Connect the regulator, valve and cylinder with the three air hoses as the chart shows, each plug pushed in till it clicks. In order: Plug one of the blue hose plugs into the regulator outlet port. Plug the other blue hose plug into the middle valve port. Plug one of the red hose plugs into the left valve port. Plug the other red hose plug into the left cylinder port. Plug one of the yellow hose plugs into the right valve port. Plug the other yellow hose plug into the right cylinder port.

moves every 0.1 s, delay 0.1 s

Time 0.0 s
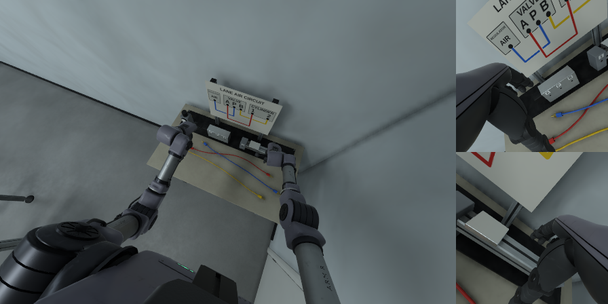C569 R560723339500600500539500592096t515488623i526605624m505606625r484606622l460602603e552627250 L452684347500600500461500408096t515512623i526395624m505394625r484394622l460398603e420649249 E523569

hold
Lm500502500
Lm500519499r501511501l500502501
Lm500544485r504542494l505524507
Lm500555462r505563467l511553495
Li500501500m500542456r504551447l512561467
Lm500518468r501523457l507539453
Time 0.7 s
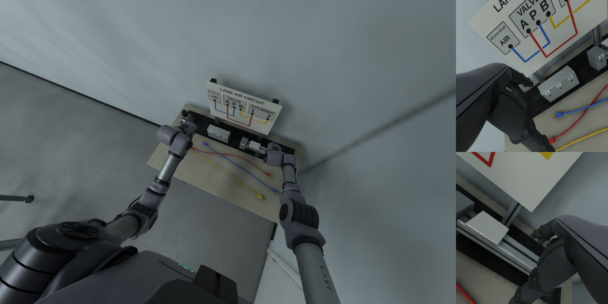C569 R560723339500600500539500592096t515488623i526605624m505606625r484606622l460602603e552627250 L452684347500600500461500408076t515512623i526395624m505447600r489449603l469439606e420649249 E523569

Lr500504479l502511465
Li500499500m500501494r500501493l499498485
Lm500500496r500500495l500499494
hold
R502500500501501500500
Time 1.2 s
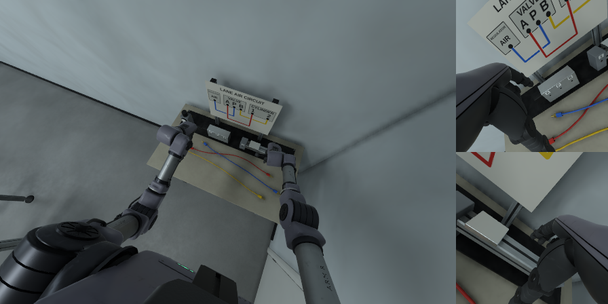C569 R561723339500600500539500592096t515488623i526605624m505606625r484606622l460602603e552627250 L452684347500600500461500408072t515512623i526395624m505456575r489460567l473462561e420649249 E523569

R504501499502503500500 Lr500500499
R506502498503504500500
R508503498504506501500
R511504498505507501500
R514503498506509501500
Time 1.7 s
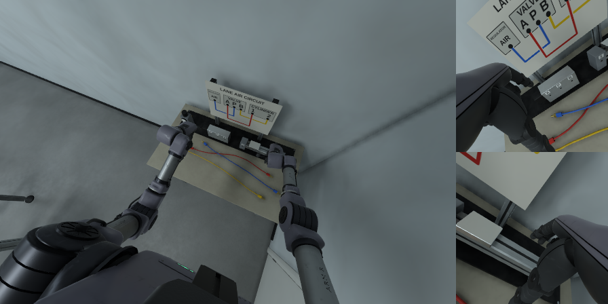C569 R564724338499600505546496589096t515488623i526605624m505606625r484606622l460602603e552629248 L452684347500600500461500408072t515512623i526395625m505456575r489460566l473463560e420649249 E523569

R516503497508510501500
R517503496510510502500
R520502495511511502500
R522500495512511502500
R522498495514510502500
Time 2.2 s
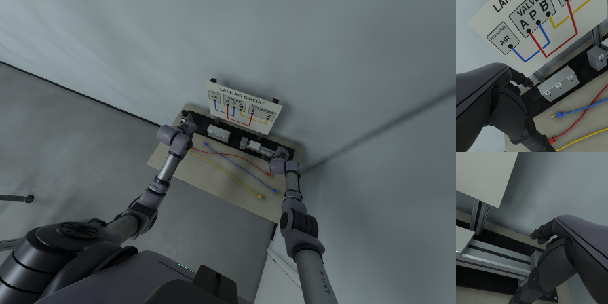C569 R573725337499597522562483576096t515488623i526605624m505606625r484606622l460602603e554632243 L452684347500600500461500408072t515512623i526395625m505456575r489460566l473463560e419649249 E523569

R523496494516509503500
R526492494518507503500
R526487494519504502500
R526479493520500500500
R525471492520495498500
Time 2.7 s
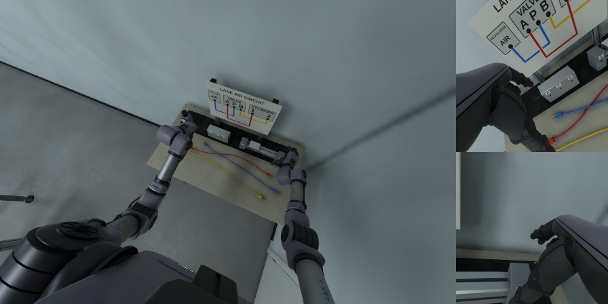C569 R586720336498586552572465560096t515488623i526605624m505606625r484606622l460602603e555638233 L452684347500600500461500408072t515512623i526395625m505456575r489460566l473463560e419649249 E523569

R522464491519488494500e502514467
R515460490515483491500e500513468
R507459486510480489500
R504460481505478487500
R501464476500478486500
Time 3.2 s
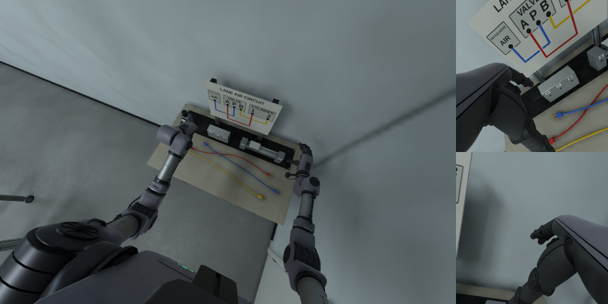C569 R595700330491570571547440565096t515488623i526605624m505606625r484606622l460602603e557645216 L452684347500600500461500408072t515512623i526395625m505456575r489460566l473463560e419649249 E523569

R500469472495480486500
R501473468491483486500
R504476465488487486500
R506478463486491486500
R509478462485495486500
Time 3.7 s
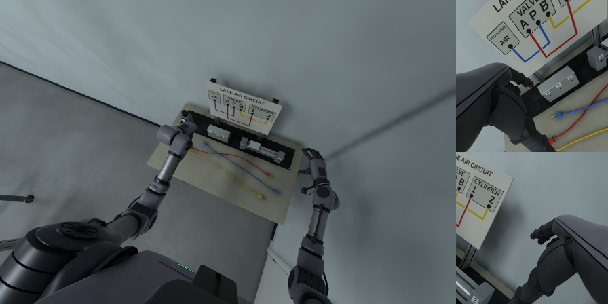C569 R596686313490582556508445583096t515488623i526605624m505606625r484606622l460602603e560648198 L452684347500600500461500408072t515512623i526395625m505456575r489460566l473463560e419649249 E523569

R512476461484499486500
R514474461485502487500
R514473462487506487500
R514470463488508487500
R513470466490510489500
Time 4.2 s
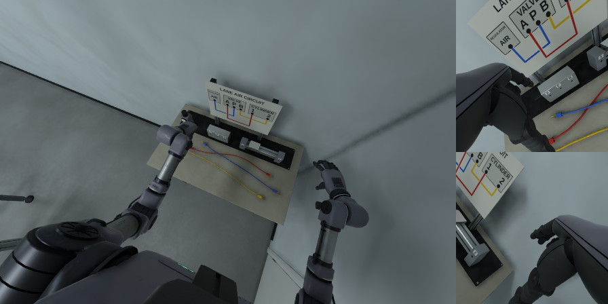C569 R603673291513594531501468595096t515488623i526605624m505606625r484606622l460602603e562648183 L452684347500600500461500408072t515512623i526395625m505456575r489460566l473463560e419649249 E523569

R513469469493511490500
R511470470494511490500
R508473474496510491500
R506475478497509492500
R505479482498508494500
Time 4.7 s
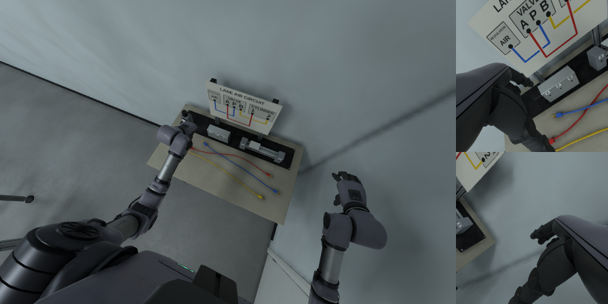C569 R610657274534593516515477596096t515488623i526605624m505606625r484606622l460602603e563646173 L452684347500600500461500408072t515512623i526395625m505456575r489460566l473463560e419649249 E523569

R504483486499506496500
R503488489500505497500
R502492494500503498500
hold
hold
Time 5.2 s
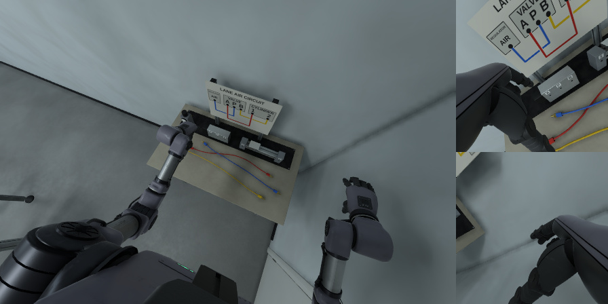C569 R612649268541590512522477595096t515488623i526605624m505606625r484606622l460602603e564644170 L452684347500600500461500408072t515512623i526395625m505456575r489460566l473463560e419649249 E523569

hold
L501495504503502504500t500499500i500502500
L503489509506503509500t500496501i499505501
R500500500 L505483515510505515500t500492501i499507501
L505479519512506519500t500490501i499509501
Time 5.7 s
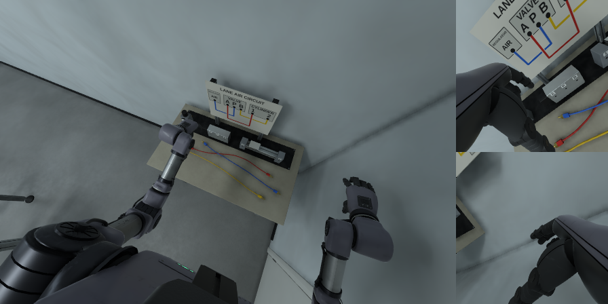C569 R612650268541590512522477595096t515488623i526605624m505606625r484606622l460602603e564645170 L453681350491599506458502409067t515510624i526399625m505456575r489460566l473463560e423649249 E523569

L506476521513507521500t500489500i499510500
L507476521514508522500t500490497i499511496
L506478521514508522500t500489491i499510491
L505478521514507521500t500489487i499510487
R500500500 L504480519513507519500t500490487i499509488
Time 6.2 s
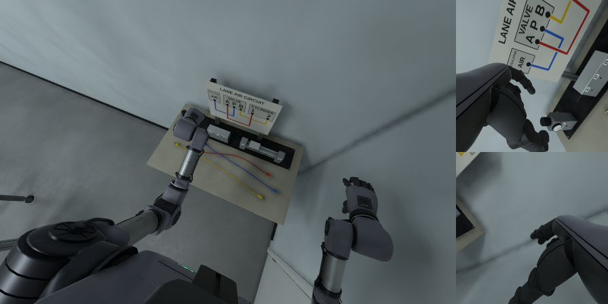C569 R612650268541590512522477595096t515488623i526605624m505606625r484606622l460602603e564645170 L454668362457584533444504417040t515492619i524416620m505456575r489460566l473463560e441649253 E523569

L504484516511506516500t500490492i499509493
L503488512508504512500t500490497i499510497
L502492508506503508500t500495500i500501500
L501496504503502505500t501493498i500507497m500500498r500500499l500500499
L500499501t500501499i500502499m500501500r500499500l500500499
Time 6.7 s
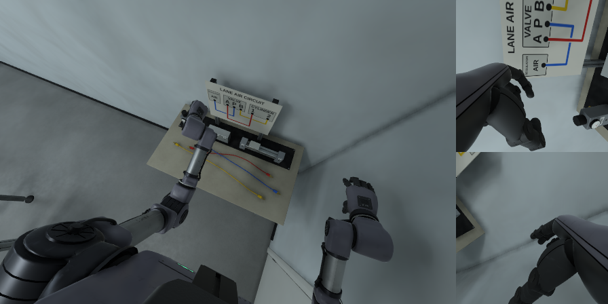C569 R612650268541590512522477595096t515488623i526605624m505606625r484606622l460602603e564645170 L455660370443566549436503423021t515478609i523428610m505456575r489460566l473463560e448648254 E523569

Lt500498500i500505500r500500501l500499500
Lm500500501r500500501l500500501
Lt500497500
Lt501492497i500509496m500500498r500500498l500500499
R500502500 L500502500t500499500i500501500m500500499r500500499l500500499
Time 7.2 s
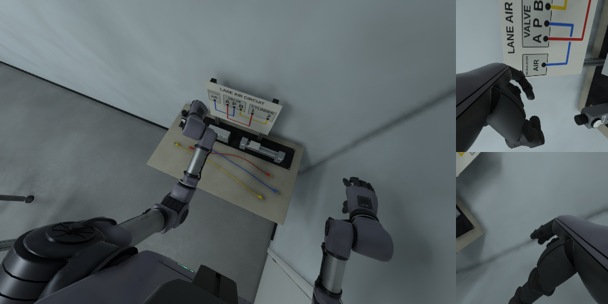C569 R612650268541590512522477595096t515488623i526605624m505606625r484606622l460602603e564645170 L455660370443565549436502423015t516475608i523433610m505456575r489460567l473462560e448648254 E523569

R500506500e499507501 L500506500t500497499i500504499e500506500
R500511500e500512501 L500511500t499503501i500495502m500500501r500500501l500500501e500512500
R500515500e500516501 L500515500e500516500
R500517500e500518500 L500517500e500518500
R500522500e499521500 L500521500e500520499
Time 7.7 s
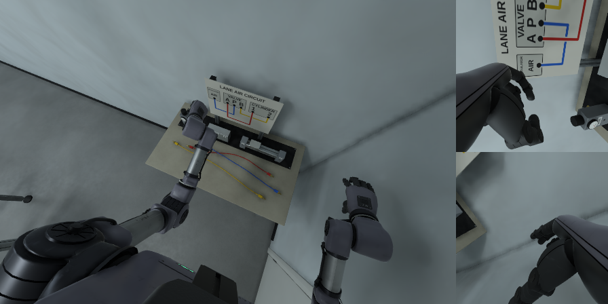C569 R612650268541590512522477595096t515488623i526605624m505606625r484606622l460602603e564644170 L455661370443565549436502423014t515474608i523433609m505457574r489460566l473462560e448647254 E523569

R500526500e497522499 L500526500e499522499
R500524500e497521499 L500525500e499521499
R500523500e498521500 L500523500e499521499
R500521500e499521500 L500521500e500521499
R500521500e500521500 L500521500e500521499
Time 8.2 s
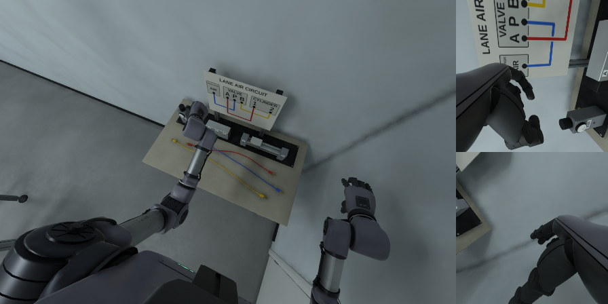C569 R612651268541590512522477595096t515488623i526605624m505606625r484606622l460602603e563644170 L455662370443565549436502423014t515474608i523433610m505457574r489460566l473462560e448647254 E523569

R500519500e501521500 L500520500e500521500
R500520500e500521500 L500520500e500521500
R500521500e499521500 L500521500e500521499
R500521500e499520500 L500520500e500520499
R500520500e500520500 L500520500e500520500
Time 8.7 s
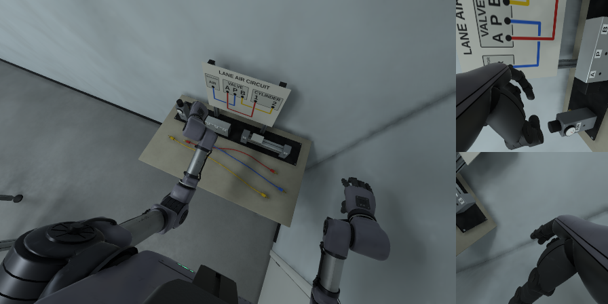C569 R612651268541590512522477595096t515488623i526605624m505606625r484606622l460602603e563644170 L455662370443565549436502423014t515474608i523433610m505457574r489460566l473462560e448647254 E523569

R500519500e501520500 L500519500e500520500
R500520500e500521500 L500521500e500521500
R500520500e500521500 L500520500e500521500
R500521500e499521500 L500521500e500521500
R500520500e500520500 L500520500e500520500
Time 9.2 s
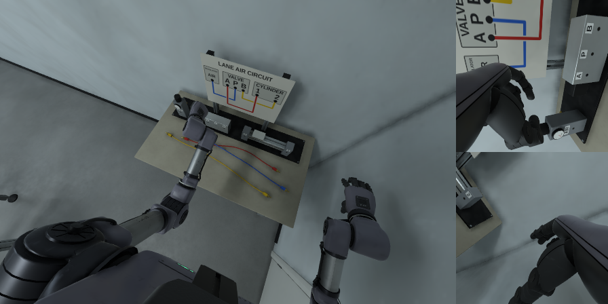C569 R612651268541590512522477595096t515488623i526605624m505606625r484606622l460602603e563644170 L455662370443565549436502423014t515474608i523433610m505457574r489460566l473462560e448647254 E523569

R500519500e500520500 L500519500e500520500
R500520500e500520500 L500520500e500520500
R500521500e499521500 L500521500e500521499
R500520500e500521500 L500520500e500521500
R500521500e500521500 L500521500e500521500
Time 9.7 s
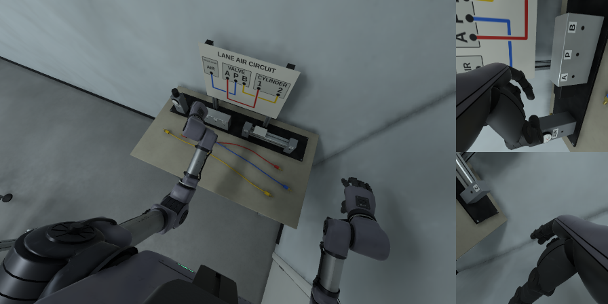C569 R612651268541590512522477595096t515488623i526605624m505606625r484606622l460602603e563644170 L455662370443565549436502423014t515474608i523433610m505457574r489460566l473462560e448647254 E523569

R500520500e500520500 L500520500e500521500
R500521499e500521500 L500521500e500521500
R500520500e500521500 L500520500e500521500
R500520500e500521500 L500520500e500521500
R500520500e500521500 L500520500e500521500
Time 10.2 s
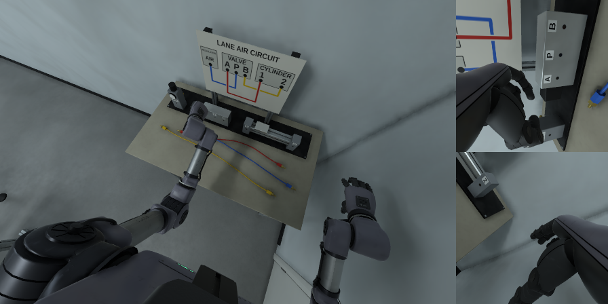C569 R612651268541590512522477595096t515488623i526605624m505606625r484606622l460602603e563644170 L455662370443565549436502423014t515474608i523433610m505457574r489460566l473462560e448647254 E523569

R500519500e501520500 L500519500e500521500
R500517500e502520501 L500516500e501521501
R500512500e503517501 L500512500e501517501
R500507500e502510501 L500507500e501510500
hold
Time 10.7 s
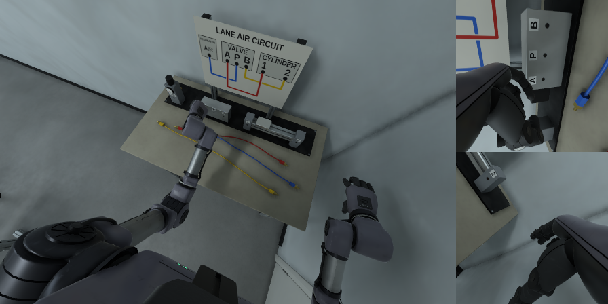C569 R612649268541590512522477595096t515488623i526605624m505606625r484606622l460602603e564644170 L455660370443565549436502423014t515474608i523433610m505457574r489460566l473462560e448648254 E523569

hold
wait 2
L500501500 E498499
E481493
E453482
E427472
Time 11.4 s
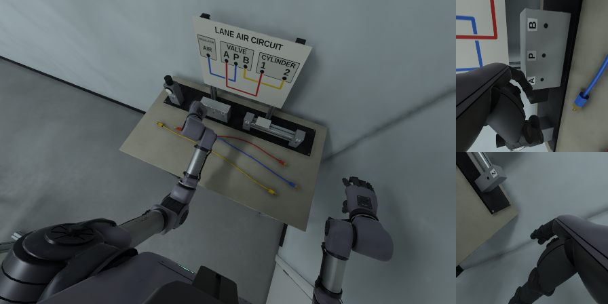C568 R611650270541590513520477595096t515488623i526605624m505606625r484606622l460602603e565645171 L453660369442565548438502422014t515474608i523433610m505457574r489460566l473462560e448648253 E522568

E416468
E428473
hold
hold
hold
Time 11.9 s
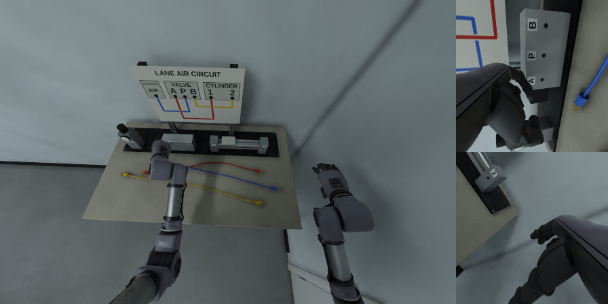C560 R593651306534590527485477596096t515488623i526605624m505606625r484606622l460602603e585646197 L410662342428565524470502405014t515474608i523433610m505457574r489460566l473462560e447650232 E501561

hold
hold
hold
hold
L500509500501499500500t500497500i500503500
L500519500501498500500i500503499l500500499
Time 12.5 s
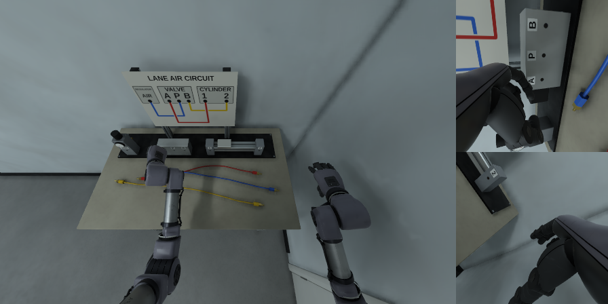C560 R592651308533590527483477596096t515488623i526605624m505606625r484606622l460602603e586646198 L408662340428565523472503404014t515474608i523433610m505457574r489460566l473462560e447650230 E500560

L501528500500497500500t501491497i499508496m500500497r500500498l500500498
L501532500500496500500t500499500i500501500m500499500r500500499l500501500
L501531500500497500500t501497499i500504499m500500499r500500499l500500499
L501528500500498500500t499504502i500497503m500500502r500500501l500500501
L500524500t500502501i500498501
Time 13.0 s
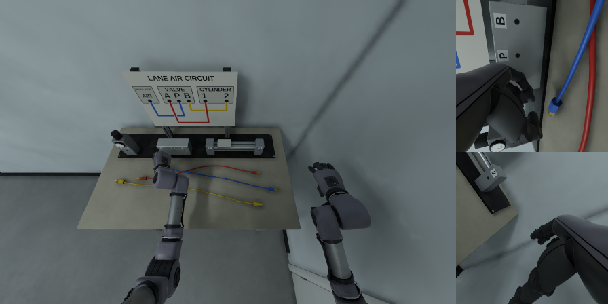C560 R592651308533590527483477596096t515488623i526605624m505606625r484606622l460602603e586646198 L408677340427565519477503403006t516469607i522439608m505456573r489460565l473463559e447650229 E500560

L500520500m500500501
L500516500
L500512500
hold
L500502500
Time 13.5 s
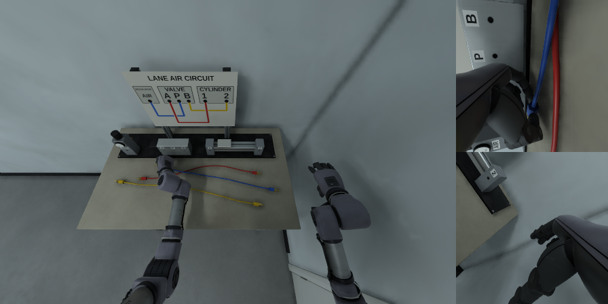C560 R592651308533590527483477596096t515488623i526605624m505606625r484606622l460602603e586646198 L408686340426565519478503402009t516471608i522437609m505456574r489460566l473462559e446651228 E500560

Li500499501
hold
Lt500497500i500500501
Lt500494500i500504501
Lt500495500
Li500504501
Lt501497498i500503498m500500499
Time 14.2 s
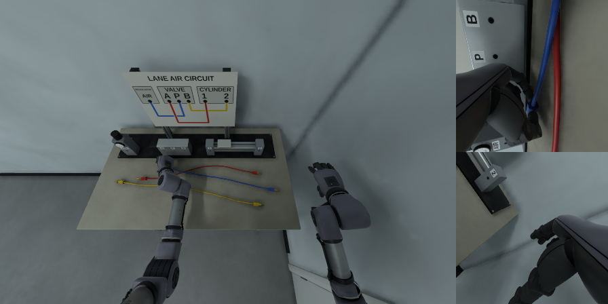C560 R592651308533590527483477596096t515488623i526605624m505606625r484606622l460602603e586646198 L408686340427565519478503403005t515468609i522439610m505456574r489460566l473462559e446651228 E500560

Lt502488494i499511493m500500497r500500498l500500498
Lt503480488i498519487r500500497
Lt503479487i498519487m500500497l500500497
Lt504478487i498520487m500500497r500500497
Lt505478488m500500497r500500497l500500498
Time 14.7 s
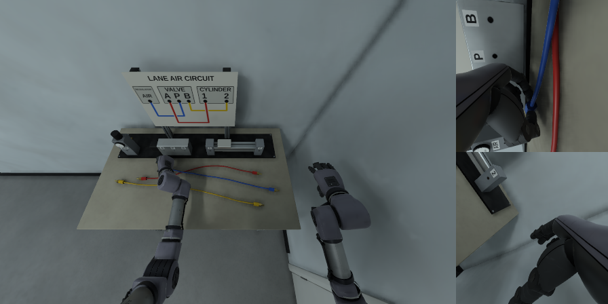C560 R592651308533590527483477596096t515488623i526605624m505606625r484606622l460602603e586646198 L408686340427565519478503403002t514466607i522440608m505456571r489460563l473462557e446650228 E500560

Li498521487m500500497l500500498
Lm500500497r500500497l500500498
hold
L499501498t507478487m500500497r500499497l500499498
L499496495
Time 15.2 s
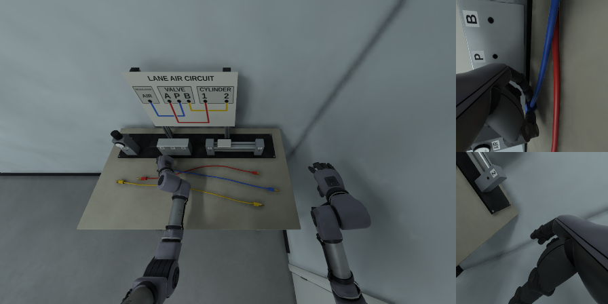C560 R592651308533590527483477596096t515488623i526605624m505606625r484606622l460602603e586646198 L408686340427565519478503403002t513465608i522441609m505456566r489460559l473462554e446651228 E500560

L499488490
L499479486t507480489i499519487m500499498r500499498l500499498
L498474483t506484491i499515490m500499498
L491472484500502500500t505489494i499511493m500499498r500499498l500499498
L484473487499507501500t505487493i499513492r500498499l500499499
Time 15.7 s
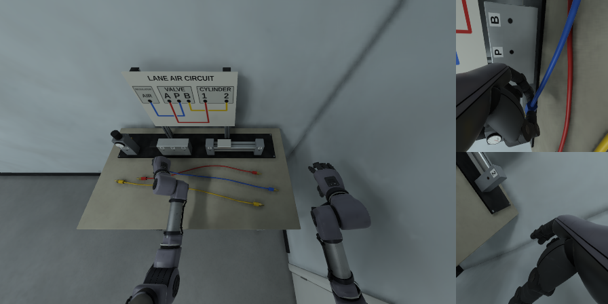C560 R592651308533590527483477596096t515488623i526605624m505606625r484606622l460602603e586646198 L407676333427565519477503403003t514466608i522441609m505455563r488458556l472461551e447652223 E500560

L479479493497514502500t505484492i499515491r500499500
L477486497495521502500t504486493i499513492
L474489500495524502500t504484492i499515491
L470490503495525502500t504482490i499517489
L467490504495526502500t504479488i498519487
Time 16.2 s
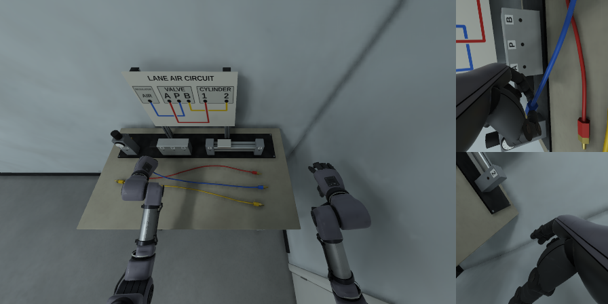C560 R592651308533590527483477596096t515488623i526605624m505606625r484606622l460602603e587646198 L395667331434565538447496415003t516466608i522441609m505455562r488457555l472460551e428651217 E500560

L466490504495526502500t505477486i499520485
R500500500 L466490504494525502500
L466490504494525501500t505476486i498522485
L465490505495525501500
L464489505495524501500
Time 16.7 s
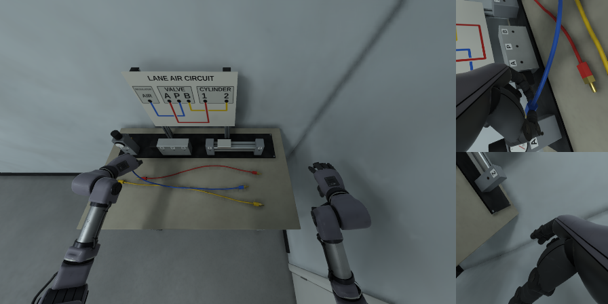C560 R592651308533590527483477596096t515488623i526605624m505606625r484606622l460602603e587646198 L379662334454567559415485450003t515466608i522441609m505455562r488457555l472460551e389634216 E500560

L467490505495523501500
L471491504496520501500
L479493503497515501500
L486495502498510500500
L493498501498505500500t507481489i499519487
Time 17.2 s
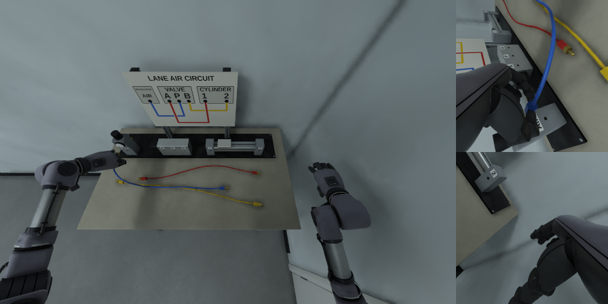C560 R592651308533590527483477596096t515488623i526605624m505606625r484606622l460602603e587646198 L365658337475570567403481484002t513465608i522441610m505455562r488457555l472460551e375618224 E500560

Lt506485492i499515490m500499499r500499499l500499499
Lt505489495i499512494
L500500500500500500500
Lm500501501l500500501
hold
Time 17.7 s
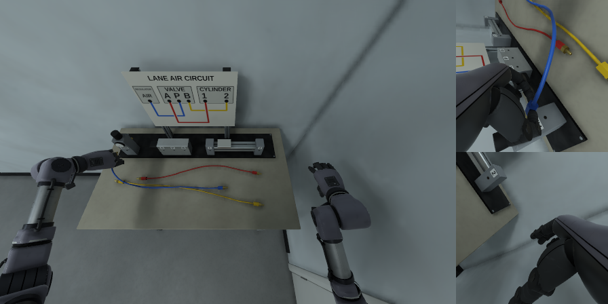C560 R592651308533590527483477596096t515488623i526605624m505606625r484606622l460602603e587646198 L364657337477571567403481487004t516466609i522441610m505454561r488456555l472459550e375617227 E500560

Li499511493r500501501
hold
L500502501500500501500
L500509504501501507500
L501517508501501513500
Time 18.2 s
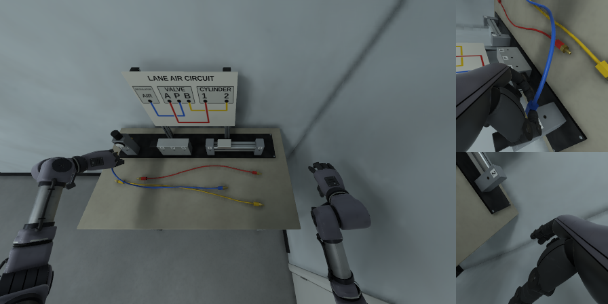C560 R592651308533590527483477596096t515488623i526605624m505606625r484606622l460602603e587646198 L364658337476570567403479487003t516466609i522441609m505455562r488457556l472459551e375617227 E500560

L502524511502501518500t503487493i499512493
L502526512502501521500t503484492i499514492
L502522511502501517500t504482490i499516490
L501518511501501512500t504480489i499518488
L499514510t504478487i498520486
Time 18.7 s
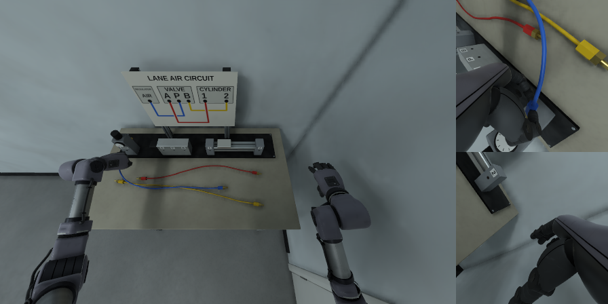C560 R592651308533590527483477596096t515488623i526605624m505606625r484606622l460602603e586646199 L364670343458558570413452488003t516466609i522441609m505455562r488457556l472459551e387629232 E500560

L500509508t504475485i498522484
L500505504t504477486i498520485
Lt504482490i499517489m500499499r500499499l500500499
Lt505487493i499512492
Lt504488494i499511493
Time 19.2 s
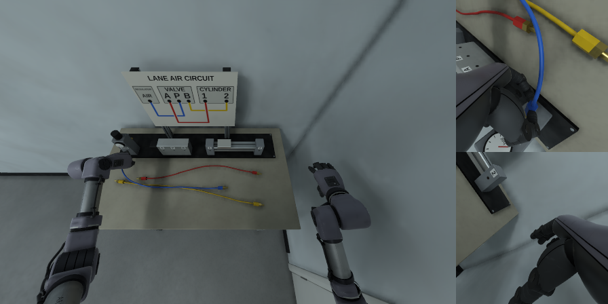C560 R592651308533590527483477596096t515488623i526605624m505606625r484606622l460602603e587646199 L364673346457557570415449488003t514466609i522441609m505455562r488457555l472459550e392631236 E500560

Li499511494
Lt503488494m500501501r500500501
L500500501
L499500502
L499499504
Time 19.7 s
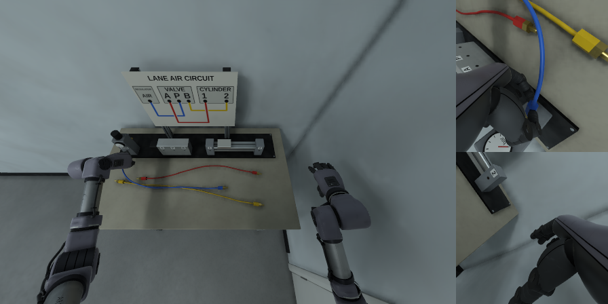C560 R592651308533590527483477596096t515488623i526605624m505606625r484606622l460602603e587646198 L364673346456557570415449488003t516466609i522441609m505455562r488456556l472459550e392631236 E500560

L500499504
L500499504
L500500504
L500500504
L500500504
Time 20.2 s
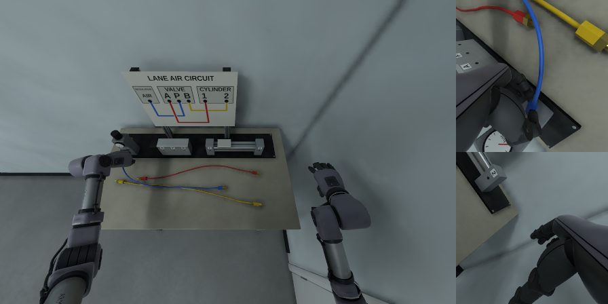C560 R592651308533590527483477596096t515488623i526605624m505606625r484606622l460602603e587646198 L364673348456557570415449488003t516466609i522441609m505455563r488456556l472459550e393630239 E500560

L500500503
hold
Lt502488494r500501500l500501501
Lt502486493i499513493
Lt503483491i499515491
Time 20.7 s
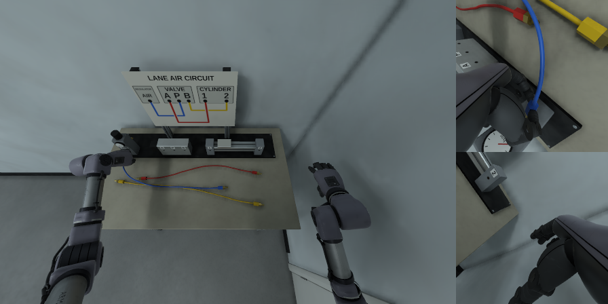C560 R592651308533590527483477596096t515488623i526605624m505606625r484606622l460602603e587646199 L364673349456557570415449489003t516466609i522441609m505455563r488457556l472460550e394630240 E500560

L500499502t504479489i499518488
Lt504477487i499520486
L500500503t504475485i498522484
L500499504
L501498505
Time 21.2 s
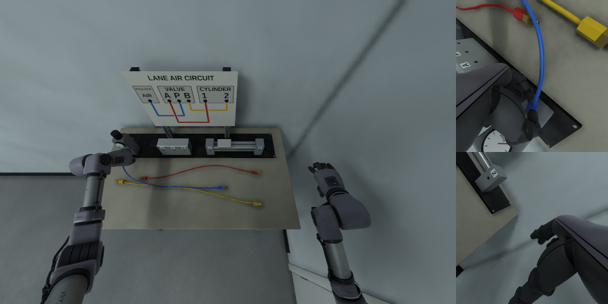C560 R592651308533590527483477596096t515488623i526605624m505606625r484606622l460602603e587646199 L363673349456557570415449489003t516466609i522441609m505455563r488457556l472460551e394630241 E500560

L501498506
L501498507500500500500
L501498508
L501498508
L500497509
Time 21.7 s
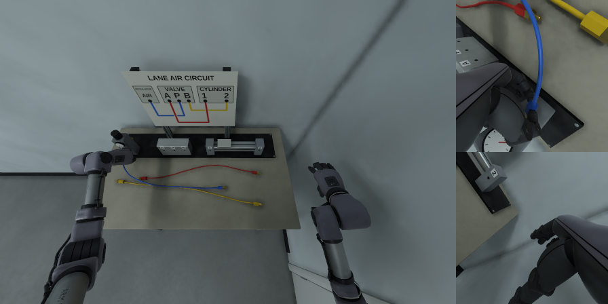C560 R592651308533590527483477596096t515488623i526605624m505606625r484606622l460602603e587646199 L364673350456557569415449489003t515466609i522441609m505455563r488457556l472460551e395630243 E500560

L500497510
L500496511
L500495513
L501495514
L501495515
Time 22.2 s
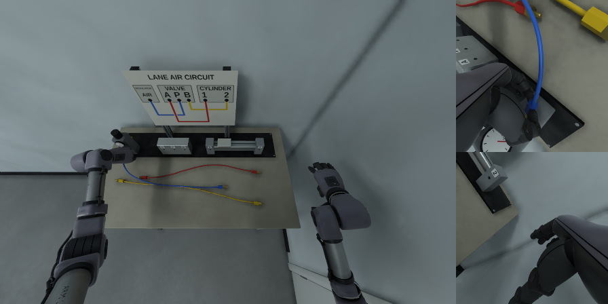C560 R592651307533590527483478596096t515488623i526605624m505606625r484606622l460602603e587646199 L363673352456558569415449489003t516466608i522441609m505455563r488457556l472460551e396629245 E500560

L500495514
L501494513
L501494513
hold
hold
L500496508
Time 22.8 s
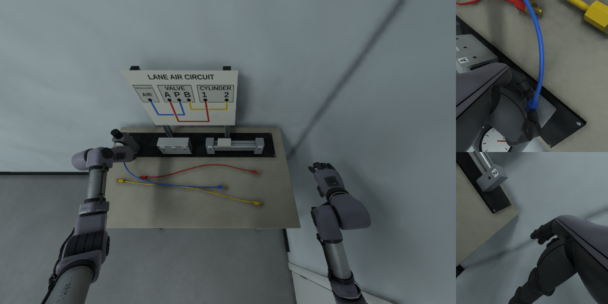C560 R592651307533590527483478596096t515488623i526605624m505606625r484606622l460602603e587646199 L364673353456558569415449489003t516466608i522441609m505455563r488457556l472460551e397628248 E500560

L501498504
L501500500
L501501498
L501501498
hold
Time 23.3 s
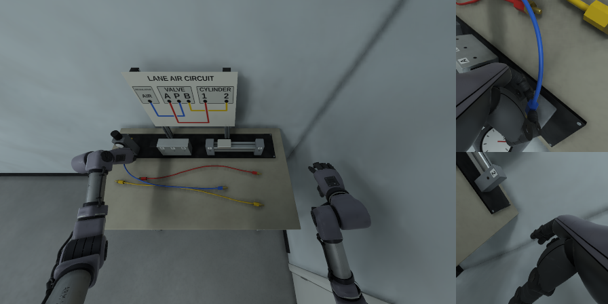C560 R592651308533590527483477596096t515488623i526605624m505606625r484606622l460602603e587646198 L363673352456557570415449488003t515466609i522441609m505455563r488457556l472460551e396630244 E500560

hold
L501501500t502487493i499512493
L501501501t501500500i500501500
Lt500501500i500499500
L501500500t500501500
L505493497t500501500i500499500
L510485493i500499500
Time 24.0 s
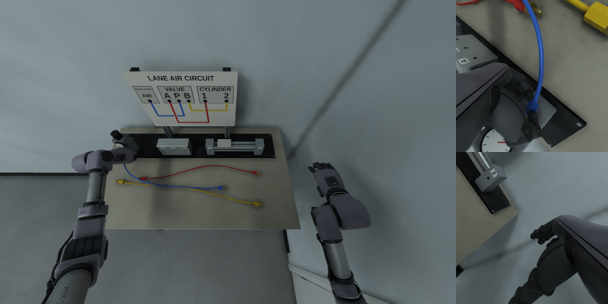C560 R592651308533590527483477596096t515488623i526605624m505606625r484606622l460602603e587646198 L364673352456557570415449489005t515468609i522440610m505455563r488457556l472460551e396629244 E500560

L508480486500499496500t500504500i500495500m500500501
L502478481499499490500t500506500i501493500m500501505r500502505l500501504
L495476477498499486500m500502507r500503506
L492477476498499485500m500502508r500503507l500501505
L493482479498499487500m500500506r500501506l500501504
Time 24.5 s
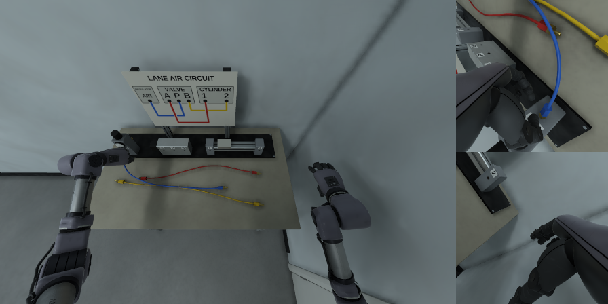C560 R592651308533590527483477596096t515488623i526605624m505606625r484606622l460602603e587646198 L366663344462563568410459488013t515473609i523434610m505457567r488459560l473461554e386627234 E500560

L495487485499499490500m500499504l500501504
L497493492500500494500l500501503
Lm500500502
Lm500500501
hold
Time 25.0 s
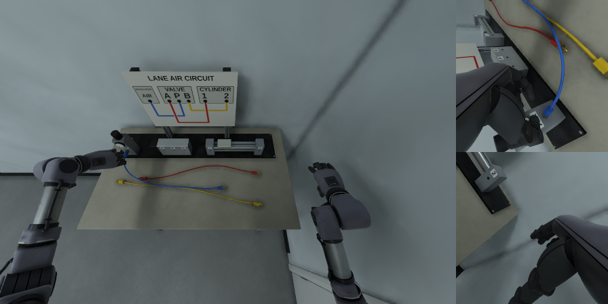C560 R592651308533590527483477596096t515488623i526605624m505606625r484606622l460602603e587646198 L364657337471569567405472487015t515474609i523433610m505456574r489460565l473462559e376619227 E500560

hold
Rm500493500r500499500
Rm500467494r502480500l502492504
Rm500444473r504448487l508464505
Ri500499500m500449457r505438457l512440485
Rm500472460r503458447l510446458
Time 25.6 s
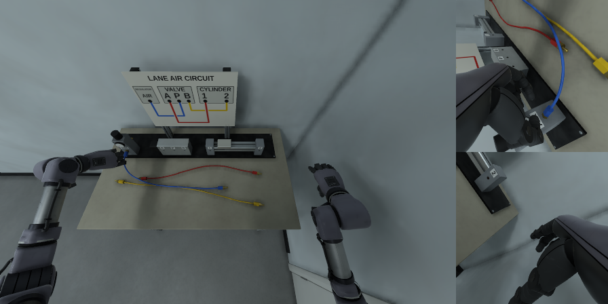C560 R592651308533590527483477596086t515488623i526605624m505572618r486582621l463590608e587646198 L364657337471569567405473487014t515474609i523433610m505457574r489460565l473462559e376619227 E500560

Rm500491478r501485462l505472455
Rm500497492r500499483
Rm500499495l500501490
R500500500500500499500t500501500i499494501r500500497l500501495 L501500500500499500500
R502501501499501498500t500505501i499491501m500501497 L505499497500495498500
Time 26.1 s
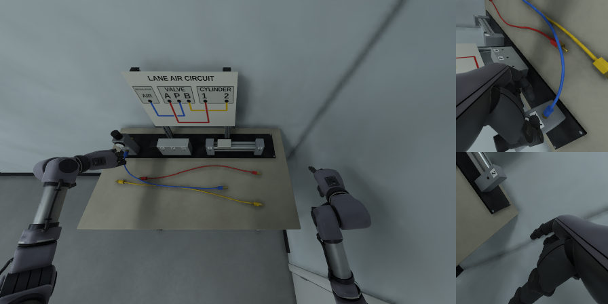C560 R592651308533590527483477596071t515488623i526604624m505543577r489540567l473537562e587646198 L364657337471569567405473487014t515474609i523433610m505457574r489460565l473462559e376619227 E500560

R503503502499502497500t500508501i499489501 L510498493500491495500
R505504503499502495500t500510501i499489499 L516498488501486492500
R506505503498502493500t500511501i499489494 L521497484501481490500
R508507503497504492500t500510496i499489489 L524497482501479489500
R509508504497505491500t500511491i499490486 L526496483502479488500
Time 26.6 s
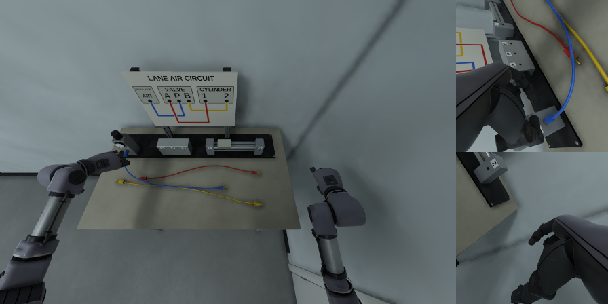C560 R594653309540588524484481597051t515499624i524587624m505544574r489540566l473537559e581648201 L371656332465572560407483467014t515474609i523433610m505457574r489460565l473462559e374618217 E500560

R510508505497505489500t500511487i499491490 L526496483502478487500
R511509505497504488500t500510487i499491495 L526496483501478487500
R511509506497505488500t500510492i499490499 L527496482501478487500
R510509505497505489500t500510496i499495499 L526496482502478488500
R509508505497504490500t500506499i500497499 L525496483502478488500
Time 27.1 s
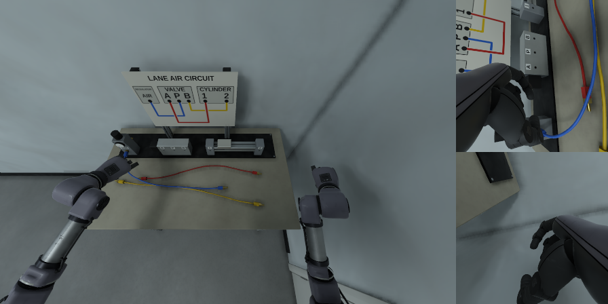C560 R600657311558580515490489599026t515516609i523571610m505544574r489540566l473537559e570652207 L385654322460579547426503432014t515474609i523433610m505457574r489460566l473462559e376621205 E500560

R510508504497504490500t500506498i499492497m500500499r500500498l500500499 L525496483501478487500
R509507504497504491500t500499500i500499500m500499500r500500499l500501500 L524495483501478488500
R507506504498503493500t500501500i500500501m500499500r500500501 L523495483501478488500
R506505503498502494500i500500501r500500501l500500501 L521497485501480490500
R505504502498502495500t501510497i499490496m500500498r500500498l500500499 L518498487501483491500
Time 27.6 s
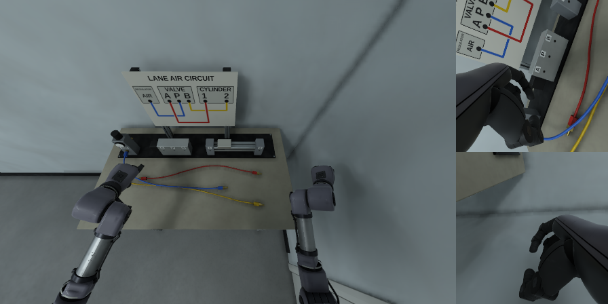C560 R605661313571570507495495600017t515523608i523566609m505543574r489540565l473538559e565652211 L398652312463587533462519409014t515474609i523433610m505457574r489460566l473462559e393637198 E500560

R504503502499502496500t500501500i500501500m500501500r500501500l500499500 L513498491500488494500
R502503502t500500501r500500501 L508498494500492496500
R501502501500501499500l500500501 L504500497500496498500
L502500499
hold
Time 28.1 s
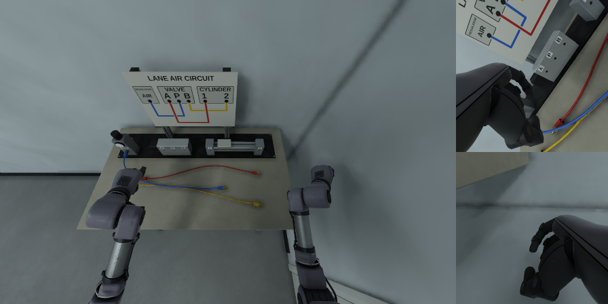C560 R608662314576565503498497600014t516526608i523567609m505544574r489540566l473537559e564652212 L404651308466590527484523404014t515474609i523433610m505457574r489460566l473462559e411646198 E500560

hold
hold
B500504500
B500512500
B499522499
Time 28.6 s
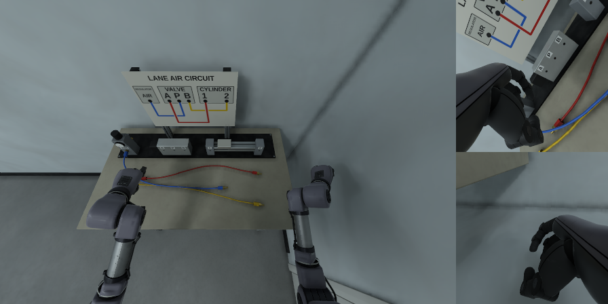C560 R608662314576565503498497600015t516526609i523567609m505544574r489540567l473538560e564652212 L405651308466590527484523404014t515474609i523433610m505457574r489460566l473462559e412647199 E500560

B499531499
B498539499
B498546499
B498552499
B498558499
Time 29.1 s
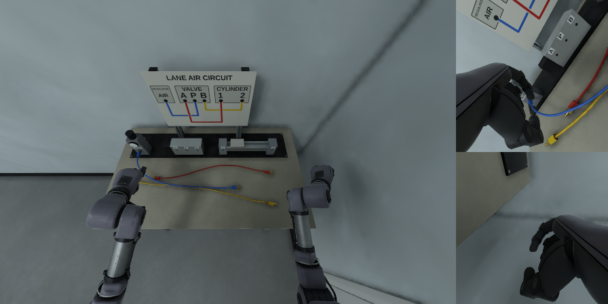C560 R608662314576565503498497600015t516526609i523567609m505544574r489540567l473538560e567652212 L405651308466590527484523404014t515474609i523433610m505457574r489460566l473462559e414647199 E500560

B498564499
B498566498
B498570498
B498570498
B498570498
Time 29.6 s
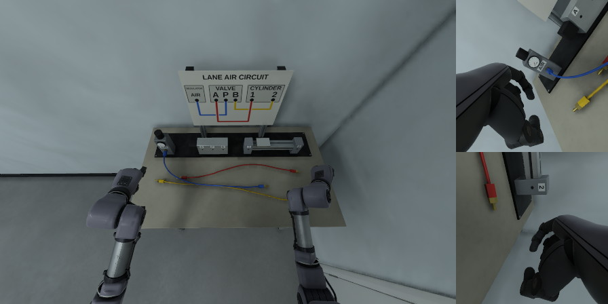C560 R607662314576565503498497600015t516526609i523567609m505544574r489540567l473538560e568652212 L405651308466590527484523404014t515474609i523433610m505457574r489460566l473462559e415647199 E500560

B497570498
B497567499
B498563499
B498559499
B498555498
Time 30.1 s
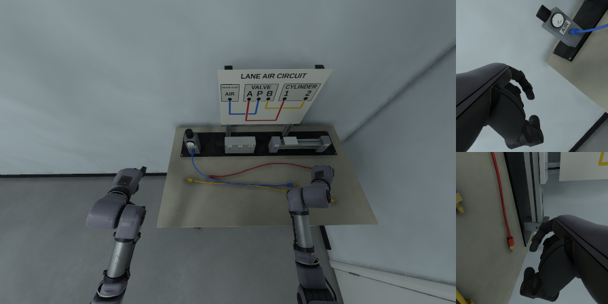C560 R607662314576565503498497600015t516526609i523567609m505544574r489540567l473538560e567652212 L405651308466590527484523404014t515474609i523433610m505457574r489460566l473462559e414647199 E500560

B498550499
B499541499
B499533499
B499525499
B499516500
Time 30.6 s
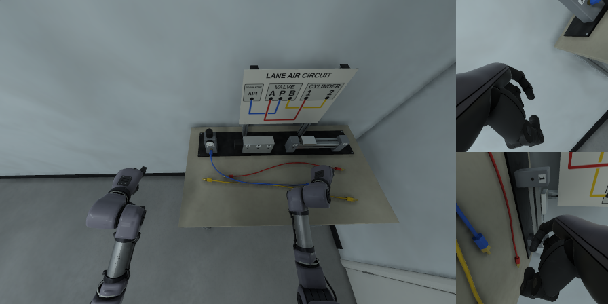C560 R607662314576565503498497600015t516526609i523567609m505544574r489540567l473538560e566652212 L405651308466590527484523404014t515474609i523433610m505457574r489460566l473462559e413647199 E500560

B500507500
hold
hold
hold
hold
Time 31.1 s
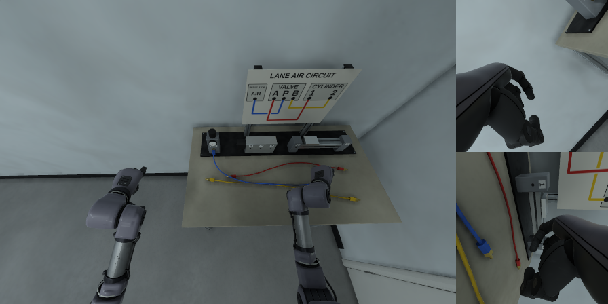C560 R608662314576565503498497600015t516526609i523567609m505544574r489540567l473538560e564652212 L405651308466590527484523404014t515474609i523433610m505457574r489460566l473462559e411647199 E500560

hold
L500500500
hold
hold
hold
R499509501500501500500t500502500i500499500
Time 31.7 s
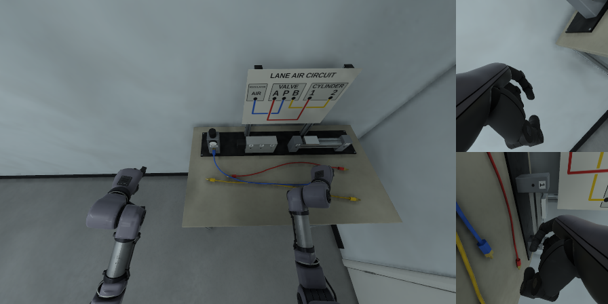C560 R607662314576565503498497600015t516526609i523567609m505544574r489540567l473538560e564652212 L405651308466590527484523404014t515474609i523433610m505457574r489460566l473462559e411647199 E500560

R498519502500502500500
R497527503500502500500t501506498i500495498m500500499r500500498l500500499
R497531504500502500500t500501500i500499500m500499500r500500499l500500499
R498531504500503500500t500502499i500498499
R498528503t500507497i499493497m500500498r500500498l500500498
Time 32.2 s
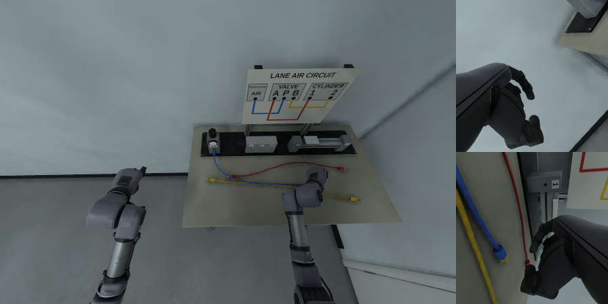C560 R606673315576565501501497600009t516530608i522564608m505544574r489540565l473538559e562653212 L405651308466590527484523404014t515474609i523433610m505457574r489460566l473462559e411647199 E500560

R499524501t500498500i500501501m500500501r500500501l500500501
R499520500500500500500t500503499i500496499m500500499r500500499l500500499
R500515500t499496502i500504502m500500502r500500502l500500501
R500511500i500502501r500500501l500500501
R500506500m500500501
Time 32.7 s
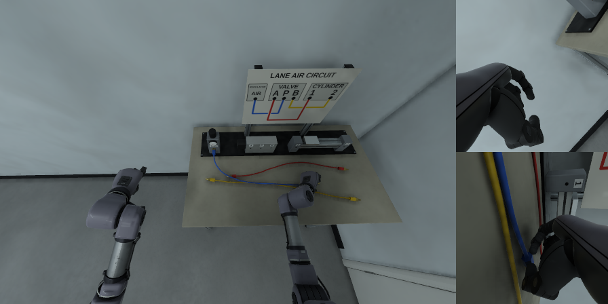C560 R606685316576565499504497600005t516532607i522561608m505543573r489540565l473538558e560653213 L405651308466590527484523404014t515474609i523433610m505457574r489460566l473462559e411647199 E500560

hold
Ri500502502
Ri500503502
Rt500503500i500501502
Rt501506500i500497501
hold
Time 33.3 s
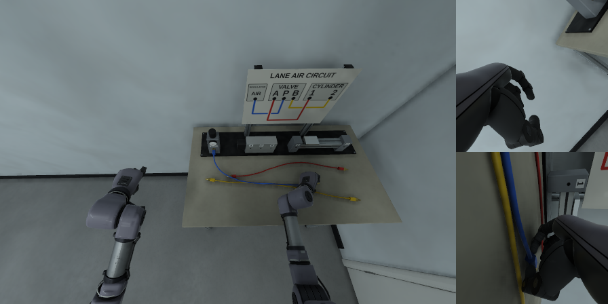C560 R606686316576565500503497600007t515530608i522562608m505543574r489540566l473538560e560653212 L405651308466590527484523404014t515474609i523433610m505457574r489460566l473462559e411647199 E500560

Rt500501500i499496501
Rt501507497i500494497m500500498r500500499l500500499
Rt502516491i499486491m500500497r500500497l500500497
Rt504523486i499481486m500500497
Rt504522487m500500497r500500497
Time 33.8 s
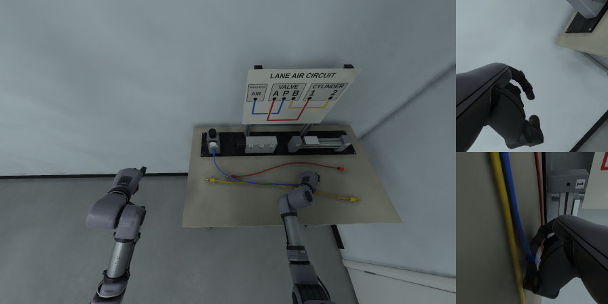C560 R606686316576565500503497600003t515533608i522560608m505543572r489540564l473538558e560653212 L405651308466590527484523404014t515474609i523433610m505457574r489460566l473462559e411647198 E500560

Rt505523487i498480487m500500497r500500497l500500498
Rm500500497l500500498
Rm500500497r500500497l500500498
Rm500500497r500501497l500500498
R500501498
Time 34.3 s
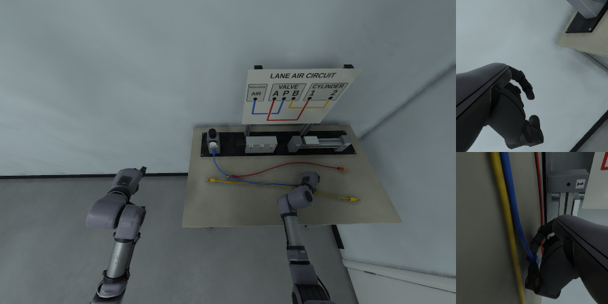C560 R606686316576565500503497600002t513535608i522560608m505543568r489540560l473538555e560653212 L405651308466590527484523404014t515474609i523433610m505457574r489460566l473462559e411647199 E500560

R500494498t507522487m500500497r500501498l500501498
R500485499
R498475501t507518490i499483490m500500497r500501498l500501498
R494469503500499500500t506514493i499487493m500501497r500501498l500501498
R487471505500494501500t505510495i499490495r500501498
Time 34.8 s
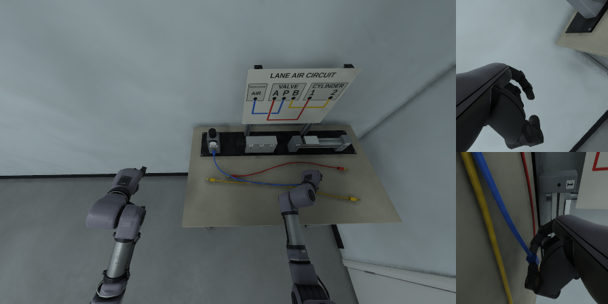C560 R605678316576565500503497600002t513534608i522559609m505544563r488542557l473539552e560653213 L405651308466590527484523404014t515474609i523433610m505457574r489460566l473462559e411647199 E500560

R480477507500488501500t504510495m500501499r500501499l500501499
R475484508499482502500t503511494i499489494m500501500l500501499
R470489509499477503500t503514493i499487493
R467491511499474503500t504516491i499485491
R464492512500473504500t504518489i499483489
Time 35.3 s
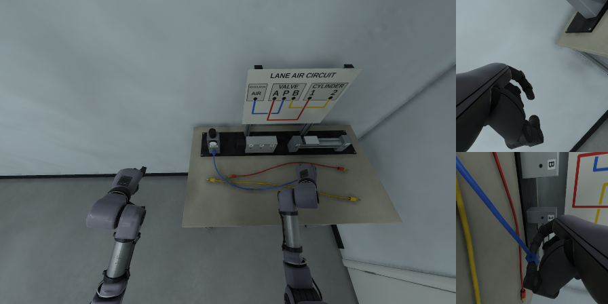C560 R592668321570568521473498596003t515534608i522559609m505545562r488543555l472540550e554653212 L405651308466590527484523404014t515474609i523433610m505457574r489460566l473462559e411647199 E500560

R463492513500474504500t505521488i499481488
R463491514500474504500t505523486i498480486
R463491514499474504500
R463491514499473504500t506524485i498478485
R464492514499473504500
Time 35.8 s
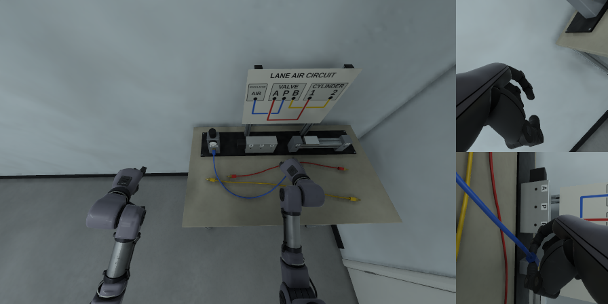C560 R571664329549572550432496573003t514534608i522559609m505545562r488543555l472540550e551653214 L405651308466590527484523404014t515474609i523433610m505457574r489460566l473462559e411647199 E500560

R463492515500473504500
R464492515500474504500
R465492515499474504500
R468493514499475504500
R472493512499479504500
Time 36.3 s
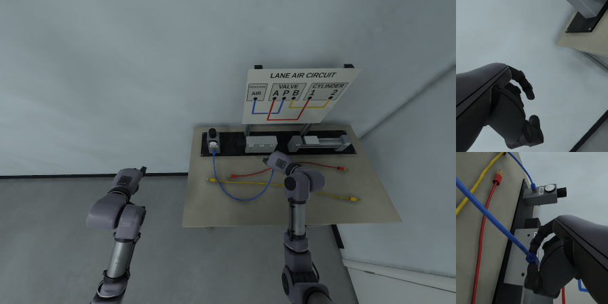C560 R551659337516574566406492533003t513534608i522559609m505545562r488543555l472540550e554651224 L405651308466590527484523404014t515474609i523433610m505457574r489460566l473462559e411647199 E500560

R478495509499483503500
R485497507499488502500
R493499504499494501500
R498500501499498501500t507522487i498480486
Rt507518490i499483489
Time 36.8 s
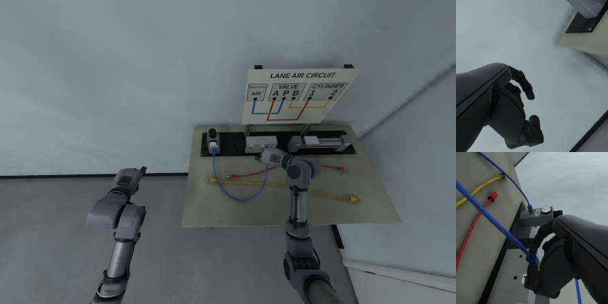C560 R541657341499575567401489511003t513534608i522559609m505545562r488543555l472540550e556649234 L405651308466590527484523404014t515474609i523433610m505457574r489460566l473462559e411647199 E500560

Rt506513493i499488493m500500499r500501499l500501499
Rt505512494i499489494l500501500
Rm500500501
Rm500500501r500500501l500500501
R500501501
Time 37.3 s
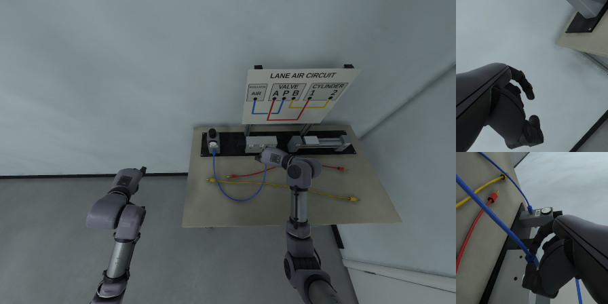C560 R541658341499575566401488511003t516534609i522559609m505545562r488544555l472541550e557649234 L405651308466590527484523404014t515474609i523433610m505457574r489460566l473462559e411647199 E500560

R500508504
R501516508
R501522510
R502525512499500500500
R501523512t503513493i499488493l500499500
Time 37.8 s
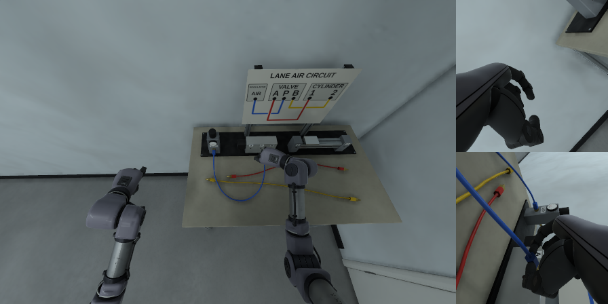C560 R542665344498575566401488511003t516534609i522559609m505545562r488544556l472541551e557649235 L405651308466590527484523404014t515474609i523433610m505457574r489460566l473462559e411647199 E500560

R501518512t503516492i499486492
R500513509t503518490i499484490
R500509507
R500504505t503515492i499487492
Rt503512494i499489494
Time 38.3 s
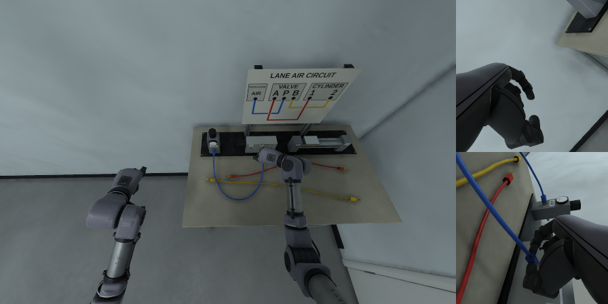C560 R542673350498575566401488511003t515534609i522559609m505545562r488544556l472540551e557647239 L405651308466590527484523404014t515474609i523433610m505457574r489460566l473462559e411647199 E500560

hold
hold
R501501501
R501501503
R501500504
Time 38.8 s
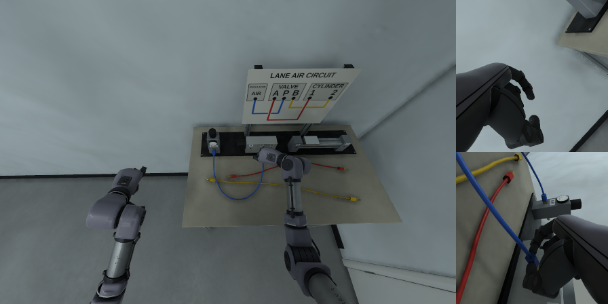C560 R542673350498575566401488511003t515534609i522559609m505545562r488544556l472540551e557647239 L405651308466590527484523404014t515474609i523433610m505457574r489460566l473462559e411647199 E500560

R500499504
R500500504
R500500504
R500499504
R500499503
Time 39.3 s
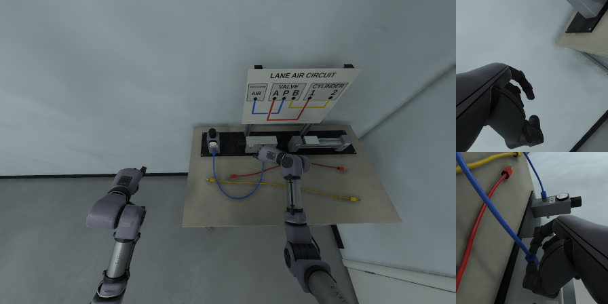C560 R542673352498575566401488511003t515534609i522559609m505545562r488544556l472540551e558646241 L405651308466590527484523404014t515474609i523433610m505457574r489460566l473462559e411647199 E500560

R500500502
hold
hold
Rt503514493i499487493
R499500502t504517491i499485491
R499500503499500500500t504520489i499483489
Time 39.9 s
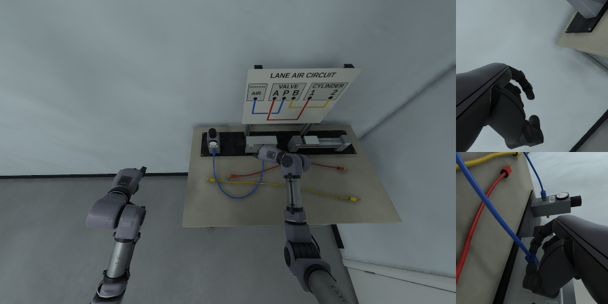C560 R542673353498575566401488511003t515534609i522559609m505545562r488544556l472540551e558646242 L405651307466590527484523404014t515474609i523433610m505457574r489460566l473462559e411647199 E500560

R499499504t504522488i498481487
R499498504t505524486i499479485
R499498505t505525485i498478484
R499498507
R499497508
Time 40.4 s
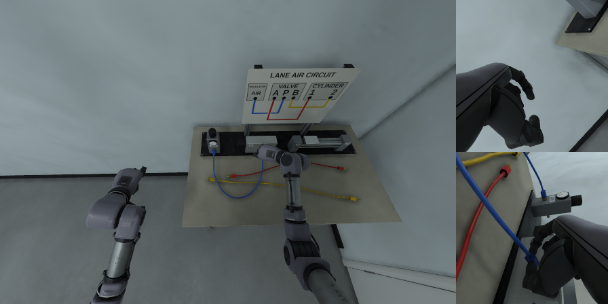C560 R542673354499576565401489511003t516534609i522559609m505545562r488544556l472540551e557645244 L405651307466590527484523404014t515474609i523433610m505457574r489460566l473462559e411647199 E500560

R499497508
R499498508
R500497509
R500496511
R500496512
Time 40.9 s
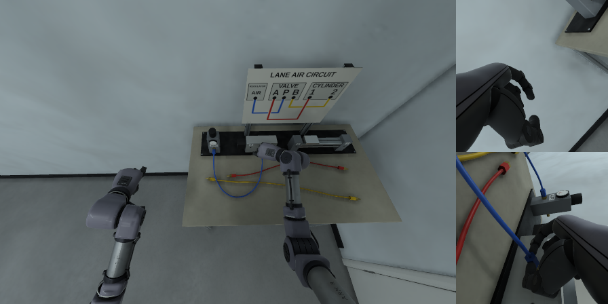C560 R542673355498576564401488511003t516534609i522559609m505545562r488544556l472540551e557644246 L405651307466590527484522404014t515474609i523433610m505457574r489460566l473462559e411647199 E500560

R500495512
R500495513
R500495514
R500496513
R500495510
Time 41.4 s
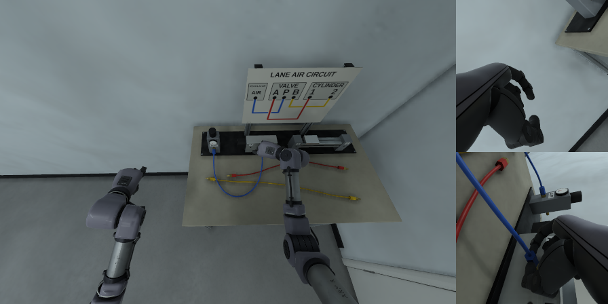C560 R542673358498577564401489511003t517534608i522559609m505545562r488544556l472540551e557643248 L405651307466590527484522404014t515474609i523433610m505457574r489460566l473462559e411647199 E500560

R500495510
hold
hold
R500497506
R500499502
R500500499
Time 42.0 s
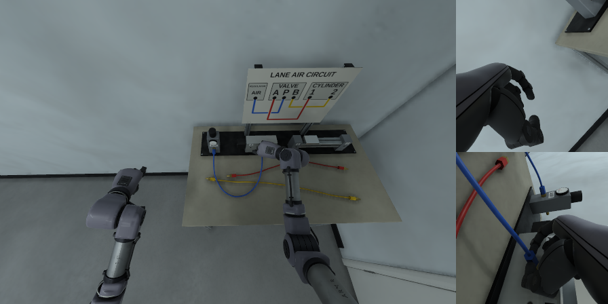C560 R542673358498576565401489511003t517534608i522559609m505545562r488544556l472540551e557643248 L405651307466590527484522404014t515474609i523433610m505457574r489460566l473462559e411647199 E500560

R500501497
R499501497t502523486i498480486
R499501498t503519489i499483489
Rt504521488i499481487
Rt505523486i499479485
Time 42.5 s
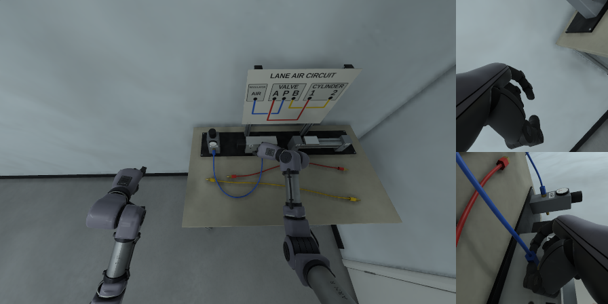C560 R542673357499576565401488511002t515534608i522559609m505545562r488544556l472540551e557644246 L405651308466590527484523404014t515474609i523433610m505457574r489460566l473462559e411647199 E500560

Rt504519489i499482488
R499500500t501507497i499493497
R499500501t500499500i500501500
hold
R499498500t500499500
R499490497t500499500i500501500
R500479491t500497500i500503500
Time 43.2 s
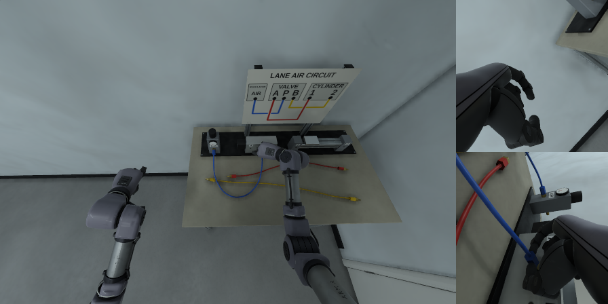C560 R542673357498576565401488511005t515532609i522560610m505545562r488544556l472540551e557644246 L405651308466590527484523404014t515474609i523433610m505457574r489460566l473462559e411647199 E500560

R500471478501500500500t500493500i501507500m500499503r500499503l500499502
R499469468t500494500m500498507r500499505l500499504
R498475467501500500500m500499508r500499505l500499505
R499482475501500500500i500501500m500499507r500499505l500499505
R500490486m500500505r500499504l500499504
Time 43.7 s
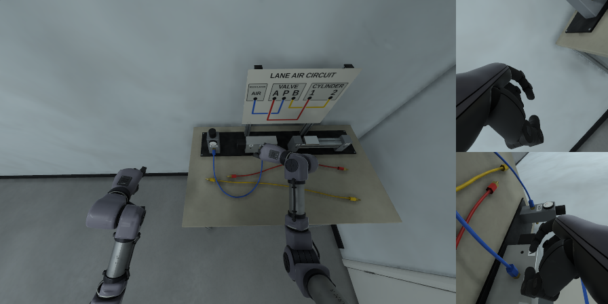C560 R541659345499575566401488511014t515526609i523567610m505543568r488542560l473539554e557648237 L405651307466590527484523404014t515474609i523433610m505457574r489460566l473462559e411647199 E500560

Rr500498504l500499504
R500501500500499500500m500500502r500498503
Rr500499502
R500500500
R501500499500501500500
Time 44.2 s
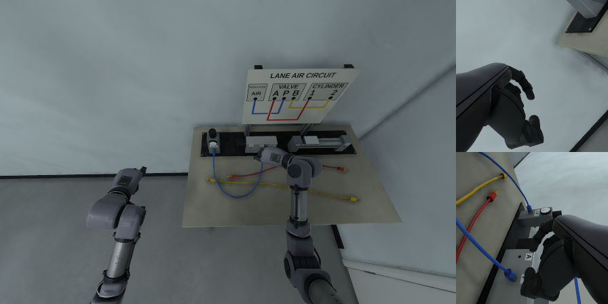C560 R541657342498574567401488510014t515526609i523567610m505543574r489540566l473538560e557649235 L405651308466590527484523404014t515474609i523433610m505457574r489460566l473462559e411647199 E500560

R507499495499505501500 L499501503499499502500
R514498490498510503500 L497503505499497504500
R524497484498517505500 L496505508498496506500
R530496480497522506500 L495507510497494508500
R533496477496524506500 L494508512496493510500
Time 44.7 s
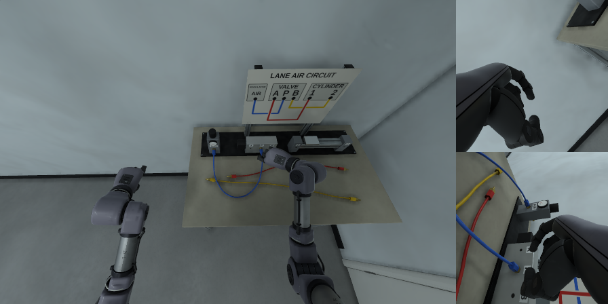C560 R547656337505576565404485525014t515526609i523567610m505543574r489540566l473538560e560650228 L403652309461589524486520403014t515474609i523433610m505457574r489460566l473462559e417649202 E500560

R535495477496525506500 L493509515496492511500
R535495477497525506500 L492510516495491512500
R534496477497525507500 L492510516495491513500
R535496477496526507500 L493510516495492513500
R535496477496525506500 L493510515496492511500
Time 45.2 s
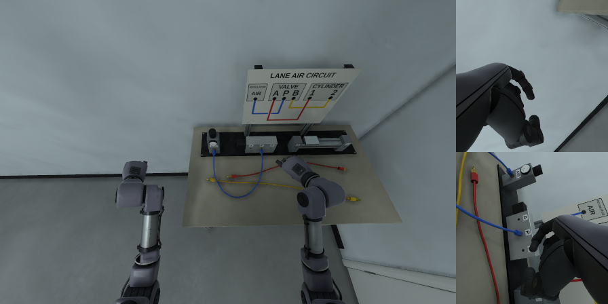C560 R567654325522582553428477566014t515526609i523567610m505543574r489540566l473538560e568652212 L398657317442581510497510401014t515474609i523433610m505457574r489460566l473462559e434652216 E500560

R535496477496525506500 L493508514497493510500
R534496477496525506500 L494507512497494510500
R531496481497522505500 L495507509497495508500
R527497484497519504500 L495506508498496506500
R520498488498515503500 L496504507499497505500
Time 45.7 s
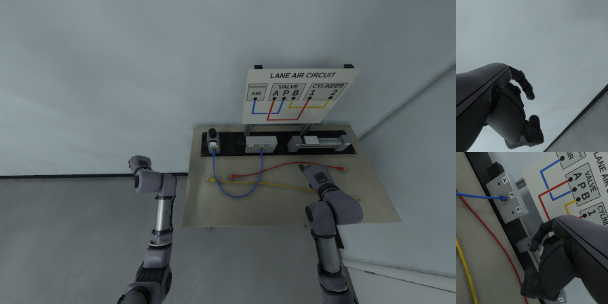C560 R585652312532588535467476591014t515526609i523567610m505543574r489540566l473538560e580649201 L394661323428569497508504400014t515474609i523433610m505457574r489460566l473462559e440651225 E500560

R513498491499510502500 L498502505499498504500
R506499496499505501500 L499501502
R502500499
hold
R500500500
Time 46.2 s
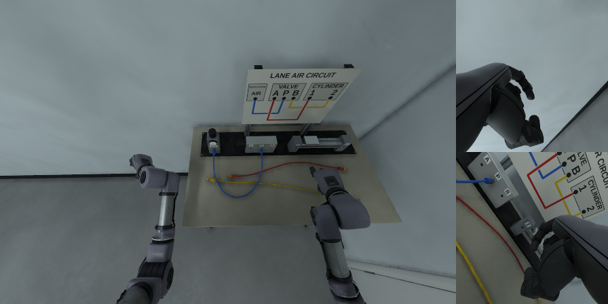C560 R591651308534590527483477596014t515526609i523567610m505543574r489540566l473538560e585647199 L393662325424565493511503401014t515474609i523433610m505457574r489460566l473462559e441651228 E500560

hold
B500495500
B500487500
B500478500
B500469500
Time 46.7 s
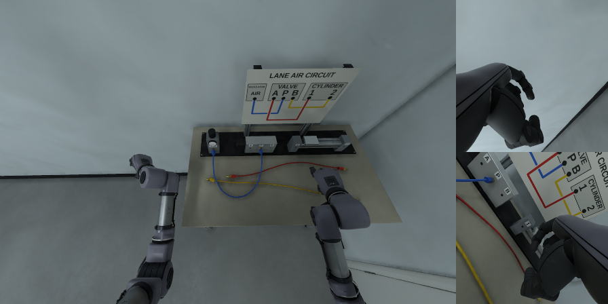C560 R591651308534590527483477596014t515526609i523567610m505543574r489540566l473538560e586647199 L393662325424565493511503401014t515474609i523433610m505457574r489460566l473462559e441651228 E500560

B500461500
B500454501
B500447501
B500442500
B500437500
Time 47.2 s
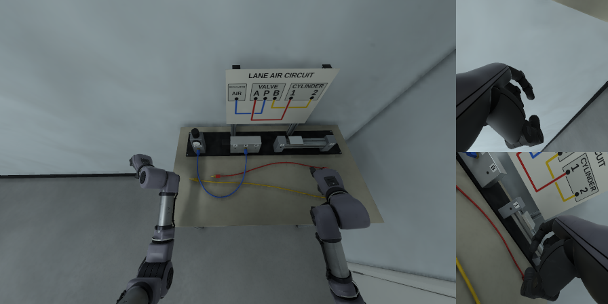C560 R591651308534590527483477596014t515526609i523567610m505543574r489540566l473538560e585647199 L393662325424565493511503401014t515474609i523433610m505457574r489460566l473462559e441651228 E500560

B501432500
B501430501
B500429501
B500429500
B500430500
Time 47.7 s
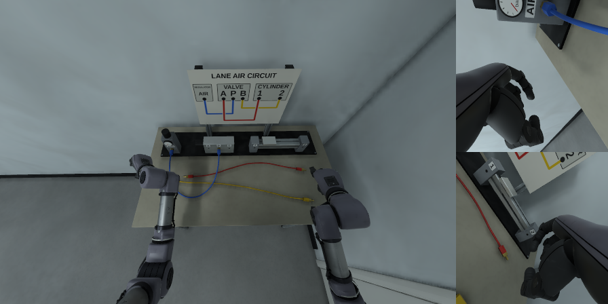C560 R592651308534590527483477596014t515526609i523567610m505543574r489540566l473538560e585647199 L393662325425565493511503401014t515474609i523433610m505457574r489460566l473462559e441651228 E500560

B500434500
B500437501
B500443501
B500448500
B500453500
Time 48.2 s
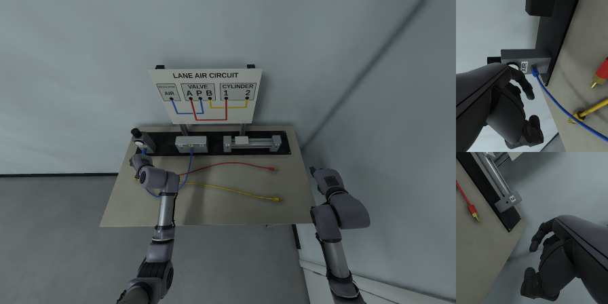C560 R592651308534590527483477596014t515526609i523567610m505543574r489540566l473538560e585647199 L393662325425565493511503401014t515474609i523433610m505457574r489460566l473462559e441651228 E500560

B500461500
B500469500
B500478500
B500488500
hold
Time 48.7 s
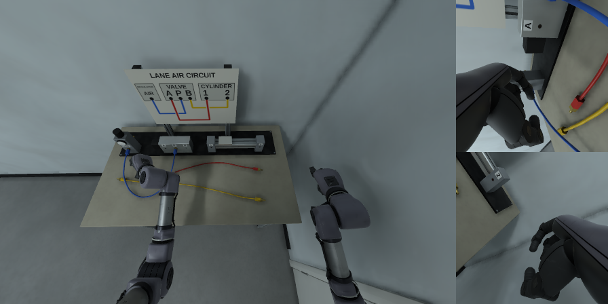C560 R592651308534590527483477596014t515526609i523567610m505543574r489540566l473538560e585647199 L393662325425565493511503401014t515474609i523433610m505457574r489460566l473462559e441651228 E500560

hold
hold
hold
hold
hold
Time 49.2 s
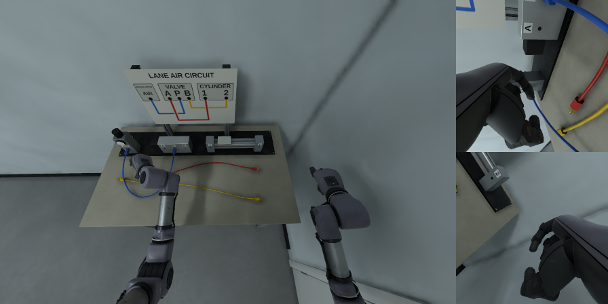C560 R592651308534590527483477596014t515526609i523567610m505543574r489540566l473538560e585647199 L393662325424565493511503401014t515474609i523433610m505457574r489460566l473462559e441651228 E500560

hold
L498509500500499500500t500498500i500503500
L495519501t501498499i500503499
L493527501500498500500t501491496i499508496m500500498r500499498l500500498
L492531501500497500500t500499500i500501500m500500501r500500501l500500501
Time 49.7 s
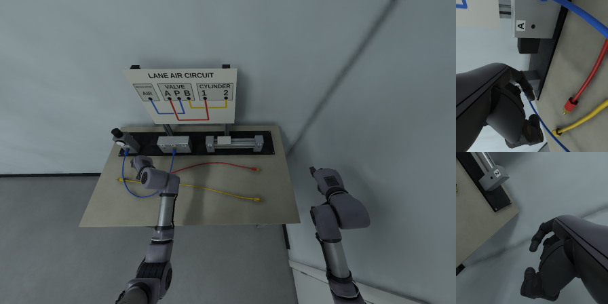C560 R592651308534590527483477596014t515526609i523567610m505543574r489540566l473538560e585647199 L392667325425565492513503401011t516472608i523435609m505457574r489460565l473462559e440651227 E500560

L494530501t500496499i499505499m500500499r500500499l500500499
L495529501500499500500t499504502i500497502m500500501r500500502l500500501
L497524500500499500500t500502501r500500501
L498520500
L500515501
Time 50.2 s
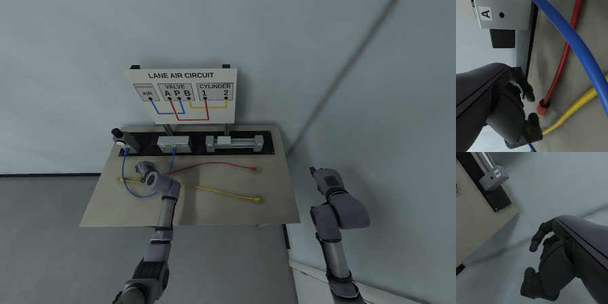C560 R592651308534590527483477596014t515526609i523567610m505543574r489540566l473538560e585647199 L389682325425565489516503401010t515471608i522436609m505457574r489460566l473462559e438651227 E500560

L500511500
L500506500
hold
Li500499501
hold
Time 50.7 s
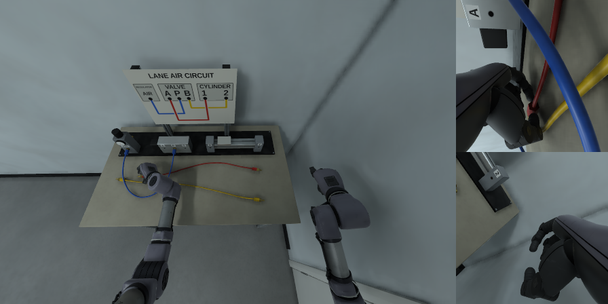C560 R591651308534590527483477596014t515526609i523567610m505543574r489540566l473538560e585647199 L389686326425565490516503401010t516471608i522437609m505457574r489460566l473462559e438651227 E500560

Lt500497500i500500501
Lt500494500i500504501
Lt500495500
Li500504501
Lt501498498i500503498r500500499
Lt502488493i499511493m500500497r500500497l500500498
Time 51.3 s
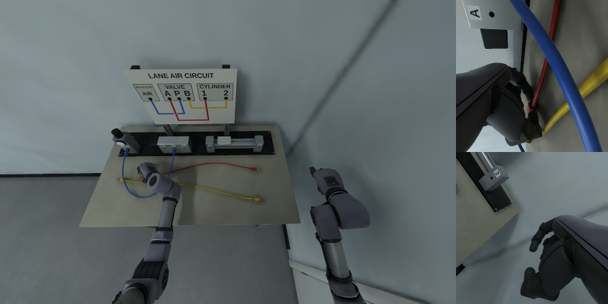C560 R591651308534590527483477596014t515526609i523567610m505543574r489540566l473538560e585647199 L389686326425565490516504401005t515468609i522439610m505457574r489460566l473462559e438651227 E500560

Lt503480488i499518487
Lt503478487i498519487m500500497r500500497l500500497
Lt504478488i498520488m500500497r500500497
Lt505478488m500500497l500500498
Lm500500497r500500497l500500498
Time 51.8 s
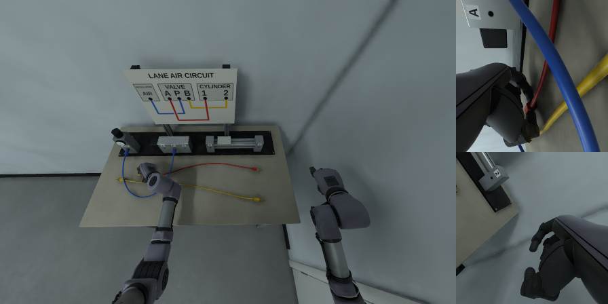C560 R591651308534590527483477596014t515526609i523567610m505543574r489540566l473538560e585647199 L389686326425565490516503401002t513466608i522441608m505456570r489460562l473462556e438651227 E500560

Lt506478487i498520487m500500497r500500497l500500498
hold
L500501499m500500497r500499497l500499498
L500494499
L500484499t507478487m500500497l500499498
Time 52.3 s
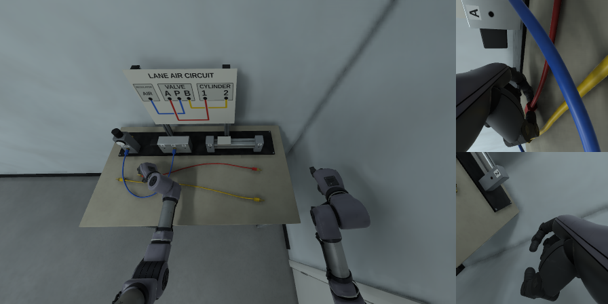C560 R592651308534590527483477596014t515526609i523567610m505543574r489540566l473538560e585647199 L389686326425565490516503401002t513466608i522441609m505456565r488459557l473462553e438651227 E500560

L502472501t507482490i499517490m500499498r500499499l500499498
L504467502500501500500t506486493i499513493m500499497r500499498l500499498
L506470503500508499500t505490495i499509495
L508478503500516498500m500499499r500498499l500499499
L509486503500522497500t503489494i499510494r500499500
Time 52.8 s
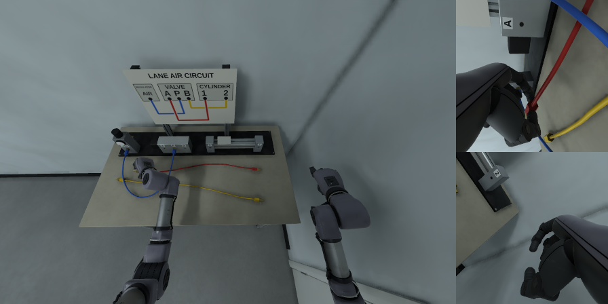C560 R592651308534590527483477596014t515526609i523567610m505543574r489540566l473538560e585647199 L391671327425566496508503400003t515466608i522441609m505455562r488458555l472460551e438651227 E500560

L511490504501525496500t503486493i499512493l500499500
L512491506501527495500t503484491i499514491m500500501
L512491506501527495500t504481489i499516489
L513491506501527496500t505479488i499518488
L513492507501527496500t505477486i498520486
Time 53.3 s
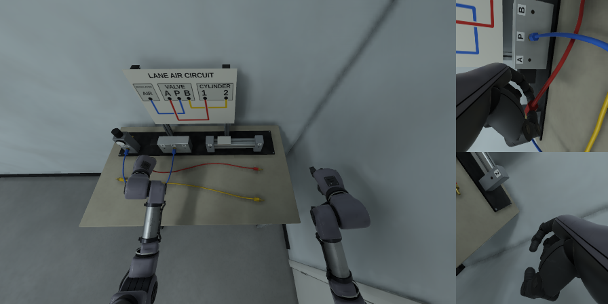C560 R592651308534590527483477596014t515526609i523567610m505543574r489540566l473538560e586647199 L398666331436571530462505408003t515466608i522441609m505455563r488457555l472459550e430652218 E500560

L513492507501527495500
L512492507500528495500t505476485i498522485
L511492507500527495500
L511492508500528495500
L511492508500528494500
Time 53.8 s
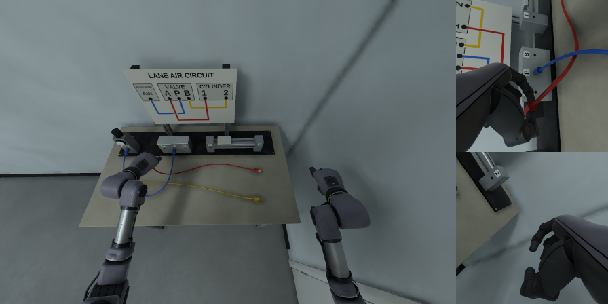C560 R592651308534590527483477596014t515526609i523567610m505543574r489540566l473538560e586647199 L406662335463574557423510438002t513465608i522441609m505455563r488457555l472459550e411647216 E500560

L511492508500527494500
L510493508500525495500
L508494507500522496500
L506495505500517496500
L504496504500512497500t509477485
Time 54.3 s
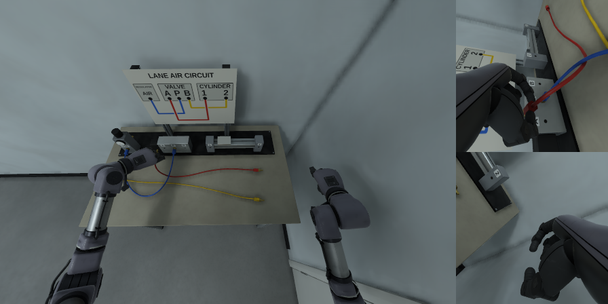C560 R592651308534590527483477596014t515526609i523567610m505543574r489540566l473538560e585647199 L413658340497574567404516478002t512465608i522441609m505455563r488457555l472459550e395637224 E500560

Lt509478487i499520486
Lt509483490i499517489m500500499
Lt507487494i499512493m500500498r500499499l500500499
Lt506488494i499511494m500500499r500499500
hold
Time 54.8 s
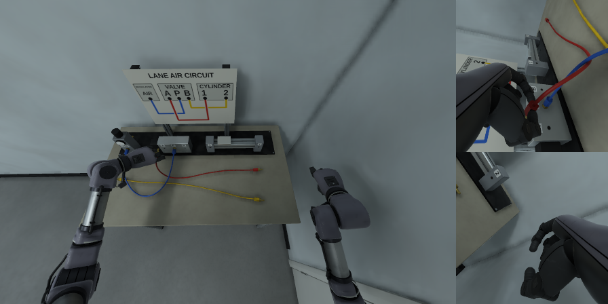C560 R592651308534590527483477596014t515526609i523567610m505543574r489540566l473538560e585647199 L414657340504574567403518485003t516466609i522441609m505455561r488456555l472459550e393635227 E500560

Lm500500501r500500501l500500501
L500504502499501500500
L499512506497501500500
L500519510496501500500
L500524511495501500500
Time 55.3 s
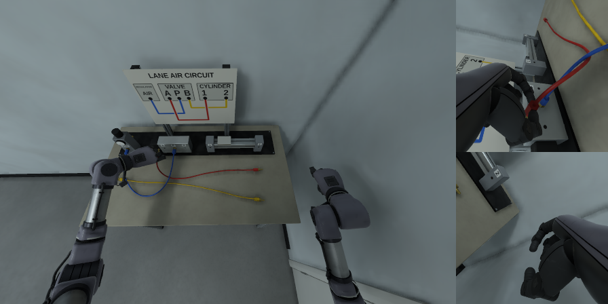C560 R591651308534590527483477596014t515526609i523567610m505543574r489540566l473538560e585647199 L414661342505576565403518485003t516466609i522441609m505455562r488456556l472459551e395635229 E500560

L499524511495500500500t503486493r500501500
L499521512496500500500t502487493
L500516511t503485492i499513493
L500511509499500500500t503483491i499515491
L500507505i499514491
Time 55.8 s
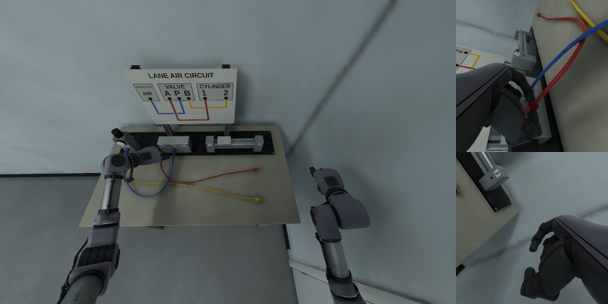C560 R592651308534590527483477596014t515526609i523567610m505543574r489540566l473538560e585647199 L413672348505580560403518485003t516466609i522441609m505455562r488457556l472459551e402636239 E500560

Lt503488494i499510494
L500501500
hold
hold
hold
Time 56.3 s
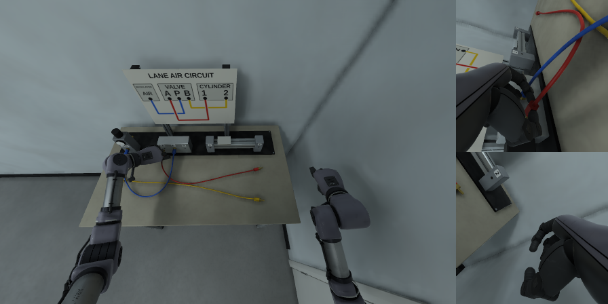C560 R592651308534590527483477596014t515526609i523567610m505543574r489540566l473538560e585647199 L413673349505580559403518485003t516466609i522441609m505455562r488457556l472459551e404636241 E500560

L500499503
L499498505
L499498505
L499499504
L500500504
L500500504
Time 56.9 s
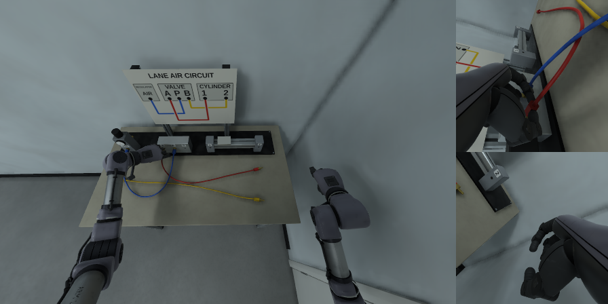C560 R592651308534590527483477596014t515526609i523567610m505543574r489540566l473538560e585647199 L413673351505580559403518485003t516466609i522441609m505455562r488457556l472459551e404636243 E500560

L500500503
L500500503
hold
hold
Lt502485492i499512493
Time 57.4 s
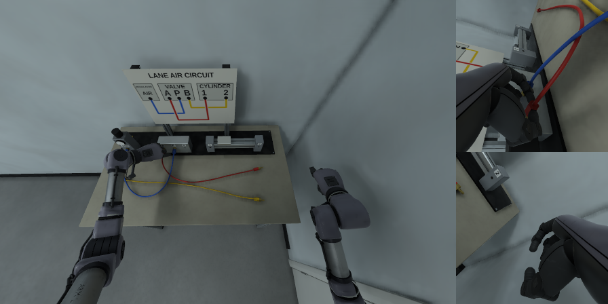C560 R592651308534590527483478596014t515526609i523567610m505543574r489540566l473538560e585647199 L413673352505580559403518485003t516467609i522441609m505455562r488457556l472459551e405635245 E500560

Lt503483491i499515492
Lt503479488i499518489
L500500503502500500500t504477486i499520487
L499500503503500500500t504475484i498522484
L499499504
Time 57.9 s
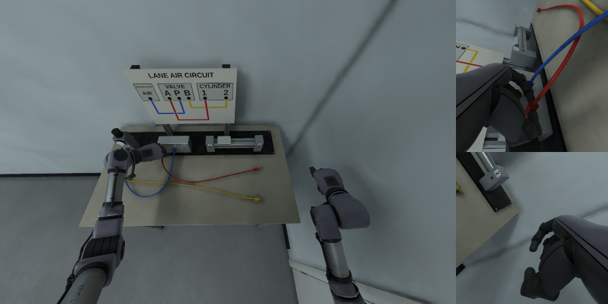C560 R592651308534590527483478596014t515526609i523567610m505543574r489540566l473538560e585647199 L413673352505580560403518485003t516466609i522441609m505455562r488457556l472459551e405635245 E500560

L500498505
L501497506
L501497507
L500497508
L500498507
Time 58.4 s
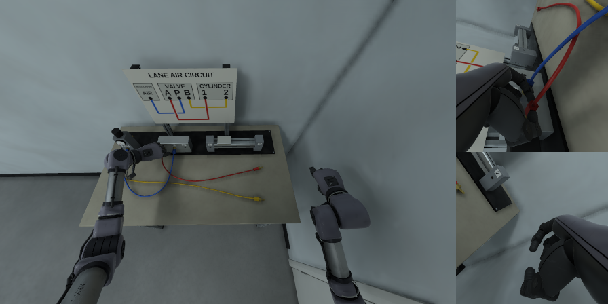C560 R592651308534590527483478596014t515526609i523567610m505543574r489540566l473538560e585647199 L413673354505579561403518485003t515466609i522441609m505455562r488457556l472459551e405635246 E500560

L500497509
L500496511
L500496512
L500495512
L500495513
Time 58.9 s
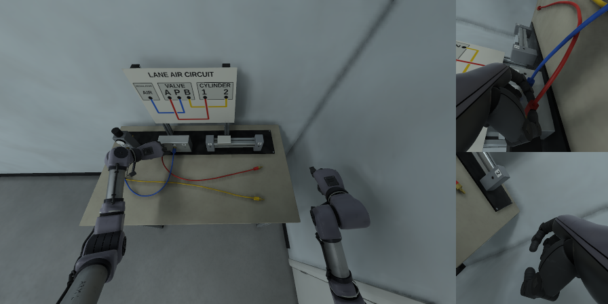C560 R592651307534590527483478596014t515526609i523567610m505543574r489540566l473538560e585647199 L413673355506579561403518486003t516466608i522441609m505455562r488457556l472459551e406634248 E500560

L500495514
L500495514
L499494513
hold
hold
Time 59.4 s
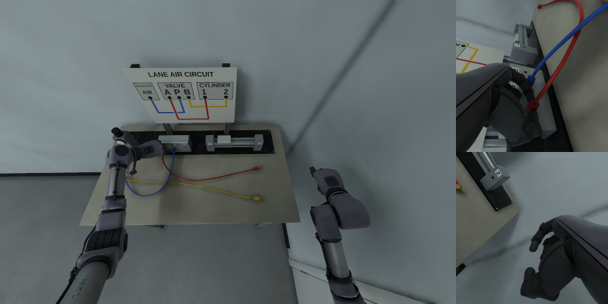C560 R592651307534590527483478596014t515526609i523567610m505543574r489540566l473538560e585647200 L413673357506580560403518486003t517466608i522441609m505455562r488457556l472459551e407633250 E500560

hold
L500496507
L500498503
L500500499
L500502497
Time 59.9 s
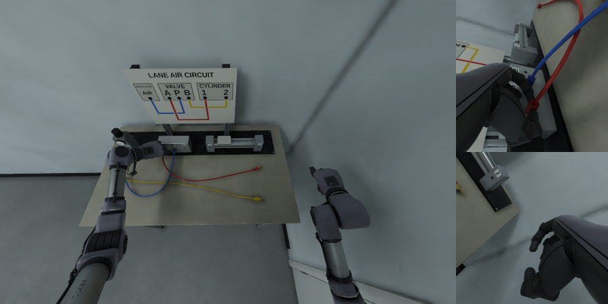C560 R592651308534590527483478596014t515526609i523567610m505543574r489540566l473538560e586647199 L413673356505579561403518486003t517466608i522441609m505455562r488457556l472459551e407634249 E500560

L501502497
hold
L501501498
hold
Lt504481489i499518488
L500501499t501493497i499507497
L500501500t500501500i500500501
Li500499500
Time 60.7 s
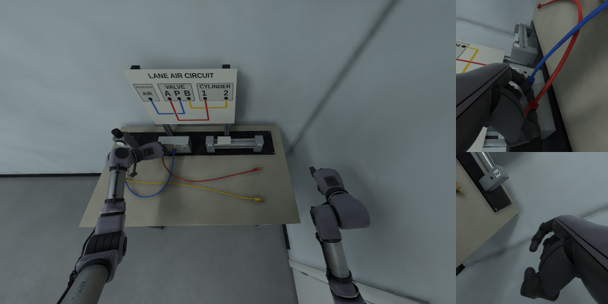C560 R592651308534590527483477596014t515526609i523567610m505543574r489540566l473538560e585647199 L413674356505579561403518485003t515466608i522441610m505455562r488457556l472459551e406634247 E500560

L500499500t500501500i500499500
L500490497t500501500i500499499
L499479492t500503500i500497500
L499470479503500501500t501507500i501493500m500501503r500501503l500501502
L501468468505499502500m500501506r500501505l501502505
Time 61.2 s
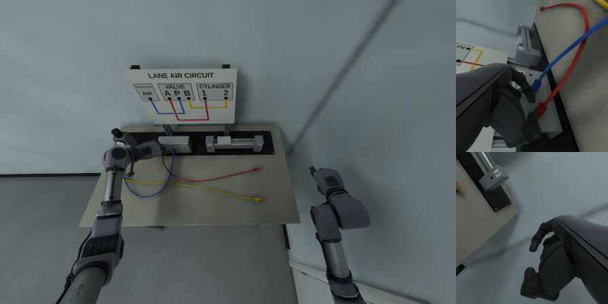C560 R592651308534590527483477596014t515526609i523567610m505543574r489540566l473538560e585647199 L413667353505578562403518485008t515469609i522438610m505455562r488457556l472459551e405635245 E500560

L503475467505499502500r500501505l501503505
L504482474504500501500t500501500m500500506r500501506l500502506
L503490487m500500506r500501505
L501497496r500501504l500500503
L500500500500500500500m500501503
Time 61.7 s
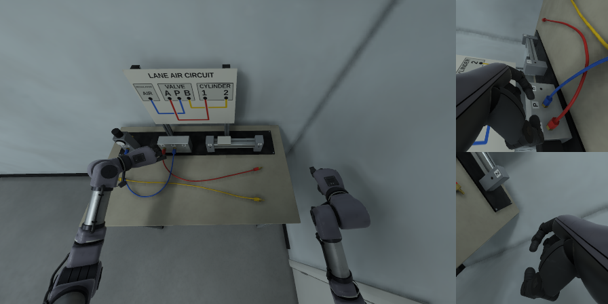C560 R591651308534590527483478596014t515526609i523567610m505543574r489540566l473538560e586647199 L414657341502574567402516485015t516474609i523433610m505456572r489459564l473463558e394635228 E500560

L500500500r500501501
Lm500500501
R500500501 Lr500500501
R502502505500500498500 L499499496499495499500
R503503510499501496500 L498498490498490497500
R505505516498501494500 L496497484497484496500
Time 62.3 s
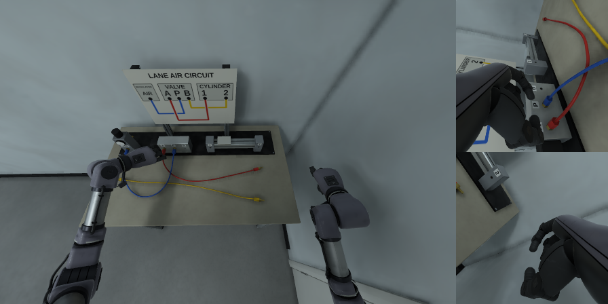C560 R592651309535590527483478596014t515526609i523567610m505543574r489540566l473538560e585647200 L414657340500575566403516482015t516474609i523433610m505456574r489460566l473462559e394635227 E500560

R506507522498501492500 L495496480497479495500
R508508527498502489500 L495496478497477494500
R508509529497502488500 L495496477496476494500
R508509531497502488500 L495495477496476494500
R510509532498502488500 L496495477496475494500
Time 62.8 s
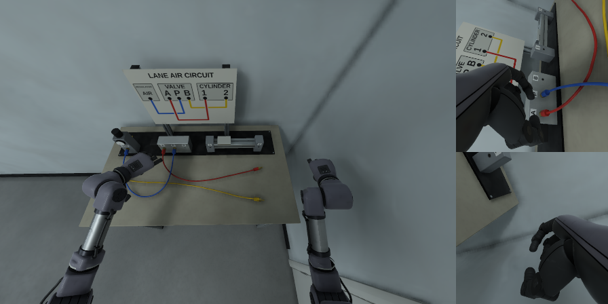C560 R596655321549584522482485597014t515526609i523567610m505543574r489540566l473538560e572651214 L411655329484580558418522447015t516474609i523433610m505456574r489460566l473462559e393637211 E500560

R510510532498502488500 L495495477496475494500
R509510531497502488500 L494495478496475494500
R508509528498502489500 L493496478496476494500
R507508524498502490500 L494496479496476494500
R507507520498502491500 L494497480496478495500
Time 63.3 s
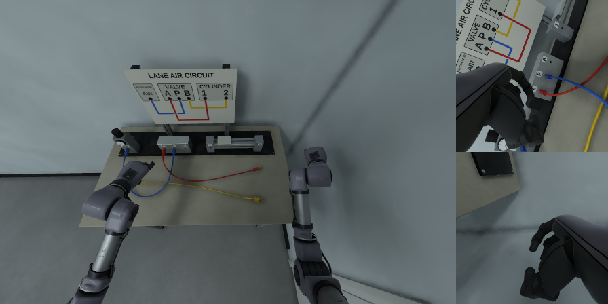C560 R602660337566573516484493598014t515526609i523567610m505543574r489540566l473538560e564649231 L407652317471586542452525416015t516474609i523433610m505456574r489460566l473462559e400642200 E500560

R506505518499501493500 L495497483496481496500
R503504513500500495500 L497498488497487497500
R502503508500500496500 L498499492498491498500
R501502504 L498500495
R501501502 L499500499499498500500
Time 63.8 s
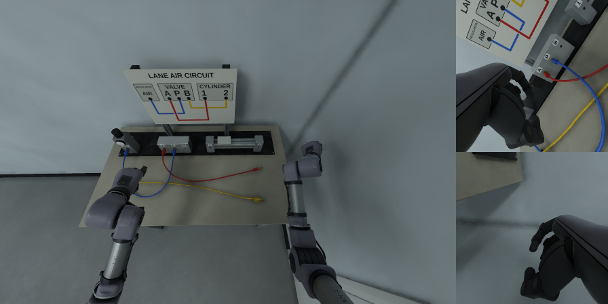C560 R604662345574565513485497599014t515526609i523567610m505543574r489540566l473538560e561647238 L405651308467590528482523405015t516474609i523433610m505456574r489460566l473462559e410646198 E500560

R500500500500500500500 L500501500
hold
B500501500
R500500500 B499507500
B497518500
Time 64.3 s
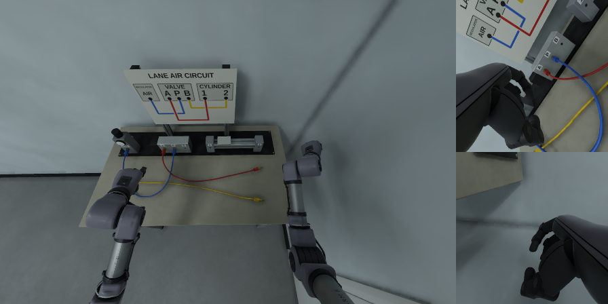C560 R605662346575565513485497599014t515526609i523567610m505543574r489540566l473538560e561647239 L405651307467590527483523404015t516474609i523433610m505456574r489460566l473462559e411646198 E500560

B494530501
B491542501
B490551502
B489559502
B488562502
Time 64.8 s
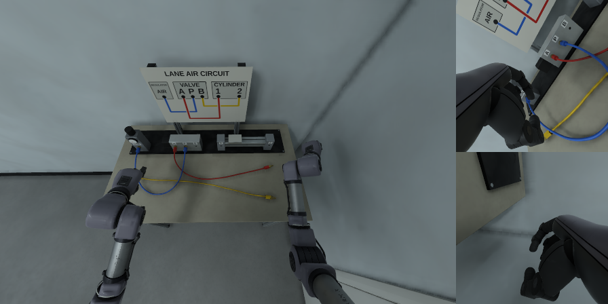C560 R605662346575565513485497599014t515526609i523567610m505543574r489540566l473538560e561647239 L405651307467590527483523404015t516474609i523433610m505456574r489460566l473462559e411647199 E500560

B488562501
B488562501
B489557501
B491550501
B493541501
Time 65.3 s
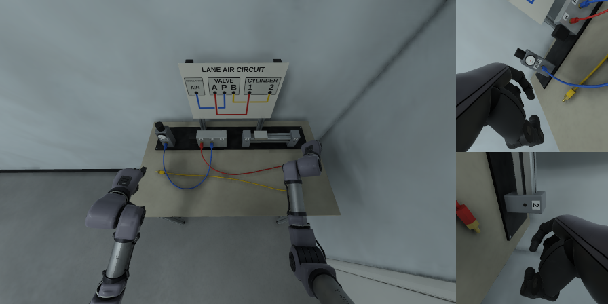C560 R604662346575565513485497599014t515526609i523567610m505543574r489540566l473538560e562647239 L404651307466590527483523404015t516474609i523433610m505456574r489460566l473462559e411646199 E500560

B494529501
B496517501
hold
hold
hold
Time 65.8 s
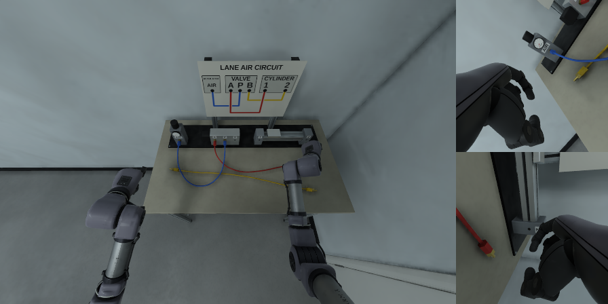C560 R604662345575565513485497599014t515526609i523567610m505543574r489540566l473538560e562647239 L404651307467590527483522404015t516474609i523433610m505456574r489460566l473462559e411646199 E500560

hold
hold
hold
hold
R499509501t501503500i500497500
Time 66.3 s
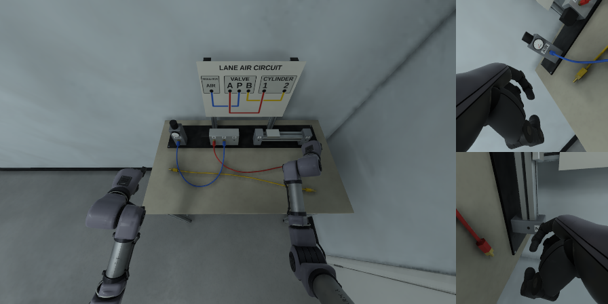C560 R605662346575565513485497599014t515526609i523567610m505543574r489540566l473538560e561647239 L405651308467590527483523404015t516474609i523433610m505456574r489460566l473462559e411647199 E500560

R497519502500499500500t501503499i500497499
R495527502500498500500t501509497i499492496m500500498r500500498l500500498
R495531503500498500500t500501500i500499500m500501500r500500501l500499500
R496531503t500502499i500496499m500500499r500500499l500500499
R497528502500499500500t499497501i500503502m500500501r500500501l500500501
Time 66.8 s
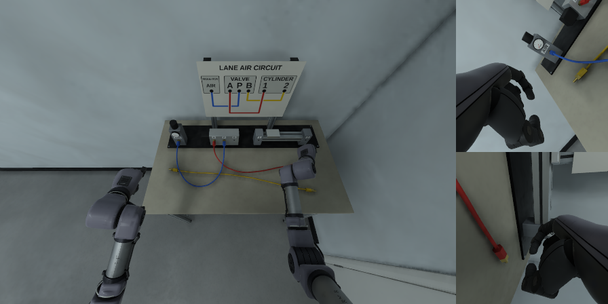C560 R603673347574565515483497599005t516532607i522561607m505543573r489540565l473538559e560647238 L405651307467590527483523404015t516474609i523433610m505456574r489460566l473462559e411646199 E500560

R498523501t500498501m500500501
R499520500
R500515500
R500511500
R500506501
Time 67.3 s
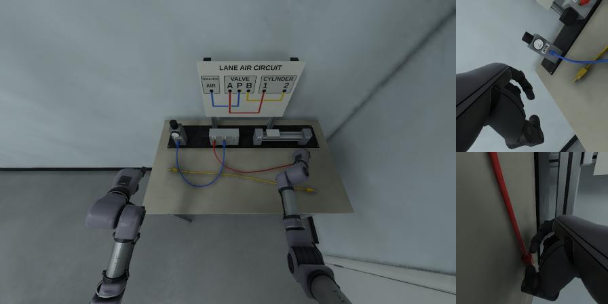C560 R602685347574565515482497598010t516529608i522564609m505544574r489540566l473538559e560648238 L405651308467590527483523404015t516474609i523433610m505456574r489460566l473462559e411647199 E500560

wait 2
Ri500502502
Ri500503502
hold
Ri500504502
Rt500503500i500501502
Rt500506500i500497501
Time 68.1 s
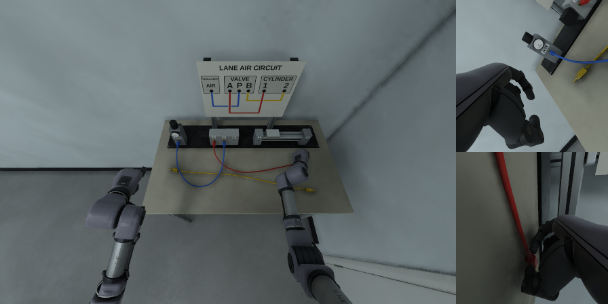C560 R602686348574565516482497598009t516529609i522562609m505544574r489540566l473538559e560647238 L405651308467590527483523404015t516474609i523433610m505456574r489460566l473462559e411646198 E500560

Ri500496501
Ri500496501
Rt501503498i500496498
R501503497499500500500t502512493i499489493m500500497r500500498l500500498
Rt503521488i498481487r500500497
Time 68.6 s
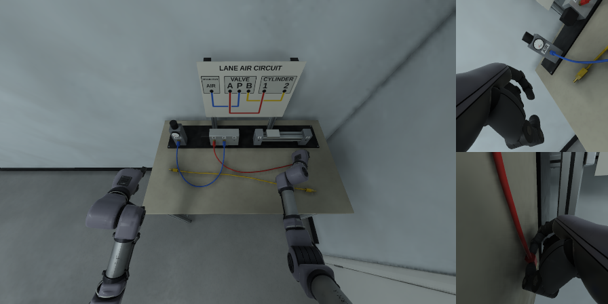C560 R602685348574565516482497598004t515532609i522560610m505544574r489540566l473538559e560647238 L405651308467590527483523404015t516474609i523433610m505456574r489460566l473462559e411647198 E500560

R500502498t504522487i499480487m500500497l500500497
Rt504523487i498479487m500500497r500500497
Ri498479486m500500497r500500497l500500498
Rt506523487m500500497l500500498
Rm500500497r500500497l500500498
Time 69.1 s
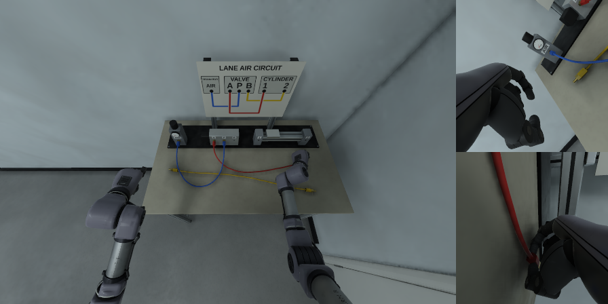C560 R602686348574565516482497598002t512534608i522559609m505544569r489540561l473538556e560647238 L405651308467590527483523404015t516474609i523433610m505456574r489460566l473462559e411647198 E500560

hold
R500501498t508522487m500500497r500501497l500501498
R500495498
R500486498m500500497r500501498l500501498
R498475499t507518490i499482488m500501498r500501498l500501498
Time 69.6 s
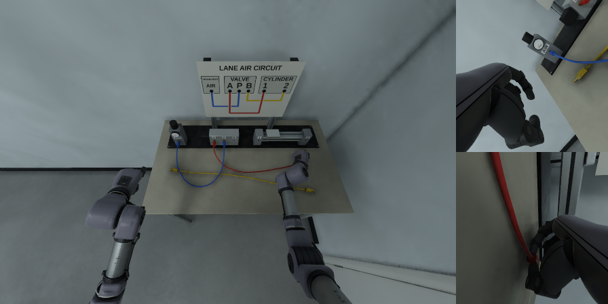C560 R602685347574565515482497598002t512535608i522559609m505544565r488541557l473538553e560648238 L405651308467590527483523404015t516474609i523433610m505456574r489460566l473462559e411647199 E500560

R495469499500499500500t506514493i499486492m500501497l500501498
R487470499500495501500t506510495i499490494r500501499
R479476500499489501500m500501499r500502499l500501499
R472483501499482502500r500501500
R467488502499477503500t503512494i499489494
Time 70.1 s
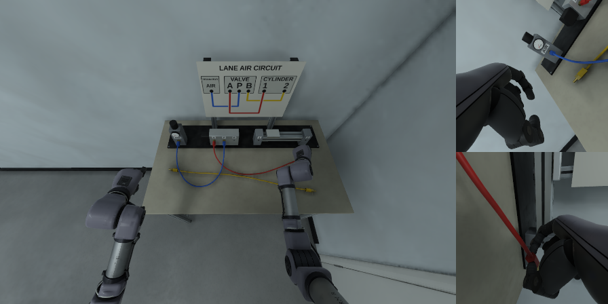C560 R596671347572566521474497596003t515534608i522559609m505545562r488543555l472540551e557648236 L405651308467590527483523404015t516474609i523433610m505456574r489460566l473462559e411646199 E500560

R463490502499475504500t503515492i499487492m500500501
R459490503499474504500t503517491i499485491
R459490504499474504500t504519489i499483489
R458490504499474504500t504521487i498481487
R458490504499474504500t505523486i499479486
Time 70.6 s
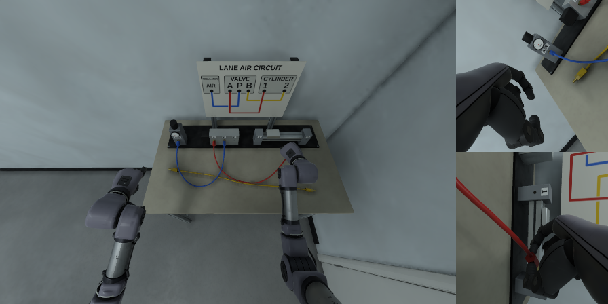C560 R576665349552570549434496575003t515534608i522559609m505545563r488543556l472540550e554649233 L405651307467590527483522404015t516474609i523433610m505456574r489460566l473462559e411647199 E500560

R458490505499474505500
R459490505499474505500
R460491505499474504500
R464492504499477504500
R468493504498479504500
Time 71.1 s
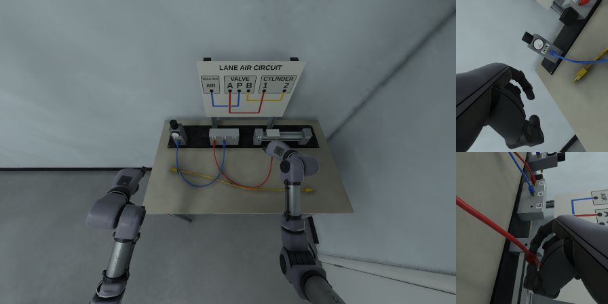C560 R552660352520573565407492537003t514534608i522559609m505545563r488543556l472540550e554648238 L405651308467590527483523404015t516474609i523433610m505456574r489460566l473462559e411647199 E500560

R476495504498484503500
R484496503499489502500
R492499501
R497500500499498501500t506519489i499482488
Rt505515492i499486491m500500498r500501499l500501499
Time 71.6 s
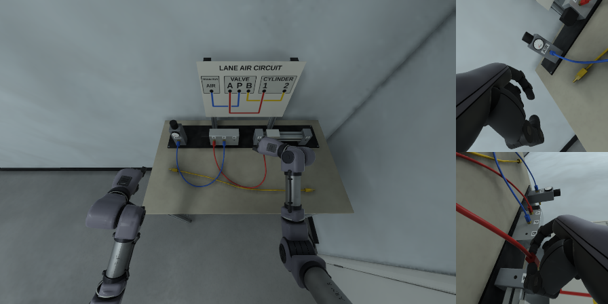C560 R540657354501574567401489513003t514534608i522559609m505545563r488543556l472540550e554645245 L405651308467590527483523404015t516474609i523433610m505456574r489460566l473462559e411647199 E500560

Rt504511495i499490494m500500499
hold
Rr500499500l500500501
R501505502
R501512506499501500500
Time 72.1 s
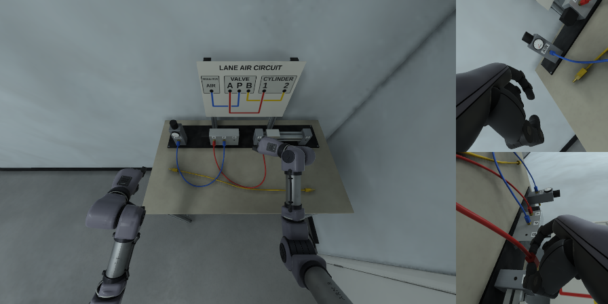C560 R540657354500575566401488512003t515534609i522559609m505545562r488544555l472541550e554645245 L405651307467590527483523404015t516474609i523433610m505456574r489460566l473462559e411647199 E500560

R501519510499502500500
R501524512499503500500
R501524512499503500500t504512494i499489494m500500501r500500501l500499500
R501522512499502500500t504515492i499487492
R501516511499501500500t504517490i499485490
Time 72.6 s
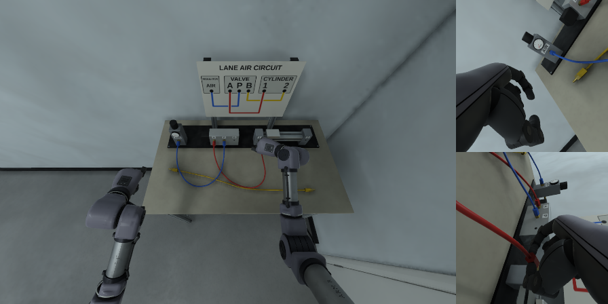C560 R540668359502576565402489516003t515534609i522559609m505545562r488543555l472541551e554643248 L405651307467590527483523404015t516474609i523433610m505456574r489460566l473462559e411647199 E500560

R501511509t504519489i499483489
R500507506
Rt504514493i499487493m500500499r500501499l500501499
Rt504511494i499490494
hold
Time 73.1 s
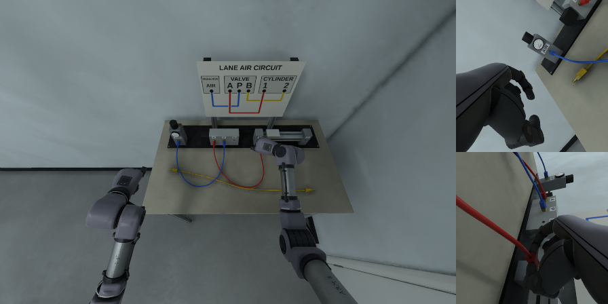C560 R540673363502577564402489517003t515534609i522559609m505545562r488543556l472540550e554641251 L405651308467590527483523404015t516474609i523433610m505456574r489460566l473462559e411647198 E500560

Rr500499500l500500501
R499500501
R499500503
R499500504
R499500504
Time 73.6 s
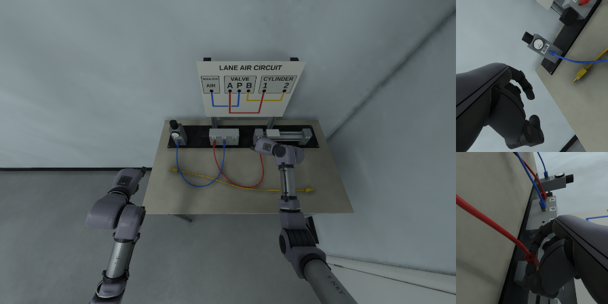C560 R540673363502577564402489517004t516533609i522559609m505545562r488543555l472541551e554641251 L405651307467590527483523404015t516474609i523433610m505456574r489460566l473462559e411646199 E500560

R500500504
R500500504
R500499504
R500500504
R500500503
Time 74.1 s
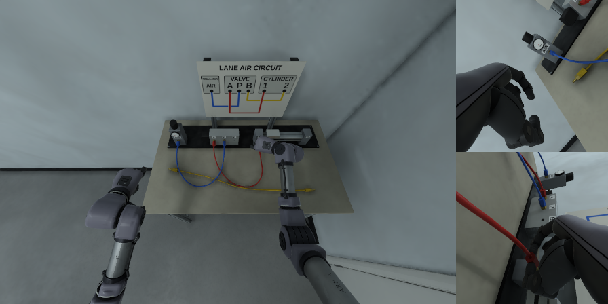C560 R540673365502577564402489517004t516533609i522559609m505545562r488543555l472541551e553640253 L405651308467590527483523404015t516474609i523433610m505456574r489460566l473462559e411647199 E500560

hold
Rt502513494m500500501
Rt502515493i499487493
Rt503517491i499485491
Rt503521488i498482488r500500501
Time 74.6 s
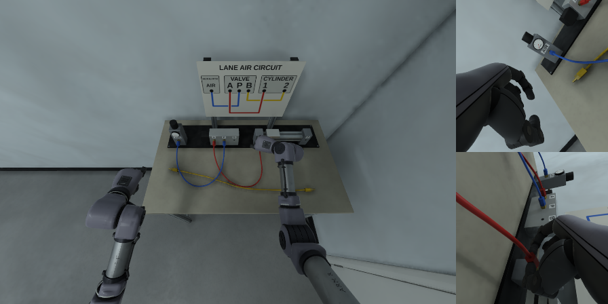C560 R540673366502577564402489517004t516533608i522558609m505545562r488543555l472541551e553640254 L405651307467590527483523404015t516474609i523433610m505456574r489460566l473462559e411646199 E500560

R500499503499500500500t504524486i499480486
R500498504498500500500t504525485i498479485
hold
R500498505
R500498506
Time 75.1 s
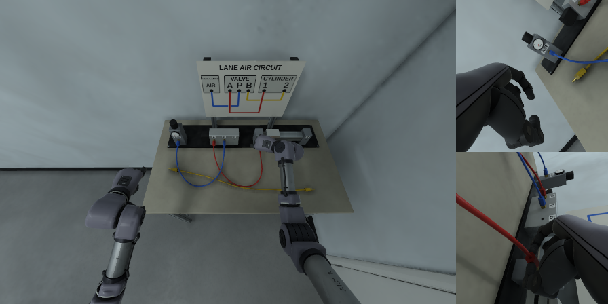C560 R540673366502578563402489517003t516533608i522559609m505545562r488543556l472541551e554639255 L405651307467590527483522404015t516474609i523433610m505456574r489460566l473462559e411646199 E500560

R500497508
R500497508
R500497508
R500497509
R500495511
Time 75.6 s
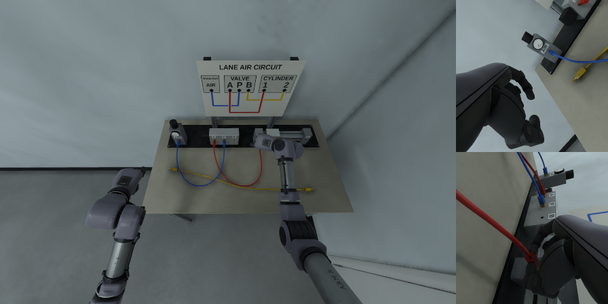C560 R540673368502578562402489517003t516533608i522559609m505545562r488543556l472541551e554638257 L405651307467590527483522404015t516474609i523433610m505456574r489460566l473462559e411646199 E500560

R500495512
R500495513
R500494513
R500494514
R500495513
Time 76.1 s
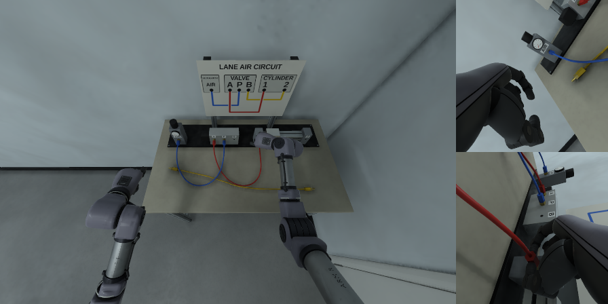C560 R540673370502578562402489517003t516534608i522559609m505545562r488543556l472541551e554636259 L405651307467590527483522404015t516474609i523433610m505456574r489460566l473462559e411646199 E500560

hold
R500494512
hold
hold
R500496507
R500497503
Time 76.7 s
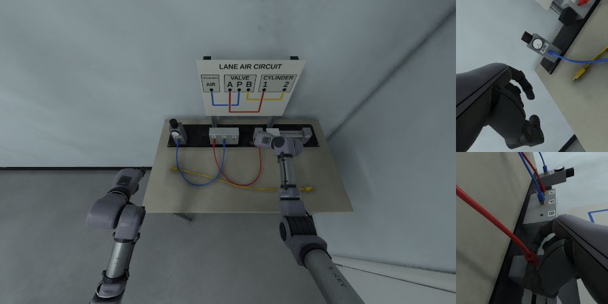C560 R540673370502578562402489517003t517533608i522559609m505545562r488543556l472541551e554635260 L405651307467590527483522404015t516474609i523433610m505456574r489460566l473462559e411646199 E500560

R500499499
R500500497
R500501497
hold
hold
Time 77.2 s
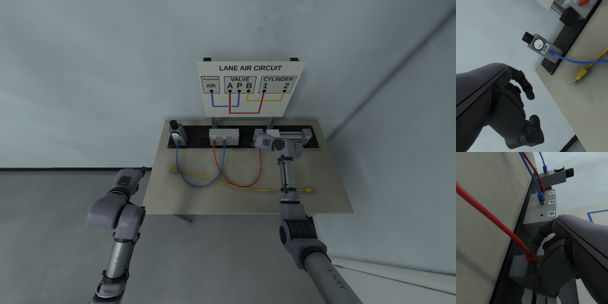C560 R540673369502578563402489517003t515534608i522559609m505545562r488543556l472541551e554637257 L405651308467590527483523404015t516474609i523433610m505456574r489460566l473462559e411647198 E500560

R499500500t504518490i499483489
R499500501t501506497i499494497
Rt500499500i500501500
R499499500
R500490497t500499500i500501500
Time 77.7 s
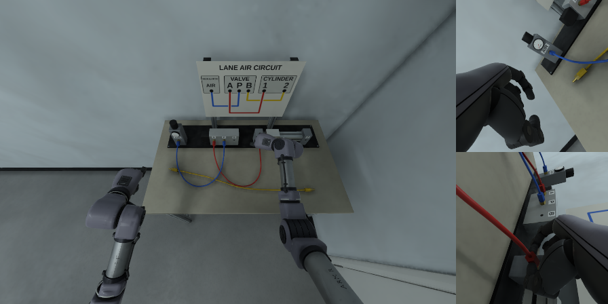C560 R540673369502578563402489517004t515533608i522560610m505545562r488543556l472541551e554637258 L405651307467590527483523404015t516474609i523433610m505456574r489460566l473462559e411646199 E500560

R500479492t500499500i500501500
R499471479502499500500t500497500i500503500
R498469468503497500500t500494500i500506500m500499505r500498504l500498503
R498475467503497500500t501494500i501506500m500498507r500497506l500499504
R499483476502498500500m500498507r500497507l500499504
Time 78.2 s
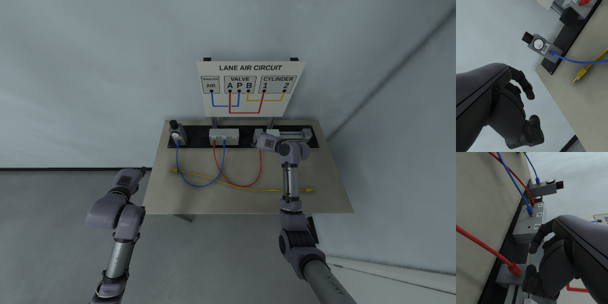C560 R540660359501576565402489514011t515529608i522564610m505545565r488542558l472540552e553642251 L405651307467590527483522404015t516474609i523433610m505456574r489460566l473462559e411646199 E500560

R499491487501498500500m500500506r500499506l500499505
R500497496m500500505
Rl500499503
Rr500500501l500499502
hold
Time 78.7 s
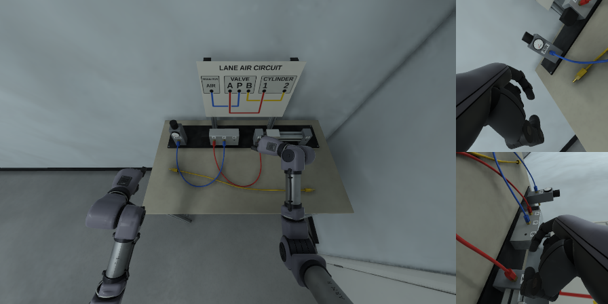C560 R539657354500575567401489512014t516526608i523567610m505543574r489540565l473538559e554644246 L405651308467590527483523404015t516474609i523433610m505456574r489460566l473462559e411646199 E500560

hold
R507499493500505501500 L495502505500500502500
R515498486499511503500 L489503511499500504500
R524498477498517505500 L483505517499501507500
R531496472497521506500 L478507523499501509500
R536496468496524507500 L474508527498501510500
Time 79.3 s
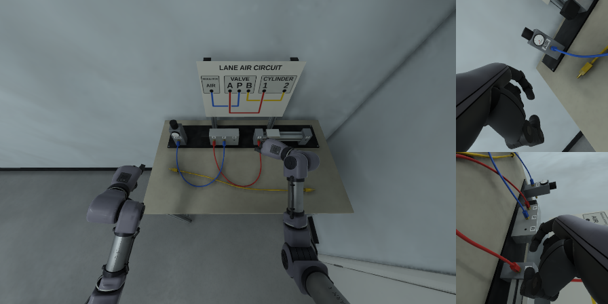C560 R545656349506576565405485526014t516526608i523567610m505543574r489540566l473538559e556647239 L400652312462589526481521404015t516474609i523433610m505456574r489460566l473462559e409646202 E500560

R536496468496525507500 L473508528498501511500
R536496467497525506500 L472508529499501512500
R536495468497525506500 L472509529499500512500
R536496468496525507500 L472510529498500512500
R537495468496525507500 L472509530498501512500
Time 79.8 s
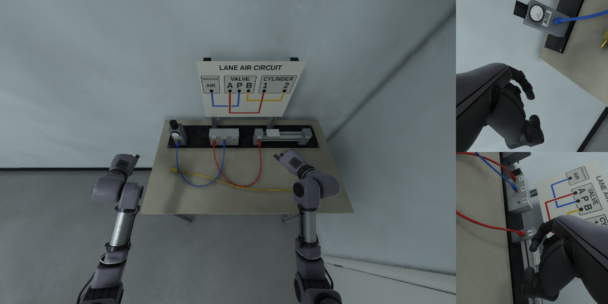C560 R565654331523582553429477566014t516526608i523567610m505543574r489540566l473538559e564652219 L385657327446580524477513404015t516474609i523433610m505456574r489460566l473462559e408646216 E500560

R537496468496525506500 L473508528499501511500
R537496468496525506500 L474508526499501511500
R533497472497522505500 L478508522499501510500
R528497477497519504500 L483506519499501508500
R521498483498514503500 L488504514500500506500
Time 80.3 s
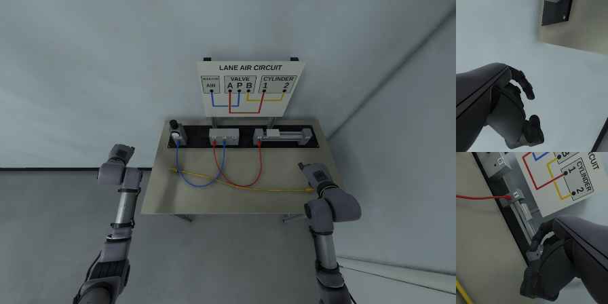C560 R585652313532588535467476591014t516526608i523567610m505543574r489540566l473538559e579649203 L370661341432569523473505404015t516474609i523433610m505456574r489460566l473462559e410643230 E500560

R514498488499510502500 L491503510500500504500
R508499493499505501500 L495502505
hold
hold
hold
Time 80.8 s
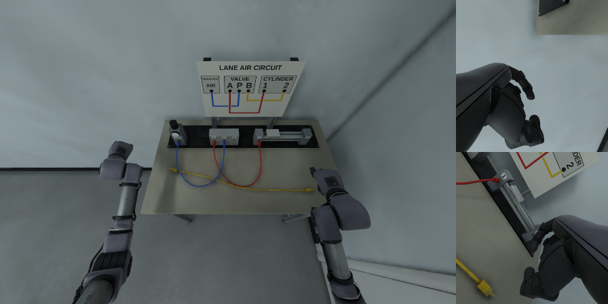C560 R591651308533590528483477596014t516526608i523567610m505543574r489540566l473538559e586646198 L366662345428566522473503404015t516474609i523433610m505456574r489460566l473462559e410642235 E500560

B500499500
B499493500
B497482500
B494469500
L504502499500500500500 B491458500
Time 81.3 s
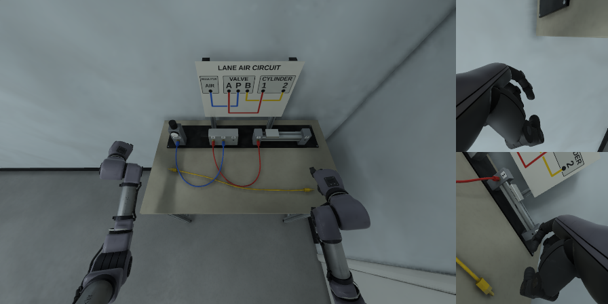C560 R591651308533590528483477596014t516526608i523567610m505543574r489540566l473538559e586647198 L365662345428565522473503404015t516474609i523433610m505456574r489460566l473462559e411642234 E500560

B489449500
B489443500
B488438500
B488437501
B488438501
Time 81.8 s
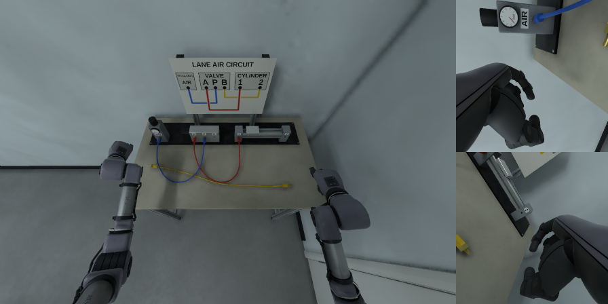C560 R591651308534590528483477596014t516526608i523567610m505543574r489540566l473538559e586647198 L366662345428565522473503404015t516474609i523433610m505456574r489460566l473462559e410642234 E500560

B489444500
B490451500
B492460500
B494472500
B497484500
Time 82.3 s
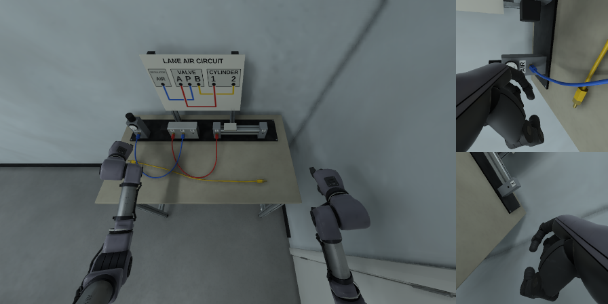C560 R592651308534590528482477596014t516526608i523567610m505543574r489540566l473538559e586646198 L366662345428565522473503404015t516474609i523433610m505456574r489460566l473462559e410642234 E500560

hold
hold
hold
hold
hold
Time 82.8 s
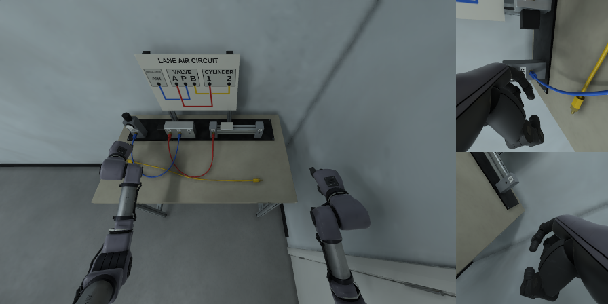C560 R591651308533590528483477596014t516526608i523567610m505543574r489540566l473538559e586646198 L366662345428565522473503404015t516474609i523433610m505456574r489460566l473462559e410642234 E500560

hold
hold
L494507502500497500500t500497500i500503500
L487514505500493500500t500495499i499505498m500500499r500500499
L481521508500490500500t500499500i500502500m500501500r500501500
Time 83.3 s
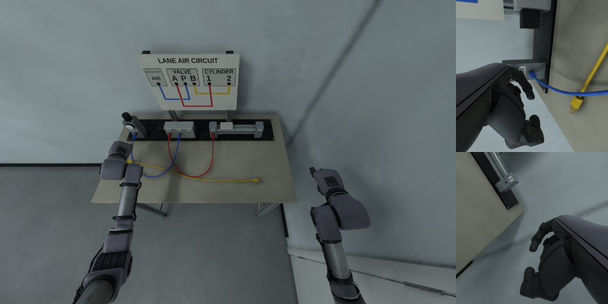C560 R591651308534590528483477596014t516526608i523567610m505543574r489540566l473538559e586646198 L365663345427565521474503403014t516474609i523433610m505456574r489460566l473462559e411642235 E500560

L479524509500489500500t500499499i500503499r500500499
L482530507500491500500t501493497i500508497m500500498r500500498l500500498
L490532504500494501500t500500501i500499500m500499500r500499500l500500501
L502529500500497501500t499501501i500497501r500500501l500500501
L512523498t499504502m500500502l500500501
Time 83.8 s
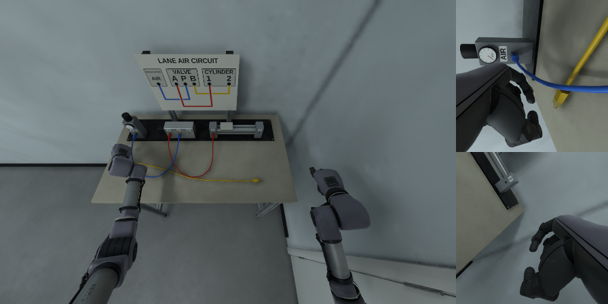C560 R591651308534590528483477596014t516526608i523567610m505543574r489540566l473538559e586647198 L356677349425565509491502400004t516467607i522441607m505456573r489460565l473462558e414639244 E500560

L517515496
L518508495t500501500
L513507497500500500500
L507508499
L502506499i500500501
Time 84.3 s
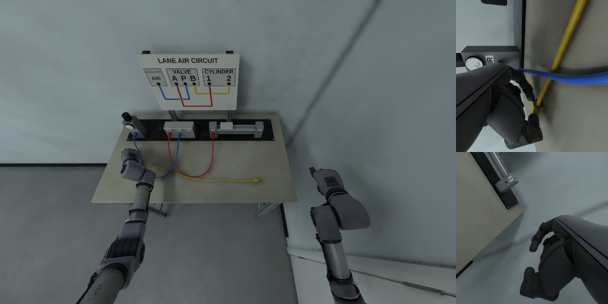C560 R591651308534590528483477596014t516526608i523567610m505543574r489540566l473538559e586646198 L363685347425565508492503400010t515472609i522436609m505456575r489460566l473462560e419642243 E500560

hold
L501502499
Li500499501
Lt500498500i500501500
Lt500495500i499505500
hold
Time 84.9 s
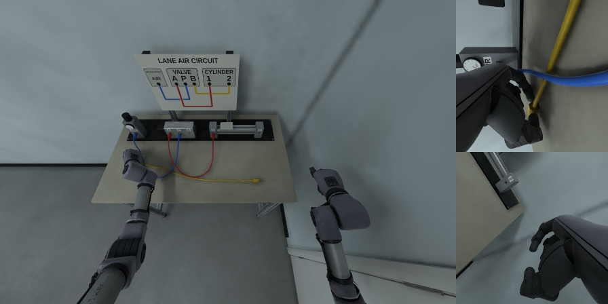C560 R591651308533590528483477596014t516526608i523567610m505543574r489540566l473538559e586646198 L364685347425565509492503400009t515471609i522437610m505456575r489460566l473462560e419642243 E500560

Lt500496500i499505500
Lt501498498i500504498m500500499
Lt502488494i499512493m500500497r500500498l500500498
Lt503479488i498520486r500500497
Lt504477487i498521485m500500497l500500497
Lm500500497r500500497
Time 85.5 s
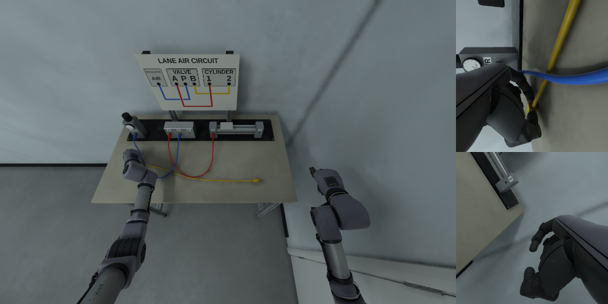C560 R591651308533590528483477596014t516526608i523567610m505543574r489540566l473538559e586646198 L364686347425565508492503400003t514467608i522441609m505456572r489460564l473462558e419642243 E500560

Lt506477487i499521486m500500497r500500497l500500498
Lm500500497l500500498
Lm500500497r500500497l500500498
Lt506476486i498522484m500500497l500500498
L499501498
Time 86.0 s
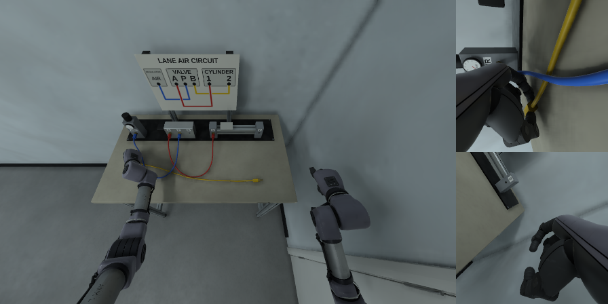C560 R591651308533590528483477596014t516526608i523567610m505543574r489540566l473538559e586646198 L364686347425565508492503400002t512466608i522442609m505456568r489460560l473462555e419642243 E500560

L499496493499501500500t507476486m500500497r500499498l500499498
L499491486499502500500
L501489477500505500500
L504491469500508500500i498523483m500499498r500499498l500499499
L505493461500509500500t508479488i498521485l500499499
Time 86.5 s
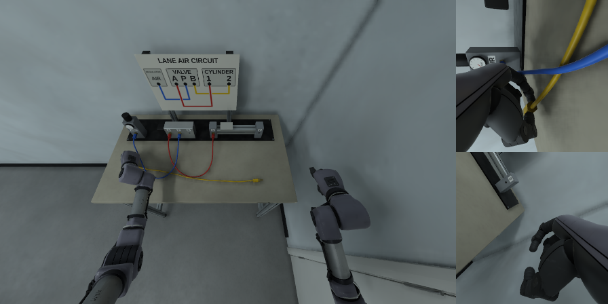C560 R591651308533590528483477596014t516526608i523567610m505543574r489540566l473538559e586646198 L364683342425566511488503401001t510465608i522442610m505456564r488459557l473462552e417644236 E500560

L506494457499510500500t509477486i498523483r500499499
L510492458499511500500t509476486r500499500l500499499
L515489462500513500500r500499500
L524483475500516500500
L530478487500519500500
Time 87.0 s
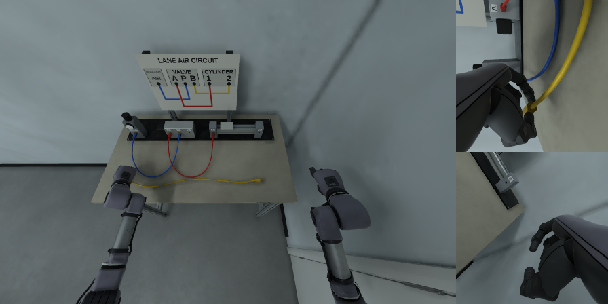C560 R591651308533590528483477596014t516526608i523567610m505543574r489540566l473538559e586646198 L369678321429565525469502405001t509465608i522443610m505455562r488457556l472460551e406645207 E500560

L534475497500519500500
L534476502500518500500
L535477506500517499500
L535479509500517499500
L535482513499516500500
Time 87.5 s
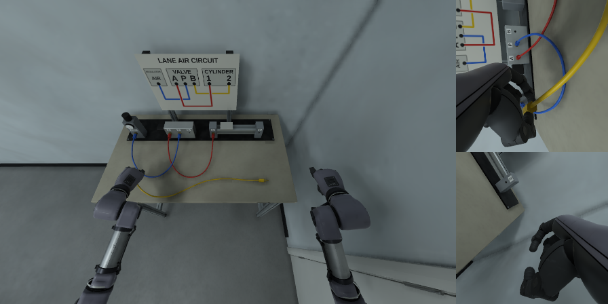C560 R591651308534590528483477596014t516526608i523567610m505543574r489540566l473538559e586646198 L388666320441565547439502421001t509465608i522443610m505455562r488457556l472460551e402643199 E500560

L535485518498516501500
L535489523497515501500
L533492527497514502500
L531496529496513503500
L531498530496513503500
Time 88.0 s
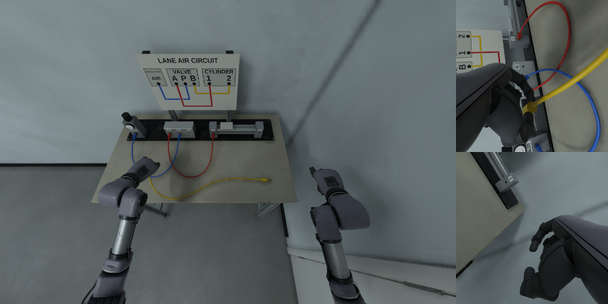C560 R591651308534590528483477596014t516526608i523567610m505543574r489540566l473538559e586647198 L406659330454566560420498441000t509464608i522443610m505455562r488457556l472460551e412647212 E500560

L531498531496512503500
L531498530496512503500
L531498530496512502500
L530499530496512502500
L530499531497511503500
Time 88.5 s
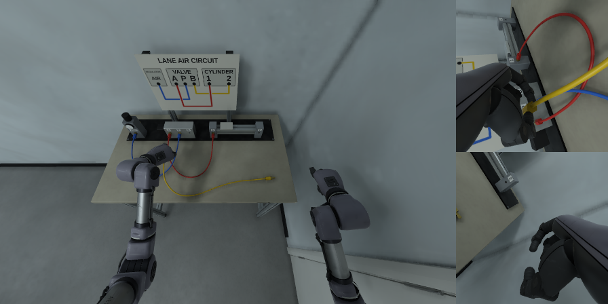C560 R591651308534590528483477596014t516526608i523567610m505543574r489540566l473538559e586647198 L424658346465568564408489461000t509464608i522443610m505455562r488457556l472460551e429648234 E500560

L530498530497511503500
L529498528497511503500
L526498525497510503500
L520499519497508502500
L514499513498505501500
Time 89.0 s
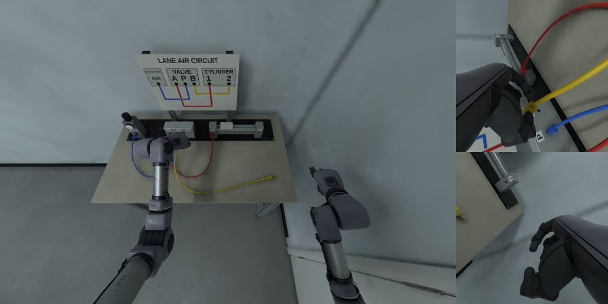C560 R591651308534590528483477596014t516526608i523567610m505543574r489540566l473538559e586647198 L439658362474570567403482482000t509464608i522443610m505455562r488457556l472460551e441640253 E500560

L507500507t510479488i498521484
L502500502500501500500t509483491i499518488m500499499r500499499l500499499
Lt508488494i499514491
Lt508489495i499512492
hold
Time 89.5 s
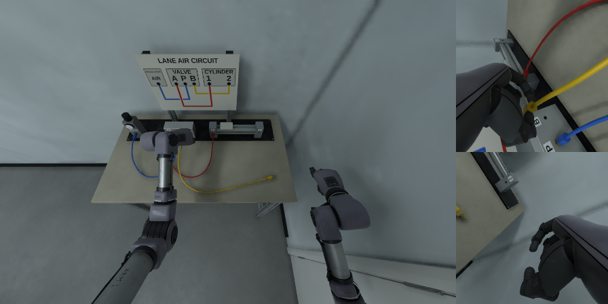C560 R591651308534590528483477596014t516526608i523567610m505543574r489540566l473538559e586646198 L443658366477571567403481487001t510465608i522443610m505455562r488456555l472459550e444637257 E500560

Li499512493m500500501r500501500l500500501
hold
hold
hold
hold
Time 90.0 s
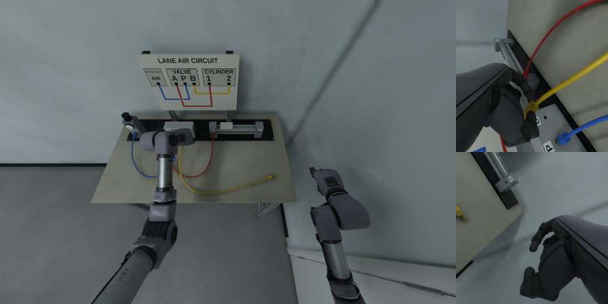C560 R591651308534590528483477596014t516526608i523567610m505543574r489540566l473538559e586646198 L443658366477571567403481487003t513466609i522443610m505454562r488457555l472459551e443637257 E500560

L499509504499498501500
L499517508497496502500t503487494r500500501l500501500
L500523511496495502500t503486493i499513492
L500524512497495502500t504484492i499515491
L500523512498496502500t505482491i499517489
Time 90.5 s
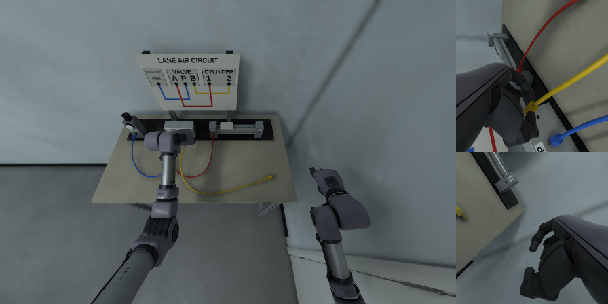C560 R591651308534590528483477596014t516526608i523567610m505543574r489540566l473538559e586646198 L443664369473573563404478483002t512466608i522443610m505454562r488457556l472460551e445636260 E500560

L500519511498497501500t506480489i499519487
L500514510t506478487i498521485
L500510508t507476486i498523483
L500505505
Lt509481490i499519486r500500499
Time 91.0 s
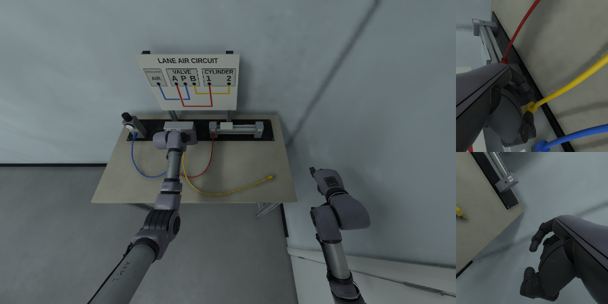C560 R591651308534590528483477596014t516526608i523567610m505543574r489540566l473538559e586647198 L442673374469574560405476480001t508464607i522443610m505454562r488457556l472460551e446632264 E500560

Lt509486494i499515490m500500499r500499499l500499499
Lt509491497i499511493
Lt508490496
hold
hold
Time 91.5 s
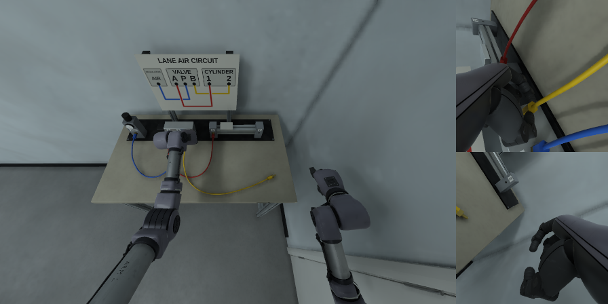C560 R591651308533590528483477596014t516526608i523567610m505543574r489540566l473538559e586646198 L442674375469574560405476480002t510465608i522443611m505454561r488456555l472459550e446631265 E500560

L498500501
L497500503
L498500505
L499500505m500501501r500501501l500501501
L500500504
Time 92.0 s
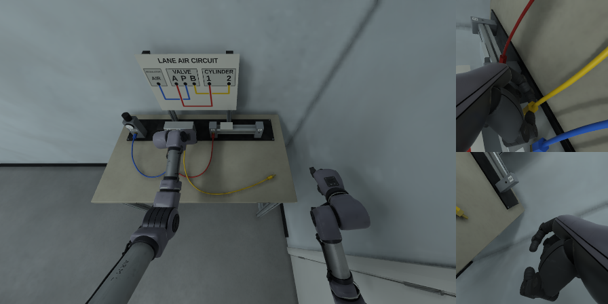C560 R591651308533590528483477596014t516526608i523567610m505543574r489540566l473538559e586646198 L442674376469574560405476480002t511466608i522443611m505454561r488456555l472459550e445630266 E500560

L500500503
L500500503
L500500503
hold
L500499502t504487494i499512492
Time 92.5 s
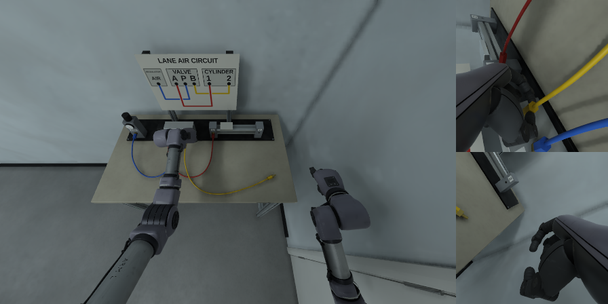C560 R591651308534590528483477596014t516526608i523567610m505543574r489540566l473538559e586646198 L441674377469574560405476480002t511466608i522443611m505455562r488457556l472460551e445629268 E500560

Lt505484492i499515490
Lt505482491i499517489
Lt506479489i499520486
L500499503t506477487i498521484
L501498504t507476486i498522483
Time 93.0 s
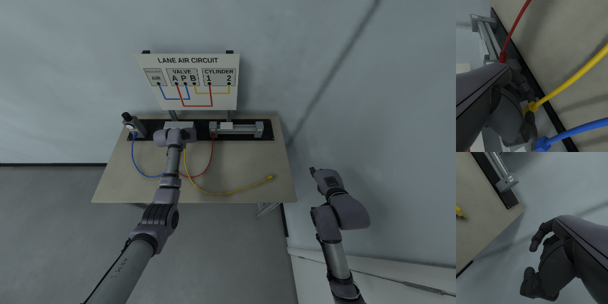C560 R591651308533590528483477596014t516526608i523567610m505543574r489540566l473538559e586646198 L441674378469574560405476480001t510465608i522443610m505455562r488457556l472460551e445629268 E500560

L501498505
L502498506
hold
hold
L502497505
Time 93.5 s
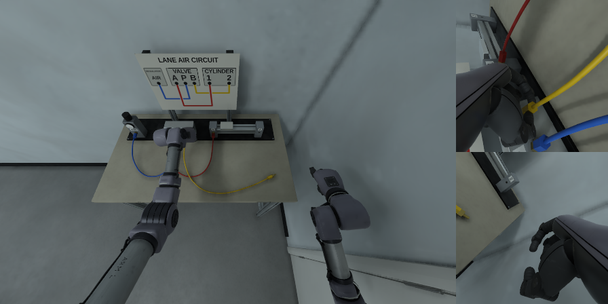C560 R591651307533590528483477596014t516526608i523567610m505543574r489540566l473538559e586646199 L441674378468574559405476480001t509465607i522444610m505455562r488457556l472460551e445628269 E500560

hold
L504497506500500500500
L507497506499500500500
L509497506498500500500
L509497506
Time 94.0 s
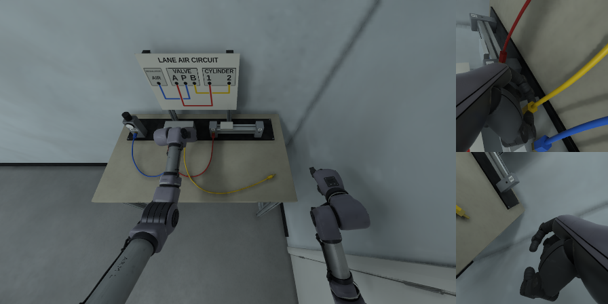C560 R591651307533590528483477596014t516526608i523567610m505543574r489540566l473538559e586646199 L442674378468574559405475480001t509465607i522444610m505455562r488457556l472460551e446627269 E500560

hold
L506498504
L505498504
L505498506
L505497508
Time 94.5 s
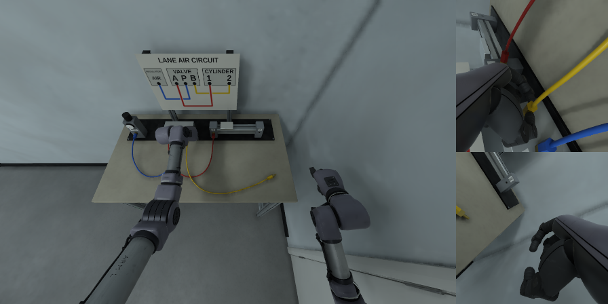C560 R591651307533590528483477596014t516526608i523567610m505543574r489540566l473538559e586646199 L443673379468575558405475480002t510466608i522444610m505455562r488457556l472460551e447626270 E500560

L505496510
L504496511
L504495512
L504494512t508474484i498522482
L504494513
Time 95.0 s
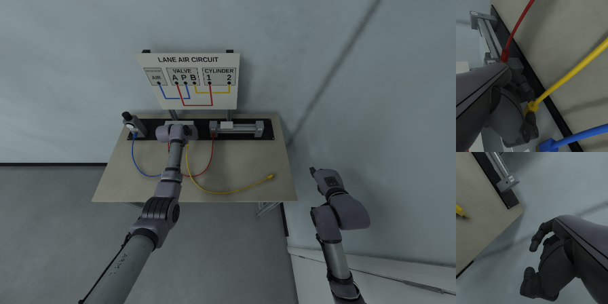C560 R591651307533590527483477596014t516526608i523567610m505543574r489540566l473538559e586646199 L443673380468576557405475480002t512467608i522444610m505455562r488457556l472460551e447624273 E500560

L503493515
L503493513
L503492514
L503492515
L502492515
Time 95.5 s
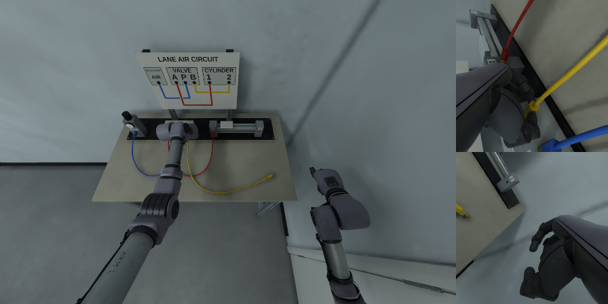C560 R591651307533590527483477596014t516526608i523567610m505543574r489540566l473538559e586646199 L443673382468576557405475480003t514468609i522444609m505455562r488457556l472460551e447621275 E500560

hold
hold
L502494508
L501497503
L501499499
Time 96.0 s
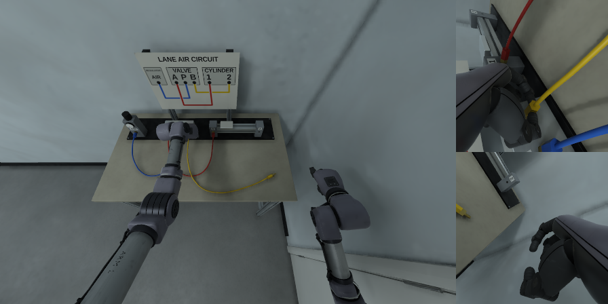C560 R591651307533590527483477596014t516526608i523567610m505543574r489540566l473538559e586646199 L443673382468576557405475480004t515468609i522444610m505455562r488457556l472460551e446621275 E500560

L501500496
L501500496
hold
hold
hold
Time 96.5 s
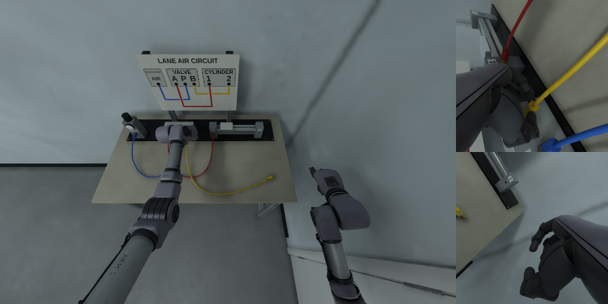C560 R591651308533590528483477596014t516526608i523567610m505543574r489540566l473538559e586646198 L443673381468575558405475480002t512467609i522444610m505455562r488457556l472460551e446624272 E500560

L502501499t504486493i499513492
L502501500t500501500i500501500
Li500499500
L502499500t500501500
L503493499i500499500
L505486496t500501500i500499500
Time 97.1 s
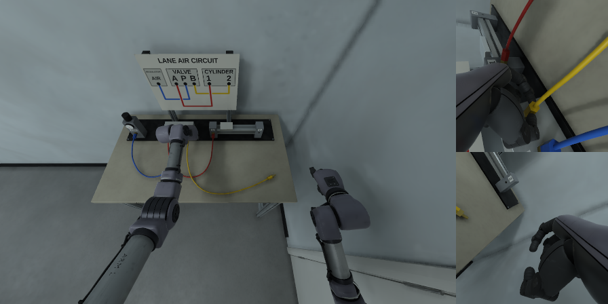C560 R591651308533590528483477596014t516526608i523567610m505543574r489540566l473538559e586646198 L443673381468575558405475480005t512469609i522442611m505455562r488457556l472460551e446624272 E500560

L505480490501501498500t500504499i500495499m500500501
L502477483502502496500t502507500i501491499m500501505r500502505l500501504
L498477476504504493500m500502507r500503506
L495478472505505491500t502502500m500501509r500503507l500501504
L494482474504505492500t502500500r500501505l500501504
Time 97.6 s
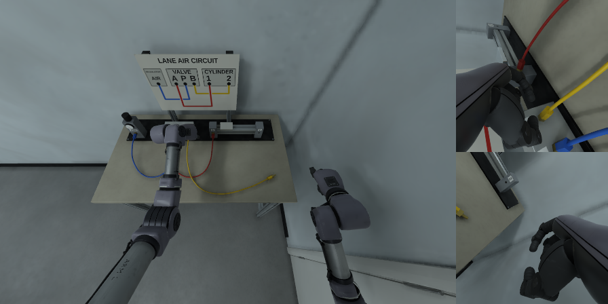C560 R591651308533590528483477596014t516526608i523567610m505543574r489540566l473538559e586646198 L445663374474575562403482482014t514475609i523434610m505457567r488459560l473461554e446631265 E500560

L496489482503504494500m500499504r500500504l500501504
L499494492
Lm500500501l500501502
L500500500m500500501
hold
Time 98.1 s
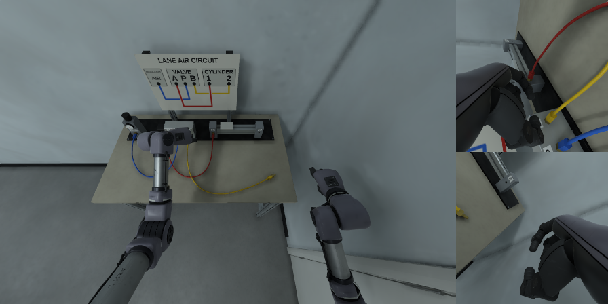C560 R591651308533590528483477596014t516526608i523567610m505543574r489540566l473538559e586646198 L444657366484573566401491487015t515475609i523433610m505456573r489460566l473462559e440637258 E500560

L499500498500499500500
R500502502500499498500 L494499492500495498500
R500503504499499496500 L489498483500490495500
R499505506499498494500 L481498472499483493500
R500506508499497492500 L476496464499478491500
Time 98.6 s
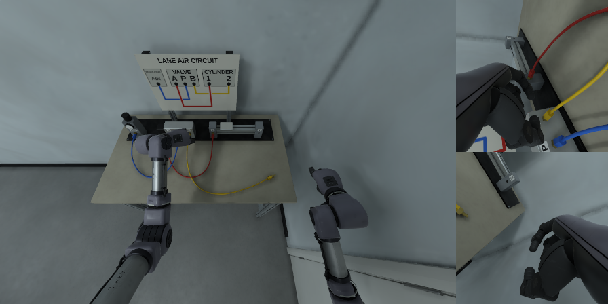C560 R592652309536589528481478596014t516526608i523567610m505543574r489540566l473538559e583648199 L442657363482574565402494479015t515475609i523433610m505456574r489460566l473463559e439640253 E500560

R500509510499497489500 L473496460499476490500
R500509512499497488500 L472496459499475490500
R499510514499496487500 L471496459499475490500
R500510514499495487500 L473496459499475489500
R500510513499496487500 L472496459499475489500
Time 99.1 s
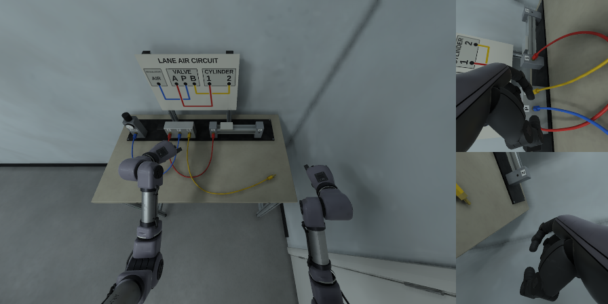C560 R592656314550582528471485595014t516526608i523567610m505543574r489540566l473538559e571651205 L427655341470579553421510440015t515475609i523433610m505456574r489460566l473463559e432649231 E500560

R500509512499497488500 L472495459499475490500
R500509510499497490500 L472495461499475490500
R501508509499497491500 L473496461499475490500
R501506507499497492500 L475497464499478491500
R499505506500498494500 L478497470499481493500
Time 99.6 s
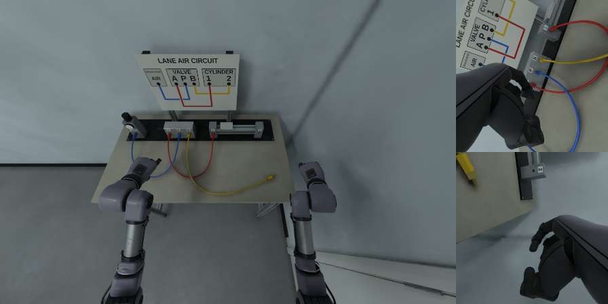C560 R593661321564570531463494593014t516526608i523567610m505543574r489540566l473538559e562653209 L412652319466587536459521411015t515475609i523433610m505456574r489460566l473463559e420650208 E500560

R500504505500499495500 L483497477499485494500
R500503503500499496500 L489498484499490496500
R501501502 L494500492500495498500
hold
hold
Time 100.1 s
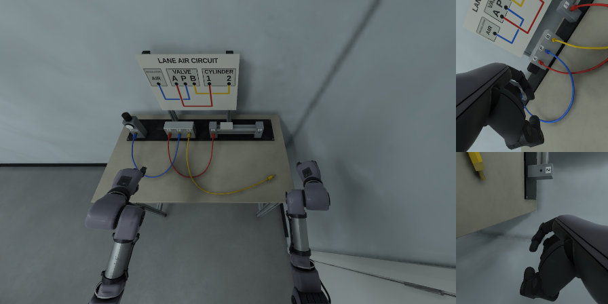C560 R593662323569565532460497592014t516526608i523567610m505543574r489540566l473538559e560653211 L404651307467590528483523404015t515475609i523433610m505456574r489460566l473463559e410646198 E500560

hold
B500501500
B500509500
R499500500 B500523500
B500539501
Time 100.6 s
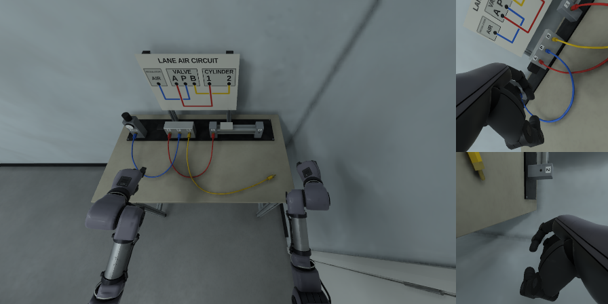C560 R594662323569565532460497592014t516526608i523567610m505543574r489540566l473538559e560653211 L405652307467590528483523404015t515475609i523433610m505456574r489460566l473463559e409646198 E500560

B500550501
L498499500 B500556501
B500554500
B500548500
B500536500
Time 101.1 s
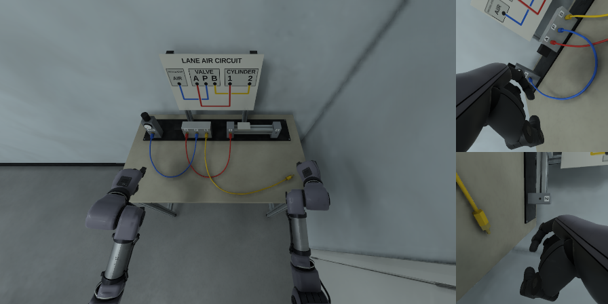C560 R593662323569565532460497592014t516526608i523567610m505543574r489540566l473538559e560653211 L404651307467590528483523404015t515475609i523433610m505456574r489460566l473463559e410646198 E500560

B500521501
hold
hold
hold
hold
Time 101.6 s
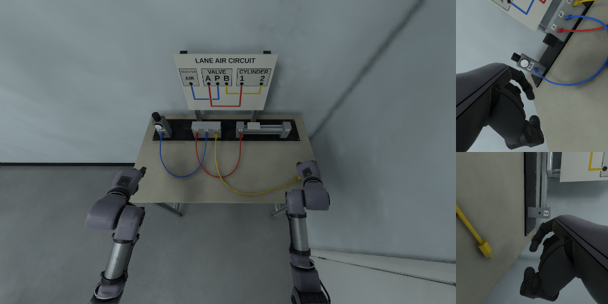C560 R593662323569565532460497592014t516526608i523567610m505543574r489540566l473538559e560653211 L405651307467590528483523404015t515475609i523433610m505456574r489460566l473463559e410646198 E500560

hold
hold
hold
R498509501500501500500t500503500i500497500
R496519502500502500500t500505499i499495498
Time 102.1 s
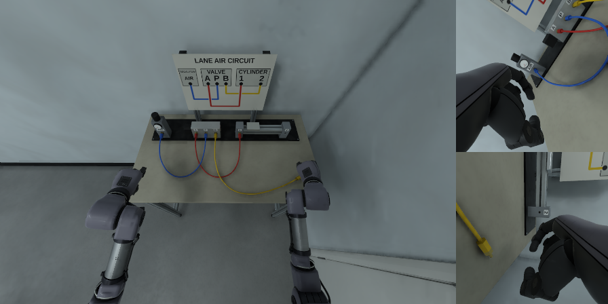C560 R593662323569565532460497592014t516526608i523567610m505543574r489540566l473538559e560653211 L405651307467590528483523404015t515475609i523433610m505456574r489460566l473463559e410646198 E500560

R495527502500503500500t500501500i500499500
R494531502500504500500t500502499i500497499
R495531502500503500500t501507497i500492497m500500498r500501498l500500498
R496527501500502500500t500500501i500500501m500500501r500500501l500500501
R498524500m500500501r500500501l500500501
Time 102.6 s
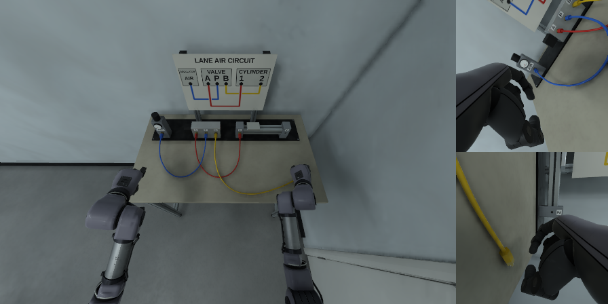C560 R591676324570565528465497594007t516530607i522561608m505543574r489540565l473538559e555653210 L404651307467590528483523404015t515475609i523433610m505456574r489460566l473463559e410646198 E500560

R499520500t499496502l500500501
R500516500500500500500
R500511500
R500506500
Ri500501500
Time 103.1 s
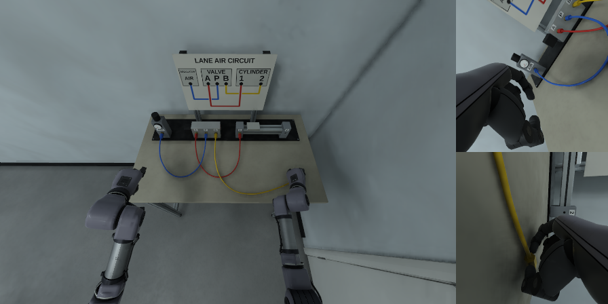C560 R590685324571565528466497594009t515529608i522563609m505543574r489540566l473538560e554653210 L405651307467590528483523404015t515475609i523433610m505456574r489460566l473463559e410646198 E500560

hold
Ri500502501
Rt500503500i500500501
Rt500505500i499496501
Rt500505500
Rt500504500
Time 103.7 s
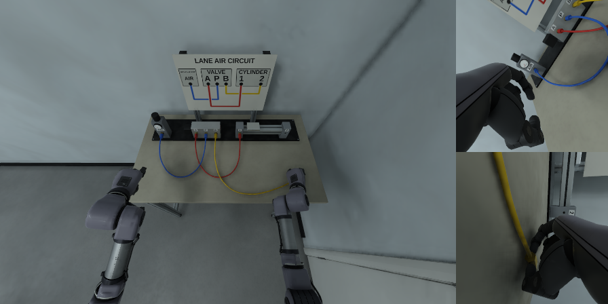C560 R590686324570565528466496594006t515532609i522562609m505543574r489540566l473538560e554653210 L405651307467590528483523404015t515475609i523433610m505456574r489460566l473463559e410646198 E500560

Rt501502498i500497498
Rt502511494i499489494m500500497r500500497l500500498
Rt503519489i498481488
Rt504522488i499480487m500500497r500500497l500500497
Rt504522487i498479487m500500497r500500497
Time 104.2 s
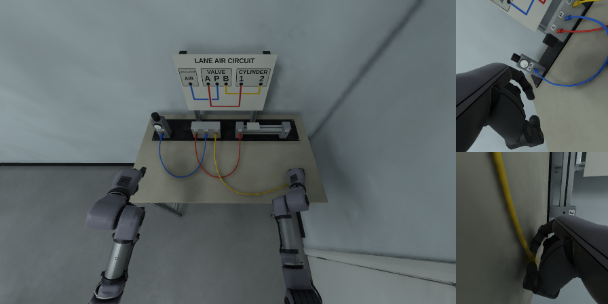C560 R590686324570565528466497594003t514534608i522560608m505543572r489540564l473538558e554653210 L405651307467590528483523404015t515475609i523433610m505456574r489460566l473463559e410646198 E500560

Rt505522487m500500497r500500497l500500498
Rm500500497r500500497l500500498
Rm500500497r500500497l500500498
hold
R500501499t508522488m500500497r500501497l500501498
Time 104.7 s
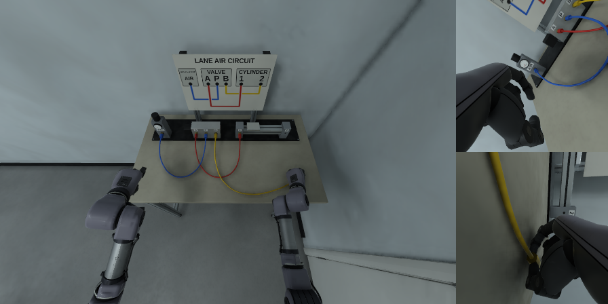C560 R590686324570565528466497594001t512535607i522559609m505544567r489540559l473538555e554653210 L404651307467590528483523404015t515475609i523433610m505456574r489460566l473463559e410646198 E500560

R500495499
R501486500t508521487i499479485m500500497l500501498
R500474503t507520488i498480486m500501498r500501499l500501498
R499468506t506515491i499484490m500501498r500501499l500501498
R497470512500494501500t506511494i499488493m500501498r500501498l500501498
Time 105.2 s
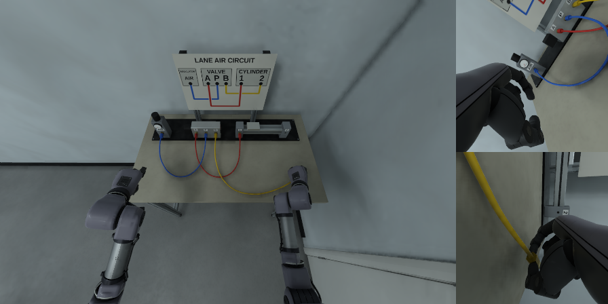C560 R590678325571565528466497594002t513535608i522559609m505544564r488541557l472539552e554653211 L405651307467590528483523404015t515475609i523433610m505456574r489460566l473463559e410646198 E500560

R496476517499488502500t505509495i499490494m500501498r500501499l500501499
R496481522498481503500t505511494i499489493m500501499r500501499
R495486525499476503500t504514493i499487492r500501500
R494488529499474504500t504516492i499485491m500500501
R494489531498474504500t504518490i499483489
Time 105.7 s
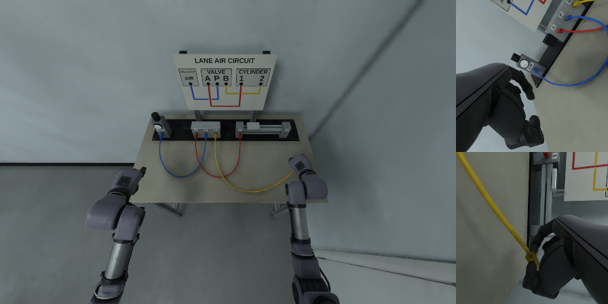C560 R587668336557568546439497579003t515534608i522559609m505546562r488543555l472540550e561652218 L404651307467590528483523404015t515475609i523433610m505456574r489460566l473463559e410646198 E500560

R494488533498474505500t504521488i498481487
R494488534499474505500t505523486i499479485
R495489533499474505500
R494489533498474505500i498479486
R495489531498476504500
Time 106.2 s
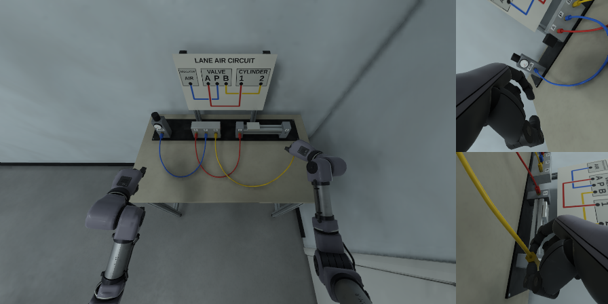C560 R582662355525573564410493543003t515534608i522559609m505545563r488543555l472540550e579644236 L404651307467590528483523404015t515475609i523433610m505456574r489460566l473463559e410646198 E500560

R496491527499479504500
R497494520499484503500
R498495514499489502500
R499497507499494502500t505521487i499481486
Rt504517491i499485490m500500499
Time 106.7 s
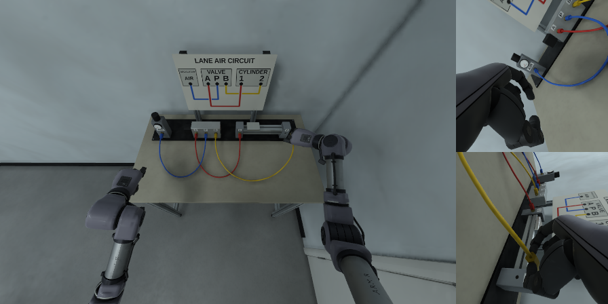C560 R579658366501575566402489514003t515534608i522559609m505545563r488543555l472540550e585632255 L404651307467590528483523404015t515475609i523433610m505456574r489460566l473463559e410646198 E500560

Rt504512494i499489493r500501499l500501499
Rt503510495i499490494
Rr500500501
R500501501m500500501r500499501l500500501
R500508504
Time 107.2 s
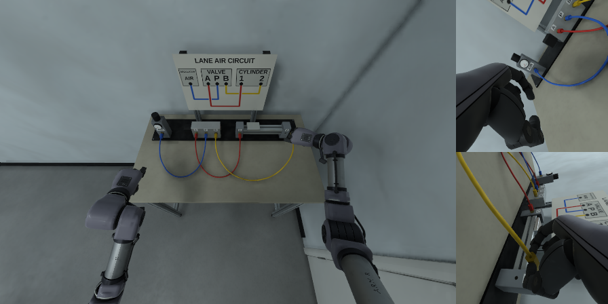C560 R579658366500575566402488513003t515534608i522559609m505545562r488544555l472541550e585631256 L404651307467590528483523404015t515475609i523433610m505456574r489460566l473463559e410646198 E500560

R500516509500501500500
R501522512
R501524513500502500500t503512494l500499500
R501522513t503514493i499487492
R501518511500501499500t504517491i499485490
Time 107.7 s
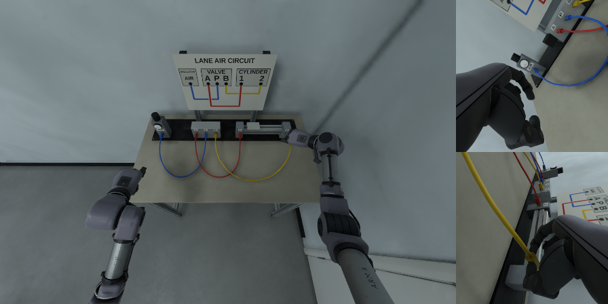C560 R579668372501575566402488515003t515534608i522559609m505545563r488543556l472541551e582629261 L405651307467590528483523404015t515475609i523433610m505456574r489460566l473463559e410646198 E500560

R501513510t504519490i499483489
R500509508t505521488i499481487
R500504505t505523486i499480485
Rt505521488i499481487
R500500500t504517491i499485490m500500499r500501499l500501499
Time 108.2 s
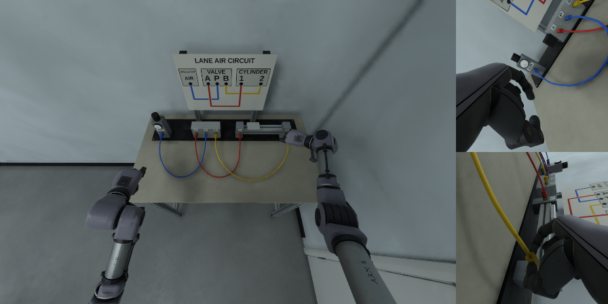C560 R580673376502575566402489516003t515534608i522559609m505545563r488543556l472540551e579624267 L404651307467590528483523404015t515475609i523433610m505456574r489460566l473463559e410646198 E500560

Rt503512494i499489493
Rt503510495i499490494
R500500501
R500500502r500499501l500499501
R499500503
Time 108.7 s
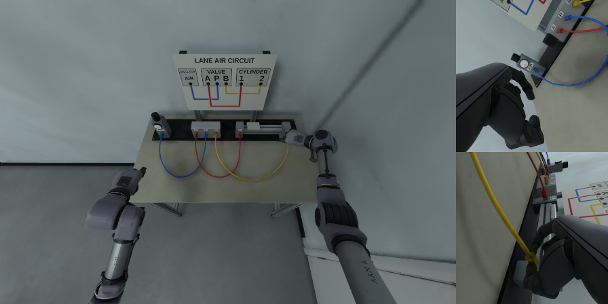C560 R580673376502575566402489516003t515533608i522559609m505545562r488544555l472541550e579624267 L404651307467590528483523404015t515475609i523433610m505456574r489460566l473463559e410646198 E500560

R500500504
R500500504
R500499504
R500500503
R500500503
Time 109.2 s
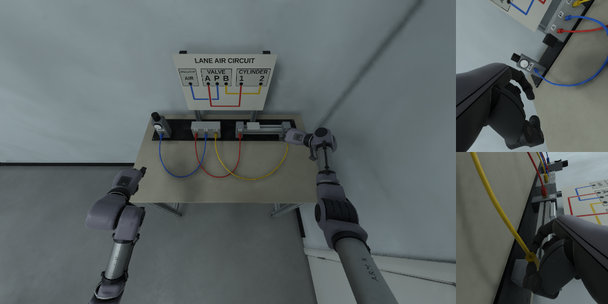C560 R579673378502575566402489516003t515533608i522559609m505545562r488543556l472540551e579621270 L404651307467590528483523404015t515475609i523433610m505456574r489460566l473463559e410646198 E500560

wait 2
Rt503513494i499489494m500500501
Rt503516492i499487492
Rt504519490i499483489
R500500502499500500500t504522488i498481487
R500499503t505524486i499479485
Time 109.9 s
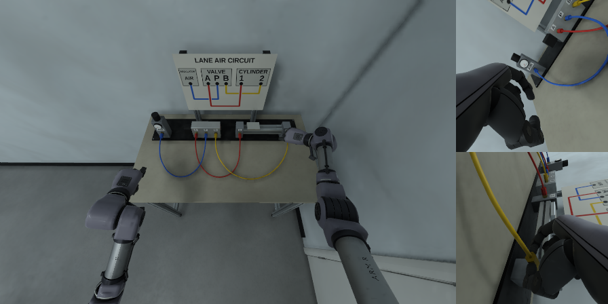C560 R579673378502575566402489516003t515533608i522559609m505545563r488543556l472540551e578620271 L404651307467590528483523404015t515475609i523433610m505456574r489460566l473463559e410646198 E500560

R500498504499500500500
R500498504
R500498505
R499498507
R499497508
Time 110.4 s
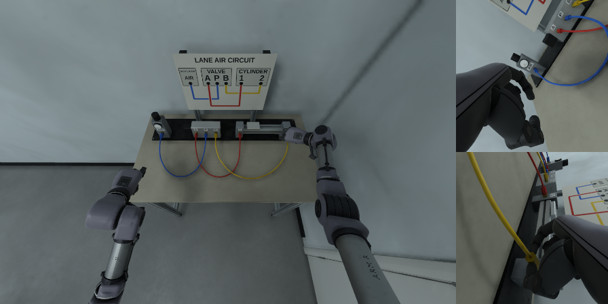C560 R580673379502576565402489516003t515534608i522559609m505545563r488543556l472540551e578618273 L404651307467590528483523404015t515475609i523433610m505456574r489460566l473463559e410646198 E500560

R499497508
R500497508
R500496510
R500495511
R500494511
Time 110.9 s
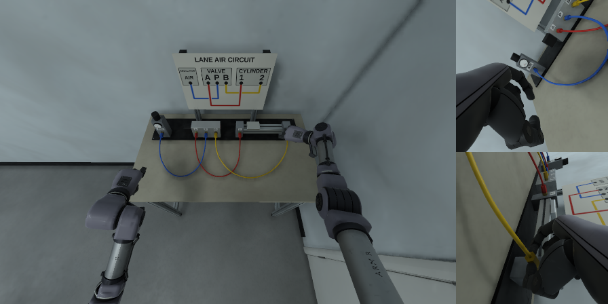C560 R580674381502576564402489516003t516533608i522559609m505545563r488543556l472540551e578613277 L404651307467590527483523404015t515475609i523433610m505456574r489460566l473463559e410646198 E500560

R499494511
R499493510e499471516
R499492509e499479511
Re499493504
R499494506
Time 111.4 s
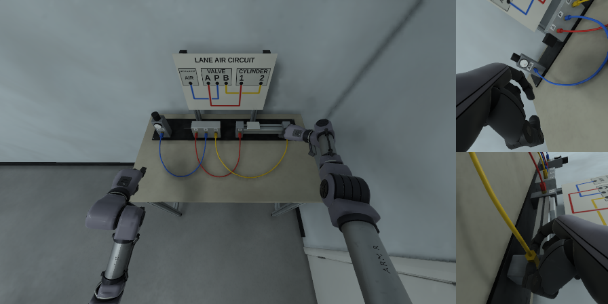C560 R579673383502576564402489516003t517534608i522559609m505545563r488543556l472540551e577602283 L404651307467590528483523404015t515475609i523433610m505456574r489460566l473463559e410646198 E500560

hold
hold
R498494506
R498493506
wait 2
R498493507
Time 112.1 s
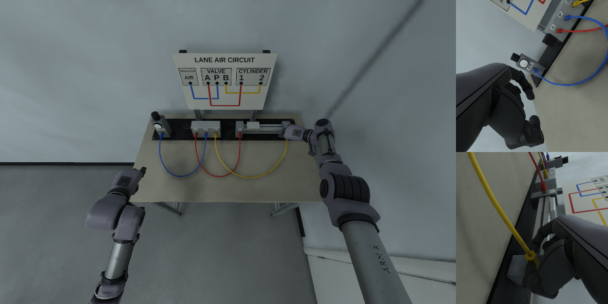C560 R579673383502577564402489516003t517533608i522558609m505545563r488543556l472540551e577602283 L405651307467590527483523404015t515475609i523433610m505456574r489460566l473463559e410646198 E500560

Re499503499
hold
hold
hold
R499495505e500510495
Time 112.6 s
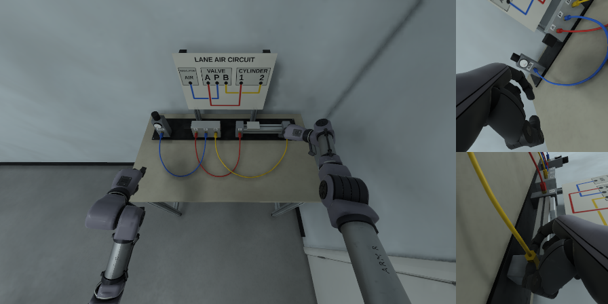C560 R579673383502577564402490516003t517533608i522558609m505545563r488543556l472540551e577603283 L405651307467590527483523404015t515475609i523433610m505456574r489460566l473463559e410646198 E500560

R499497502e500521488
R499498500
R499499499
R499500499
hold
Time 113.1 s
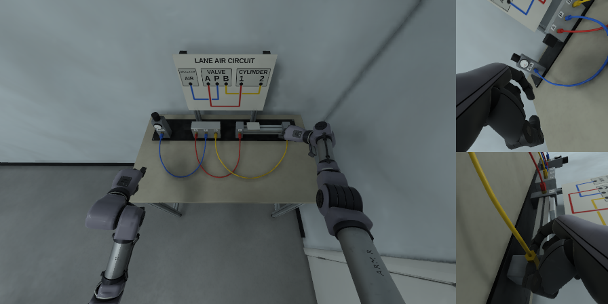C560 R579673382502576565402489516003t516534608i522558609m505545563r488543556l472540551e577611278 L405651307467590528483523404015t515475609i523433610m505456574r489460566l473463559e410646198 E500560

hold
R499500501t503518490i499483489
R499500502t501507497i500494497
Rt500499500i500500501
R500497502i500501500
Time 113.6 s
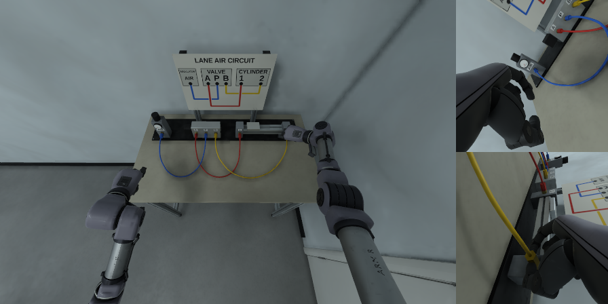C560 R579674382502576565402489516003t516534608i522559609m505545563r488543556l472540551e577610279 L405651307467590528483523404015t515475609i523433610m505456574r489460566l473463559e410646198 E500560

R500489499t500499500
R500480494t500499500i500501499
R500477482501499500500t500497500i500503500
R499475472t500494500i501507500m500499505r500498505l500499504
R499474464500498501500m500499506r500497506l501497505
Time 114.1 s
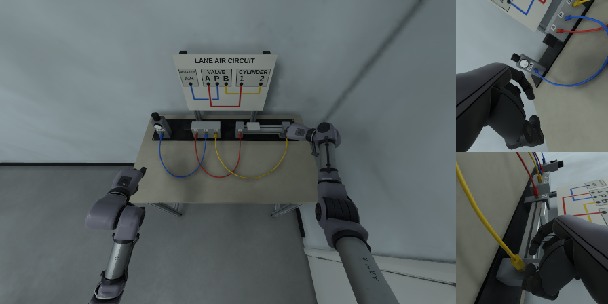C560 R579665378502575566402489515008t516530608i522561610m505545563r488543556l472540551e579620271 L404651307467590528483523404015t515475609i523433610m505456574r489460566l473463559e410646198 E500560

R499474458498498501500m500500506r500497507l501498506
R499476453495498501500m500500506r500499506l500499505
R499478450491499501500m500499505
R500482455490499501500m500499504l500500502
R500485464491499500500l500500501
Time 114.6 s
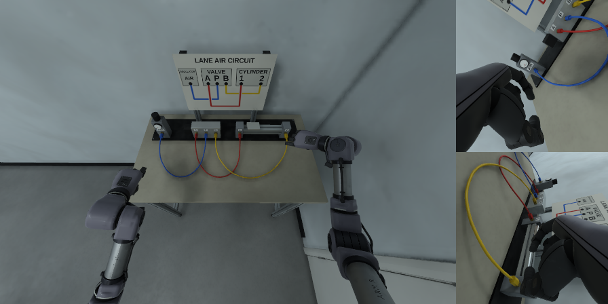C560 R579652354500581559402490514014t516526608i523567610m505544573r489540565l473538559e589633250 L404651307467590528483523404015t515475609i523433610m505456574r489460566l473463559e410646198 E500560

R500491477493500500500m500500501
R500496489
hold
hold
hold
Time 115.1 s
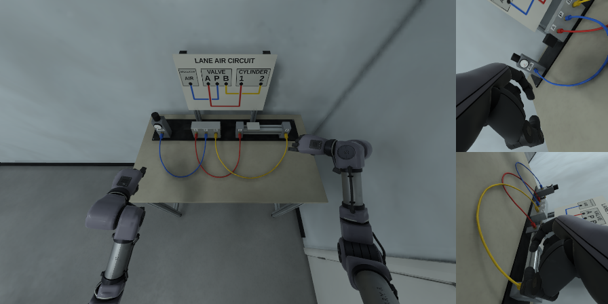C560 R579648346500585553402491515014t516526608i523567610m505544574r489540566l473538559e595634244 L404651307467590528483523404015t515475609i523433610m505456574r489460566l473463559e410646198 E500560

hold
hold
hold
hold
hold
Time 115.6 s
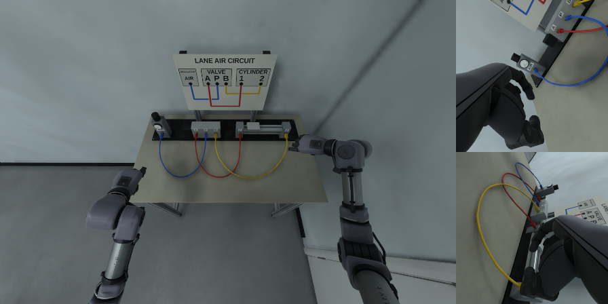C560 R579649346500585553402491515014t516526608i523567610m505544574r489540566l473538559e595634244 L404651307467590528483523404015t515475609i523433610m505456574r489460566l473463559e410646198 E500560

hold
hold
hold
hold
hold
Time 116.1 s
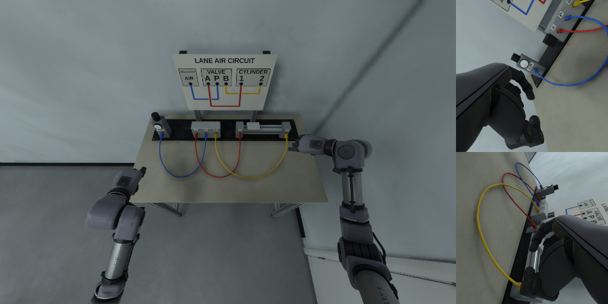C560 R579649346500585553402491515014t516526608i523567610m505544574r489540566l473538559e595634244 L404651307467590528483523404015t515475609i523433610m505456574r489460566l473463559e410646198 E500560

done
